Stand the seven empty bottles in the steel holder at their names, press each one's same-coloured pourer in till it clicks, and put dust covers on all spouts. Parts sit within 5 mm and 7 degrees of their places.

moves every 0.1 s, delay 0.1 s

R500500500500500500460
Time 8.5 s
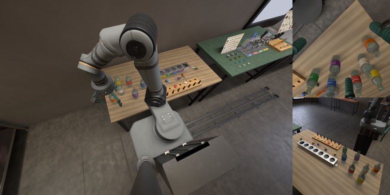C561 R447645325500600499407500463128e497541317

R502501503500498500460
R505503509500496500460
R511507520500492500460
R517512531500487500460
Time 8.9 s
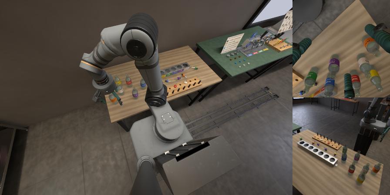C561 R450647329500600499409500457104e498541319

R521515539500483500460
R522515541500482500460
R523515542500482500464
R523516543501481500500
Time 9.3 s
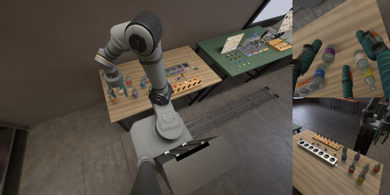C561 R459653346500600499423499436068e501543327

R523516543501481500500
R523516543501481500500
R522515542501481500500
R522515540501482500500
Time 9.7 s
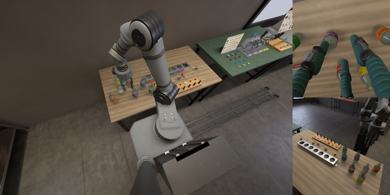C561 R469660364500600499444499417050e503547338

R517512532501486500500
R512508522501490500500
R506503511
R502501503501498500500
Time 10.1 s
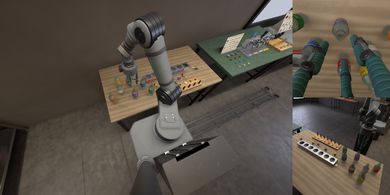C561 R474664374500600500458499409050e505550344

R500500500
hold
hold
R499504499
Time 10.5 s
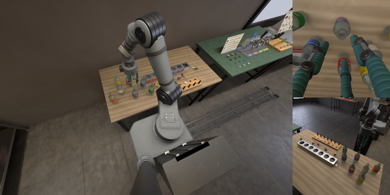C561 R474664375500600500458500409050e505550344

R499510499
R500521498
R500532497
R500536497
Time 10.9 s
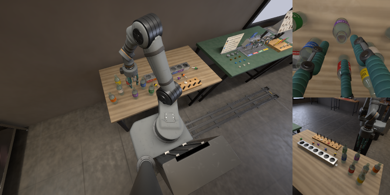C561 R474673374500600500458500409050e501553348

R500534498500500500500
R501527498
R501518499
R500509500
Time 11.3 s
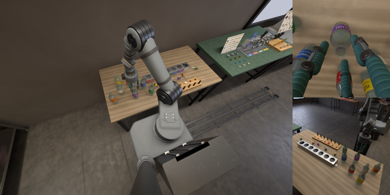C561 R474685373500600500458500409050e495560353

R500503500
hold
hold
R500500500500500500460
R500500500500500500460
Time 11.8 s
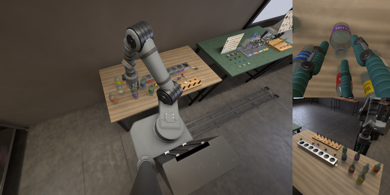C561 R474686373500600500458500409049e495560353

R500500500500500500460
R500500500500500500460
R500500500500500500465
hold
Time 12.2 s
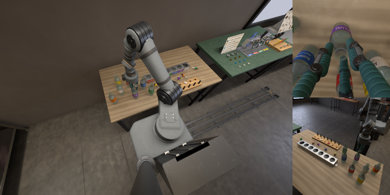C561 R474686373500600500458500409027e495560353

hold
hold
hold
hold
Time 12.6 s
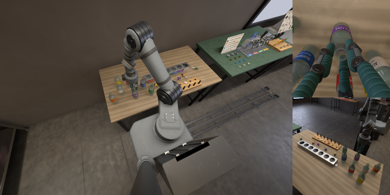C561 R474686373500600500458500409026e495560353

R500492500
R500483501
R500470502
R500461505
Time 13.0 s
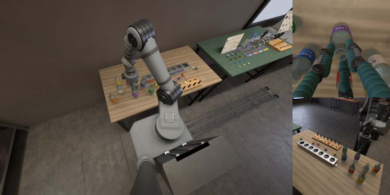C561 R474676374500600500458500409026e498556350

R500464517
R500476530
R500488543
R500497552
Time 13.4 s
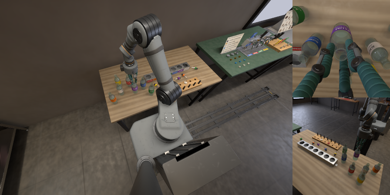C561 R474667385500600499458499409026e502554352

R501500555
R504500554
R510499552
R517500550
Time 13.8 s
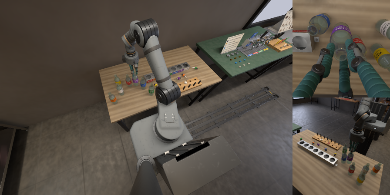C561 R477668410500600499459499409026e502564365

R525500545
R529499538
R525499527
R517499516
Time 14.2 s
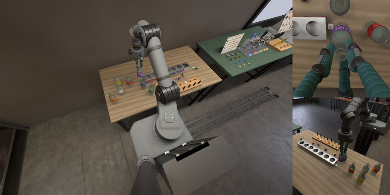C561 R487668424499600499459499409026e507571373

R507499507
hold
hold
hold
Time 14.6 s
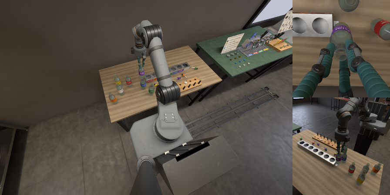C561 R489668426500600500459500409026e509572374

hold
B500495500
B500488500
B500478501
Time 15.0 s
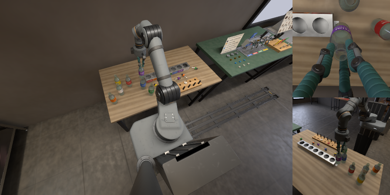C561 R489667426500600500459500409026e509572375

B500469501
B501460501
B501453501
R501500501 B500447501
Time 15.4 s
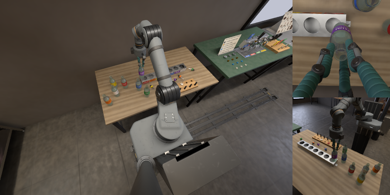C561 R489668426500600500459500409026e506572373

B500441501
B501437501
B501434501
B500431501
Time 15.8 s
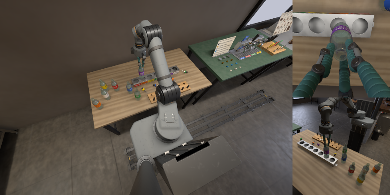C561 R489668426500600500459500409026e509572374

B500429502
B500429502
B500431501
B500433501
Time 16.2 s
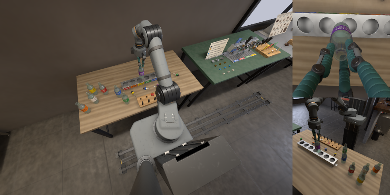C561 R489668426500600500459500409026e508572374

B500436501
B500441501
B500447501
B500453501
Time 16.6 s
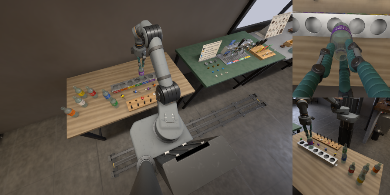C561 R489668426500600500459500409026e506572373

R499499499500500499500 B500461501
B500469501
B500477501
B500486500
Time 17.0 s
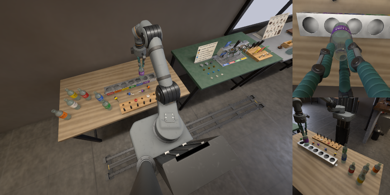C561 R489668426500600500459500409026e507572374

hold
hold
hold
hold
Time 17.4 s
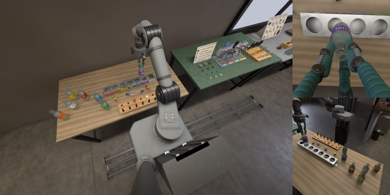C561 R489668426500600500459500409026e509572374

R501500501
hold
hold
R500499500
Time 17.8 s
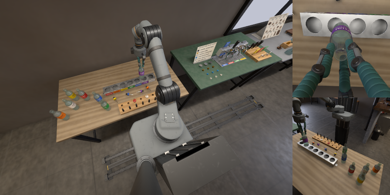C561 R489668426500600500459500409026e508572374

R504499501
R509499502500501500500
R512500503
R510500503500501500500
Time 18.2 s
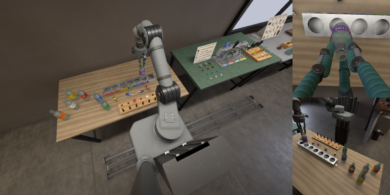C561 R493668427500600500458500409026e510572375

hold
R501499500
hold
hold
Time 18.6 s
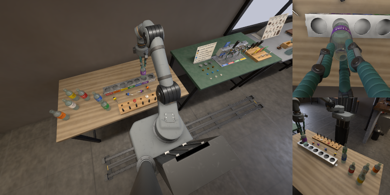C561 R493668427501600500457500410026e511572375

R502502499
R503505497
R504510496
R503514496500500501500
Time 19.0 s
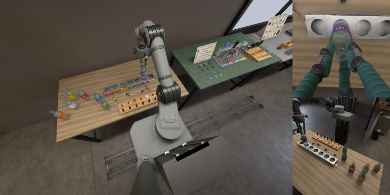C561 R495671426500600500457500410026e512572375

R502519498
R501522499
R500524500
R500523500
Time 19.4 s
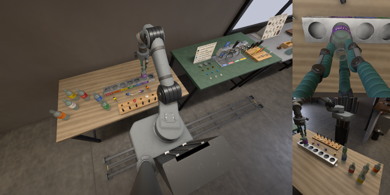C561 R495680426500600500457500410026e512576377

R500516500
R500508499
R500502500
hold
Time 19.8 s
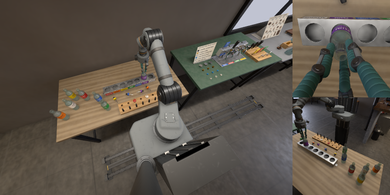C561 R495684426500600500457500410026e511578379

hold
R500501500499500500524
hold
hold
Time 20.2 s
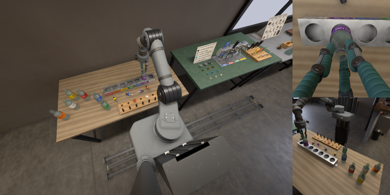C561 R495684426500600499457499410032e511579379

hold
hold
hold
hold
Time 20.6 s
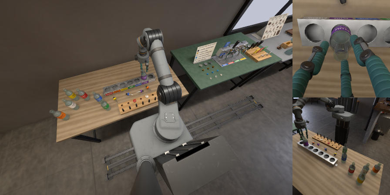C561 R495685426500600499457499410050e511579379

hold
R500495500
R500485500
R498474497
R493464492
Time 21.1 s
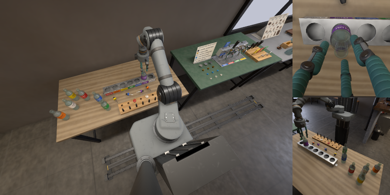C561 R495679425500600500457499410050e512575377

R484462484
R475467476500500499500
R467478470
R463489466
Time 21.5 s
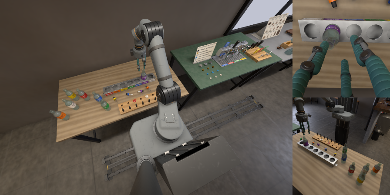C561 R485665416500600500457500410050e507565368

R461497463
R462502463
R461504462
R460504462
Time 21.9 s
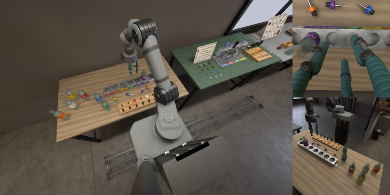C561 R468665400500600500457500410050e497560359

R460504462
R460505462
R460505462500500501500
R461505462
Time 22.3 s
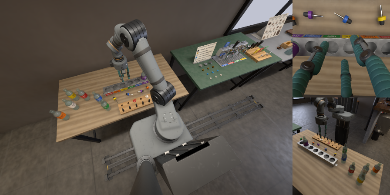C561 R451667384500600500457500410050e486559351

R461504462
R460504462
R460505462
R461505463
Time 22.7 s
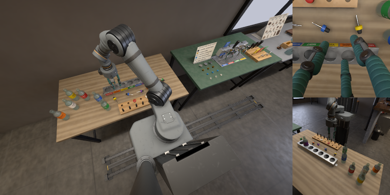C561 R432669366500600500457500410050e475559342

R461504463500501500500
R460504462
R461504463
R463504464
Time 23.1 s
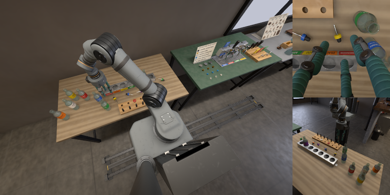C561 R417671351501600500456501410050e462563333

R470504471
R479502480
R489501490
R496500497
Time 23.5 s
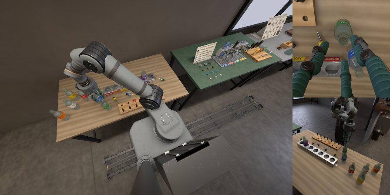C561 R408672342501600500456501410050e455565328

hold
R500500500
hold
R500503500
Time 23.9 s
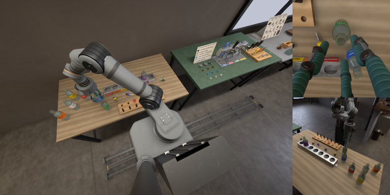C561 R408672342500600500456500410050e455565327

R500507500
R501513500
R501520499e497511503
R501524499
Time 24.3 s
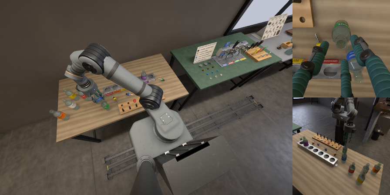C561 R408679342501600500456500410050e453568328

R500524500
R500518500499500501500
R499511500
R500505500
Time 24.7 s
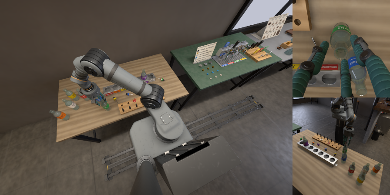C561 R408686342500600499456499410050e451573330

hold
R500500500
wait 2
R500500500500500500460
R500500500500500500460
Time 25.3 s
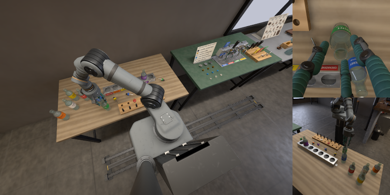C561 R408686342500600499456499410050e451573330

R500500500500500500460
R500500500500500500460
R500500500500500500464
hold
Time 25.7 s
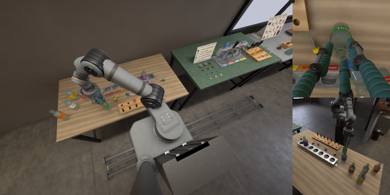C561 R408686342500600499456499410027e451573330

hold
hold
hold
hold
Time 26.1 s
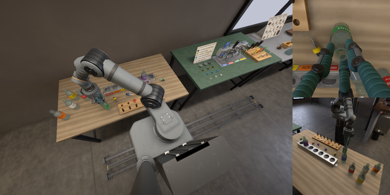C561 R408686342500600499456499410027e451573330

R500492500
R500483500
R501469502
R504460505
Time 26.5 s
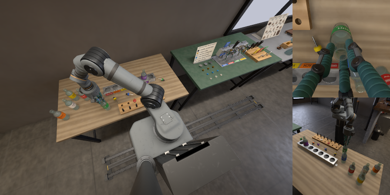C561 R408679342500600499456499410027e454569329

R512465516
R520478528
R527489539
R532496544
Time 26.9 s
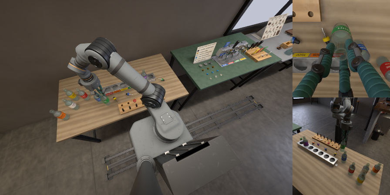C561 R416668352500600499456499410027e462563334

R533500546
R533500545
R532500545
R532500546
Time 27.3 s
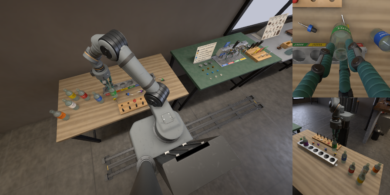C561 R430668372499600499456499410027e472563345

R533500546
R533499546
R533499546
R533500546
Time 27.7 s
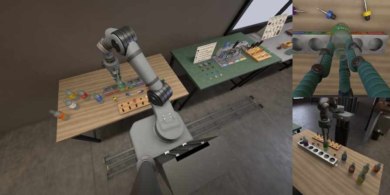C561 R444668392500600499456499410027e480565356

R532500544
R529500540
R522499530
R513499519
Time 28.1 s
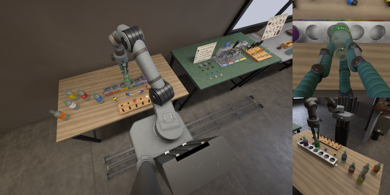C561 R456668409499600499456498410027e487570365

R505499509
R501499502501500499500
hold
hold
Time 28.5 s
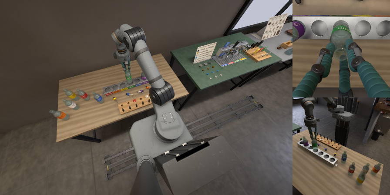C561 R457668411500600500456500410027e488571366

hold
R500500500
R500501500
R500504500
R501508500500500501500
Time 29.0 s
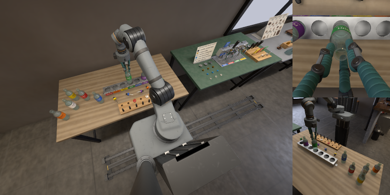C561 R457669411500600500456500410027e488571367

R501513499
R501517500
R501521500
R500523500
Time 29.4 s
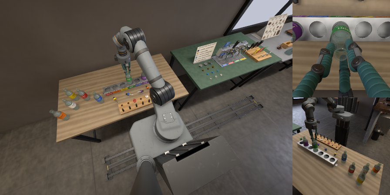C561 R458675411499600500456499410027e487574368

R500522500
R500517500
R500510500
R500504500
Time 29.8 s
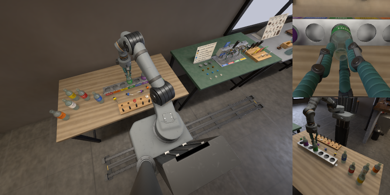C561 R458684411499600500456499410027e486578370

hold
R500501499499500500500
hold
hold
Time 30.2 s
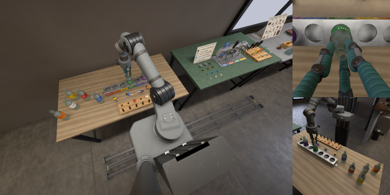C561 R458684411499600499456499410027e486579370

hold
R500502500500500500523
hold
hold
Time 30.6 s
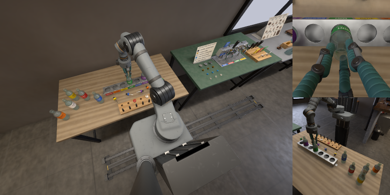C561 R458685411499600500456499410030e486579370

hold
hold
hold
hold
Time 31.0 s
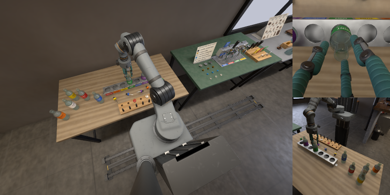C561 R458685411499600500456499410050e486579370

hold
R500494500
R500484500
R497473497
R492464493
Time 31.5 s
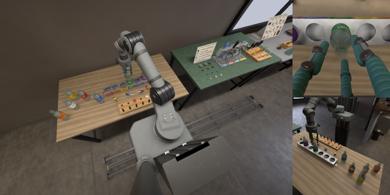C561 R457676410499600500456499410050e487575369

R482462487
R471468480
R462479474
R458491471
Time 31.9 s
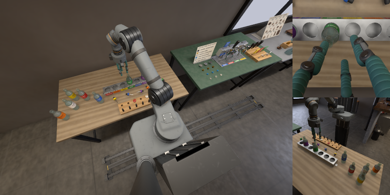C561 R446665403499600500456499410050e482569361

R457499470
R456504469
R455506469
R455507469
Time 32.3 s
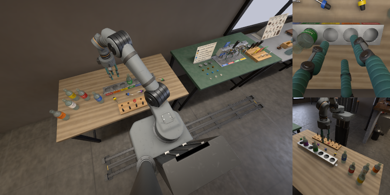C561 R425666388500600499456499410050e469571354

R454507469
R455507469
R455507469
R456506469
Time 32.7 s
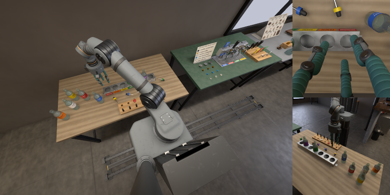C561 R408669376500600499456499410050e455577346

R456506470
R457506471
R465506476501500500500
R476504483
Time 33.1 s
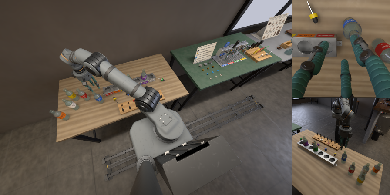C561 R391671364500600499456500410050e442587338

R487502492
R495500498
hold
hold
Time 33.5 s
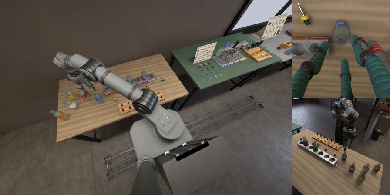C561 R387672362500600500456500410050e439589336

hold
R500505500
R500510500
R500518500
R500523499
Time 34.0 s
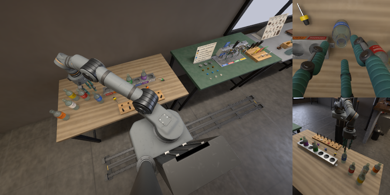C561 R387675362500600500456500410050e439591336

R500524499
R499522500
R499515500
R499508500
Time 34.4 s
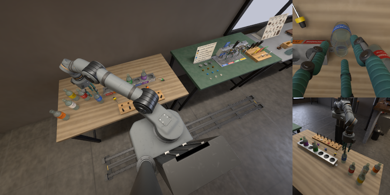C561 R387684361500600500456500410050e438596337

R500503500
hold
hold
hold
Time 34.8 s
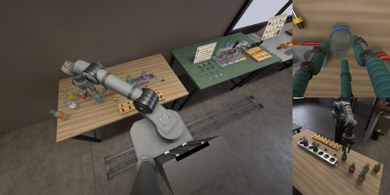C561 R387686361500600500456500410050e438596337

R500500500500500500460
R500500500500500500460
R500500500500500500460
R500500500500500500460
R500500500500500500462
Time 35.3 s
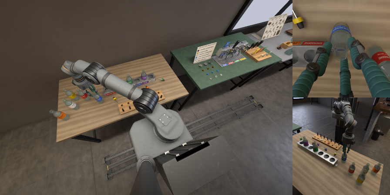C561 R387686361500600500456500410029e438596337

hold
hold
hold
hold
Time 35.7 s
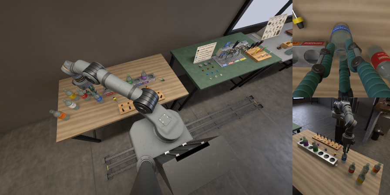C561 R387686361500600500456500410025e438596337

hold
R500492500
R501482501
R503468501
R507459502
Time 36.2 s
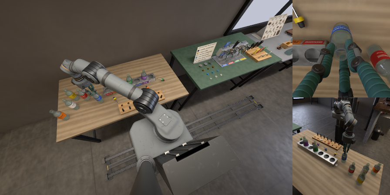C561 R387681361500600500456500410025e439591336

R519464508e520471506
R533478514
R545490520
R551496521
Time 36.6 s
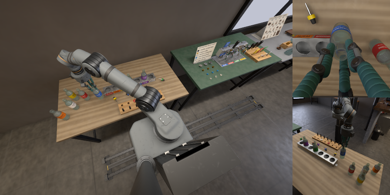C561 R397668366500600501456500410025e451578340

R553500521
R553500521
R553500521
R553499522
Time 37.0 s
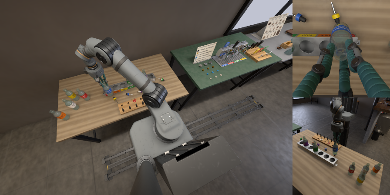C561 R419668375499600500456500410025e467568347

R553499522
R553500522
R553500521
R552500521
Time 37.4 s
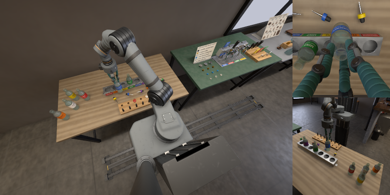C561 R445668386499600500456500410025e483562353

R552499522
R552499523
R548499528
R542500533
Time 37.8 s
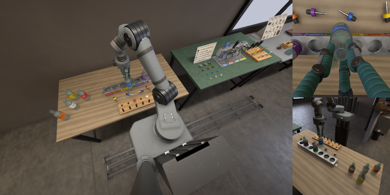C561 R464668395499600500456500410025e497560358

R530500542
R518500546
R508500541
R502500530501500500500
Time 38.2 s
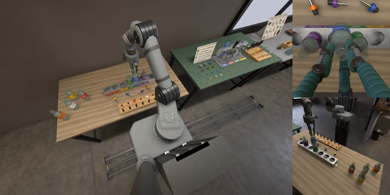C561 R476669414500600499456499410025e501568368

R500499516
hold
hold
hold
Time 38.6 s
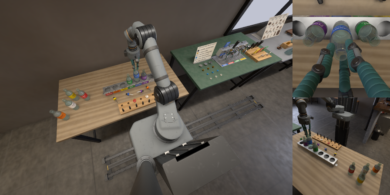C561 R476668418500600500456500410025e501570371

hold
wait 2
R499499500
hold
hold
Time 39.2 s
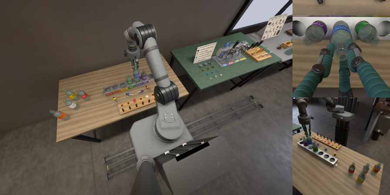C561 R476668418500600500456500410025e501570371

hold
R500502500
R501506500
R501511500
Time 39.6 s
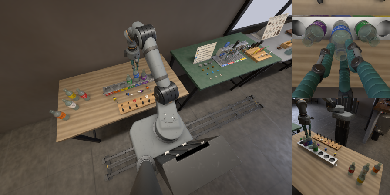C561 R476670418500600500456500410025e501571371

R501515500
R500520500
R500522500
R500523499
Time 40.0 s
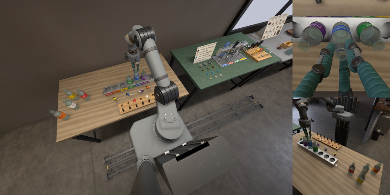C561 R476678418500600500456500410025e500575373

R500520499
R501513499
R501506500
R500502500
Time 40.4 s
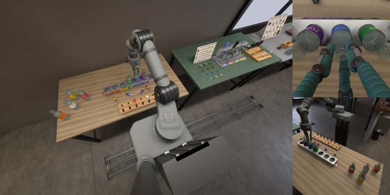C561 R476684418500600500456500410025e499578375

hold
hold
R500502501500500500525
hold
hold
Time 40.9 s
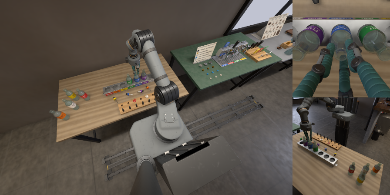C561 R476685418500600500456500410028e499578375

hold
hold
hold
hold
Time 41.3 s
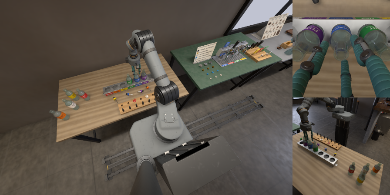C561 R476685418500600500456500410051e499578375

hold
R500496500
R500490500
R501482500
R502474500
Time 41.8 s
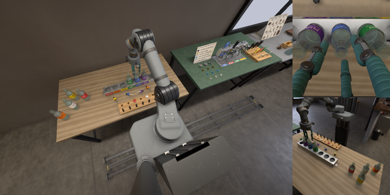C561 R476681418499600500456500410051e500576374

R503473501
R503481501
R502491501
hold
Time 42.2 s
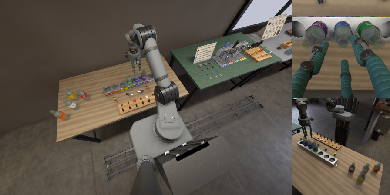C561 R478672419499600500456500410051e501571372

R500500501
hold
hold
B500502500
B500507500
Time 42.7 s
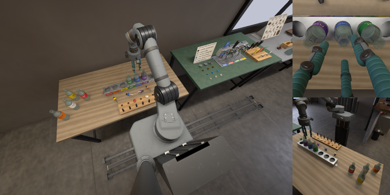C561 R478672419500600500456500410051e501572372

B500515500
B500524500
B500531501
R498500499 B500538501
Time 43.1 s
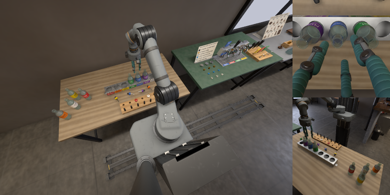C561 R477672419499600500456499410051e501572372

B500545501
B500551501
B501556501
B501561501
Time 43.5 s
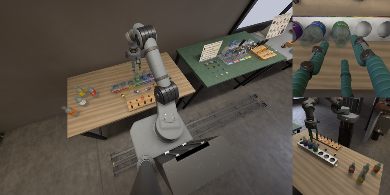C561 R477672419499600500456500410051e498572371

B500565501
B500567501
B501570501
B501571501
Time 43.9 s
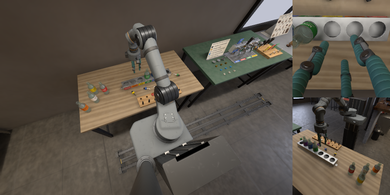C561 R478672419500600500456500410051e498572371

B501572501
B501571501
B501570501
B501567501
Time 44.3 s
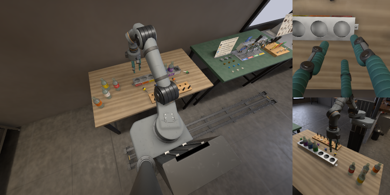C561 R478672419500600500456500410051e498571371

B501564501
B501560501
B501556501
B501551501
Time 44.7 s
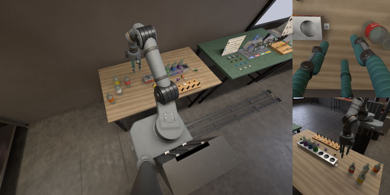C561 R478672419500600500456500410051e499571371

B501545501
B501538501
B501531501
B500523501
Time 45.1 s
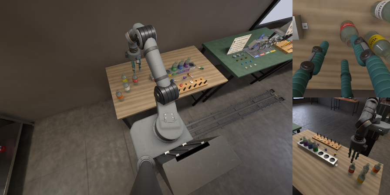C561 R478672419500600500456500410051e500571371

B500515500
B500507500
hold
hold
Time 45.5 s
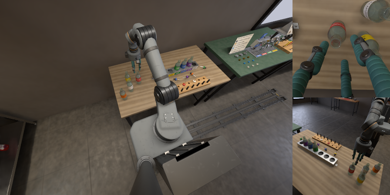C561 R478672419500600500456500410051e501571372

hold
hold
R501504501
R503509503
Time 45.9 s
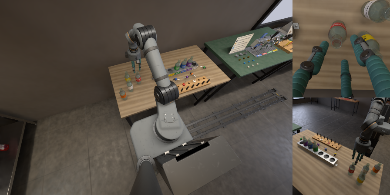C561 R478673419500600500456500410051e501572372

R506517504
R505523504
R504525502
R501522501
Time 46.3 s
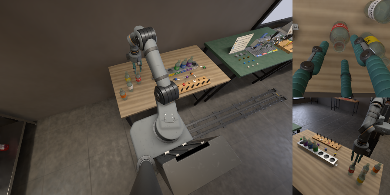C561 R479680420500600500456499410051e501577375

R500515500
R500508500
R500503500
hold
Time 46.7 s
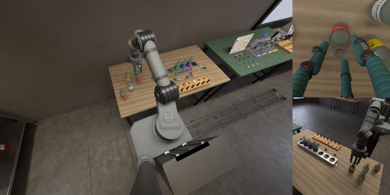C561 R480686421500600500456500410051e501579376

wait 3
R501500500
R502500500
hold
hold
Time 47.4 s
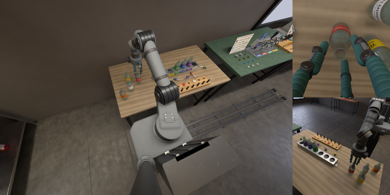C561 R480686421500600500456500410051e501579376

hold
R500500500500500500460
R500500500500500500460
R500500500500500500460
R500500500500500500460
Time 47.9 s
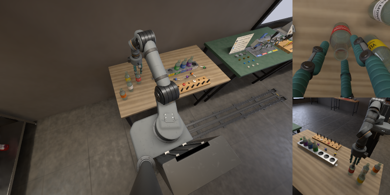C561 R480686421500600500456500410039e501579376

R500500500500500500461
hold
hold
hold
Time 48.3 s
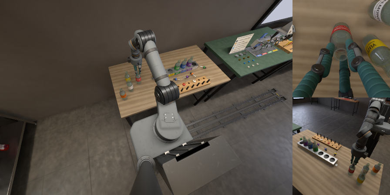C561 R480686421499600500456500410027e501579376

hold
hold
R500493500
R500484500
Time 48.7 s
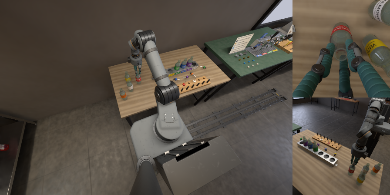C561 R480684420500600500456500410026e502578376

R501471501
R504461502
R515464505
R527475509
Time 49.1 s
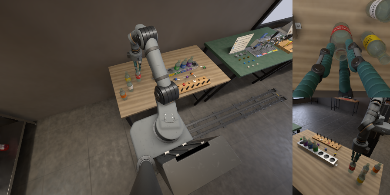C561 R483671422500600500456500410026e505571373

R539487514
R547496517
R550500518
R551500518
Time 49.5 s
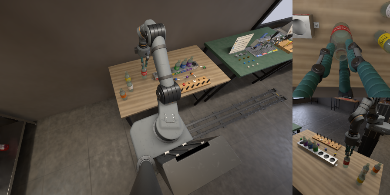C561 R504668429499600500456499410026e516571376

R551500518500500499500
R550500518
R547500517
R544499516
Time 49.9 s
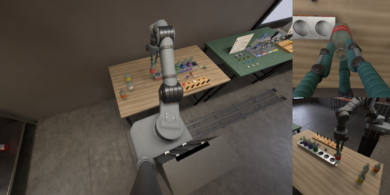C561 R523668436500600499456499410026e528576380

R533499512
R520499507
R508499503
hold
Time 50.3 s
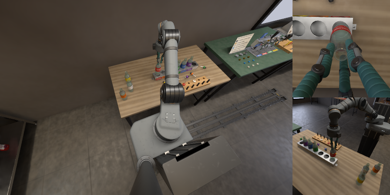C561 R533668439500600500456499410026e534580382

hold
hold
R500500500
R500501500
R500504500
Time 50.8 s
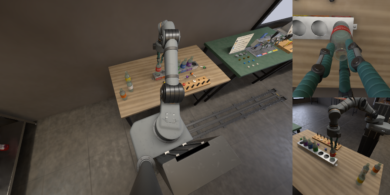C561 R533668439500600500456500410026e534580382

R500508501
R501513501
R501518501
R501521500
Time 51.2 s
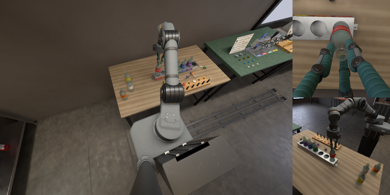C561 R533674440500600500456500410026e534583384

R500523500
R499522500
R499517500
R500510500
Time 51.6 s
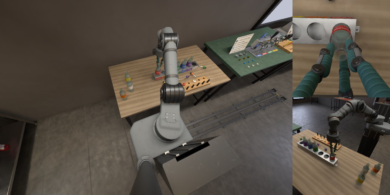C561 R533683440500600500456500410026e534587385

R500504499
R500501499
hold
hold
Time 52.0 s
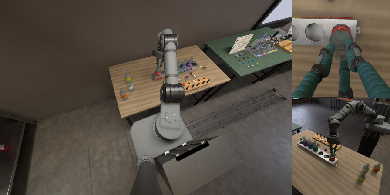C561 R533684440500600500456500410026e534588386

R500501500500500500524
hold
hold
hold
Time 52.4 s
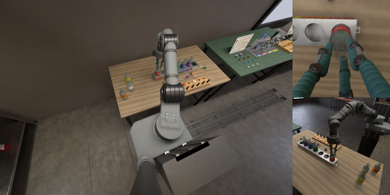C561 R533685440500600500456500410039e534588385

hold
hold
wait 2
R500495500
R500487500
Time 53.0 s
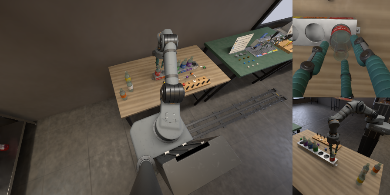C561 R533685440500600500456500410050e534587385

R497475499
R491465498
R480463495
R468467492
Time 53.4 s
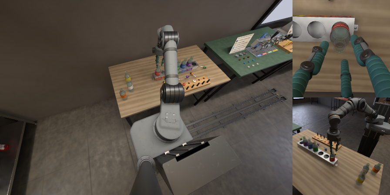C561 R529671439500600501456500410050e532580382

R459477490
R454488489499501500500
R450497488
R448503488
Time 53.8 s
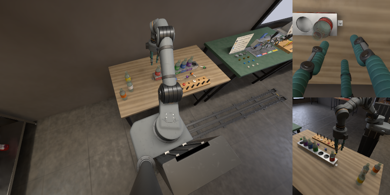C561 R513664435500600500455500411050e520574379

R448507488
R448507488
R448507488
R448507488
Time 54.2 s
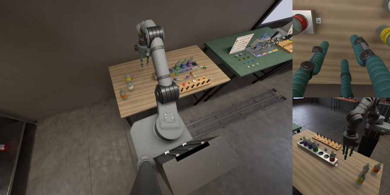C561 R488667429500600500455500411050e506575377

R448507488
R448507488501501500500
R450507488
R451506489
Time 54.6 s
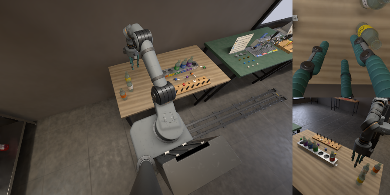C561 R465670424500600500454500411050e492579374

R460505491
R473503495
R486502498
R495500499
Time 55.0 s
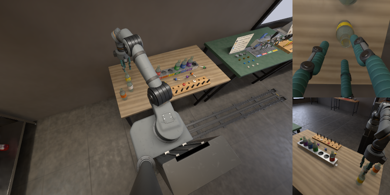C561 R453672421500600500454500411050e483584373

hold
hold
hold
R500505500
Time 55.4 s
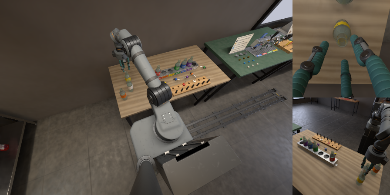C561 R452672421500600500454500411050e483583372

R500511500
R499518500
R499523500
R499525499
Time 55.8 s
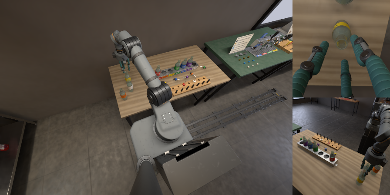C561 R452679421500600500454500411050e482587373

R500521500
R500515500e502511503
R500508501
R500503500
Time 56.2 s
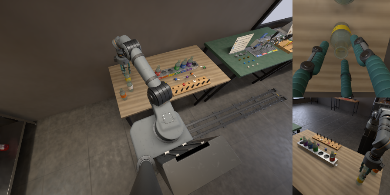C561 R452686421500600500454500411050e482591375

hold
hold
R500500500
R500500500499500500460
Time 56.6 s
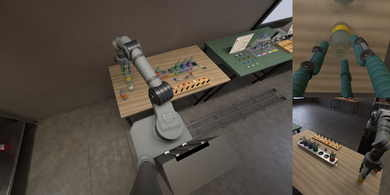C561 R452686421500600500454500411050e483591375

R500500500499500500460
R500500500500500500460
R500500500500500500460
R500500500500500500462
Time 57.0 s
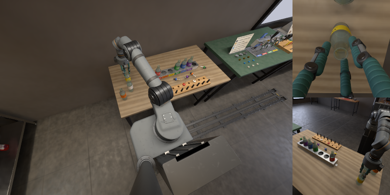C561 R452686421500600500454500411034e483591375

hold
hold
hold
hold
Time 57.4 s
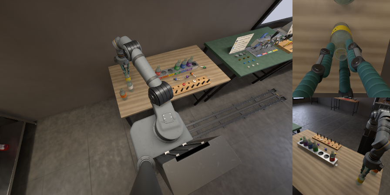C561 R452686421500600500454500411026e482591375

hold
R500492500
R501483500
R503468500
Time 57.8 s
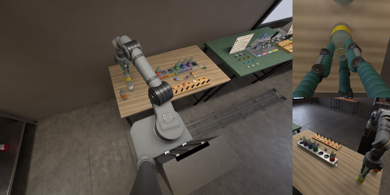C561 R452682421500600499454500411026e483589374

R507459498
R519464494
R534477490500500500500
R546489488
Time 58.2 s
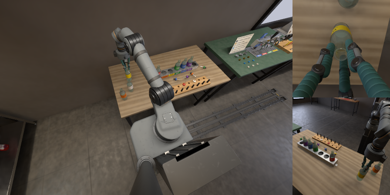C561 R463668418500600501454501411026e490576371

R553496485
R556500483
R555500483
R554499483
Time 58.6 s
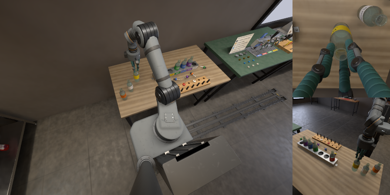C561 R483668412499600501454501411026e507564366

R551499485
R540500488
R526500492
R512500496
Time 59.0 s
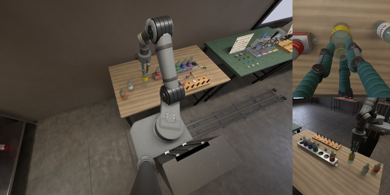C561 R501668407499600500454500411026e518559363

hold
hold
hold
R500499500 B500499500
B500492500
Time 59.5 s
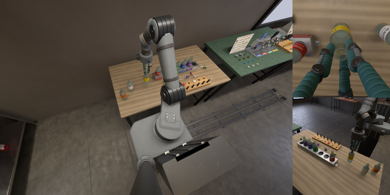C561 R501668407500600500454500411026e519558363

B500479500
B499465500
B499452500
B499444499
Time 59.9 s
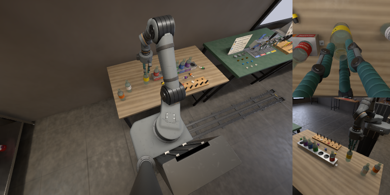C561 R502668407501600500454500411026e522558364

B499440499
B499441500
B499445500
B499453500
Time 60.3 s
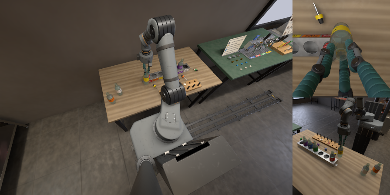C561 R501668407500600500454500411026e521558364

B499464500
B499477500
hold
hold
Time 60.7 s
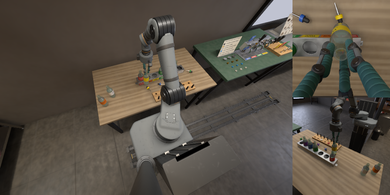C561 R501668407499600500454499411026e518559363

hold
hold
hold
hold
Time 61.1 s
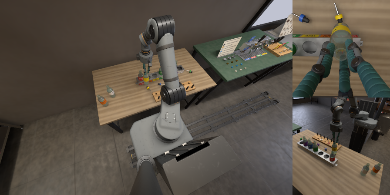C561 R501668407500600500454500411026e518558363

hold
hold
R504499505
R510499512
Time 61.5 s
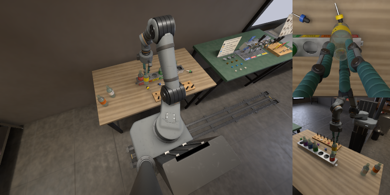C561 R501668407500600500454500411026e519559363

R518500523
R524500532
R529500538
R531500540
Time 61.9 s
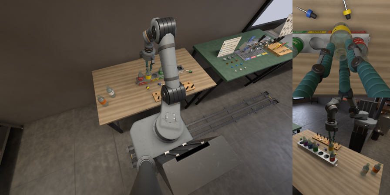C561 R509668418500600499454499411026e524565371

R530500539
R527499536
R520499527
R511499517
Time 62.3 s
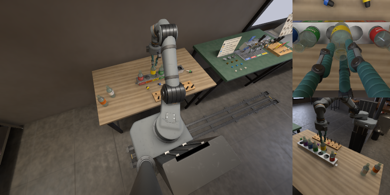C561 R522668434499600499454499411026e529575379

R505499508
hold
hold
hold
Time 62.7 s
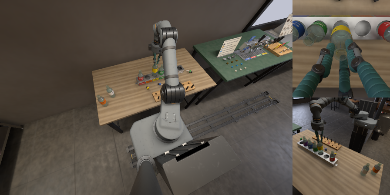C561 R524668437500600500454500411026e530577380

hold
hold
R499499500
hold
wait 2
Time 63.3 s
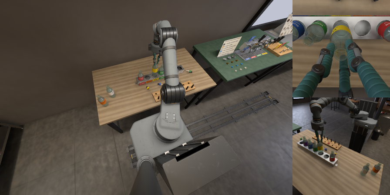C561 R524668437500600500454500411026e530577380

R500502500
R500506500
R500511499
R501515499
R501519500
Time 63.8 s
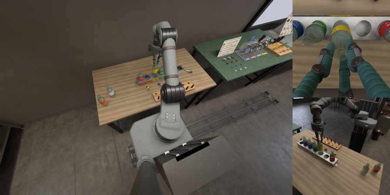C561 R524673436500600500454500411026e530579381

R500522500
R499523500
R500520500
R500513499
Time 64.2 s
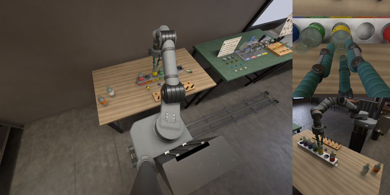C561 R524682437500600500454500411026e530583383

R500507499
R500502500
hold
hold
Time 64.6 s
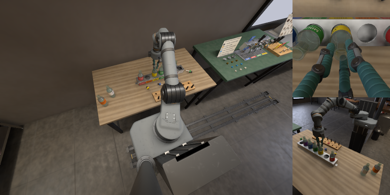C561 R524684437500600500454500411026e530584384

R500501500500500500524
hold
hold
hold
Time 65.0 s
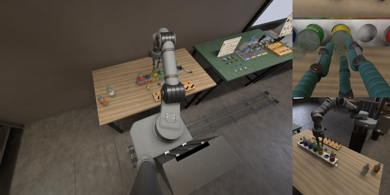C561 R524684436500600500454500411037e530584384

hold
hold
hold
hold
R500493500
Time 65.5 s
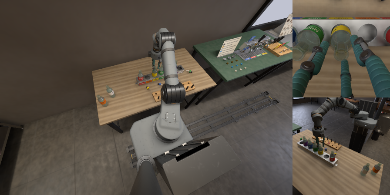C561 R524684436500600500454500411050e530584384

R500483500
R496472497
R489463493
R479462486
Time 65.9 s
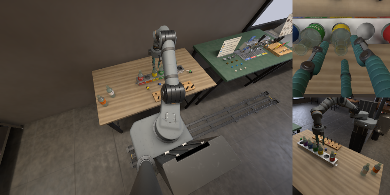C561 R522673435499600500454500411050e528577380

R469469479
R461479474
R456489471
R454498469
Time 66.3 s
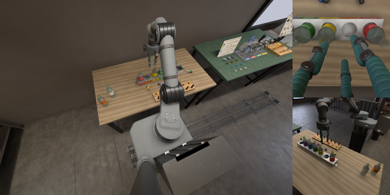C561 R506663425500600501454500411050e520566372

R453502469
R453504469
R453504469
R453504469
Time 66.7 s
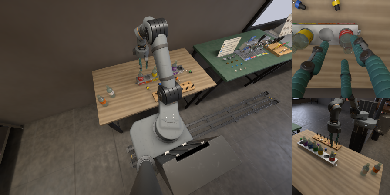C561 R486665412500600500454500411050e508562365

R453503469
R453503469e475499485
R453504469
R454504469
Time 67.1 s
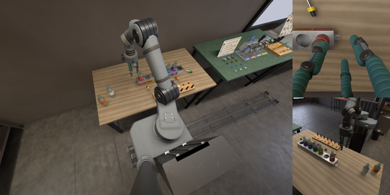C561 R466666398500600500454500411050e496561359

R454504469
R453504469
R453504469
R453503469
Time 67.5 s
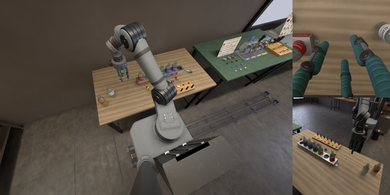C561 R448668387500600500454500411050e483562352

R453503469
R453503469
R453504470
R453504469
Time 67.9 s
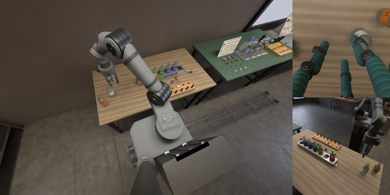C561 R428669373501600500454500411050e469566345

R453504469
R455503470
R457503472
R463503476
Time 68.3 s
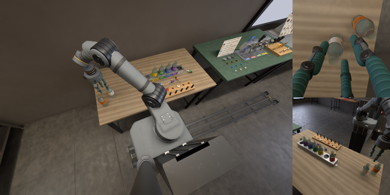C561 R409671360501600499454500411050e455572337

R474502483
R486501491
hold
hold
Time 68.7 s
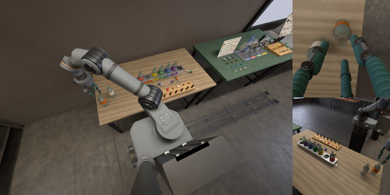C561 R399671354501600500454500411050e449575334

R500500500
hold
R500502500
R500507500
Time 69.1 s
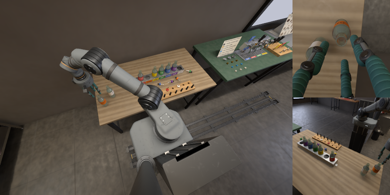C561 R399672354500600500454500411050e449575334

R500514499
R500521498
R500524498
R500523499
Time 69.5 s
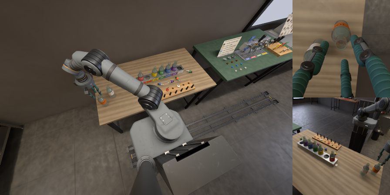C561 R399680353500600500454500411050e448579334

R500518500
R500512500
R500505500
hold
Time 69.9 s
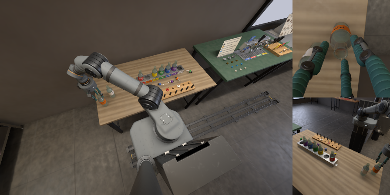C561 R399685353500600500454500411050e446582335

R500500500
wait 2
R499500500500500500460
R500500500500500500460
R500500500500500500460
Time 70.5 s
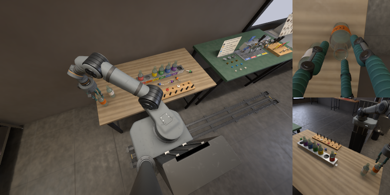C561 R399685353500600500454500411048e446582335

R500500500500500500460
R500500500500500500462
hold
hold
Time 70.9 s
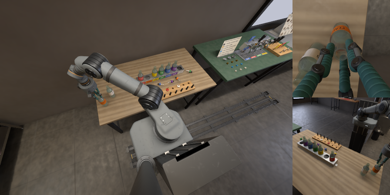C561 R399685353500600500454500411026e446582335

hold
hold
hold
R500492500
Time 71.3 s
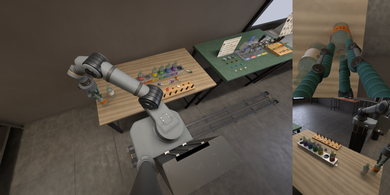C561 R399685353500600500454500411025e446582335

R500482500
R502468501
R507459503
R520465507
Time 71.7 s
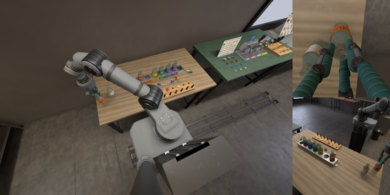C561 R401671354500600500454500411025e450574334

R533478513500500500500
R545490518
R551496520
R553500522
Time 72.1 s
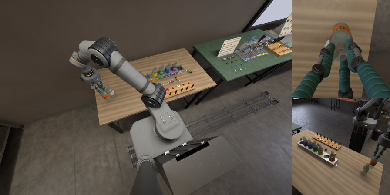C561 R420668361499600500454500411025e464564338

R551500524
R550500527
R549499529
R550499529e535495517
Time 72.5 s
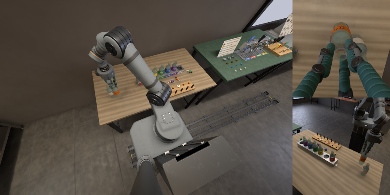C561 R439668372499600500454500411025e479559345

R549499530
R549500530
R549500530
R548500529
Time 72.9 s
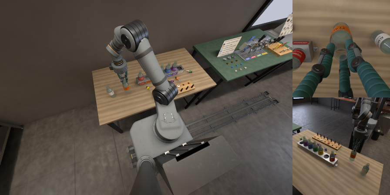C561 R463668386499600500454500411025e494557352

R549499529
R549499530
R549499530
R548500530
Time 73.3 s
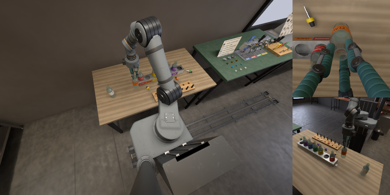C561 R481668397499600500454499411025e507558358

R547500531
R544499534
R539499538
R528500544
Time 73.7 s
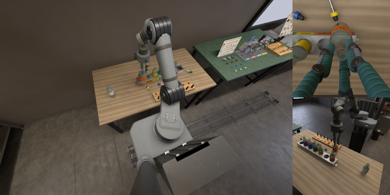C561 R501668414499600499454499411025e518562366

R517500547
R507500539501500499500
R502500528
R499499514
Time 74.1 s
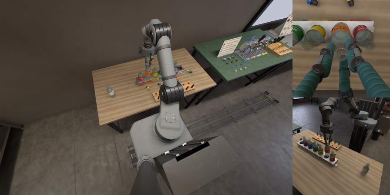C561 R505668429500600499454499411025e519572376

R500498505
hold
hold
R499503500
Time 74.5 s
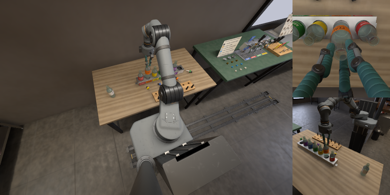C561 R505668430500600500454500411025e519572376

R500506500
R500511499
R501515499500500501500
R500519500
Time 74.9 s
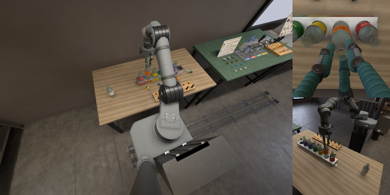C561 R505673430500600500454500411025e519574378

R501522500
R500523500
R500520500
R500513500
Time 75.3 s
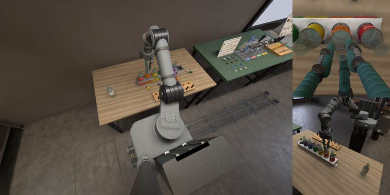C561 R505682430499600500454499411025e518579380

R500507499
hold
hold
hold
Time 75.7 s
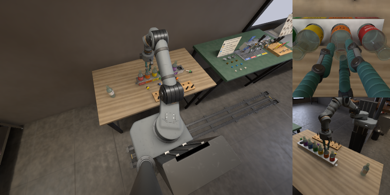C561 R505684430499600500454500411025e518580381

R500501500500500500525
hold
hold
hold
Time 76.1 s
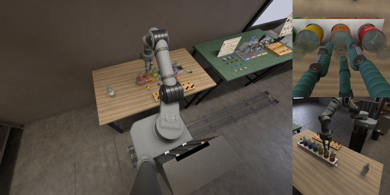C561 R505684430499600500454500411039e518580380

hold
hold
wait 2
R500497500
R500487500
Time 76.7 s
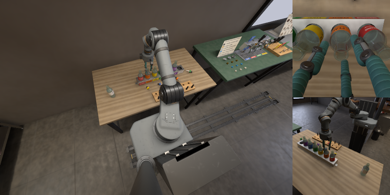C561 R505684430499600500454500411051e518580380

R499476499
R492466495
R483461490
R470466484
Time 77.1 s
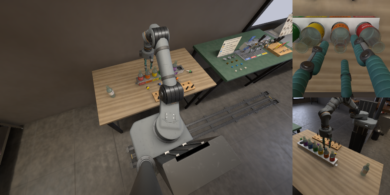C561 R503673428499600500454500411051e517572376

R460475478
R454487474
R452497473
R451503473
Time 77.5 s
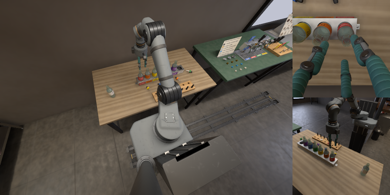C561 R483664417499600500454500411051e507565368

R451505473
R450505472e472503488
R450505472
R452506472
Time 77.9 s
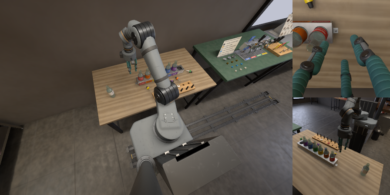C561 R465666407500600500454500411051e494566363

R450506472
R449506472
R450505472
R451506472
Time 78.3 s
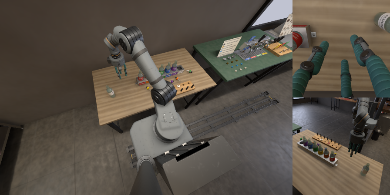C561 R443668395500600500454500411051e479569357

R451505473
R451505474
R454505475
R465504480
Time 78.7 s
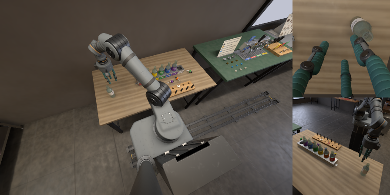C561 R422670383500600500454500411051e465574351

R477503487
R489501494
hold
hold
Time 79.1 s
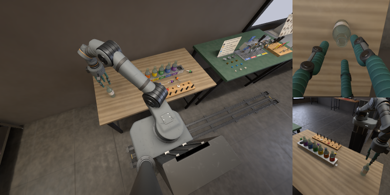C561 R414671378500600500454500411051e460576348

hold
R500504500
R499510500
R500518499
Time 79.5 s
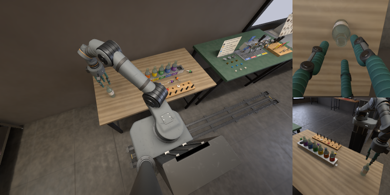C561 R414672378499600500454500411051e460577349

R500524499
R500525500
R500522500
R500515500
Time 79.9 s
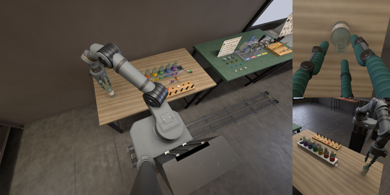C561 R414682378500600500454500411051e458582350

R500508500
hold
hold
hold
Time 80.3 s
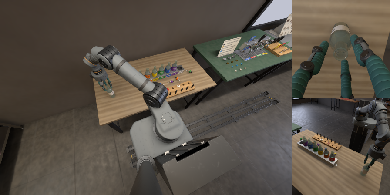C561 R414685378499600500454500411051e458583350

R500500500500500500460
R500500500500500500460
R500500500500500500460
R500500500500500500460
R500500500500500500460
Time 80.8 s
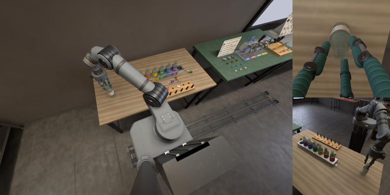C561 R414685378499600500454500411036e458583350

hold
hold
hold
hold
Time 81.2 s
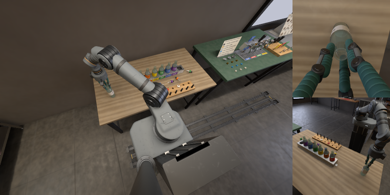C561 R414685378499600500454500411026e458583350

hold
R500493500
R500484500
R501471501
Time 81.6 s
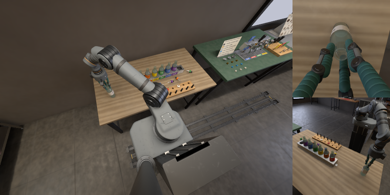C561 R414684378499600500454499411026e458581350

R505461501
R515464504
R526475509
R539487514500500499500
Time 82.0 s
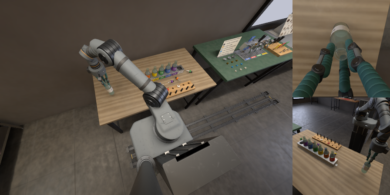C561 R418670379499600500454500411026e465572349

R547495517
R550499517
R550500517
R551500517
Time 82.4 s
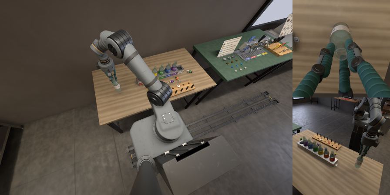C561 R437668386500600500454500411026e480565353

R550499517
R550499517
R551499517e536496510
R551500517e536498510
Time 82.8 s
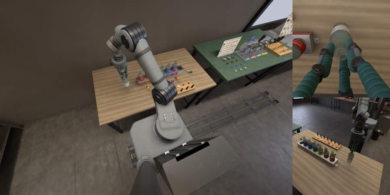C561 R459668394500600500454500411026e495561357

R550499517e532496509
R548499517
R543500515
R532500511
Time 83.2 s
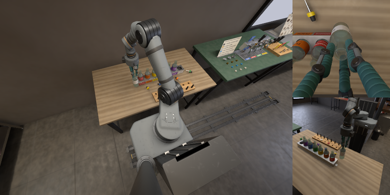C561 R480668401500600500454500411026e508560360

R521499507
R509499503
hold
hold
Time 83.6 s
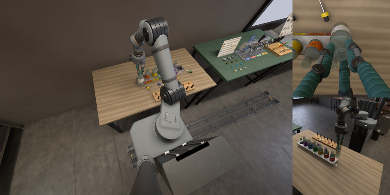C561 R488668404500600500454500411026e511560361

R500499500
hold
B500498500
B500490500
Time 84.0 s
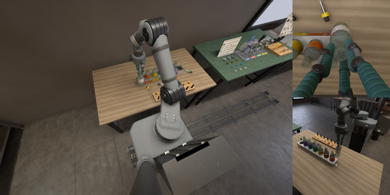C561 R488668404500600500454500411026e512560361

B500479500
B499468500
B499458500
B499449500
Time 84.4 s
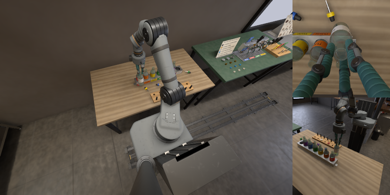C561 R488668404500600500454500411026e514560362

B499442499
B499437499
B499434500
B499433500
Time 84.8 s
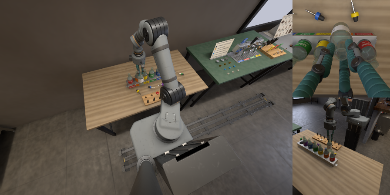C561 R488668404500600500454500411026e515560363

B498434500
B498436500
B499440500
B500446500
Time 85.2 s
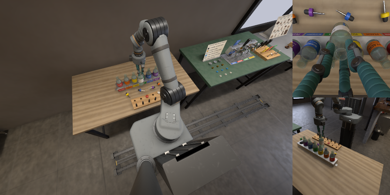C561 R488668404500600500454500411026e511560361

B499454499
B499463499
B500473500
B500484500
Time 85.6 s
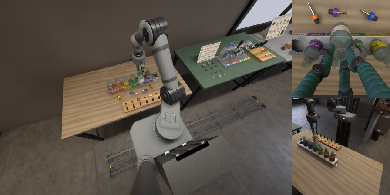C561 R487668404500600500454500411026e512560362

hold
hold
hold
hold
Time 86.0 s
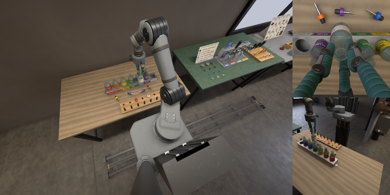C561 R488668404500600500454500411026e512560362

hold
hold
hold
hold
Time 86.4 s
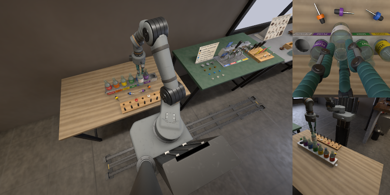C561 R488668404500600500454500411026e511560361

R506499502
R515499506
R528500511
R539500515
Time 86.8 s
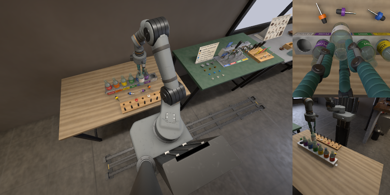C561 R494668406500600500454500411026e515560363

R545499519
R545499522
R539499529
R531500536
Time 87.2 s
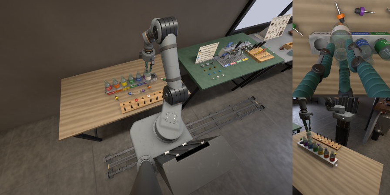C561 R512668416499600500454500411026e526563368

R519500541
R510500542
R504499533
R501499522
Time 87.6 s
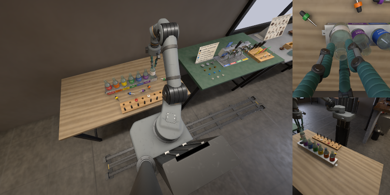C561 R518668432500600499454499411026e528574377

R500499510
R500499503
hold
hold
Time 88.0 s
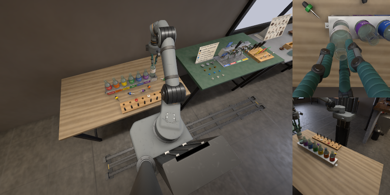C561 R518668435500600500454500411026e527575379

R500502500
R501505500
R501510500
R501515500500500501500
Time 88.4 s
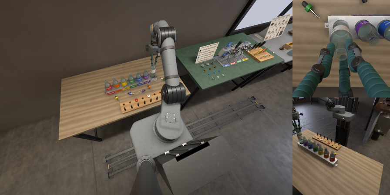C561 R518670435500600500455500411026e527576380

R501520500
R500523499
R499522499
R499520499
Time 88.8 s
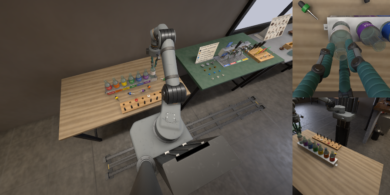C561 R519679435499600500454500411026e527581381

R500513500
R500507500
R500502500
R500500500
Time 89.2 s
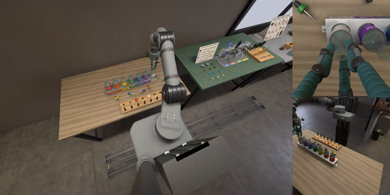C561 R519684435499600501454500411026e527583383

hold
hold
R500500500499500500514
hold
R500500500500500500500
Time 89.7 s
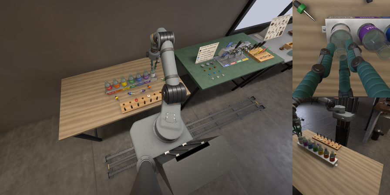C561 R519684435499600500454499411027e527583383

hold
hold
hold
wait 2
R500493500
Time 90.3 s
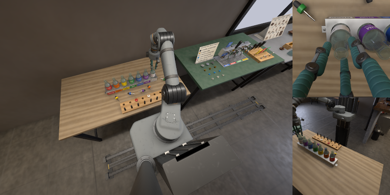C561 R519684435499600500454499411040e527583383

R500482499
R502473493500501500500
R505471484500502500500
R503481474500504500500
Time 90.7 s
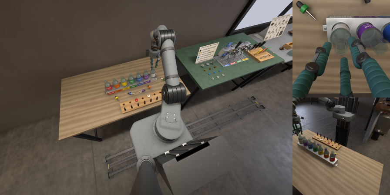C561 R519676433499600500454500411040e529575378

R497499467500506500500
R486516465499506500500
R474527468499507500500
R465533470499507499500
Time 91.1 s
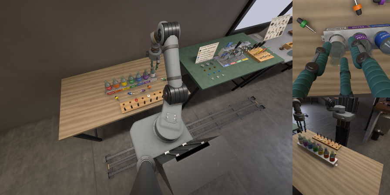C561 R516677419499600501446500416040e526568373

R463533471499507499500
R463533472500507500500e473512499
R464533472500507501500
R465533472500507501500
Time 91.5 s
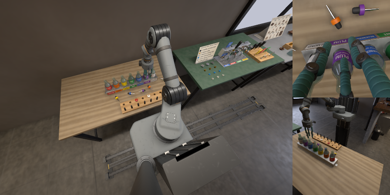C561 R500692407500600500438500422040e514573372

R464532472500507500500
R469528476500506500500
R478520483500505500500
R488511490
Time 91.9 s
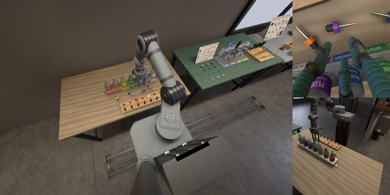C561 R486705396501600500430501429040e501579372

R496504496
R499500500500500501500
hold
R500500500
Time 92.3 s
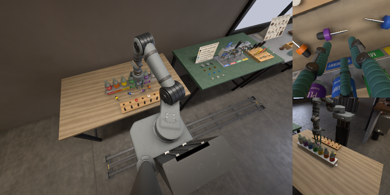C561 R485706394500600500429500430040e500580372

R500500500500500500485
hold
hold
hold
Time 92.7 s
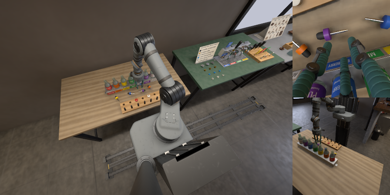C561 R485706394500600500429500429028e500580372

hold
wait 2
R500501499
R500505494
R500511488
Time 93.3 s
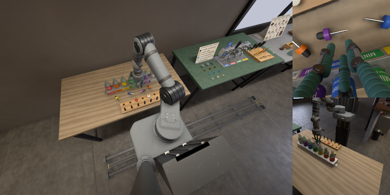C561 R484707394500600500429500430025e499580372

R500517485
R500521485
R501523489
R502522496
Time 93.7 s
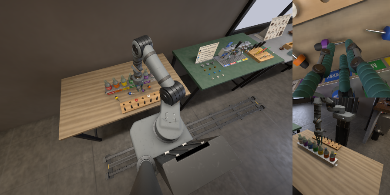C561 R485714388500600500429500429025e496586372

R502517500
R502511501
R501506500
hold
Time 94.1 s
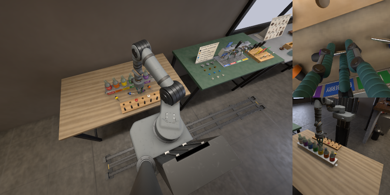C561 R485721388500600500429500430025e495591374

hold
R500500500499500500500
hold
hold
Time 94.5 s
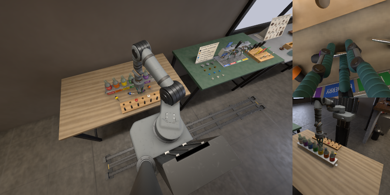C561 R485721388500600500429500430025e496591374

R500500500
R500500500500500500475
hold
hold
hold
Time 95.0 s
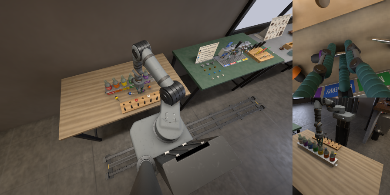C561 R485721388500600499429500430014e496591374

hold
hold
hold
hold
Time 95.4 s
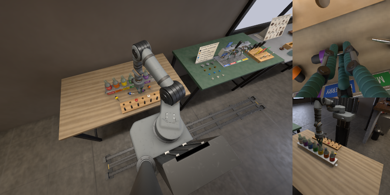C561 R485721388500600499429500430013e496591374

R500494500
R501487500
R502477503500501501500
R504468507500501502500
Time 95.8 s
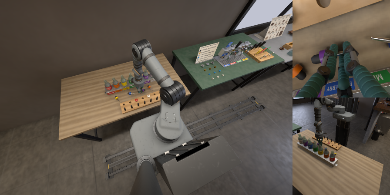C561 R486718388500600500429500430013e497586373

R508460513498502505500
R512457518497503509500
R513460519495504514500
R511465518494505517500
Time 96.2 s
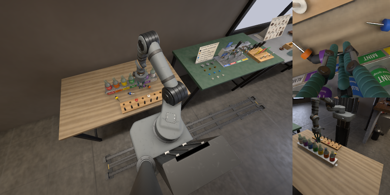C561 R489700394490599498427491432013e513574371

R508469516494505519500
R506472514494505519500
R505475513495504520500
R505476512495504520500
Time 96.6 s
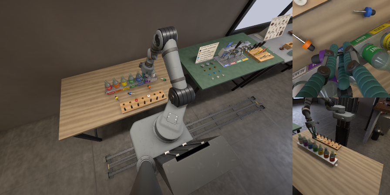C561 R493686401461591491429463440013e532573372

R505478512496504520500
R505478512496504520500
R505479511497504520500
R505479510499504519500
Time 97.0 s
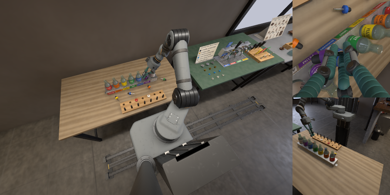C561 R495676406436576489440441446013e546577374

R505479510500506519500
R505480511501507519500
R505483511502508518500
R505487512503509518500e524518498
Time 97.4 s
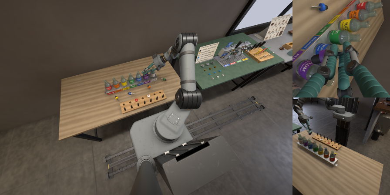C561 R497668410419558496451428450013e558582374

R506492512503510517500e522521498
R507495513503511516500
R507497514503512516500
R506499514503512515500
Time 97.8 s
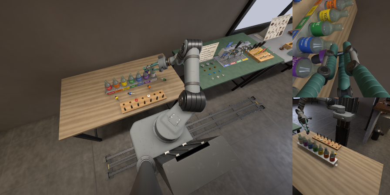C561 R500665416408536512463420453013e566591374

R507499512502512515500
R507498512501512515500
R506498511501512515500
R505498511501512515500
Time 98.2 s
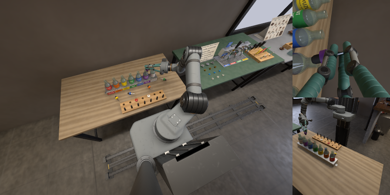C561 R503664422406512531475413457013e570602374

R504499508501509512500
R504499506500507508500
R502499503500504504500
hold
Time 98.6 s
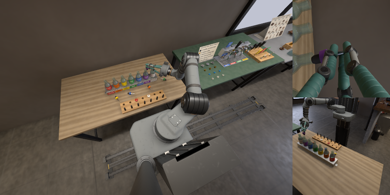C561 R505664424409500542481411459013e570608374

R500500500
hold
hold
R497500501
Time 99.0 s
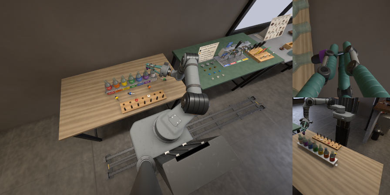C561 R505664424409500542481411459013e570608374

R494501503
R492502505
R492503506
R494505504
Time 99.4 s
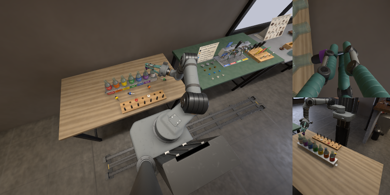C561 R502664426409499541482411458013e567609375

R496508502
R498511501
R499513501
R500515500
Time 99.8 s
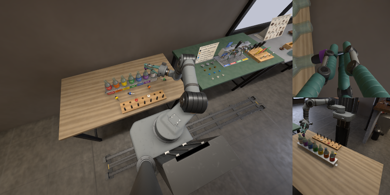C561 R501668427409499541482411458013e566614376

R500515500
R500512500
R500512499
hold
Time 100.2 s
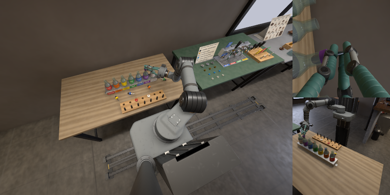C561 R501672428409497542483411457013e566619377

hold
R500503500
R500496500
R500495500
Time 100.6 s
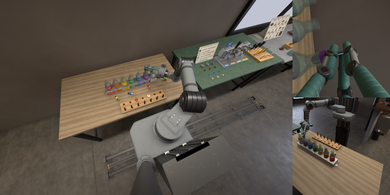C561 R501671427409499542482411458013e566616376

hold
R500497499
hold
hold
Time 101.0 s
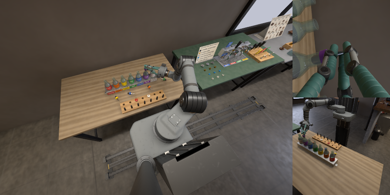C561 R501670427409500542481411459013e566615376

hold
hold
R500502500
R500504500
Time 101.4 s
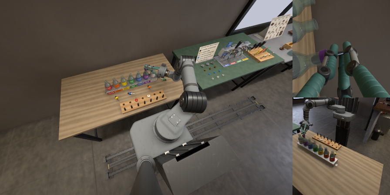C561 R501670427409500542481411459013e566615376

hold
hold
hold
hold
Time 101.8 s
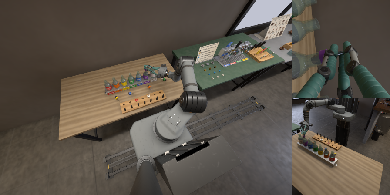C561 R501671427409500542481411459013e566616376

hold
R500500500500500500512
hold
hold
hold
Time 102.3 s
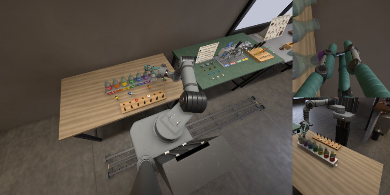C561 R501671427409500542481411459025e566616376

hold
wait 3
R502498499
R504495498
R510491496
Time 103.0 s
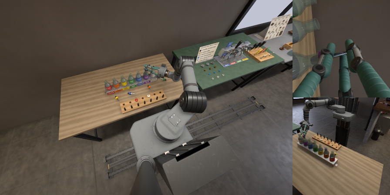C561 R502670427409500542481411459025e567615376

R518489491
R526490490499500499500
R530492492498500496500
R529496498497499491500
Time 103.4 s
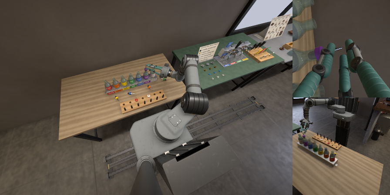C561 R511666423409503542478411460025e575608373

R525499505495498486500
R522502510493499483500
R520505510492499482500
R520508510492499482500
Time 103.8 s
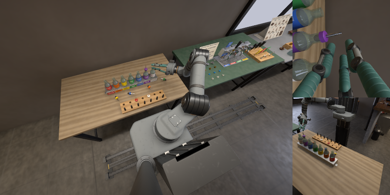C561 R520666426411524540462414467025e579595370

R518512509493499481500
R515518508493500481500
R513521506493500481500
R513523506492500482500
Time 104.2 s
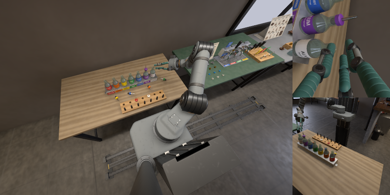C561 R528674429423554534438426476025e577586370

R513523506492499481500
R513523506493499481500
R513523505493500481500
R513523505493500481500
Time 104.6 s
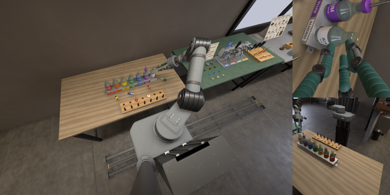C561 R534684431440576525420443483025e570584374

R513522505492500481500
R513522506492500481500
R513523506492499481500
R513523505493499481500
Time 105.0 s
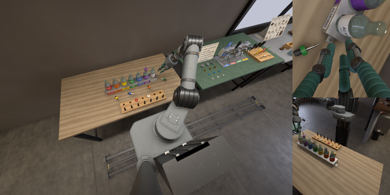C561 R539692434460590517409461487025e561586379

R513523504493500481500
R513522504492500481500
R513521504492499482500
R511518504494499484500
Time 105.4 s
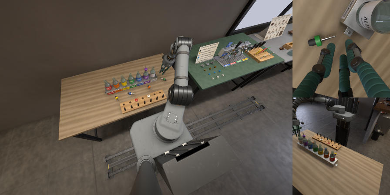C561 R546702436488599504401488488025e550594385

R508514502496500488500
R505508500497500492500
hold
R500501499
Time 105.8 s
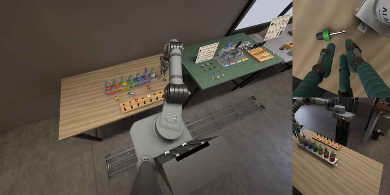C561 R548706437500600500401500488025e545600388

hold
hold
R498503498
R495507495500501500500
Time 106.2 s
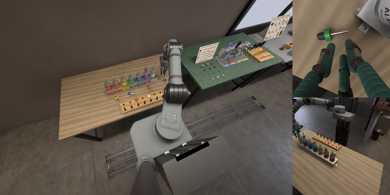C561 R548706437500600500401500488025e545600388

R492513490
R490518489500501500500
R492521491
R495522494500501500500
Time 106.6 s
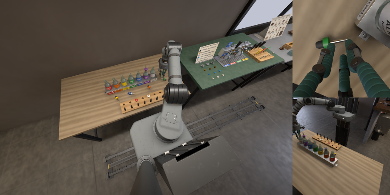C561 R545713433500600500401500490025e543602388

R499520497
R501516498
R502510499
R501505500
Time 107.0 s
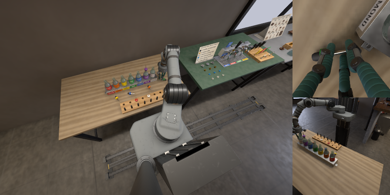C561 R544721431500600500400500491025e543607388

hold
hold
R501500500
hold
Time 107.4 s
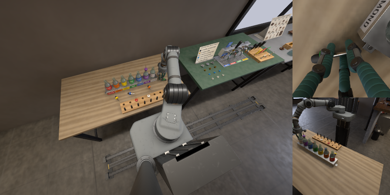C561 R544721432500600500400500491025e543607388

R500500500500500500475
hold
hold
hold
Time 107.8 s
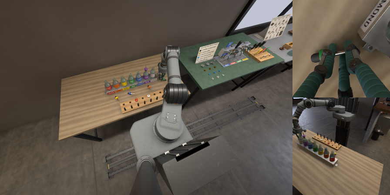C561 R544721432500600500400500491015e543607388

hold
hold
hold
hold
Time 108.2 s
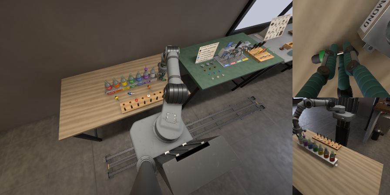C561 R544721432500600500400500491013e543607388

R501495500
R501489499
R501481497499500502500
R501474492498500505500
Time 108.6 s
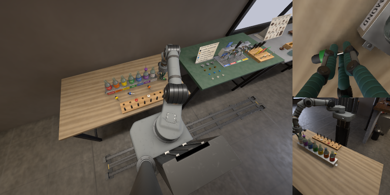C561 R545717431499600500400499491013e544603388

R504473485497500510500
R506475479496500515500
R501476477495499518500
R492477480495498519500
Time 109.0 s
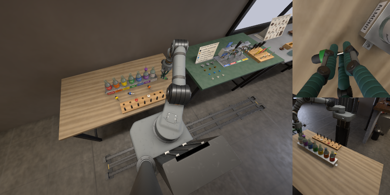C561 R546706424481598495402480491013e554593384

R480477486496498520500
R471477492497498520500
R466476495498497520500
R463475495499497520500
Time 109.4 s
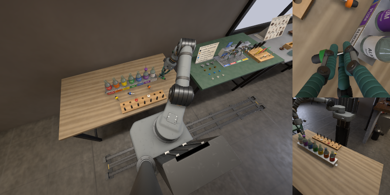C561 R533694419451587490414450488013e560592382

R462474495500497520500
R462474495502497520500
R461473495504498520500
R460472495505499519500
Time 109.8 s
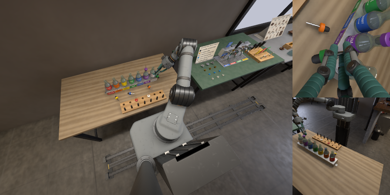C561 R517683417429570491432429482013e561591381

R460472495506500518500
R460472495508501518500e499493494
R460472496509503517500
R462472496510504517500
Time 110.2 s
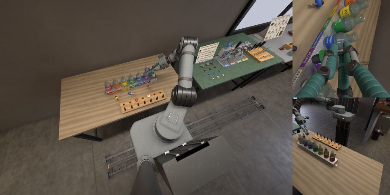C561 R499671416414551501450417474013e559587379

R463473496510506516500
R464474496509507515500
R465476496509508515500
R467480496509509515500
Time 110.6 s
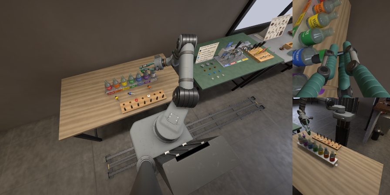C561 R486661414407533515464413468013e554583378

R468490496509510514500
R469501495509511514500
R471510494508511514500
R474514494506510512500
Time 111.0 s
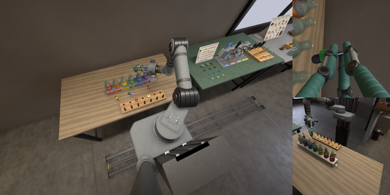C561 R472661412407508535478411461013e543594381

R481511495505508509500
R488507496503505506500
R495504498
hold
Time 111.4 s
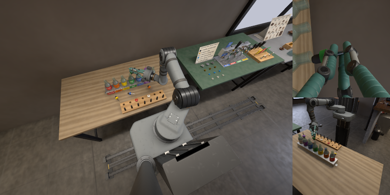C561 R467664410409500541481411459013e535605381

R500500500500500500500
hold
hold
R497500501
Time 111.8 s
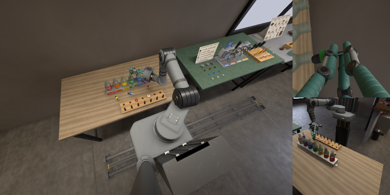C561 R467664410409500541481411459013e535605381

R495501502
R492502504
R491504505
R493506504
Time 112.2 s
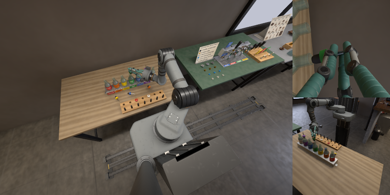C561 R464665412409500541482411459013e532606382

R497508502
R499510501
R499513500
R499515500
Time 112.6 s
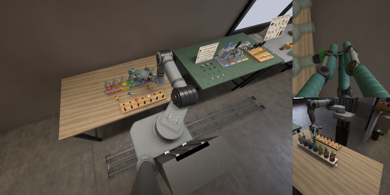C561 R463669413409500541482411459013e531610382

R500516500
R501512500
R501512499
hold
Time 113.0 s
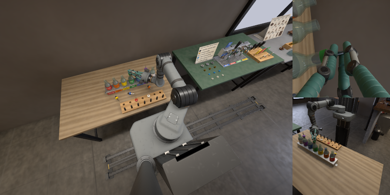C561 R463672414409497541483411457013e530615383

R500510500
R500503500
R500496499
R501494499
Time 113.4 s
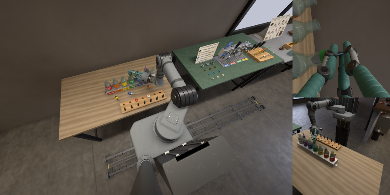C561 R463672412409500541482411459013e531613382

hold
hold
hold
R500503501
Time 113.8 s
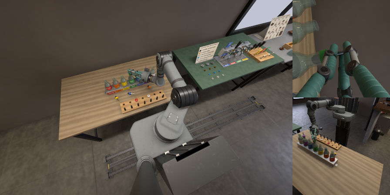C561 R463670412409500541481411459013e531611382

R500504500
R500503500
hold
hold
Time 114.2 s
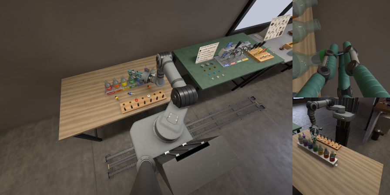C561 R463672413409500541481411459013e531613382

hold
R500500500500500500512
hold
hold
hold
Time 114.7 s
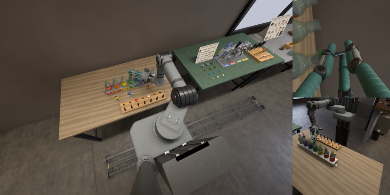C561 R463672413409500541481411459025e531613382

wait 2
R501498499
R503495498
R509492495
R518489492
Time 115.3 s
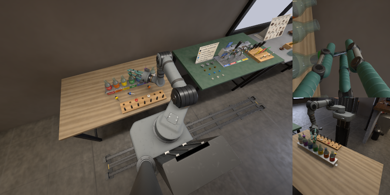C561 R464670412409500541481411459025e533611382

R525489490499499499500
R526493489498497498500
R521498490495494495500
R514503494492491492500
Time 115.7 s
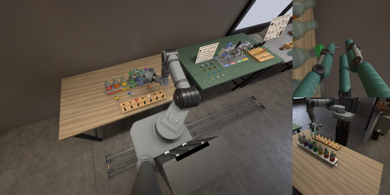C561 R474667408408504539480410461025e543604381

R508507496490490489500
R507509497489490488500
R508509497488490488500
R508509497488491487500
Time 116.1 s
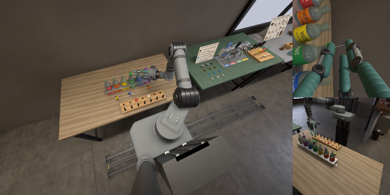C561 R478670406405523523471409471025e549593381

R509510497487492487500
R508510497487493487500
R509510498487495487500
R510510497487497486500
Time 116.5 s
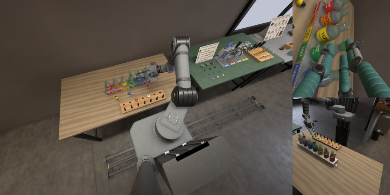C561 R482674404410543506457411484025e549585380

R511510497487498485500
R511511497487499485500
R511511498488501484500
R512511498489503483500
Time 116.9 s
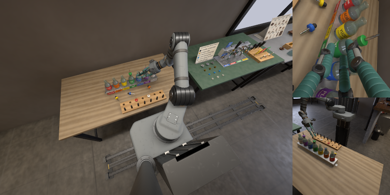C561 R487679403423563493437423500025e545580379

R513512498491504483500
R513512497492505483500
R514512498494506483500
R514513498495506482500
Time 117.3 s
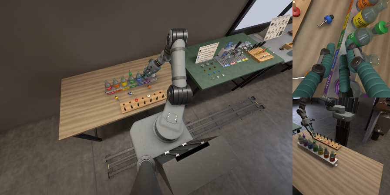C561 R492683402438577489422439512025e540576378

R515513497497507481500
R516514497498507481500
R517515497500507482500
R518516497501506481500
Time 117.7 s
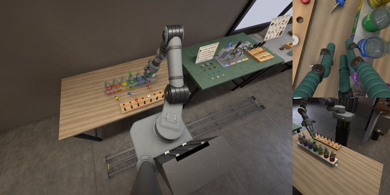C561 R499689401459591491410462523025e532572376

R520517497502506481500
R523519497502506481500
R527523496503505482500
R531527495503504484500
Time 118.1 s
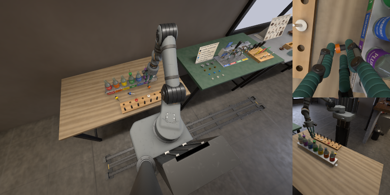C561 R508697400484599496406486531025e524572377

R528525494503503488500
R521518495502502492500
R512511496
R505505498
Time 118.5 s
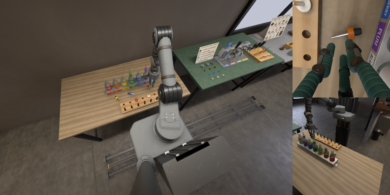C561 R519706398499600500406499534025e523576380

R502501499
hold
hold
hold
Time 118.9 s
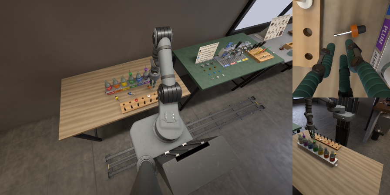C561 R519706398499600500406499534025e523576380

R498504498
R496508496
R492514494
R490519492500500499500
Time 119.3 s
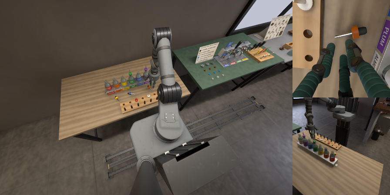C561 R518710396499600500406500534025e521579381

R491522494
R494522497500500500500
R498519500
R499515501
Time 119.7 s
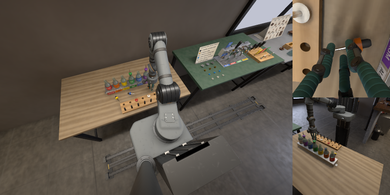C561 R515718395500600500406500534025e517587384

R499509501
R499505501
hold
hold
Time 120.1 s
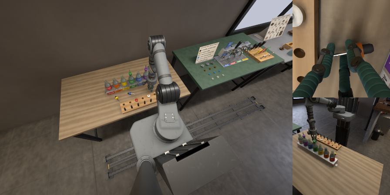C561 R515722395500600500406500534025e517589385

hold
R500500500500500500475
hold
hold
hold
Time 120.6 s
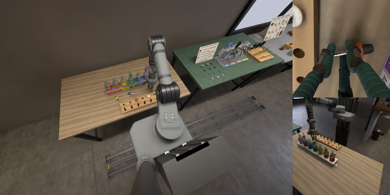C561 R515722395500600500406500534017e517589385

hold
hold
hold
hold
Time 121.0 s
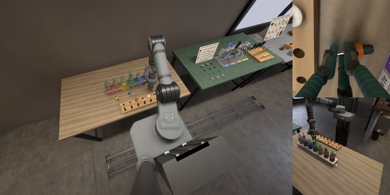C561 R515722395500600500406500534013e517589385

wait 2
R500495500
R499488500
R494479500
R487473499500499499500
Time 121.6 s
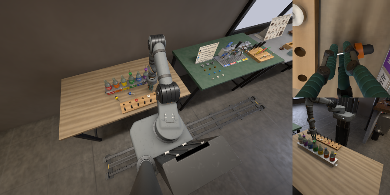C561 R514718395500600500406500534013e516585383

R474471498501497497500
R462471498502495495500
R455472499503492492500
R454473499504490490500
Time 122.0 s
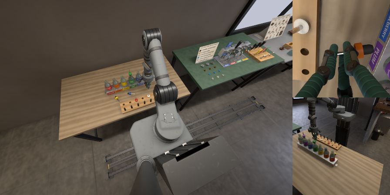C561 R502706394505600502404504529013e502574375

R457475499504488488500
R461477499504487487500
R466480500504487486500
R469481500504487486500
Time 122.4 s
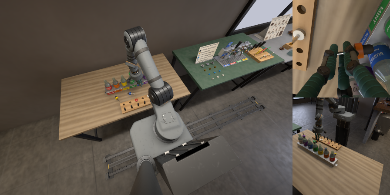C561 R484695394521597510403520512013e482570363

R472483500504488486500
R473483500503488485500
R474484500503488484500
R475485500503487484500
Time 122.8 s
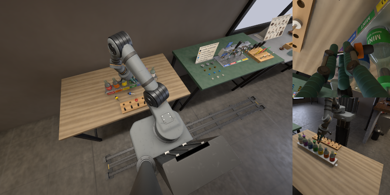C561 R471687394541589521410543494013e467573355

R476485499502487484500
R477485499502488485500
R478485500502488485500
R478486500502488485500
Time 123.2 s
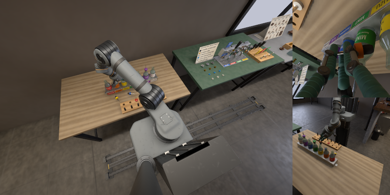C561 R461680394554577532424562479013e454579347

R478486500502488484500
R479487500502487484500
R480487500502487485500
R480487500502487486500
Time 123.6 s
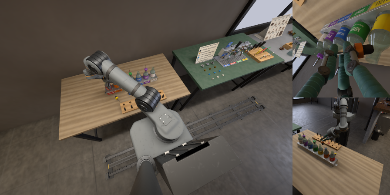C561 R452674394563563545445577468013e443587340

R481488500502487486500
R481488501502486485500
R482489501503486485500
R483489500503487486500
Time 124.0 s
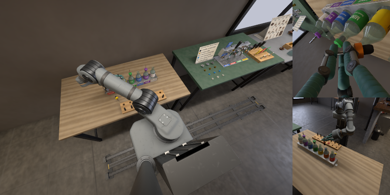C561 R444669394565548559470587462013e436594332

R483490500502487486500
R483492500502487485500
R484495500503487485500
R483497500503487485500
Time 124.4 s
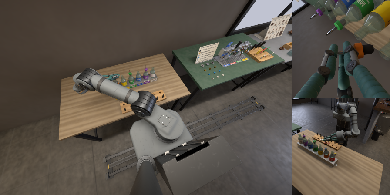C561 R436666394561532573497592462013e431600326

R483498500503488485500
R484499501503489485500
R485499501503489484500
R486499500503489484500
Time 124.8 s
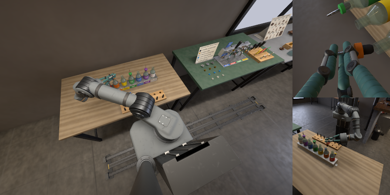C561 R430665394553516583525591467013e428609321

R486498499504489485500
R487499499504491486500
R490500499503494489500
R494500500501496492500
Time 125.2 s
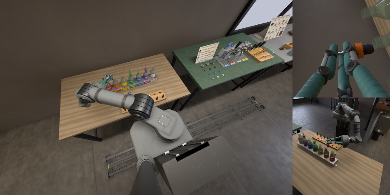C561 R424664394543502590546585476013e426616318

hold
R500500500500499499500
hold
hold
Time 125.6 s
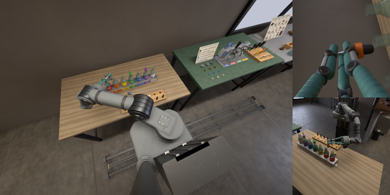C561 R423664394541500591550584477013e426616317

R502500503
R504501506
R506502509
R506503510
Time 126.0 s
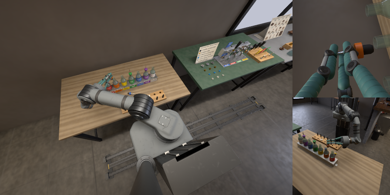C561 R424665396541500591550584477013e427616319

R505505508
R502508505
R501511502
R500513501
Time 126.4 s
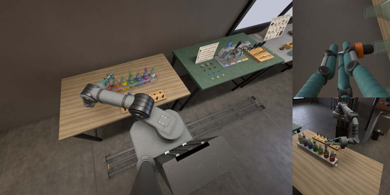C561 R427668399542500591550584477013e428620321

R499515500
R500516500
R500513500
R500511500
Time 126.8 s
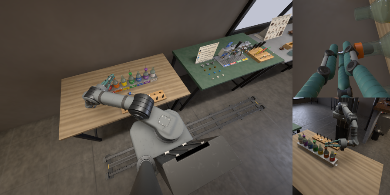C561 R426672399542499591549584478013e428626322

hold
R500510501498500500500
R500503500
R500496500
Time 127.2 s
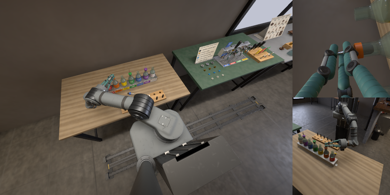C561 R426672399541499591550584479013e428626321

R500495501
R500495500
hold
hold
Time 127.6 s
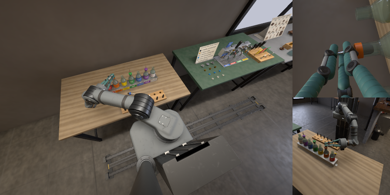C561 R426671399541500591549584477013e428622321

hold
R500502500
R500504499
hold
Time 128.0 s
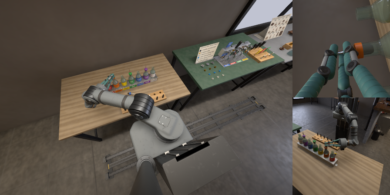C561 R426672399542500591550584477013e428624321

hold
hold
R500500500500500500512
hold
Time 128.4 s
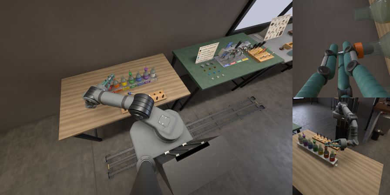C561 R426672399541500591550584477015e428624321

hold
hold
hold
hold
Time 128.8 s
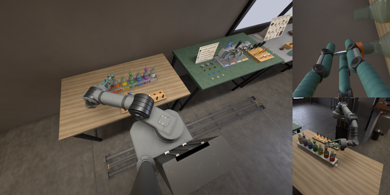C561 R426672399541500591550584477025e428624321

R499498499
R498495497
R495492490
R492489481
R490489475499501502500
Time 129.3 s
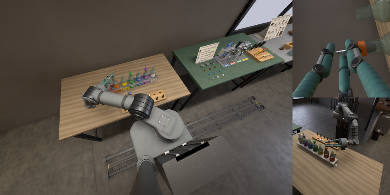C561 R425670396541500591550584477025e427620317

R494493475498503504500
R501498482496506507500
R508502491494510510500
R514504496493512512500
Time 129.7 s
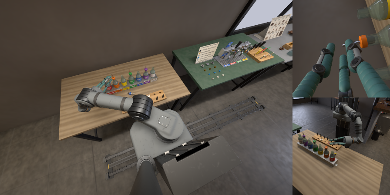C561 R424667386548510587539587469025e425614314

R516506498492512513500
R517507497491512513500
R517506497491513512500
R519507497491513512500
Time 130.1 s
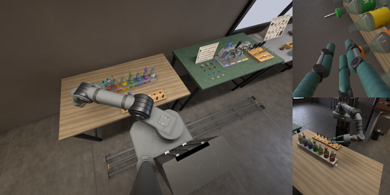C561 R430670385558527577518587455025e427606319

R520508497491513512500
R521507496491513512500
R522507496490513513500
R523509496490512513500
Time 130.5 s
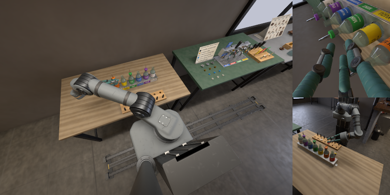C561 R439673383565547560494582443025e432595326

R525509496490511513500
R526509495490510514500
R527510495490510515500
R529510495491509516500
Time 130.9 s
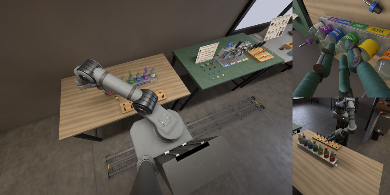C561 R449677381561567542468569435025e443582335

R529510495491508516500
R529510495491507516500
R529511495492507517500
R530511495492508517500
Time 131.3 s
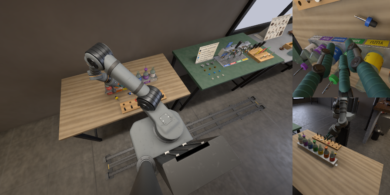C561 R463682379544586525444548433025e459569343

R532511495492508517500
R533511495492507517500
R536512494493507517500
R540513494493508517500
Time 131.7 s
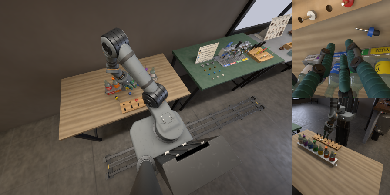C561 R475686377526596514429528435025e478561351

R544514493493508516500
R548515494493507514500
R551516493494506511500
R546515493496504507500
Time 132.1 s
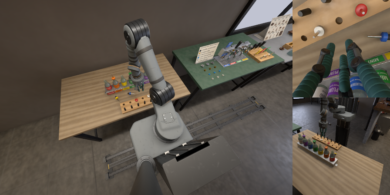C561 R495692375505600503418506443025e501561363

R535511494498502504500
R521507495499501502500
R508503497
hold
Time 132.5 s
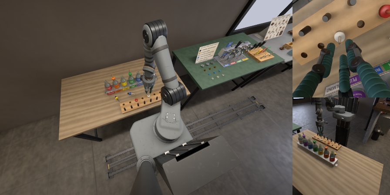C561 R508696373499600500416500445025e512564365

hold
hold
R501500500
R500501500
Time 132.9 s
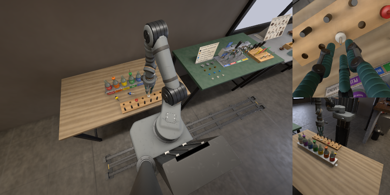C561 R508696372500600500416500445025e512564365

R500505501
R501511501
R502520501
R501527501
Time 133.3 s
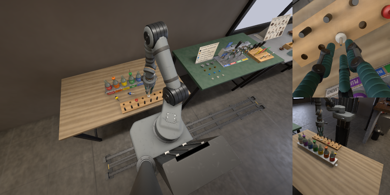C561 R508701373500600500416500445025e513568365

R500528500
R500524500
R500517500
R500510500
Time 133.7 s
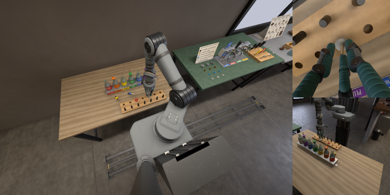C561 R508711373500600500416500445025e513579366

hold
hold
hold
R500500500500500500475
hold
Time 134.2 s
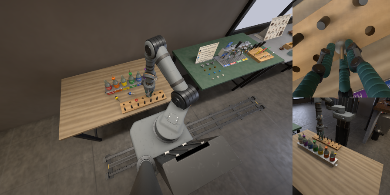C561 R508712373500600500416500445025e513580366

hold
hold
hold
hold
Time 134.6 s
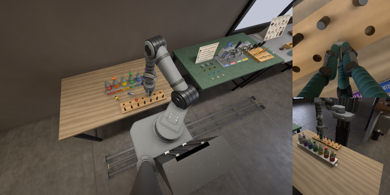C561 R508712373500600500416500445008e513580366

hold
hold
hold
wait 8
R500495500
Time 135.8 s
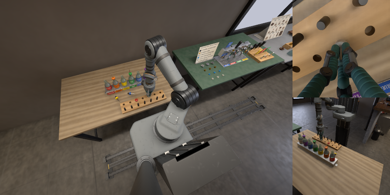C561 R508712373500600500416500445008e513580366

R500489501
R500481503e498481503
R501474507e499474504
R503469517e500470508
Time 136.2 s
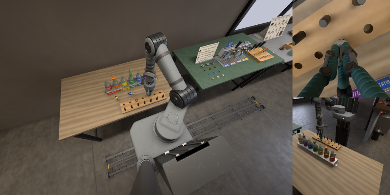C561 R508704374499600500416500445009e514572367

R505467529e527482486
R507468538e535490481
R503462541498500502500e533490485
R505462544
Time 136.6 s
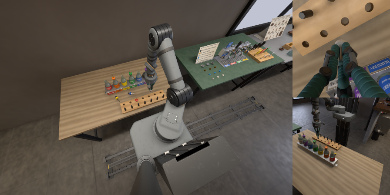C561 R510690389500600499416500446008e523565364

R506469547
R506469549
R510468548
R511469547
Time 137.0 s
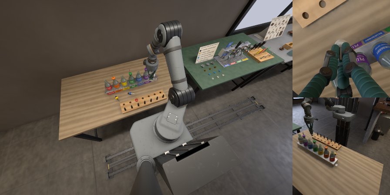C561 R514678406499600499416499445008e529564366

R510474547
R509482549
R509490548
R508496538
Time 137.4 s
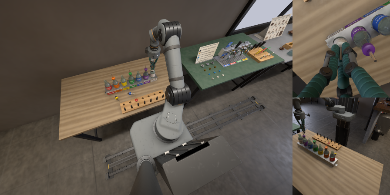C561 R517668428499600499416498445008e529571375

R507500525
R504501512
hold
hold
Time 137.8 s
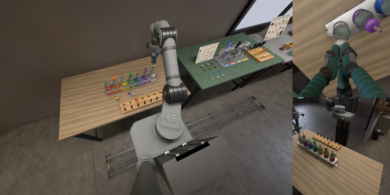C561 R519668435499600500416499445008e528576379

hold
R500502501
R500503501500500499500
R500506500
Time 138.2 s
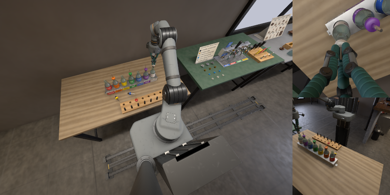C561 R519668435500600500416500445008e528577379

R500510500
R500513500
R500514501501500500500
R500514500
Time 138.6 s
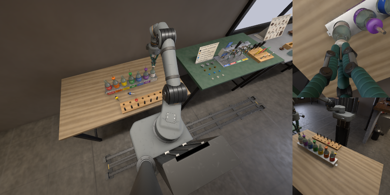C561 R519673435501600500416501445008e528579380

R500514500
R500512500
R500514500
hold
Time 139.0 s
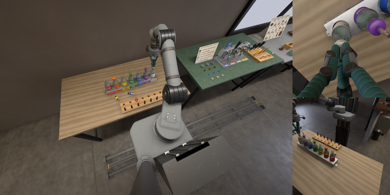C561 R519675436501600502416502445008e528579382

R500513500
R501504500
R501495500
R500493500
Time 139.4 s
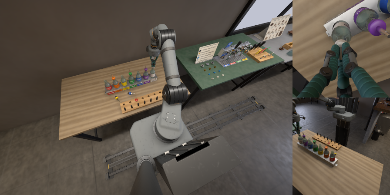C561 R519675435500600501416501445008e528578380

hold
R500497499
hold
hold
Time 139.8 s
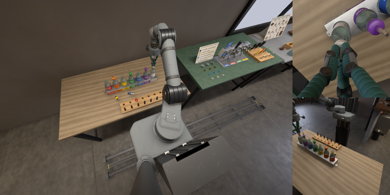C561 R519673435501600501416501445008e528578380

hold
hold
R500501500
R500503500
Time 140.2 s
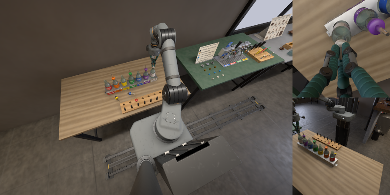C561 R519673435501600501416501445008e528578380

R500504500
R500503500
R500502500
hold
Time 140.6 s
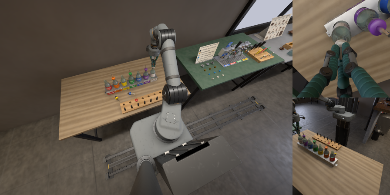C561 R519675435501600501416501445008e528579380

hold
hold
R500501500500500500517
hold
hold
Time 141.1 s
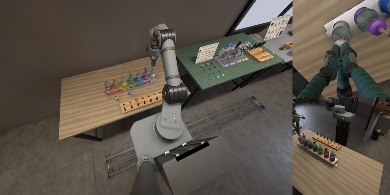C561 R519675435501600501416501445009e528579380

hold
hold
hold
hold
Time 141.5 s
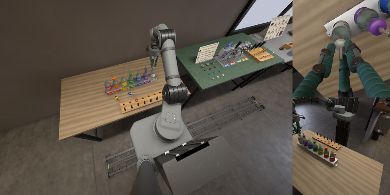C561 R519675435501600501416501445024e528579380

hold
R500498499
R500490499
R499479500
R498465499
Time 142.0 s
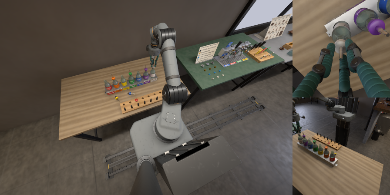C561 R519671435501600501416501445025e528577379

R495457495500501500500
R486459487499502500500
R478467478499503499500
R472484473499503499500
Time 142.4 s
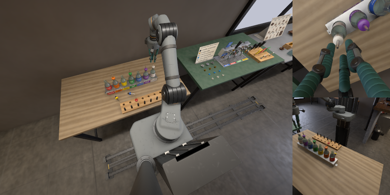C561 R513654430501600501415501447025e525567373

R471501471500503500500
R471520471500503500500e490493486
R473533472499503500500e489500491
R473539473499504501500
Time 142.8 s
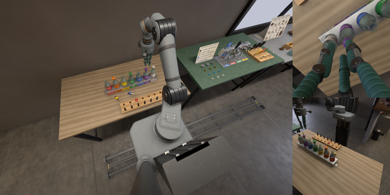C561 R500663416501600501412501452025e519563367

R472540474499504501500
R472539473500503501500
R473539472500503501500
R473539473500503501500
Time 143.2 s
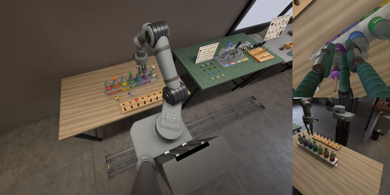C561 R490677406501600500410501456025e512566366

R473540473500503501500
R472539473500503501500
R473538473500504500500
R474537474500504500500
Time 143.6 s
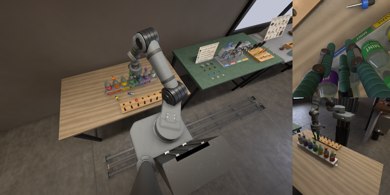C561 R478694394501600500408501461025e500574366

R476535476500503501500
R482526482
R489515489500501501500
R495506495
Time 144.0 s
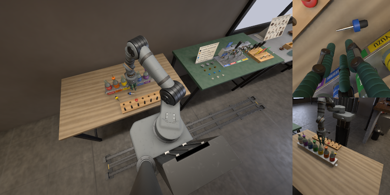C561 R470706386501600500407501464025e491581365

R499502499
hold
hold
R499503497
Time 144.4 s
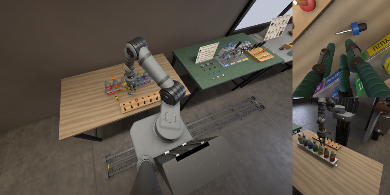C561 R470707386500600500407500464025e490581365

R498507494500499500500
R498513489500498500500
R497518487
R498521489500499500500
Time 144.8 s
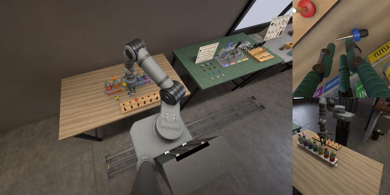C561 R469712382500600500407500463025e487585364

R497521493
R498519497500499500500
R498516499
R498510501
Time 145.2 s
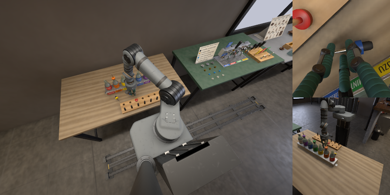C561 R468720380501600500408501462025e484591365

R498505500
R499502500
hold
hold
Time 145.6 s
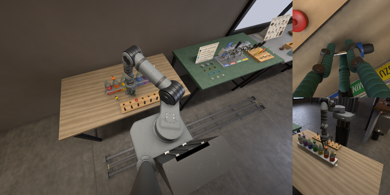C561 R468722380501600500408501462025e484593365

hold
R500500500500500500475
hold
hold
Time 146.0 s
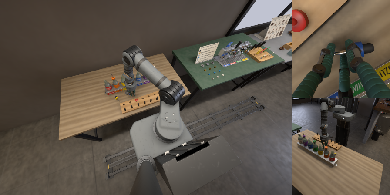C561 R468722380500600500408500462019e484593365

hold
hold
hold
hold
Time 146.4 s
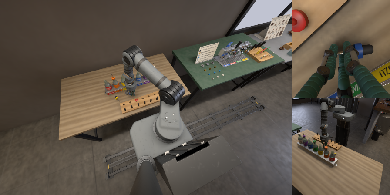C561 R468722380500600500408500462013e484593365

hold
R500495500
R500488500
R501480502500499499500
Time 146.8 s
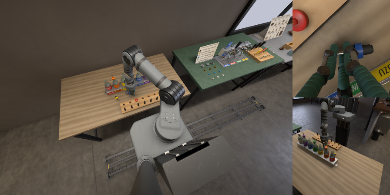C561 R468718380501600500408501461013e484591365

R502476503501497496500
R503477505504494492500
R504480508506492488500
R505483511508491485500
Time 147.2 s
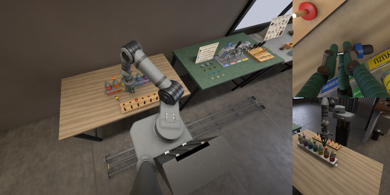C561 R469710382510599505412511455013e482584361

R505484513509490484500
R504484513509489484500
R504483513509490485500
R505483513509490485500
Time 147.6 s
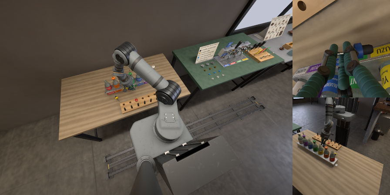C561 R471702388529594519424535445013e475583356

R505483513508489484500
R505483512508489484500
R504483512509490484500
R504483512509490485500
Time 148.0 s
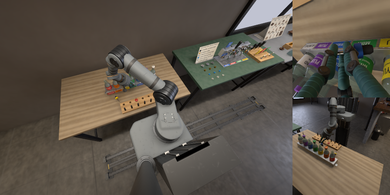C561 R473694393546580537446559440013e468585351

R504483512509489485500
R504484512508489485500
R504484513508490484500
R504483513509490484500
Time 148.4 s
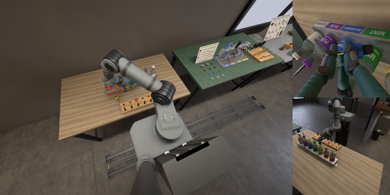C561 R475688398554566551467573441013e462588347

R504483512509489485500
R504483512508489485500
R504484512508490485500
R503484513508490485500
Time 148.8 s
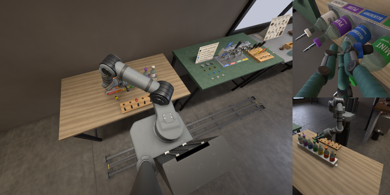C561 R477680404558544569497585448013e457593344

R503484512508490485500
R504483512509490485500
R503483512509489485500
R503483512508489485500
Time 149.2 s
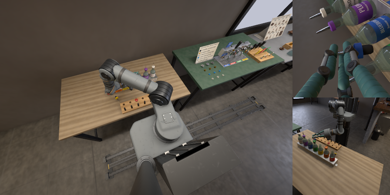C561 R478672410553523582523589460013e455598343

R503483512508490485500
R503484511508491486500
R503485510507491487500
R502489508506493490500
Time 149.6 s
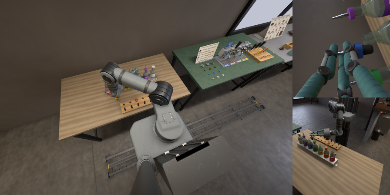C561 R480666414544504590546585474013e455604345

R501493505504495493500
hold
hold
hold
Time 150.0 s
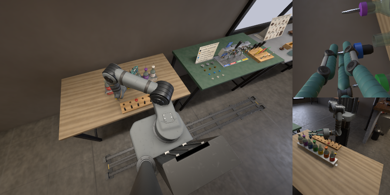C561 R480664415541500591550584477013e456606345

R503500502
R505500505
R507501508
R507503509501500500500
R506505507
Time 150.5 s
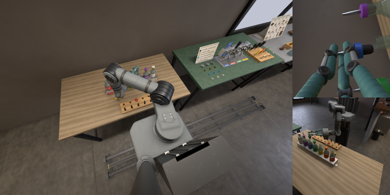C561 R482665418542500591550584478013e458607348

R503508505
R501511502
R500513500
R500515500
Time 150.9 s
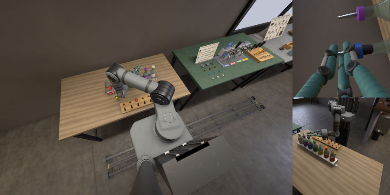C561 R483669419542499591550584478013e458611349

R500516500
R500513500
R499512501
hold
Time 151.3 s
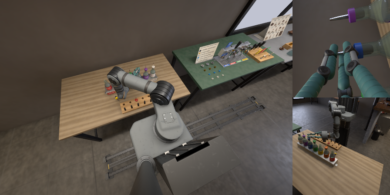C561 R483672420542497591549585480013e458616351

R499510502496499499500
R499503502
R500496501
R500495501
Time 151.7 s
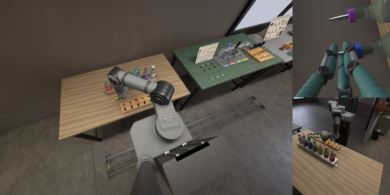C561 R483672420541499591550584478013e458613350

hold
hold
hold
hold
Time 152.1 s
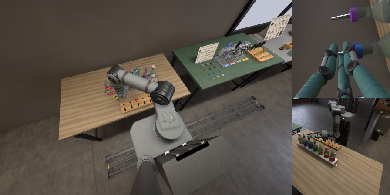C561 R483671419541500591550584478013e458612350

R500501500
R500503499
R500503500
hold
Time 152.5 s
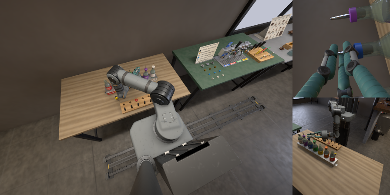C561 R483672419541500591550584478013e458613350

R500500500
hold
R500500499500500500512
hold
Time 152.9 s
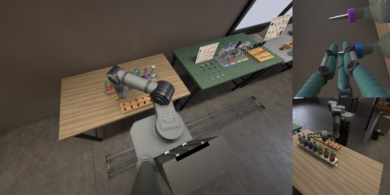C561 R483672419541500591550584478014e458613350

hold
hold
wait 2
R500499500
R499497498
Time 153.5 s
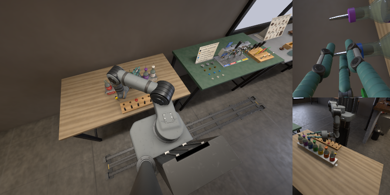C561 R483672419541500591550584478025e458613349

R497494495
R494490487
R491489479
R489491475499502502500
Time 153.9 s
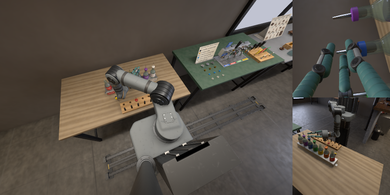C561 R481668414541500591550584478025e455609345

R492494476497505503500
R496499482493508506500
R501503488491510508500
R504506492489512509500
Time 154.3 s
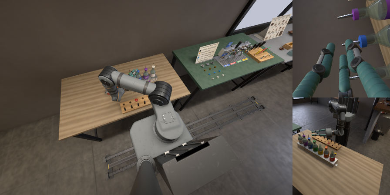C561 R479667406548509587542585468025e452601339

R505507493488513510500
R505507492488512510500
R505507492488512509500
R506507491487512508500
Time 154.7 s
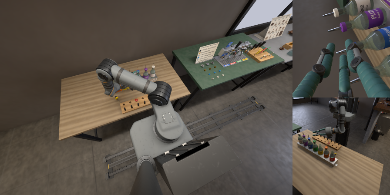C561 R481670403560530574523582448025e455591342

R505508491486511509500
R505509490486510509500
R507509489486509509500
R507509488486508510500
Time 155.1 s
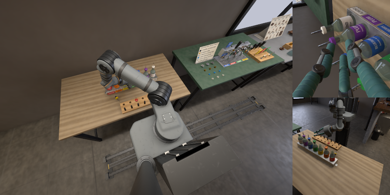C561 R483674398565552556503572430025e461582346

R506509488486507512500
R506510487486505513500e529480508
R506510486486504513500
R507511486487503514500
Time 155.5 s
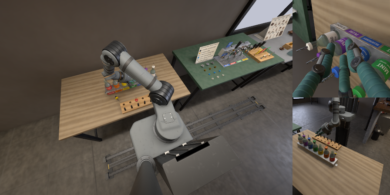C561 R485678393558572538485555418025e472574349

R506511486488503515500
R506511485489503516500
R506511485490503517500
R507512484490503517500
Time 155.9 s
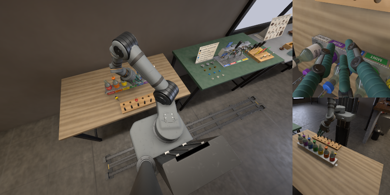C561 R487682387541588523471536411025e485566352

R507513483490503517500
R508514480491503517500
R509515478491504517500
R511517474491504516500
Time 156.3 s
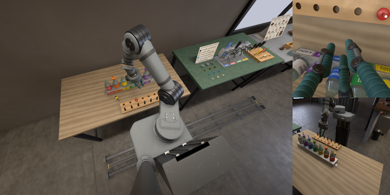C561 R491689378515599508460514410025e498562354

R513519472492504514500
R512517477495503510500
R509512484497502505500
R505507490e503504504
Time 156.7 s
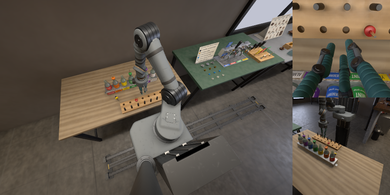C561 R495695370501600501455501411025e503563359

hold
hold
hold
B500501500
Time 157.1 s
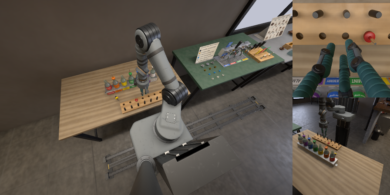C561 R495696368500600500454500411025e503564359

B500510500
B500525500
B500539500
B501542499
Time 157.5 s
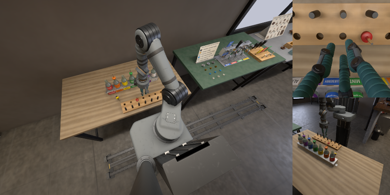C561 R495696368500600500454500411025e502564358

B501535499
B500519500
R504500502500500501500
hold
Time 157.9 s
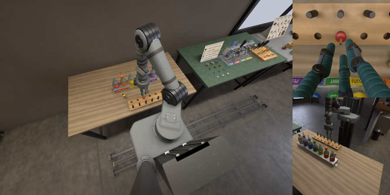C561 R496696368500600500454500411025e504564359

R502500500
hold
hold
hold
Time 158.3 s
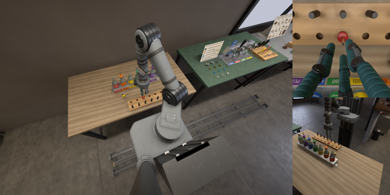C561 R496696368500600500455500411025e504564359

hold
R500505500
R499512500
R498521500
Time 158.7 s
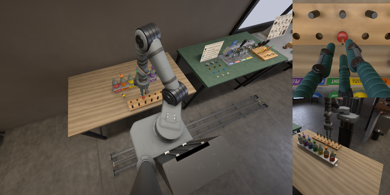C561 R495698368500600500455500411025e502566360

R499527501
R500528500
R500525500
R500517500
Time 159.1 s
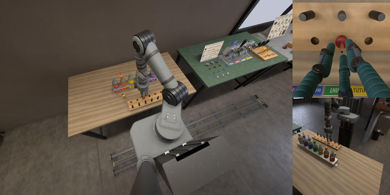C561 R495708368500600500455500411025e498577365

R499510500
R500504500
R500501500
hold
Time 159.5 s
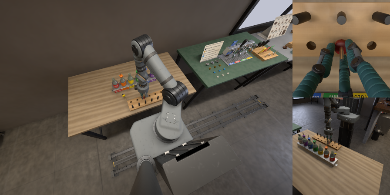C561 R495712368500600500455500411025e497579366

hold
R500500500500500500475
hold
hold
hold
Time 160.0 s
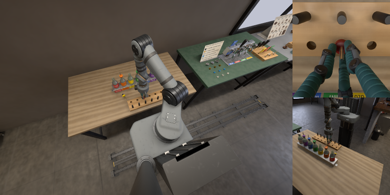C561 R495712368500600500455500411009e497579366

hold
hold
hold
hold
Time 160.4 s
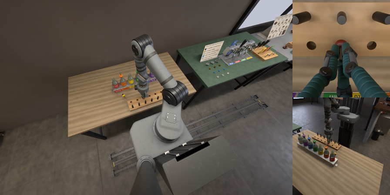C561 R495712368500600500455500411008e497579366

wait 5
R501500501
hold
hold
hold
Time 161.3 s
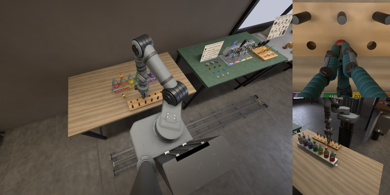C561 R495712368500600500455500411008e497579366

R500495500
R500489501
R498481501
R493474503
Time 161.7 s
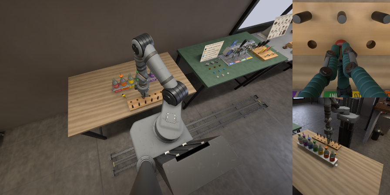C561 R495708368500600500455500411008e498575364

R482471508
R471471513
R461472518
R456473519
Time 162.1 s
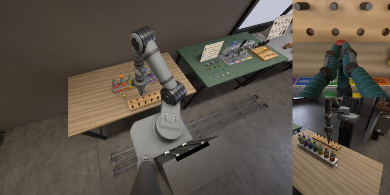C561 R483695373500600500455500411008e497565359

R455474520
R455474520
R455474520
R454473521501500500500
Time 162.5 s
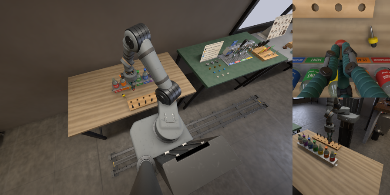C561 R466685381500600499455499411008e490563356

R455474521
R455474520
R454475520
R454478520
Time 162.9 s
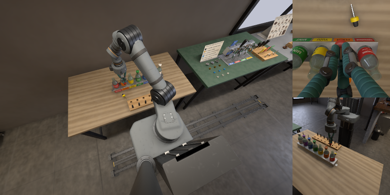C561 R447673389500600499455500411008e480566356

R454485520
R456492520
R467497516
R479500510
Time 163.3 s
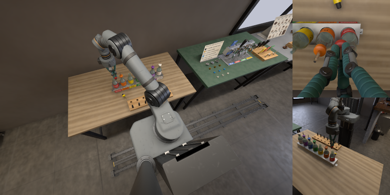C561 R428667397500600499455499411008e468578359

R490500505
R497500502
hold
hold
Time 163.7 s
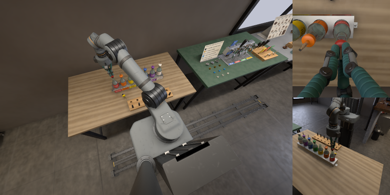C561 R424667399500600500455500411008e465581359

R500502499
R500504499
R500507499500500499500
R500509499
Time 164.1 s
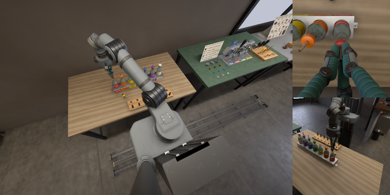C561 R424668399500600500455500411008e465581359

R500512499
R500514500
R500515500
R500515500
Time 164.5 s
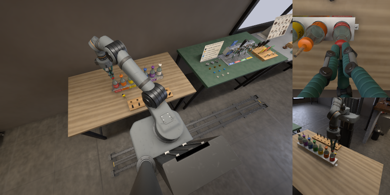C561 R424674399501600500455500411008e464584360

R500512500501500500500
R501513500
hold
R500512501
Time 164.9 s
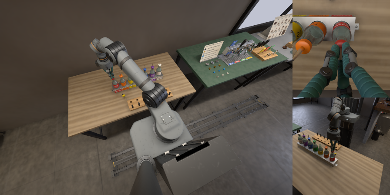C561 R423675400500600501455501411008e464583361

R500503501
R500495501
R500493500
hold
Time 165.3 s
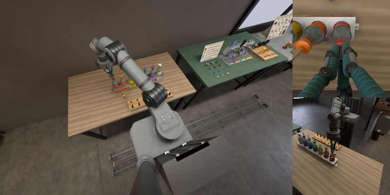C561 R424674399501600500455501411008e465583359

hold
hold
R500499501
hold
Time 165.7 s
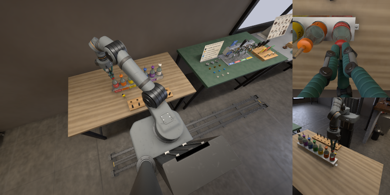C561 R424673399501600500455501411008e465582359

hold
R500501500
R500503500
R500504500
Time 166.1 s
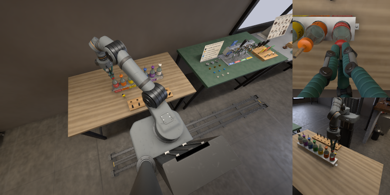C561 R424674399501600501455501411008e465583360

R500504500
hold
hold
R500500500500500500517
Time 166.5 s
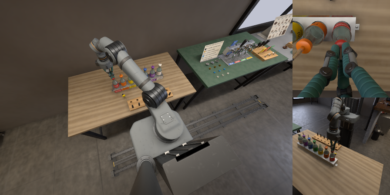C561 R424675399501600501455501411008e464583360

hold
hold
hold
hold
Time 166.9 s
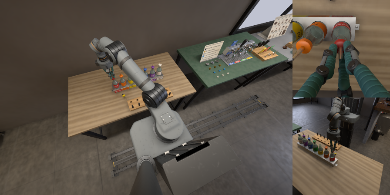C561 R424675399501600501455501411025e464583360

hold
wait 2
R500498500
R500488500
R500477500
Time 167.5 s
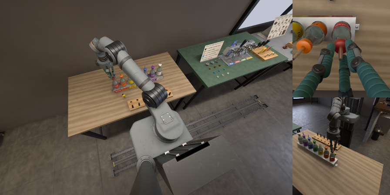C561 R424671399501600501455501411025e465582359

R500463500500502500500
R500455499500504500500
R501458499500509500500
R503469497499514499500
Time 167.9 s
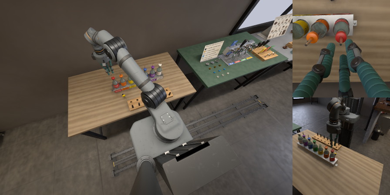C561 R424654399500600501447501415025e466576357

R506488494499517499500
R510506491500519500500
R513520487500519500500
R516526486500519500500
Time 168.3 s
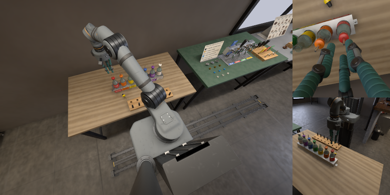C561 R428658394501600500426501433025e469570355

R515529486500519500500
R515529486500520501500
R515529486500520501500
R515529485500519500500
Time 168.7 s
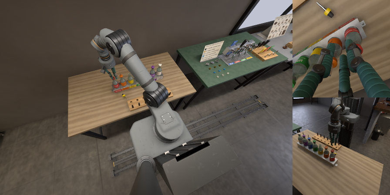C561 R435670388501600500409501458025e472567354

R515529485500519500500
R515529486500519500500
R515529486500519501500
R515529485499519501500
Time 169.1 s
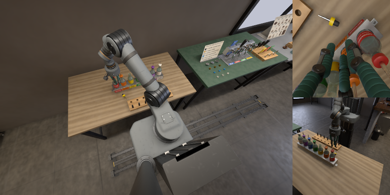C561 R441682383500600500402501481025e473568354

R515528485499519500500
R515528486500519500500
R515529486500520500500
R515529486500520500500
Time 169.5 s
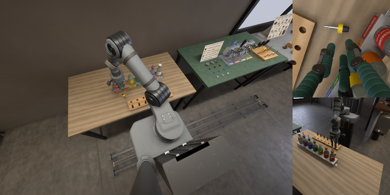C561 R448694377500600500401500511025e472571355

R514528486500518500500
R513525487500517501500
R510519490500513500500
R507512494500508500500
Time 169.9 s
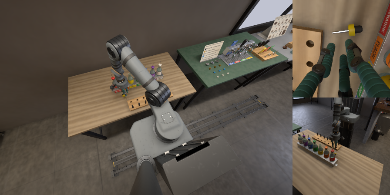C561 R453706371500600500407500536025e469576357

R502505497
R501501499500501500500
R500500500
hold
R499501500
R497503498
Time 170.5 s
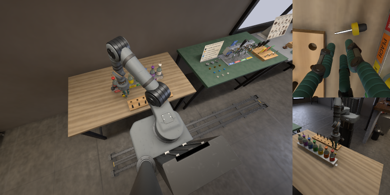C561 R454706371500600500407500538025e469577358

R495507496
R491513494500501500500
R488518493
R489521493
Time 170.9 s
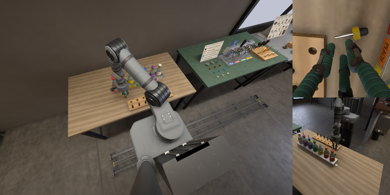C561 R450712369500600500408500538025e464582357

R493522496
R497519500
R499515502
R499510501
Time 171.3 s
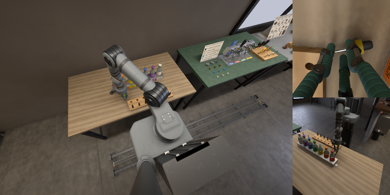C561 R448720368501600500408501538025e461589358

R498505501
R499502500
hold
hold
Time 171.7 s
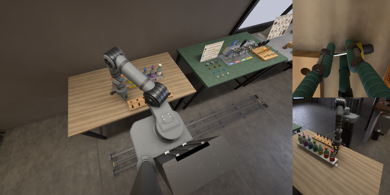C561 R448721368500600500408500538025e461591358

hold
R500500500500500500475
hold
hold
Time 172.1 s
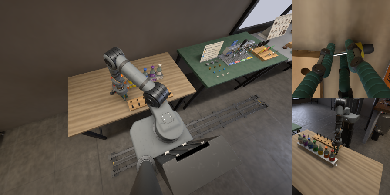C561 R448721368500600500408500538018e461591358

hold
hold
hold
hold
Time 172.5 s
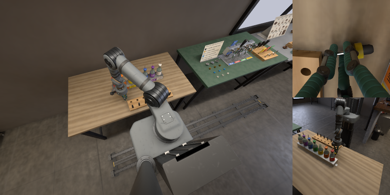C561 R448721368500600500408500538013e461591358

hold
R500495500
R501488501
R503477503500501501500
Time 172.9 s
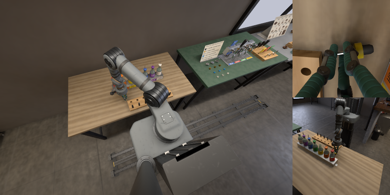C561 R448720368500600500408500538013e461588358

R504468507499502501500
R507462514496505503500
R510461519494508506500
R511466519492511508500
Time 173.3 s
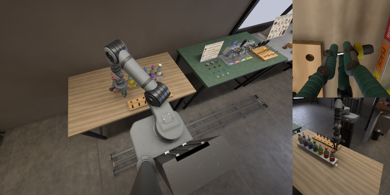C561 R450706373496600497410498543013e473576360

R510471517490513510500e546488516
R506476514489514511500
R504478512490514511500
R503481511490514511500
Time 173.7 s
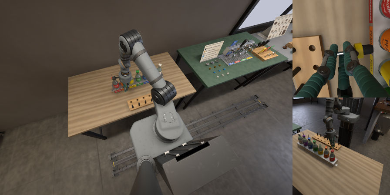C561 R453694379481597486420493560013e489572365

R503483510490514511500
R504484510490514511500
R504485509491514510500
R503486508491514510500
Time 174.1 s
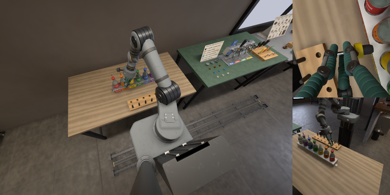C561 R455685384460589478438491578013e502571370

R502487507490514511500
R502487507490514511500
R503487508490513511500
R503488507490513510500
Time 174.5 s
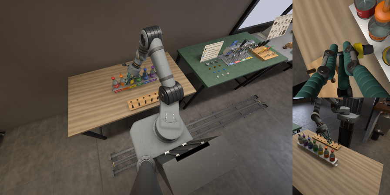C561 R456680387442578476457495590013e512573374

R502488507491514510500
R502489506491514510500
R502489506490514511500
R502489506490514511500
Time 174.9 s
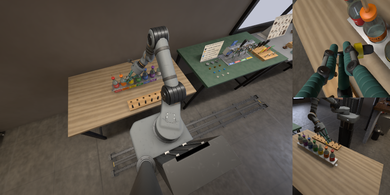C561 R457675390429567479474502596013e520575377

R502489506491514511500
R502489506491514510500
R502489506490513510500
R502490506490513510500
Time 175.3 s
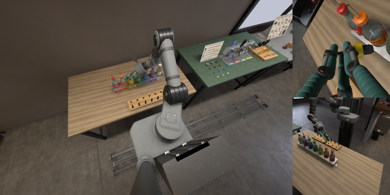C561 R458670393415551488495515599013e526578379

R502490507491514511500
R502491507491514511500
R502492507490513511500
R502494507490513510500
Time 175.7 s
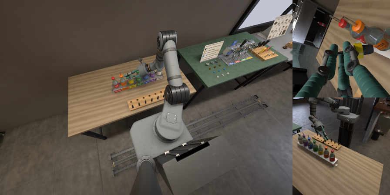C561 R459667395407537499510527596013e531583381

R503496509491514510500
R504498509491514510500
R504498509490513511500
R504498510490514511500
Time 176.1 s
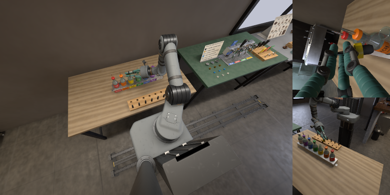C561 R460665399404524515524543587013e533589384

R504499509491514511500
R504499509491514510500
R504499510491513510500e493518499
R504499510491513511500
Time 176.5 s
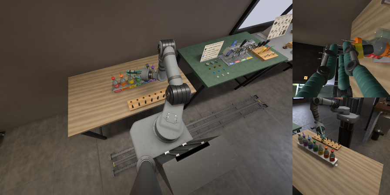C561 R462665403406513532533559574013e531597385

R505499509490514511500
R504500509490515510500
R503499509491514510500
R504499509491513510500
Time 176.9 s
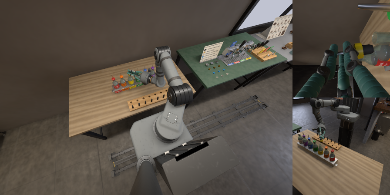C561 R464667407413504549536573558013e524607384

R505499509492512510500
R503500506494510507500
R502501504496507505500
R501500502
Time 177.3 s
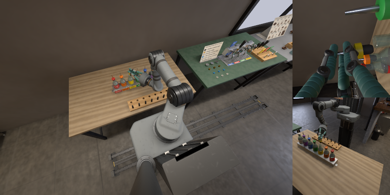C561 R466667410422500562535583544013e516611381

hold
hold
hold
R497500502
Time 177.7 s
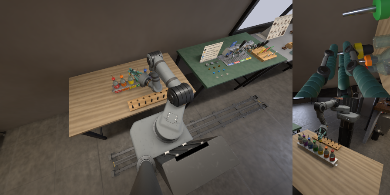C561 R466667410423500563534584542013e516611381

R495501504
R494503507
R493504508499500500500
R494505506499500499500
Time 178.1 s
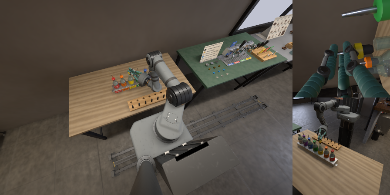C561 R464667413423499563534584543013e514611382

R496507503
R499510501
R500514500
R500516500
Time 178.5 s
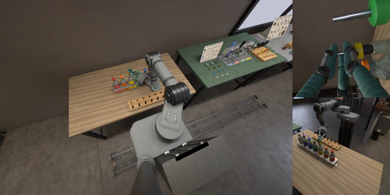C561 R463671414423500563535584542013e514615383

R500515500
R500512500
R500511500
R500512500
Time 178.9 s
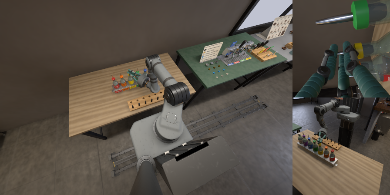C561 R462675415423498563533584543013e513619384

R500510500
R500503500
R500497500
R501495499
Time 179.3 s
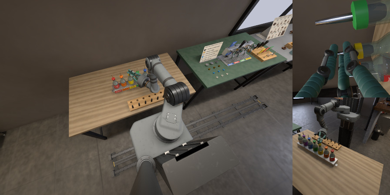C561 R463674414423500563535584542013e514617382

R501495499
hold
hold
hold
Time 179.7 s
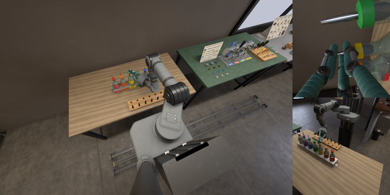C561 R463673414423501563535584542013e514616383

hold
hold
hold
hold
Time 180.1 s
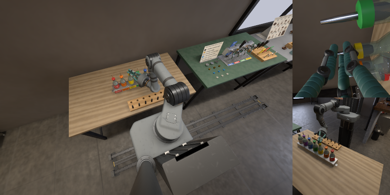C561 R463673414423501563535584542013e514616383

R500502500
R500504500
hold
hold
hold
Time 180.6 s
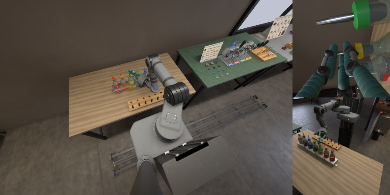C561 R463674414423501563535584542013e514617383

R500500499500500500512
hold
R500500500
hold
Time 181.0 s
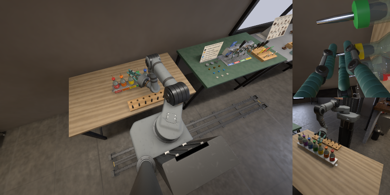C561 R463674414423501563535584542025e514617383

hold
hold
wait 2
R501498499
R503495498
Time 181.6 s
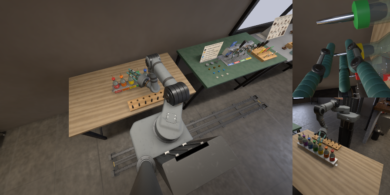C561 R463674414423501563535584542025e514617383

R508492494
R515490488
R520489484501499500500
R521491482502497498500
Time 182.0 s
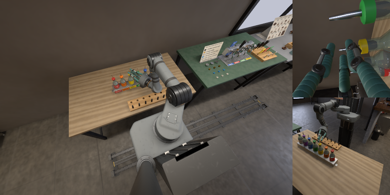C561 R468670409422501563535584542025e518614381

R518495484505494496500
R512499489507490494500
R508502493508487491500
R506504494509486490500
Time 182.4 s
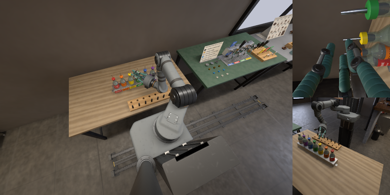C561 R474669404415503553537576554025e533611383

R506505493509486490500
R507505493509486489500
R507504494509486489500
R507504494508487489500
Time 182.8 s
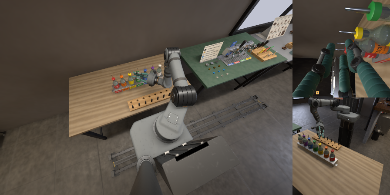C561 R477671401407512533534560572025e545604384

R507505493508487489500
R507505493509486489500
R507505494509486489500
R508505494509487489500
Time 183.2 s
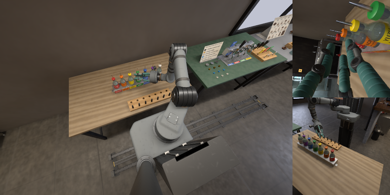C561 R480673398404522519527547584025e551597383

R508505493509487489500
R508505493509486489500
R508505493509486489500
R508505494509487490500
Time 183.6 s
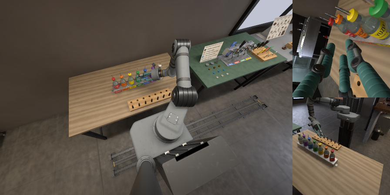C561 R484675395408538502514529595025e552590381

R508505493509487490500
R509506493509486489500
R509505493509486489500
R509505493508486490500
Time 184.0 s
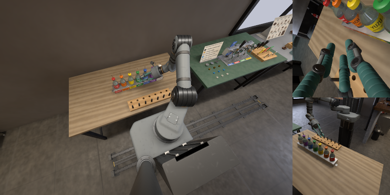C561 R488677392415552490498516599025e551584379

R510506493508486490500
R510506493509487489500
R510506493509487489500
R511506492509486489500
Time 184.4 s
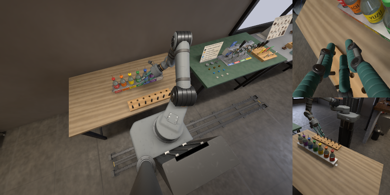C561 R492680389426565483482506598025e547578377

R512506493509486490500
R512506493509486490500
R512506492508487489500
R512506491508487489500
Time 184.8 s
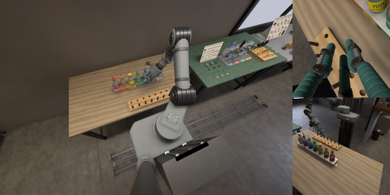C561 R497683386443579478460497592025e543573374

R512506492509486489500
R513507492509486489500
R514507492509486489500
R515507491509486490500
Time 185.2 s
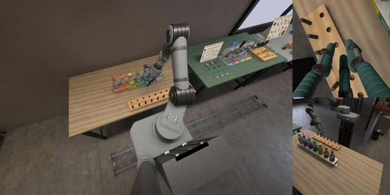C561 R503685382461590480442493581025e538567370

R516507491509487490500
R517508490508487489500
R518508489508486489500
R518509489509486489500
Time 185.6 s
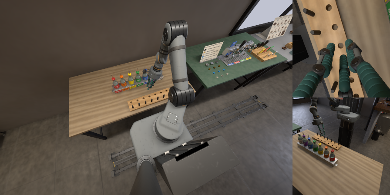C561 R510688378476596485427493568025e533563366

R522510486509487489500
R525511484508487490500
R530513481508488490500
R533515479507489491500
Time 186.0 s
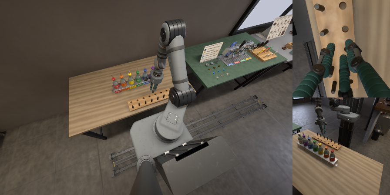C561 R522694371495600496414498551025e531562362

R530514480505492494500
R523511485503496497500
R513506490501498498500
R504502497
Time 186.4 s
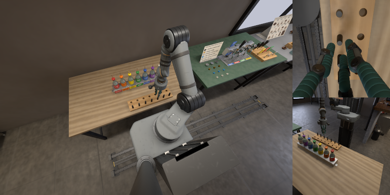C561 R530698366500600500411500545025e534565358

hold
hold
hold
R500500499
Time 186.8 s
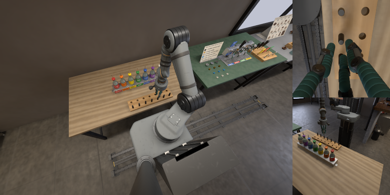C561 R531698365500600500411500545025e534565358

R500501500500500500513
R500505500
R500509500
R500516500
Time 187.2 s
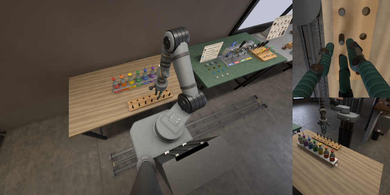C561 R531701365500600500411500545038e534568358

R500523500
R500524500
R500520500
R500513500500500501500
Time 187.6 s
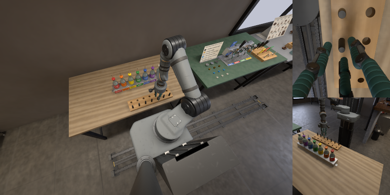C561 R531710365501600500411501545038e534577358

R500508500
hold
hold
hold
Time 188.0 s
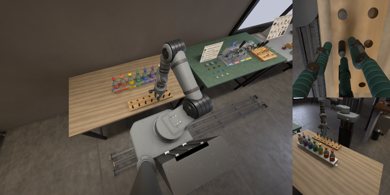C561 R531712365500600499411500545038e535579357

R500500501500500500462
hold
hold
hold
hold
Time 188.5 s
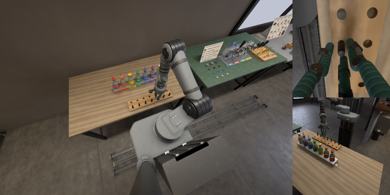C561 R531712365500600499411500545022e535579358

hold
hold
hold
hold
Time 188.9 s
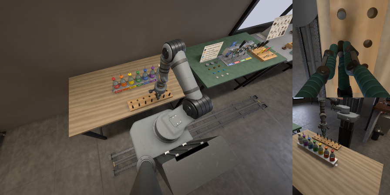C561 R531712365500600499411500545013e535579358

hold
R500495500
R500490500
R498481502
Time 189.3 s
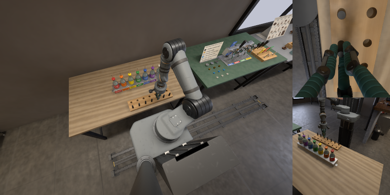C561 R531710365500600500411500545013e535577357

R497474506
R494475511
R492481515
R491483516
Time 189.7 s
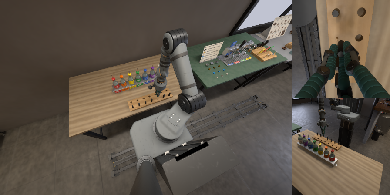C561 R528698371499600499411500545013e533567361

R491485515
R493489511
R495494507
R497495506
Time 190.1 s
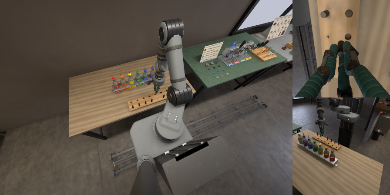C561 R526694375500600499411500545013e529562366

R498495508
R497495507
R496496504
R496495503
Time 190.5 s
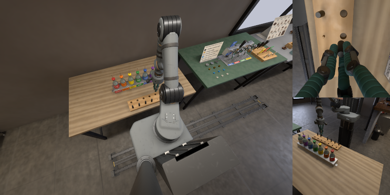C561 R524692377499600500411499545013e526560368

R497494505
R498494507
R498495507
R497495506
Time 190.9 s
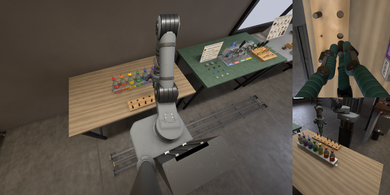C561 R523689380500600499411500545013e524558366

R494490511
R488479524
R481471534
R478467538
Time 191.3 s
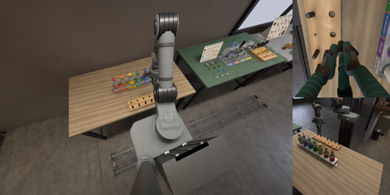C561 R518681389500600499411500545013e521555363

R478466539
R479466539501500500500
R479467539
R479469539
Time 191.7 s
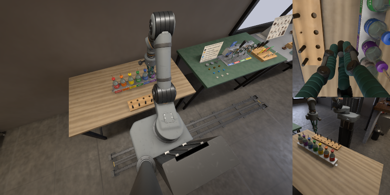C561 R509666406500600500411500545013e517555361

R479473540500500500500
R480480542
R482488539
R487496529
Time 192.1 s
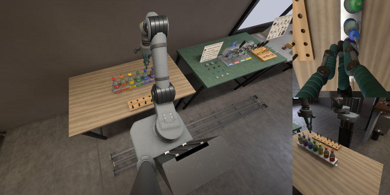C561 R500657424500600499411501545013e512562369

R492500518
R497500508
hold
hold
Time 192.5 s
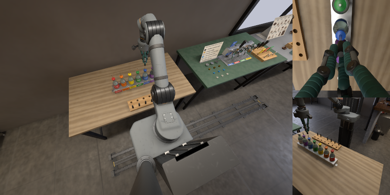C561 R499657427500600500411500545013e511566372

hold
R500503500
R500505499
R500509498
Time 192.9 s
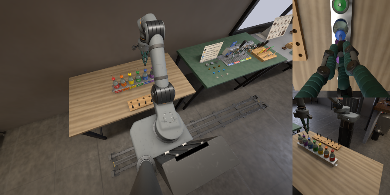C561 R499658427500600500411500545013e511566372

R500512499
R500517499
R500520500
R500521500
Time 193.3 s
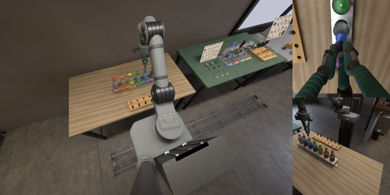C561 R499666427500600499411500545013e511568374

R500519500
R500514500
R500507500
hold
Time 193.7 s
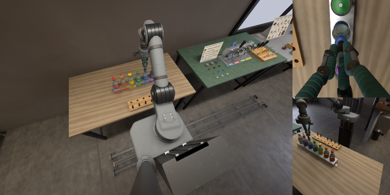C561 R499671427500600500411500545013e510570375

R500502500
hold
hold
R500502500500500500525
hold
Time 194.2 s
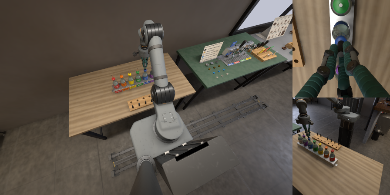C561 R499671427500600500411500545018e510570375

hold
hold
hold
hold
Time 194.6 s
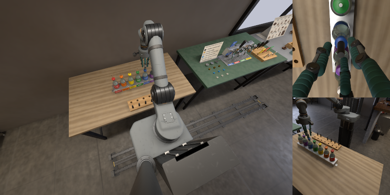C561 R499671427500600500411500545038e510571375

hold
hold
R500495500
R500486500
R501475499
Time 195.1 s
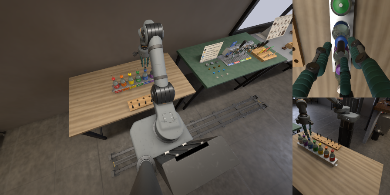C561 R499667427500600500411500545038e510569374

R502464498
R508468494
R516483487
R526502480
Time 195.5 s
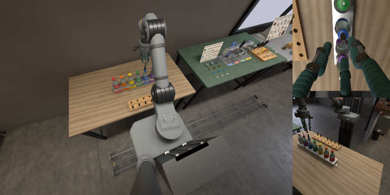C561 R504657423500600500411500545038e513562369

R533517474
R536525471
R536526470
R536526471
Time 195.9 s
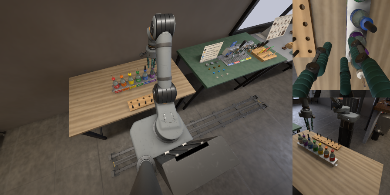C561 R517666412500600500411500545039e521557365

R536526471
R536526471
R536526470
R536527470
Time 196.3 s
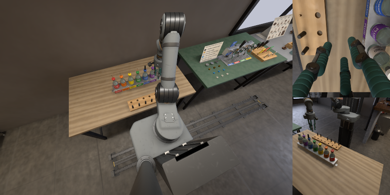C561 R534679398500600500411500545038e531556364

R536527471
R536526471
R536526471
R536525472
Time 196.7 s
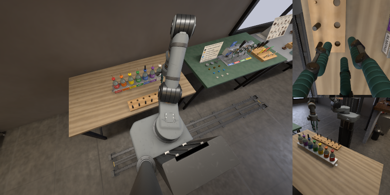C561 R548689387500600500411500545038e544560367

R534524473
R527520478
R518514485
R510507492
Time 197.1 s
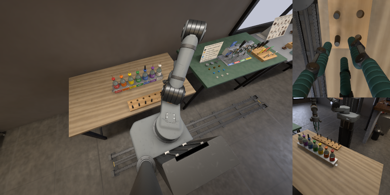C561 R560698377500600500411500545039e557565369

hold
R501499500
hold
hold
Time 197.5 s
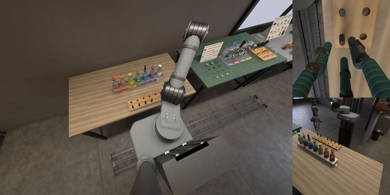C561 R561698376500600500411500545039e558566369

R500504501500500500500
R500509501
R500517501
R500522501
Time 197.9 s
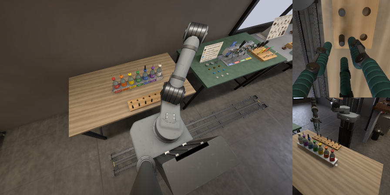C561 R561702377500600500411500546039e559569371

R500523501
R500520501
R500514500
R500508500
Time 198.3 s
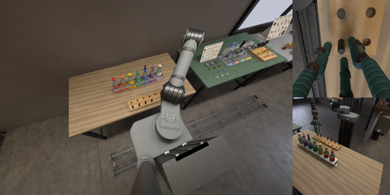C561 R561711377500600500411500545038e561578376

hold
hold
hold
R500500499500501500462
hold
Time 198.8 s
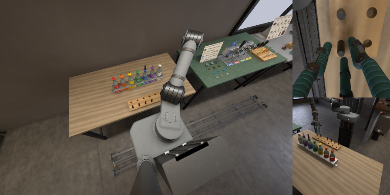C561 R561712377500600500411500546037e561578376

R500500500500500500500
hold
hold
hold
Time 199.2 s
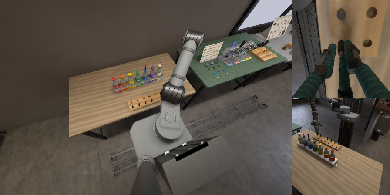C561 R561712377500600500411500546014e561578376

hold
hold
hold
hold
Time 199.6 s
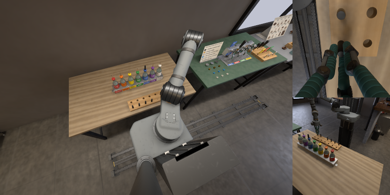C561 R561712377500600500411500546013e561578376

R500496500
R500490500
R499481503
R498474506
R496474512
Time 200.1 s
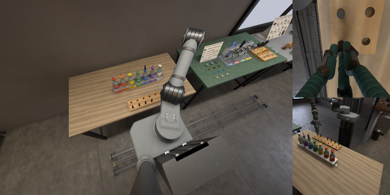C561 R561704378500600500411500546013e559571373

R493477517e489481491
R491479521e489484493
R490475527e486484492
R487469534
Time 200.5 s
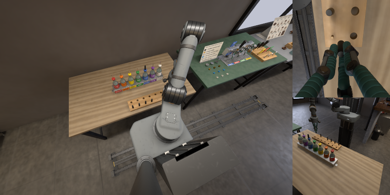C561 R558695385500600500411500546013e553564369

R484467539
R483467541
R485467541
R486467541
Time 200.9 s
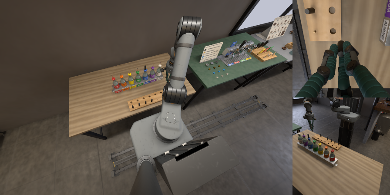C561 R552681402500600500411500546013e546560367

R485466541
R484466541
R484468541
R484470541
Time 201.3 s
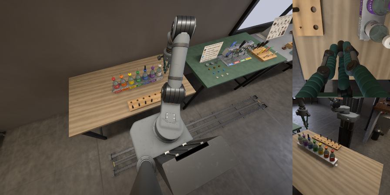C561 R544664421499600500411500546013e540562370

R485477541
R486485541501500499500
R488493535
R492498525
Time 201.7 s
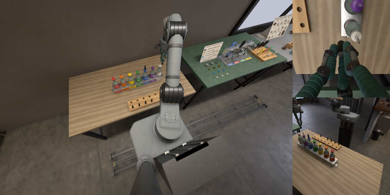C561 R538657436500600500411500546013e536574379

R496501515
hold
hold
hold
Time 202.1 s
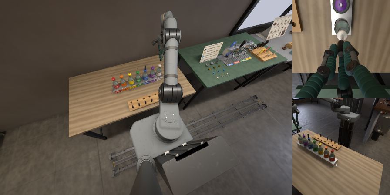C561 R536657441500600500411500545013e535579382

hold
hold
R500503501
R500505501
R500509502
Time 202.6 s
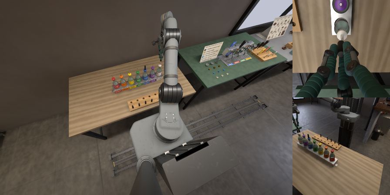C561 R536658441500600500411500546013e535579382

R500513502
R500517501
R500520500
R500521500
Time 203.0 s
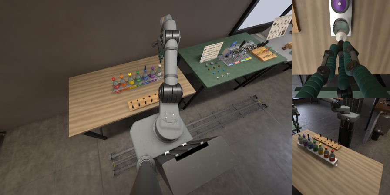C561 R536664442500600500411500546013e535581383

R500519501
R500513501
R500508500
hold
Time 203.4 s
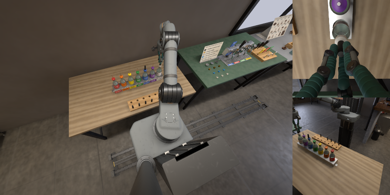C561 R536671442500600500411500546013e535583384

hold
hold
R500501500500500500525
hold
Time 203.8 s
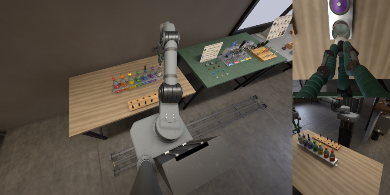C561 R536671442500600501411500546013e535583384

hold
hold
R500500500
hold
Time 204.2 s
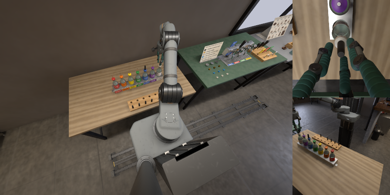C561 R536671442500600501411500546038e535583384

hold
hold
R500498500
R500489500
R500478500
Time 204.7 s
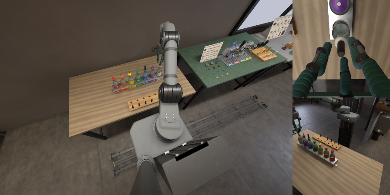C561 R536669442500600501411500546038e535582384

R501467497
R501464493
R503479482
R504499470
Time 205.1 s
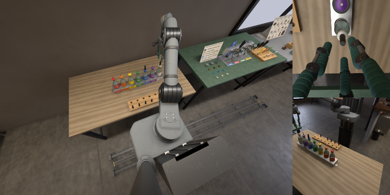C561 R537657438500600501411500545038e535574379

R505516460
R505525455499500501500
R506530452
R507531453
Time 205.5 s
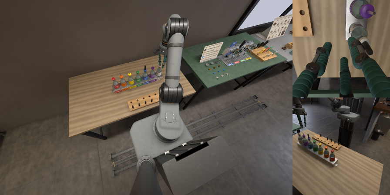C561 R539666421500600501411499546038e537561370

R506531452
R505530452
R505530452
R506530453
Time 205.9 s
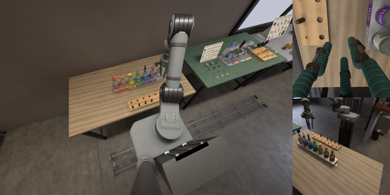C561 R542679400500600501411499546038e539557365

R507530453
R506528456
R504519470
R502510484
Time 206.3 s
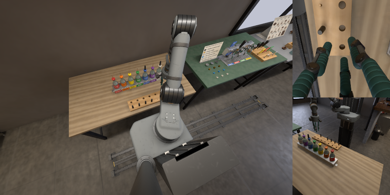C561 R545691382500600501411500546038e542560367

R501506491
R501505492
R501505493
R501506493e507504500
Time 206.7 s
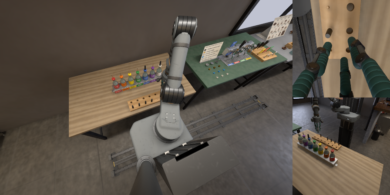C561 R545693379500600500411500546038e543561368

R501506492e507504500
R501505491
R501505490
R501506490
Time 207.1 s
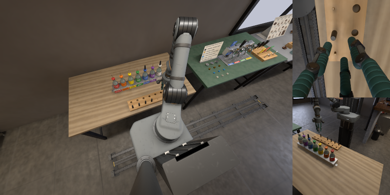C561 R545695375500600500411500546038e545562369

R501508487e506507503
R502508489
R502504493
Re503502485
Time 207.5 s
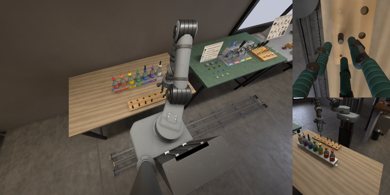C561 R546698371500600500411500546038e545565371

hold
hold
hold
hold
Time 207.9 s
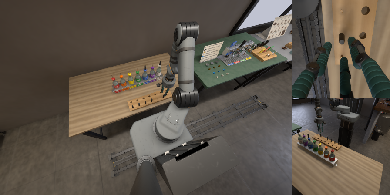C561 R546698371500600500411500546038e546565366

hold
hold
R500500499
hold
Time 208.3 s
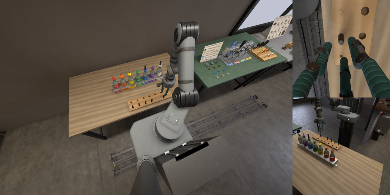C561 R546698371500600500411500546038e546565367

hold
hold
hold
R500504500
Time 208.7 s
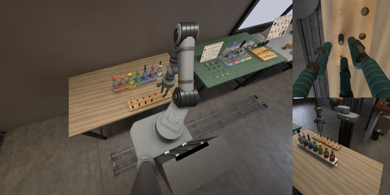C561 R546698371500600500411500546038e546565367

R500510500
R500517500
R500522500
R500523500
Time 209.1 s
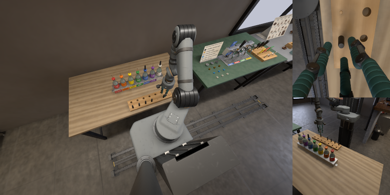C561 R546704371500600500411500546038e546571371

R500521501
R500514500
R500508500
hold
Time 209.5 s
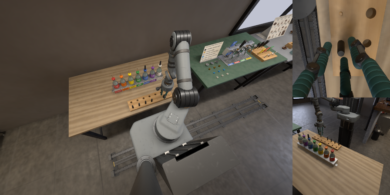C561 R546711371500600500411500546038e545578375

hold
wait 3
R501500499
hold
R501500500
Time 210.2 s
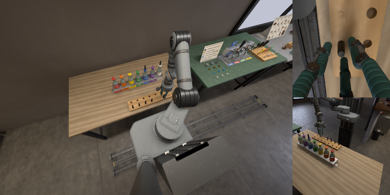C561 R546711371500600500411500546038e546578375

hold
hold
R500500500500500501462
hold
hold
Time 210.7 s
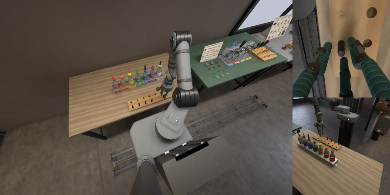C561 R546711371499600500411499546032e546578375

hold
hold
hold
hold
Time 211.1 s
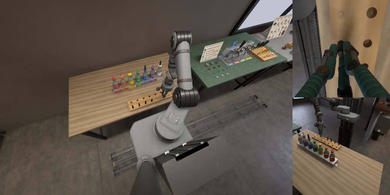C561 R546711371499600500411499546014e547578375

hold
hold
hold
R500495500
R500490500
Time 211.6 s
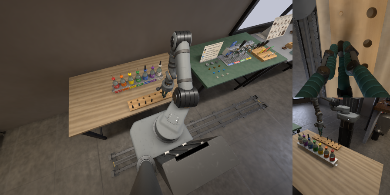C561 R546711371499600500411499546013e546578375

R499481503
R497474507
R493469517499500499500
R488467527
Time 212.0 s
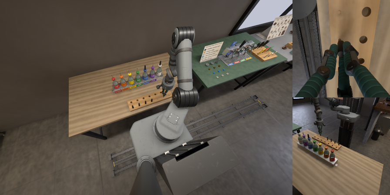C561 R545702373499600500411499546013e545567369

R483466535
R481466539
R482466540
R482467540
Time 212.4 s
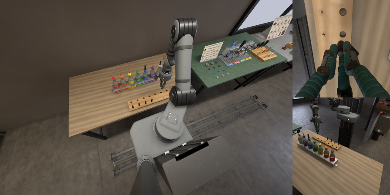C561 R538687388500600499411500546013e541559364

R481466540
R481466541
R482466541
R482467541
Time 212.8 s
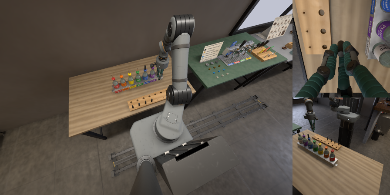C561 R530673405499600499411500546013e536557364

R481468541
R481470541
R482477542
R483485542
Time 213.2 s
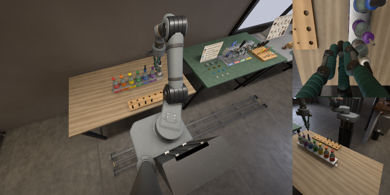C561 R523659422499600499411500546013e530563370

R487494534
R492499523
R496501511
hold
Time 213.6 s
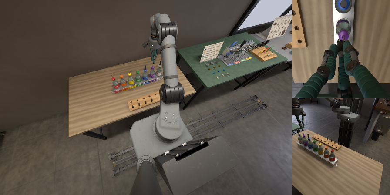C561 R518656434499600499411500545013e526571377

R500500500501501500500
hold
hold
R501502501
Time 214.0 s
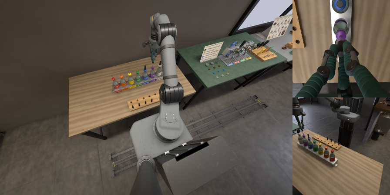C561 R518656434499600500411499546013e526571377

R501505500
R501509500
R501513500
R500517500
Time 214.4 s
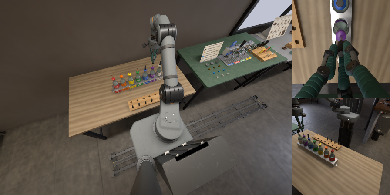C561 R518659434499600500411500546013e526572378

R500520500
R500521500
R500520499
R500513500
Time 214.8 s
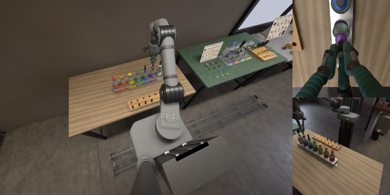C561 R518669434499600500411500546013e526575379

R500507500
hold
hold
R500502500500500500525
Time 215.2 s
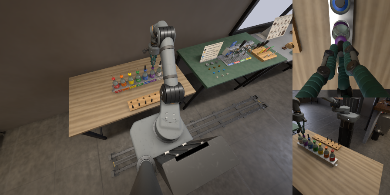C561 R518670434499600500411499546013e526575380

hold
hold
hold
hold
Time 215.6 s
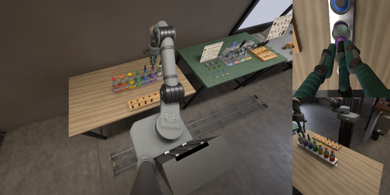C561 R518671434499600500411499546032e526575379

hold
hold
hold
R500498500
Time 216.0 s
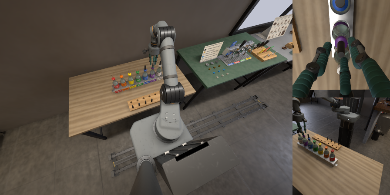C561 R518671434499600500411499546038e526575379

R500489499
R500480497
R500470488
R500466478
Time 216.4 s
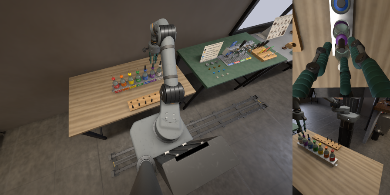C561 R518661431499600501411499546038e527570376

R499473467
R499486458
R499504455
R499520455
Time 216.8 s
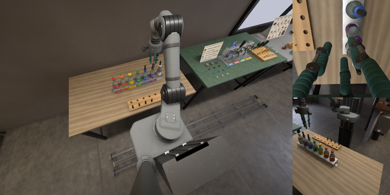C561 R518656416499600501411499546038e528556363

R498529455
R498532456
R498533455
R499533455
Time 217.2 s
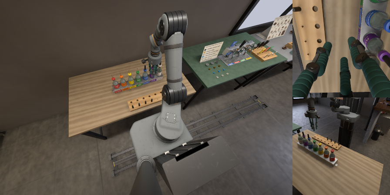C561 R517672394500600501412499547038e527553357

R499532456
R499533455e494506502
R498532456e491510505
R499531457e489514506
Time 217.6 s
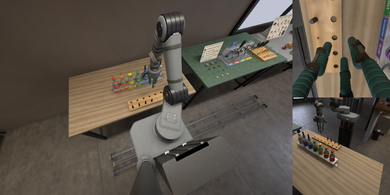C561 R516684378500600501412500547038e524555358

R499527463
R499522471
R499519475
R499516479
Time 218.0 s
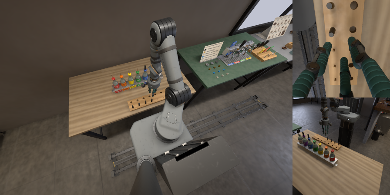C561 R516695364500600501411500547038e517561361

R499512484
R500506491
hold
hold
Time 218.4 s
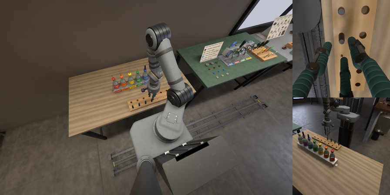C561 R516698359500600501411500547038e515565361

R499500501499500500500
Re526502466
Re526502466
hold
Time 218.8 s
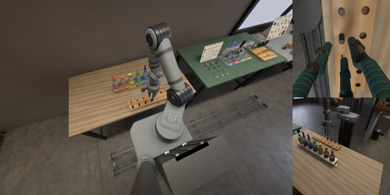C561 R516698359500600500412500547038e515565361

hold
R500504500
R500510500
R500517501
R500522501
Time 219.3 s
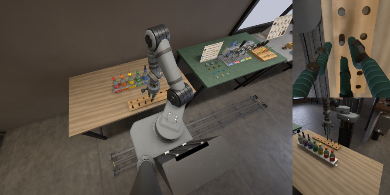C561 R516702360500600500411500546038e513569364

R501523500
R500521500
R500514500
R500507500
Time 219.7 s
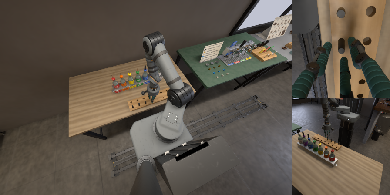C561 R516710360500600500411501547038e511578368

R500503500
hold
hold
hold
R500500500500500500462
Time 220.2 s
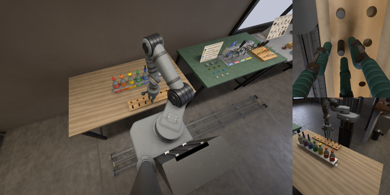C561 R516711360500600500411500547038e510579369

hold
hold
hold
hold
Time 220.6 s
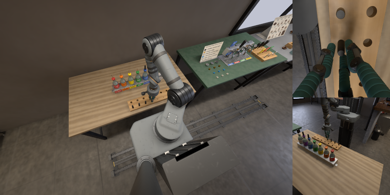C561 R516711360500600500411500546016e510579369

hold
hold
hold
hold
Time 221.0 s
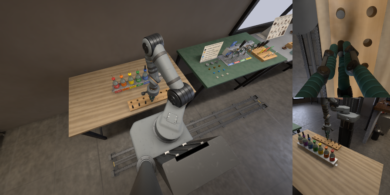C561 R516711360500600500411500547013e510579369

hold
R500495500
R500489500e505488492
R499481503e511478484
R496474507e514471479
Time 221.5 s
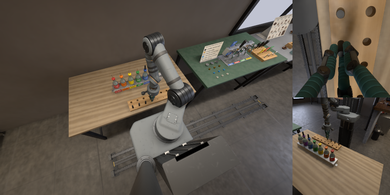C561 R516706360500600500412500547013e513573365

R490468516e516469477
R484467526
R479466533e512478485
R476466537e508482489
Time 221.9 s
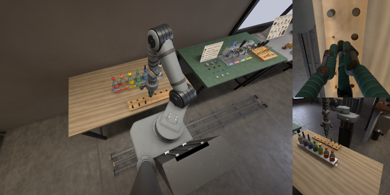C561 R511694368500600500411500547013e518561357

R477467537
R476467538501500500500
R476467538
R476467538
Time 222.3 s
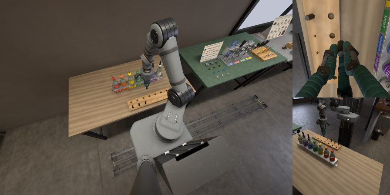C561 R501679384500600500411500546013e519557355

R476467538
R476466538
R476468539
R476471539
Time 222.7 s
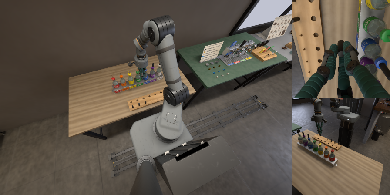C561 R491665400500600499411500546013e514557359

R478478541
R480486540
R485494533
R491500522
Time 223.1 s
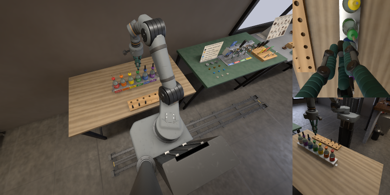C561 R481656417500600499411500546013e507565367

R496501511501500500500
hold
hold
hold
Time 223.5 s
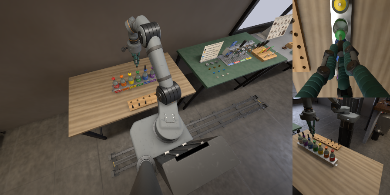C561 R480656420500600500411500546013e506567369

R500502500
R500505499
R501509498
R501513498501500500500
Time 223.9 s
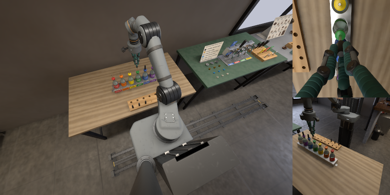C561 R480657420500600500411500546013e506567369

R500517499
R499520499
R500521500
R500519500
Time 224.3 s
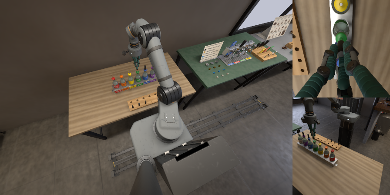C561 R480666419500600501411500546013e505570370

R500514500500500500500
R500508500
hold
hold
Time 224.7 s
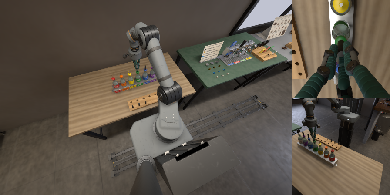C561 R480670419500600501411500546013e505571371

R500501500500500500525
hold
hold
hold
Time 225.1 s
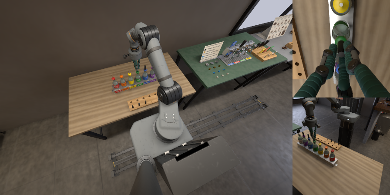C561 R480670419500600501411500546028e505571371

hold
hold
hold
hold
R500498500
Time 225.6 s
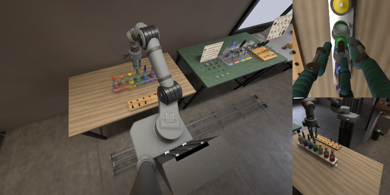C561 R480670419500600501411500546038e505571371

R500490500
R501480500
R501468498
R502463494
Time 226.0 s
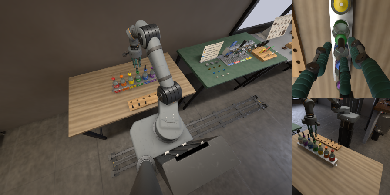C561 R481660419500600501411499546038e506568369

R504477485
R508497474
R511515464e514486482
R513525459
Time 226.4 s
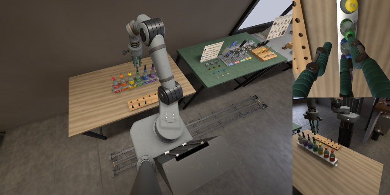C561 R484659409500600501411500546038e510560362

R514530456499500500500
R513530456
R512530457
R513530457
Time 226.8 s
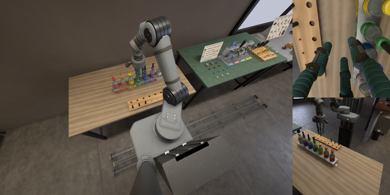C561 R489672390500600501411500546038e513557355

R513530456
R513530456
R513530457
R513530457499500501500
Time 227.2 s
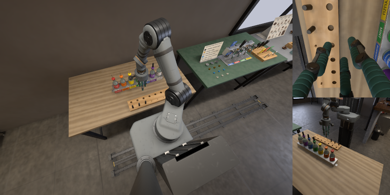C561 R495685372501600501411500546038e511558352

R513528459e492514495
R512526462
R509520471499499500500
R505512482
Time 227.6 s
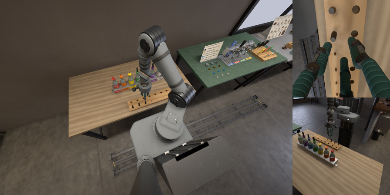C561 R500696356500600500411500546038e507564350

R502506491
hold
R500500500
hold
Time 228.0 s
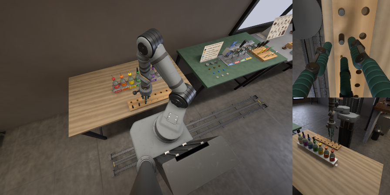C561 R500698354500600500411500546038e506565349

R500501501
R500504501
R500509500
R500517500
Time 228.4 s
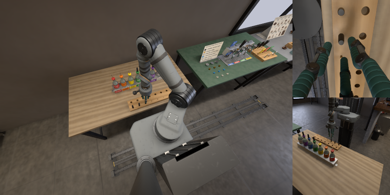C561 R501699354500600500411500546038e505567350

R500523501
R500523501
R500520500
R500514500
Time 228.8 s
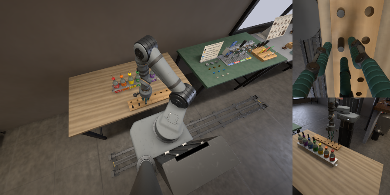C561 R501710354500600500411500546038e501576354

R500508500
R500503500
hold
hold
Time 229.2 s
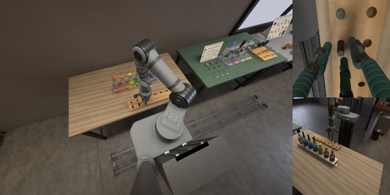C561 R501711354500600500411500546038e500578355

R500500500500500500462
hold
hold
hold
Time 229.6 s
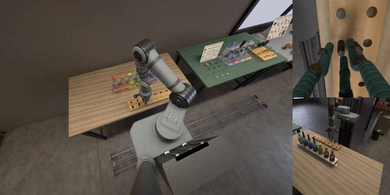C561 R501711354500600500411500546019e500578355

hold
hold
hold
hold
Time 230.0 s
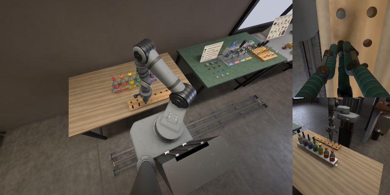C561 R501711354500600500411500546013e500578355

hold
hold
R500495500
R500489500
R498481503
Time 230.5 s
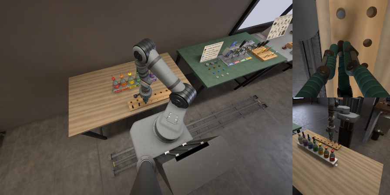C561 R501709354500600500411500546013e501576354

R495473507
R489469516
R482467525
R477467532
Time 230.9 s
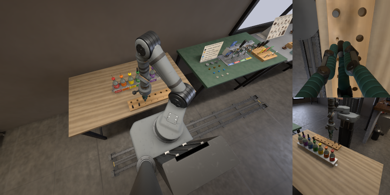C561 R497698359500600500411500546013e505564352

R474466536
R474467537
R474467537
R473467538
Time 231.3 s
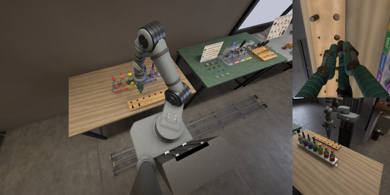C561 R485682375500600499411500546013e507558352

R473466538
R473467537
R474467537501501500500
R474468537
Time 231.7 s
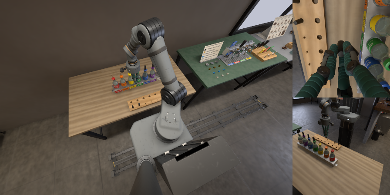C561 R475669389500600499411500546013e504558355

R474470538
R476477540
R479485541
R484494533
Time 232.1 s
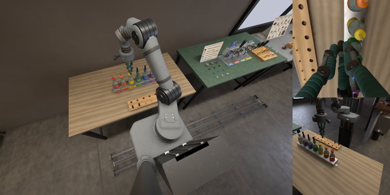C561 R464656407500600499411500546013e497564362

R490499522
R496500511
R499500504501500500500
hold
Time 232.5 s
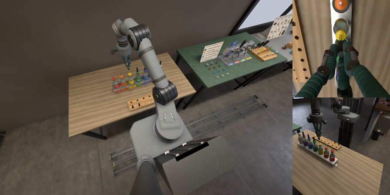C561 R462656413500600500411500546013e494568366

hold
hold
hold
R500502499
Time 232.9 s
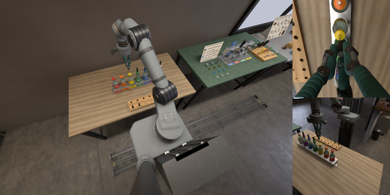C561 R461656413500600500411500546013e494568366

R500505499501500500500
R500509498
R501512498
R500516498
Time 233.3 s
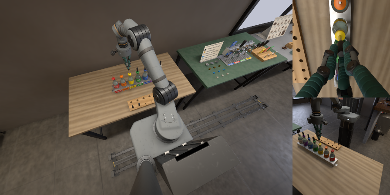C561 R462659413500600501411500546013e494568366

R500520499
R500522500e501510504
R500520501e501510504
R500513501e500506502
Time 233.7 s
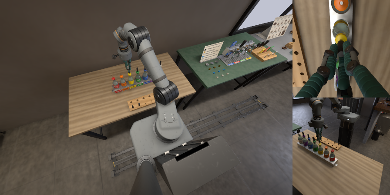C561 R462668412500600501411500546013e493572367

R500507500e500502501
Re501501500
hold
hold
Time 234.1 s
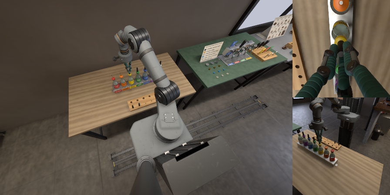C561 R462670413500600501411499546013e493573368

R500501500500500500525
hold
hold
hold
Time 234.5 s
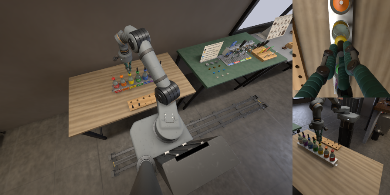C561 R462670413500600501411499546021e493573368

hold
hold
hold
hold
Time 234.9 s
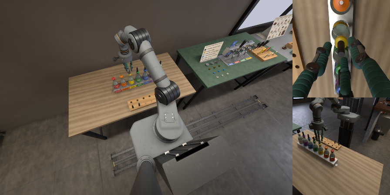C561 R462670412500600501411499546038e493573368

R500498500
R500490500
R500480500
R501468498
R502464494
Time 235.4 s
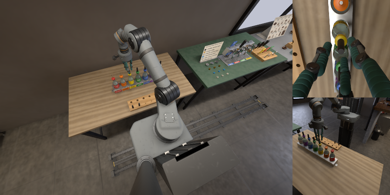C561 R462664412500600501411499546038e494569366

R506477485
R509496475
R513514466
R515525460
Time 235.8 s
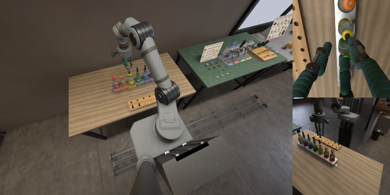C561 R465659403500600501411499546038e499561359

R516530457
R516531456
R515530457
R515530457
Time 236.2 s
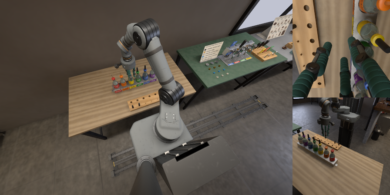C561 R472672384500600502411499547038e502558352

R516530457498500500500e502502490
R516530457e499505491
R516530457e494506491
R515530457e491509490
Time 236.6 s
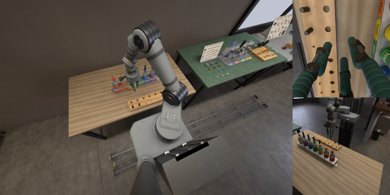C561 R478683368500600501412500547038e501559348

R514529459
R514526463499499500500
R511519473
R506512483
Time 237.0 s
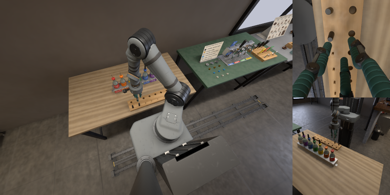C561 R484695351500600500411500546038e496564344

R503506492
hold
hold
hold
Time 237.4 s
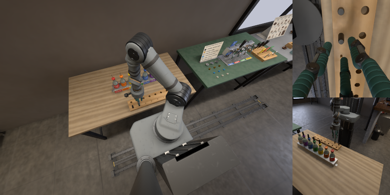C561 R485697348500600500411500546038e495565343

R499504500
R500509499
R500517499
R500523500
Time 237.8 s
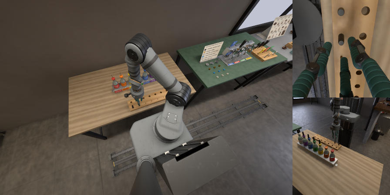C561 R485700348500600500411500546038e493569344

R499524500
R499520500
R500513500
R501508500
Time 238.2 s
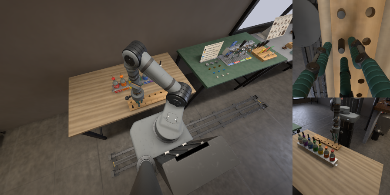C561 R485710348501600500411501546038e489577346

Re519505490
Re520504489
Re520503489
R500500500
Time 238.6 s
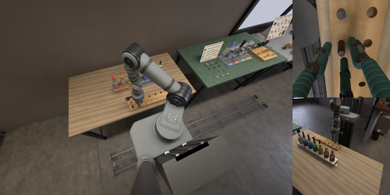C561 R485711348500600500411500546038e488578346

R500500500500500500462
hold
hold
hold
hold
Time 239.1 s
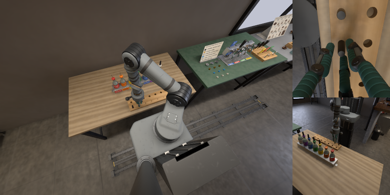C561 R485711348500600500411500546015e488578346

hold
hold
hold
hold
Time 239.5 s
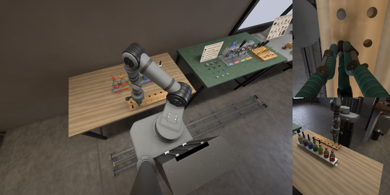C561 R485711348500600500411500546013e488578346

hold
R500495500
R500489501
R498481503
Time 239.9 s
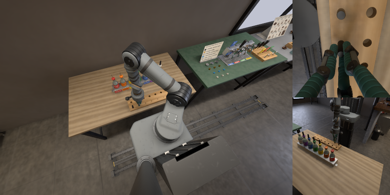C561 R485708348500600500411500546013e489576346

R494473507
R487469516
R480468524
R475467531
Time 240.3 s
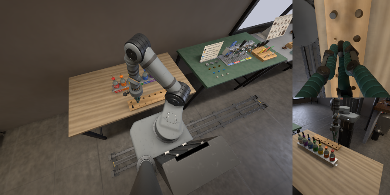C561 R479694356500600500411500546013e494565346

R472466535
R471467536
R471467536
R471467536
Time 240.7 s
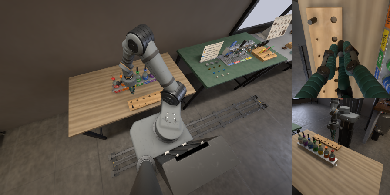C561 R468681369500600499411500546013e496560348

R471466537
R471467536
R471467536501501500500
R471468536
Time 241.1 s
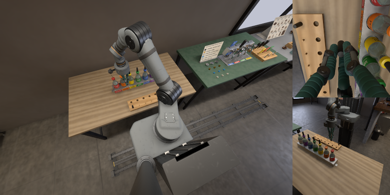C561 R455665386500600499411500547013e492560352

R471470537
R473477539
R477486540
R484494533
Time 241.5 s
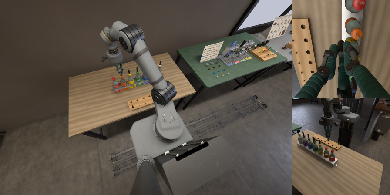C561 R445656400500600499411500546013e484567359

R491499522
R496500511
hold
hold
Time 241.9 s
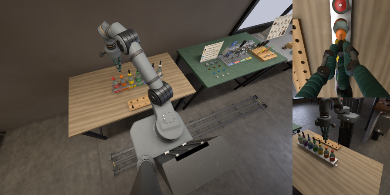C561 R443656406500600500411500546013e481571362

hold
R499502500
R499505499
R499509499500500499500
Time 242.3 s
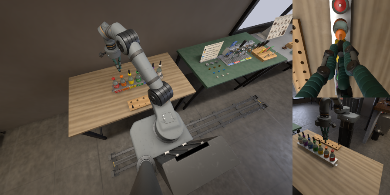C561 R442657406500600500411500546013e481572362

R499513499
R499517499
R500520499
R500521500
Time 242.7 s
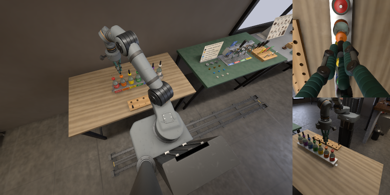C561 R442664405501600500411501546013e479574363

R500519500
R500514500
R500507500
R500502500
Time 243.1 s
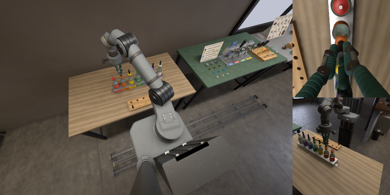C561 R442670406501600500411500546013e479576364

hold
hold
R500502500500500500525
hold
hold
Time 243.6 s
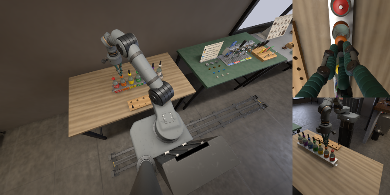C561 R442670406500600500411500546016e479577364

hold
hold
R500499500
hold
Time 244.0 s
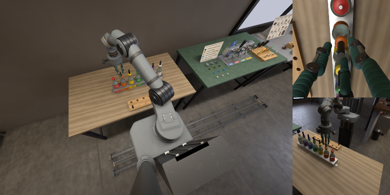C561 R442670405500600500411500546038e479576364

hold
R500494500
R500485500
R500473499
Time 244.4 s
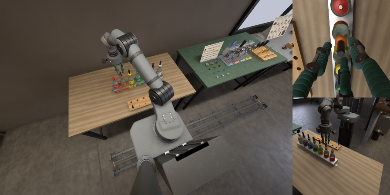C561 R442666405500600500411500546038e479575363

R501464497
R505469490
R509487480
R513507469
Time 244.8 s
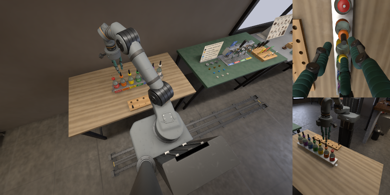C561 R444656401500600500411500546038e483567359

R516521463
R518528459
R519530458
R519530457e511495486
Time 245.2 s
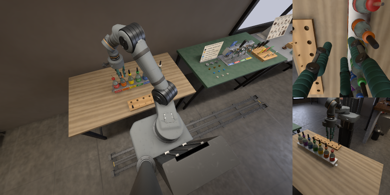C561 R452669382500600501412500547038e488560351

R518530458
R519530458
R518530458
R517530458499499501500
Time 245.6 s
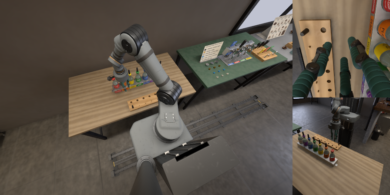C561 R459680366501600501412500547038e490560346

R518530458
R518529460
R517528461499500500500
R514523467
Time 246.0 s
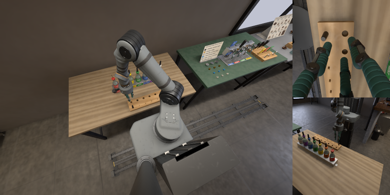C561 R468694347500600500411500546038e486564340

R509515478
R505508488
R502503495
hold
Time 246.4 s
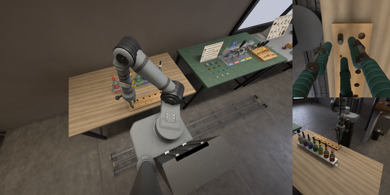C561 R470698342500600500411500546038e483566337

R500500500
hold
R500502501
R500507500
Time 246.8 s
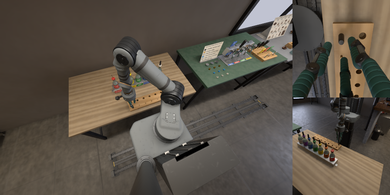C561 R470698342500600500411500546038e483566338

R500513500
R500520500
R500523500
R500523500
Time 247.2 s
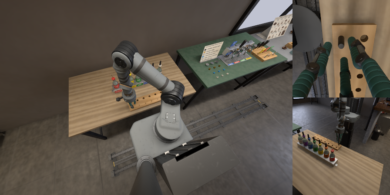C561 R470706342500600500411500546038e479573339

R500518500
R500511500
R500505500
hold
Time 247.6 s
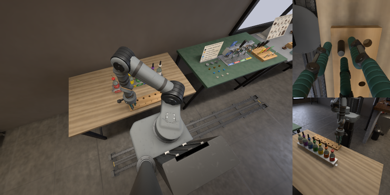C561 R470711342500600500411500546038e476578340

Re521503494
hold
Re521503494
hold
hold
R500500500500500500462
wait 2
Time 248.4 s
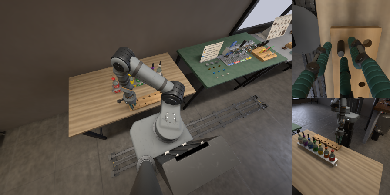C561 R470711342500600500411500546031e476578340

hold
hold
hold
hold
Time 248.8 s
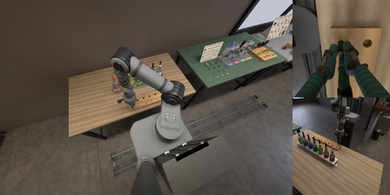C561 R470711342500600500411500546014e476578340

hold
hold
hold
R500495500
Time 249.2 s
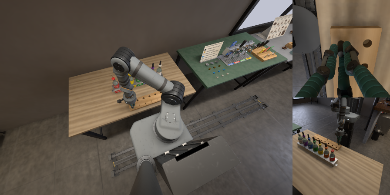C561 R470711342500600500411500546013e476578340

R500489501
R498480503
R495473507
R487468516e522477500
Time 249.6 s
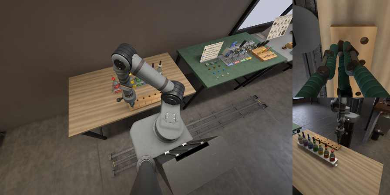C561 R469703344500600500411500546013e480571340

R480466525e520481504
R475466531e513485508
R472466534e505487510
R471467536e502490510
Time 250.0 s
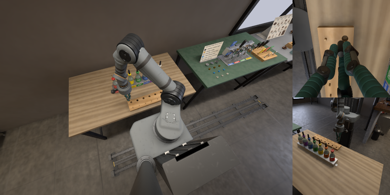C561 R457687358500600499411500546013e487564342

R470466536
R471466535
R471466535
R471467535
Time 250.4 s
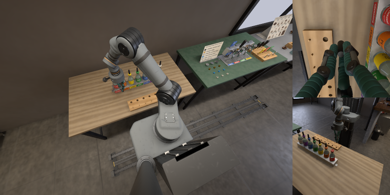C561 R445672373500600499411500546013e485562347

R471467536
R471468536
R470471537
R469480538501501500500
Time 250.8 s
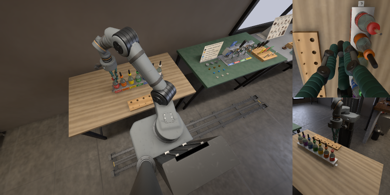C561 R434659386500600499411500546013e478566352

R469490536
R476497528
R484500519
R492500510
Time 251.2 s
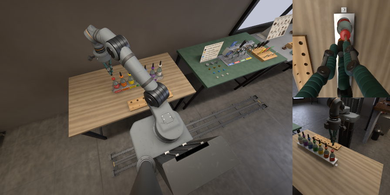C561 R425656398500600499412500547013e468577358

hold
hold
hold
R501503500
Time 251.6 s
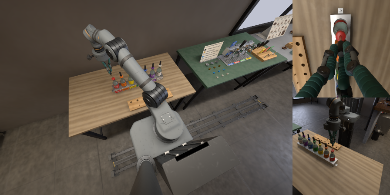C561 R424656399500600500411500546013e467578358

R501505500
R501509500501500500500
R501513499
R501517499
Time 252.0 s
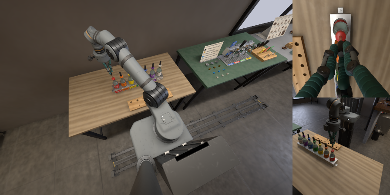C561 R424660399500600500412500547013e467579358

R501520500
R500521500
R500519501
R500514501
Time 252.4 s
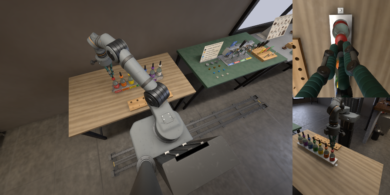C561 R425669399500600500412500547013e467581360

R500508500
hold
R500502500
hold
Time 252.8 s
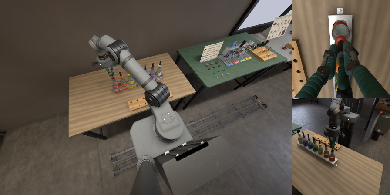C561 R424670399500600501412499547013e467582360

hold
R500502500500500500540
R500502500500500500540
R500502500500500500540
R500500500500500500539
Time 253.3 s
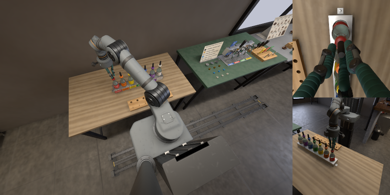C561 R424671399500600501412499547029e467582360

R500499500
hold
hold
hold
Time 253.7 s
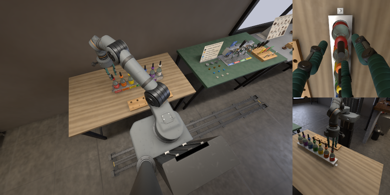C561 R424671399500600501412499547060e467582360

hold
R500499500
R500493499
R501483498
R503473491
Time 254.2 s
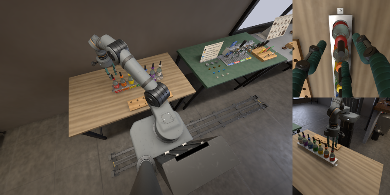C561 R425667398499600501412499547060e468580359

R508468479
R512469468
R516473460
R515480461e521472477
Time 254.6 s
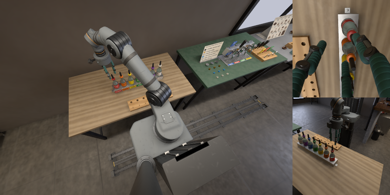C561 R429654386499600501412499547060e475565350

R512487471e516483484
R507494483
R502498493
R500500498
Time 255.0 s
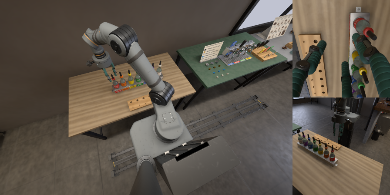C561 R432650378499600501412499547060e480560345

hold
hold
hold
hold
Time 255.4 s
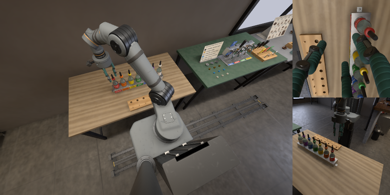C561 R432650378500600501412499547060e480560345

hold
hold
hold
hold
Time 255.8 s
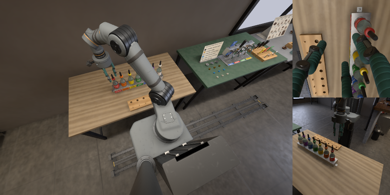C561 R432650378500600500412499547060e480560346

hold
hold
hold
hold
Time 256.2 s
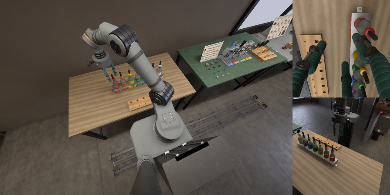C561 R432650378500600500412499547060e480560345

done
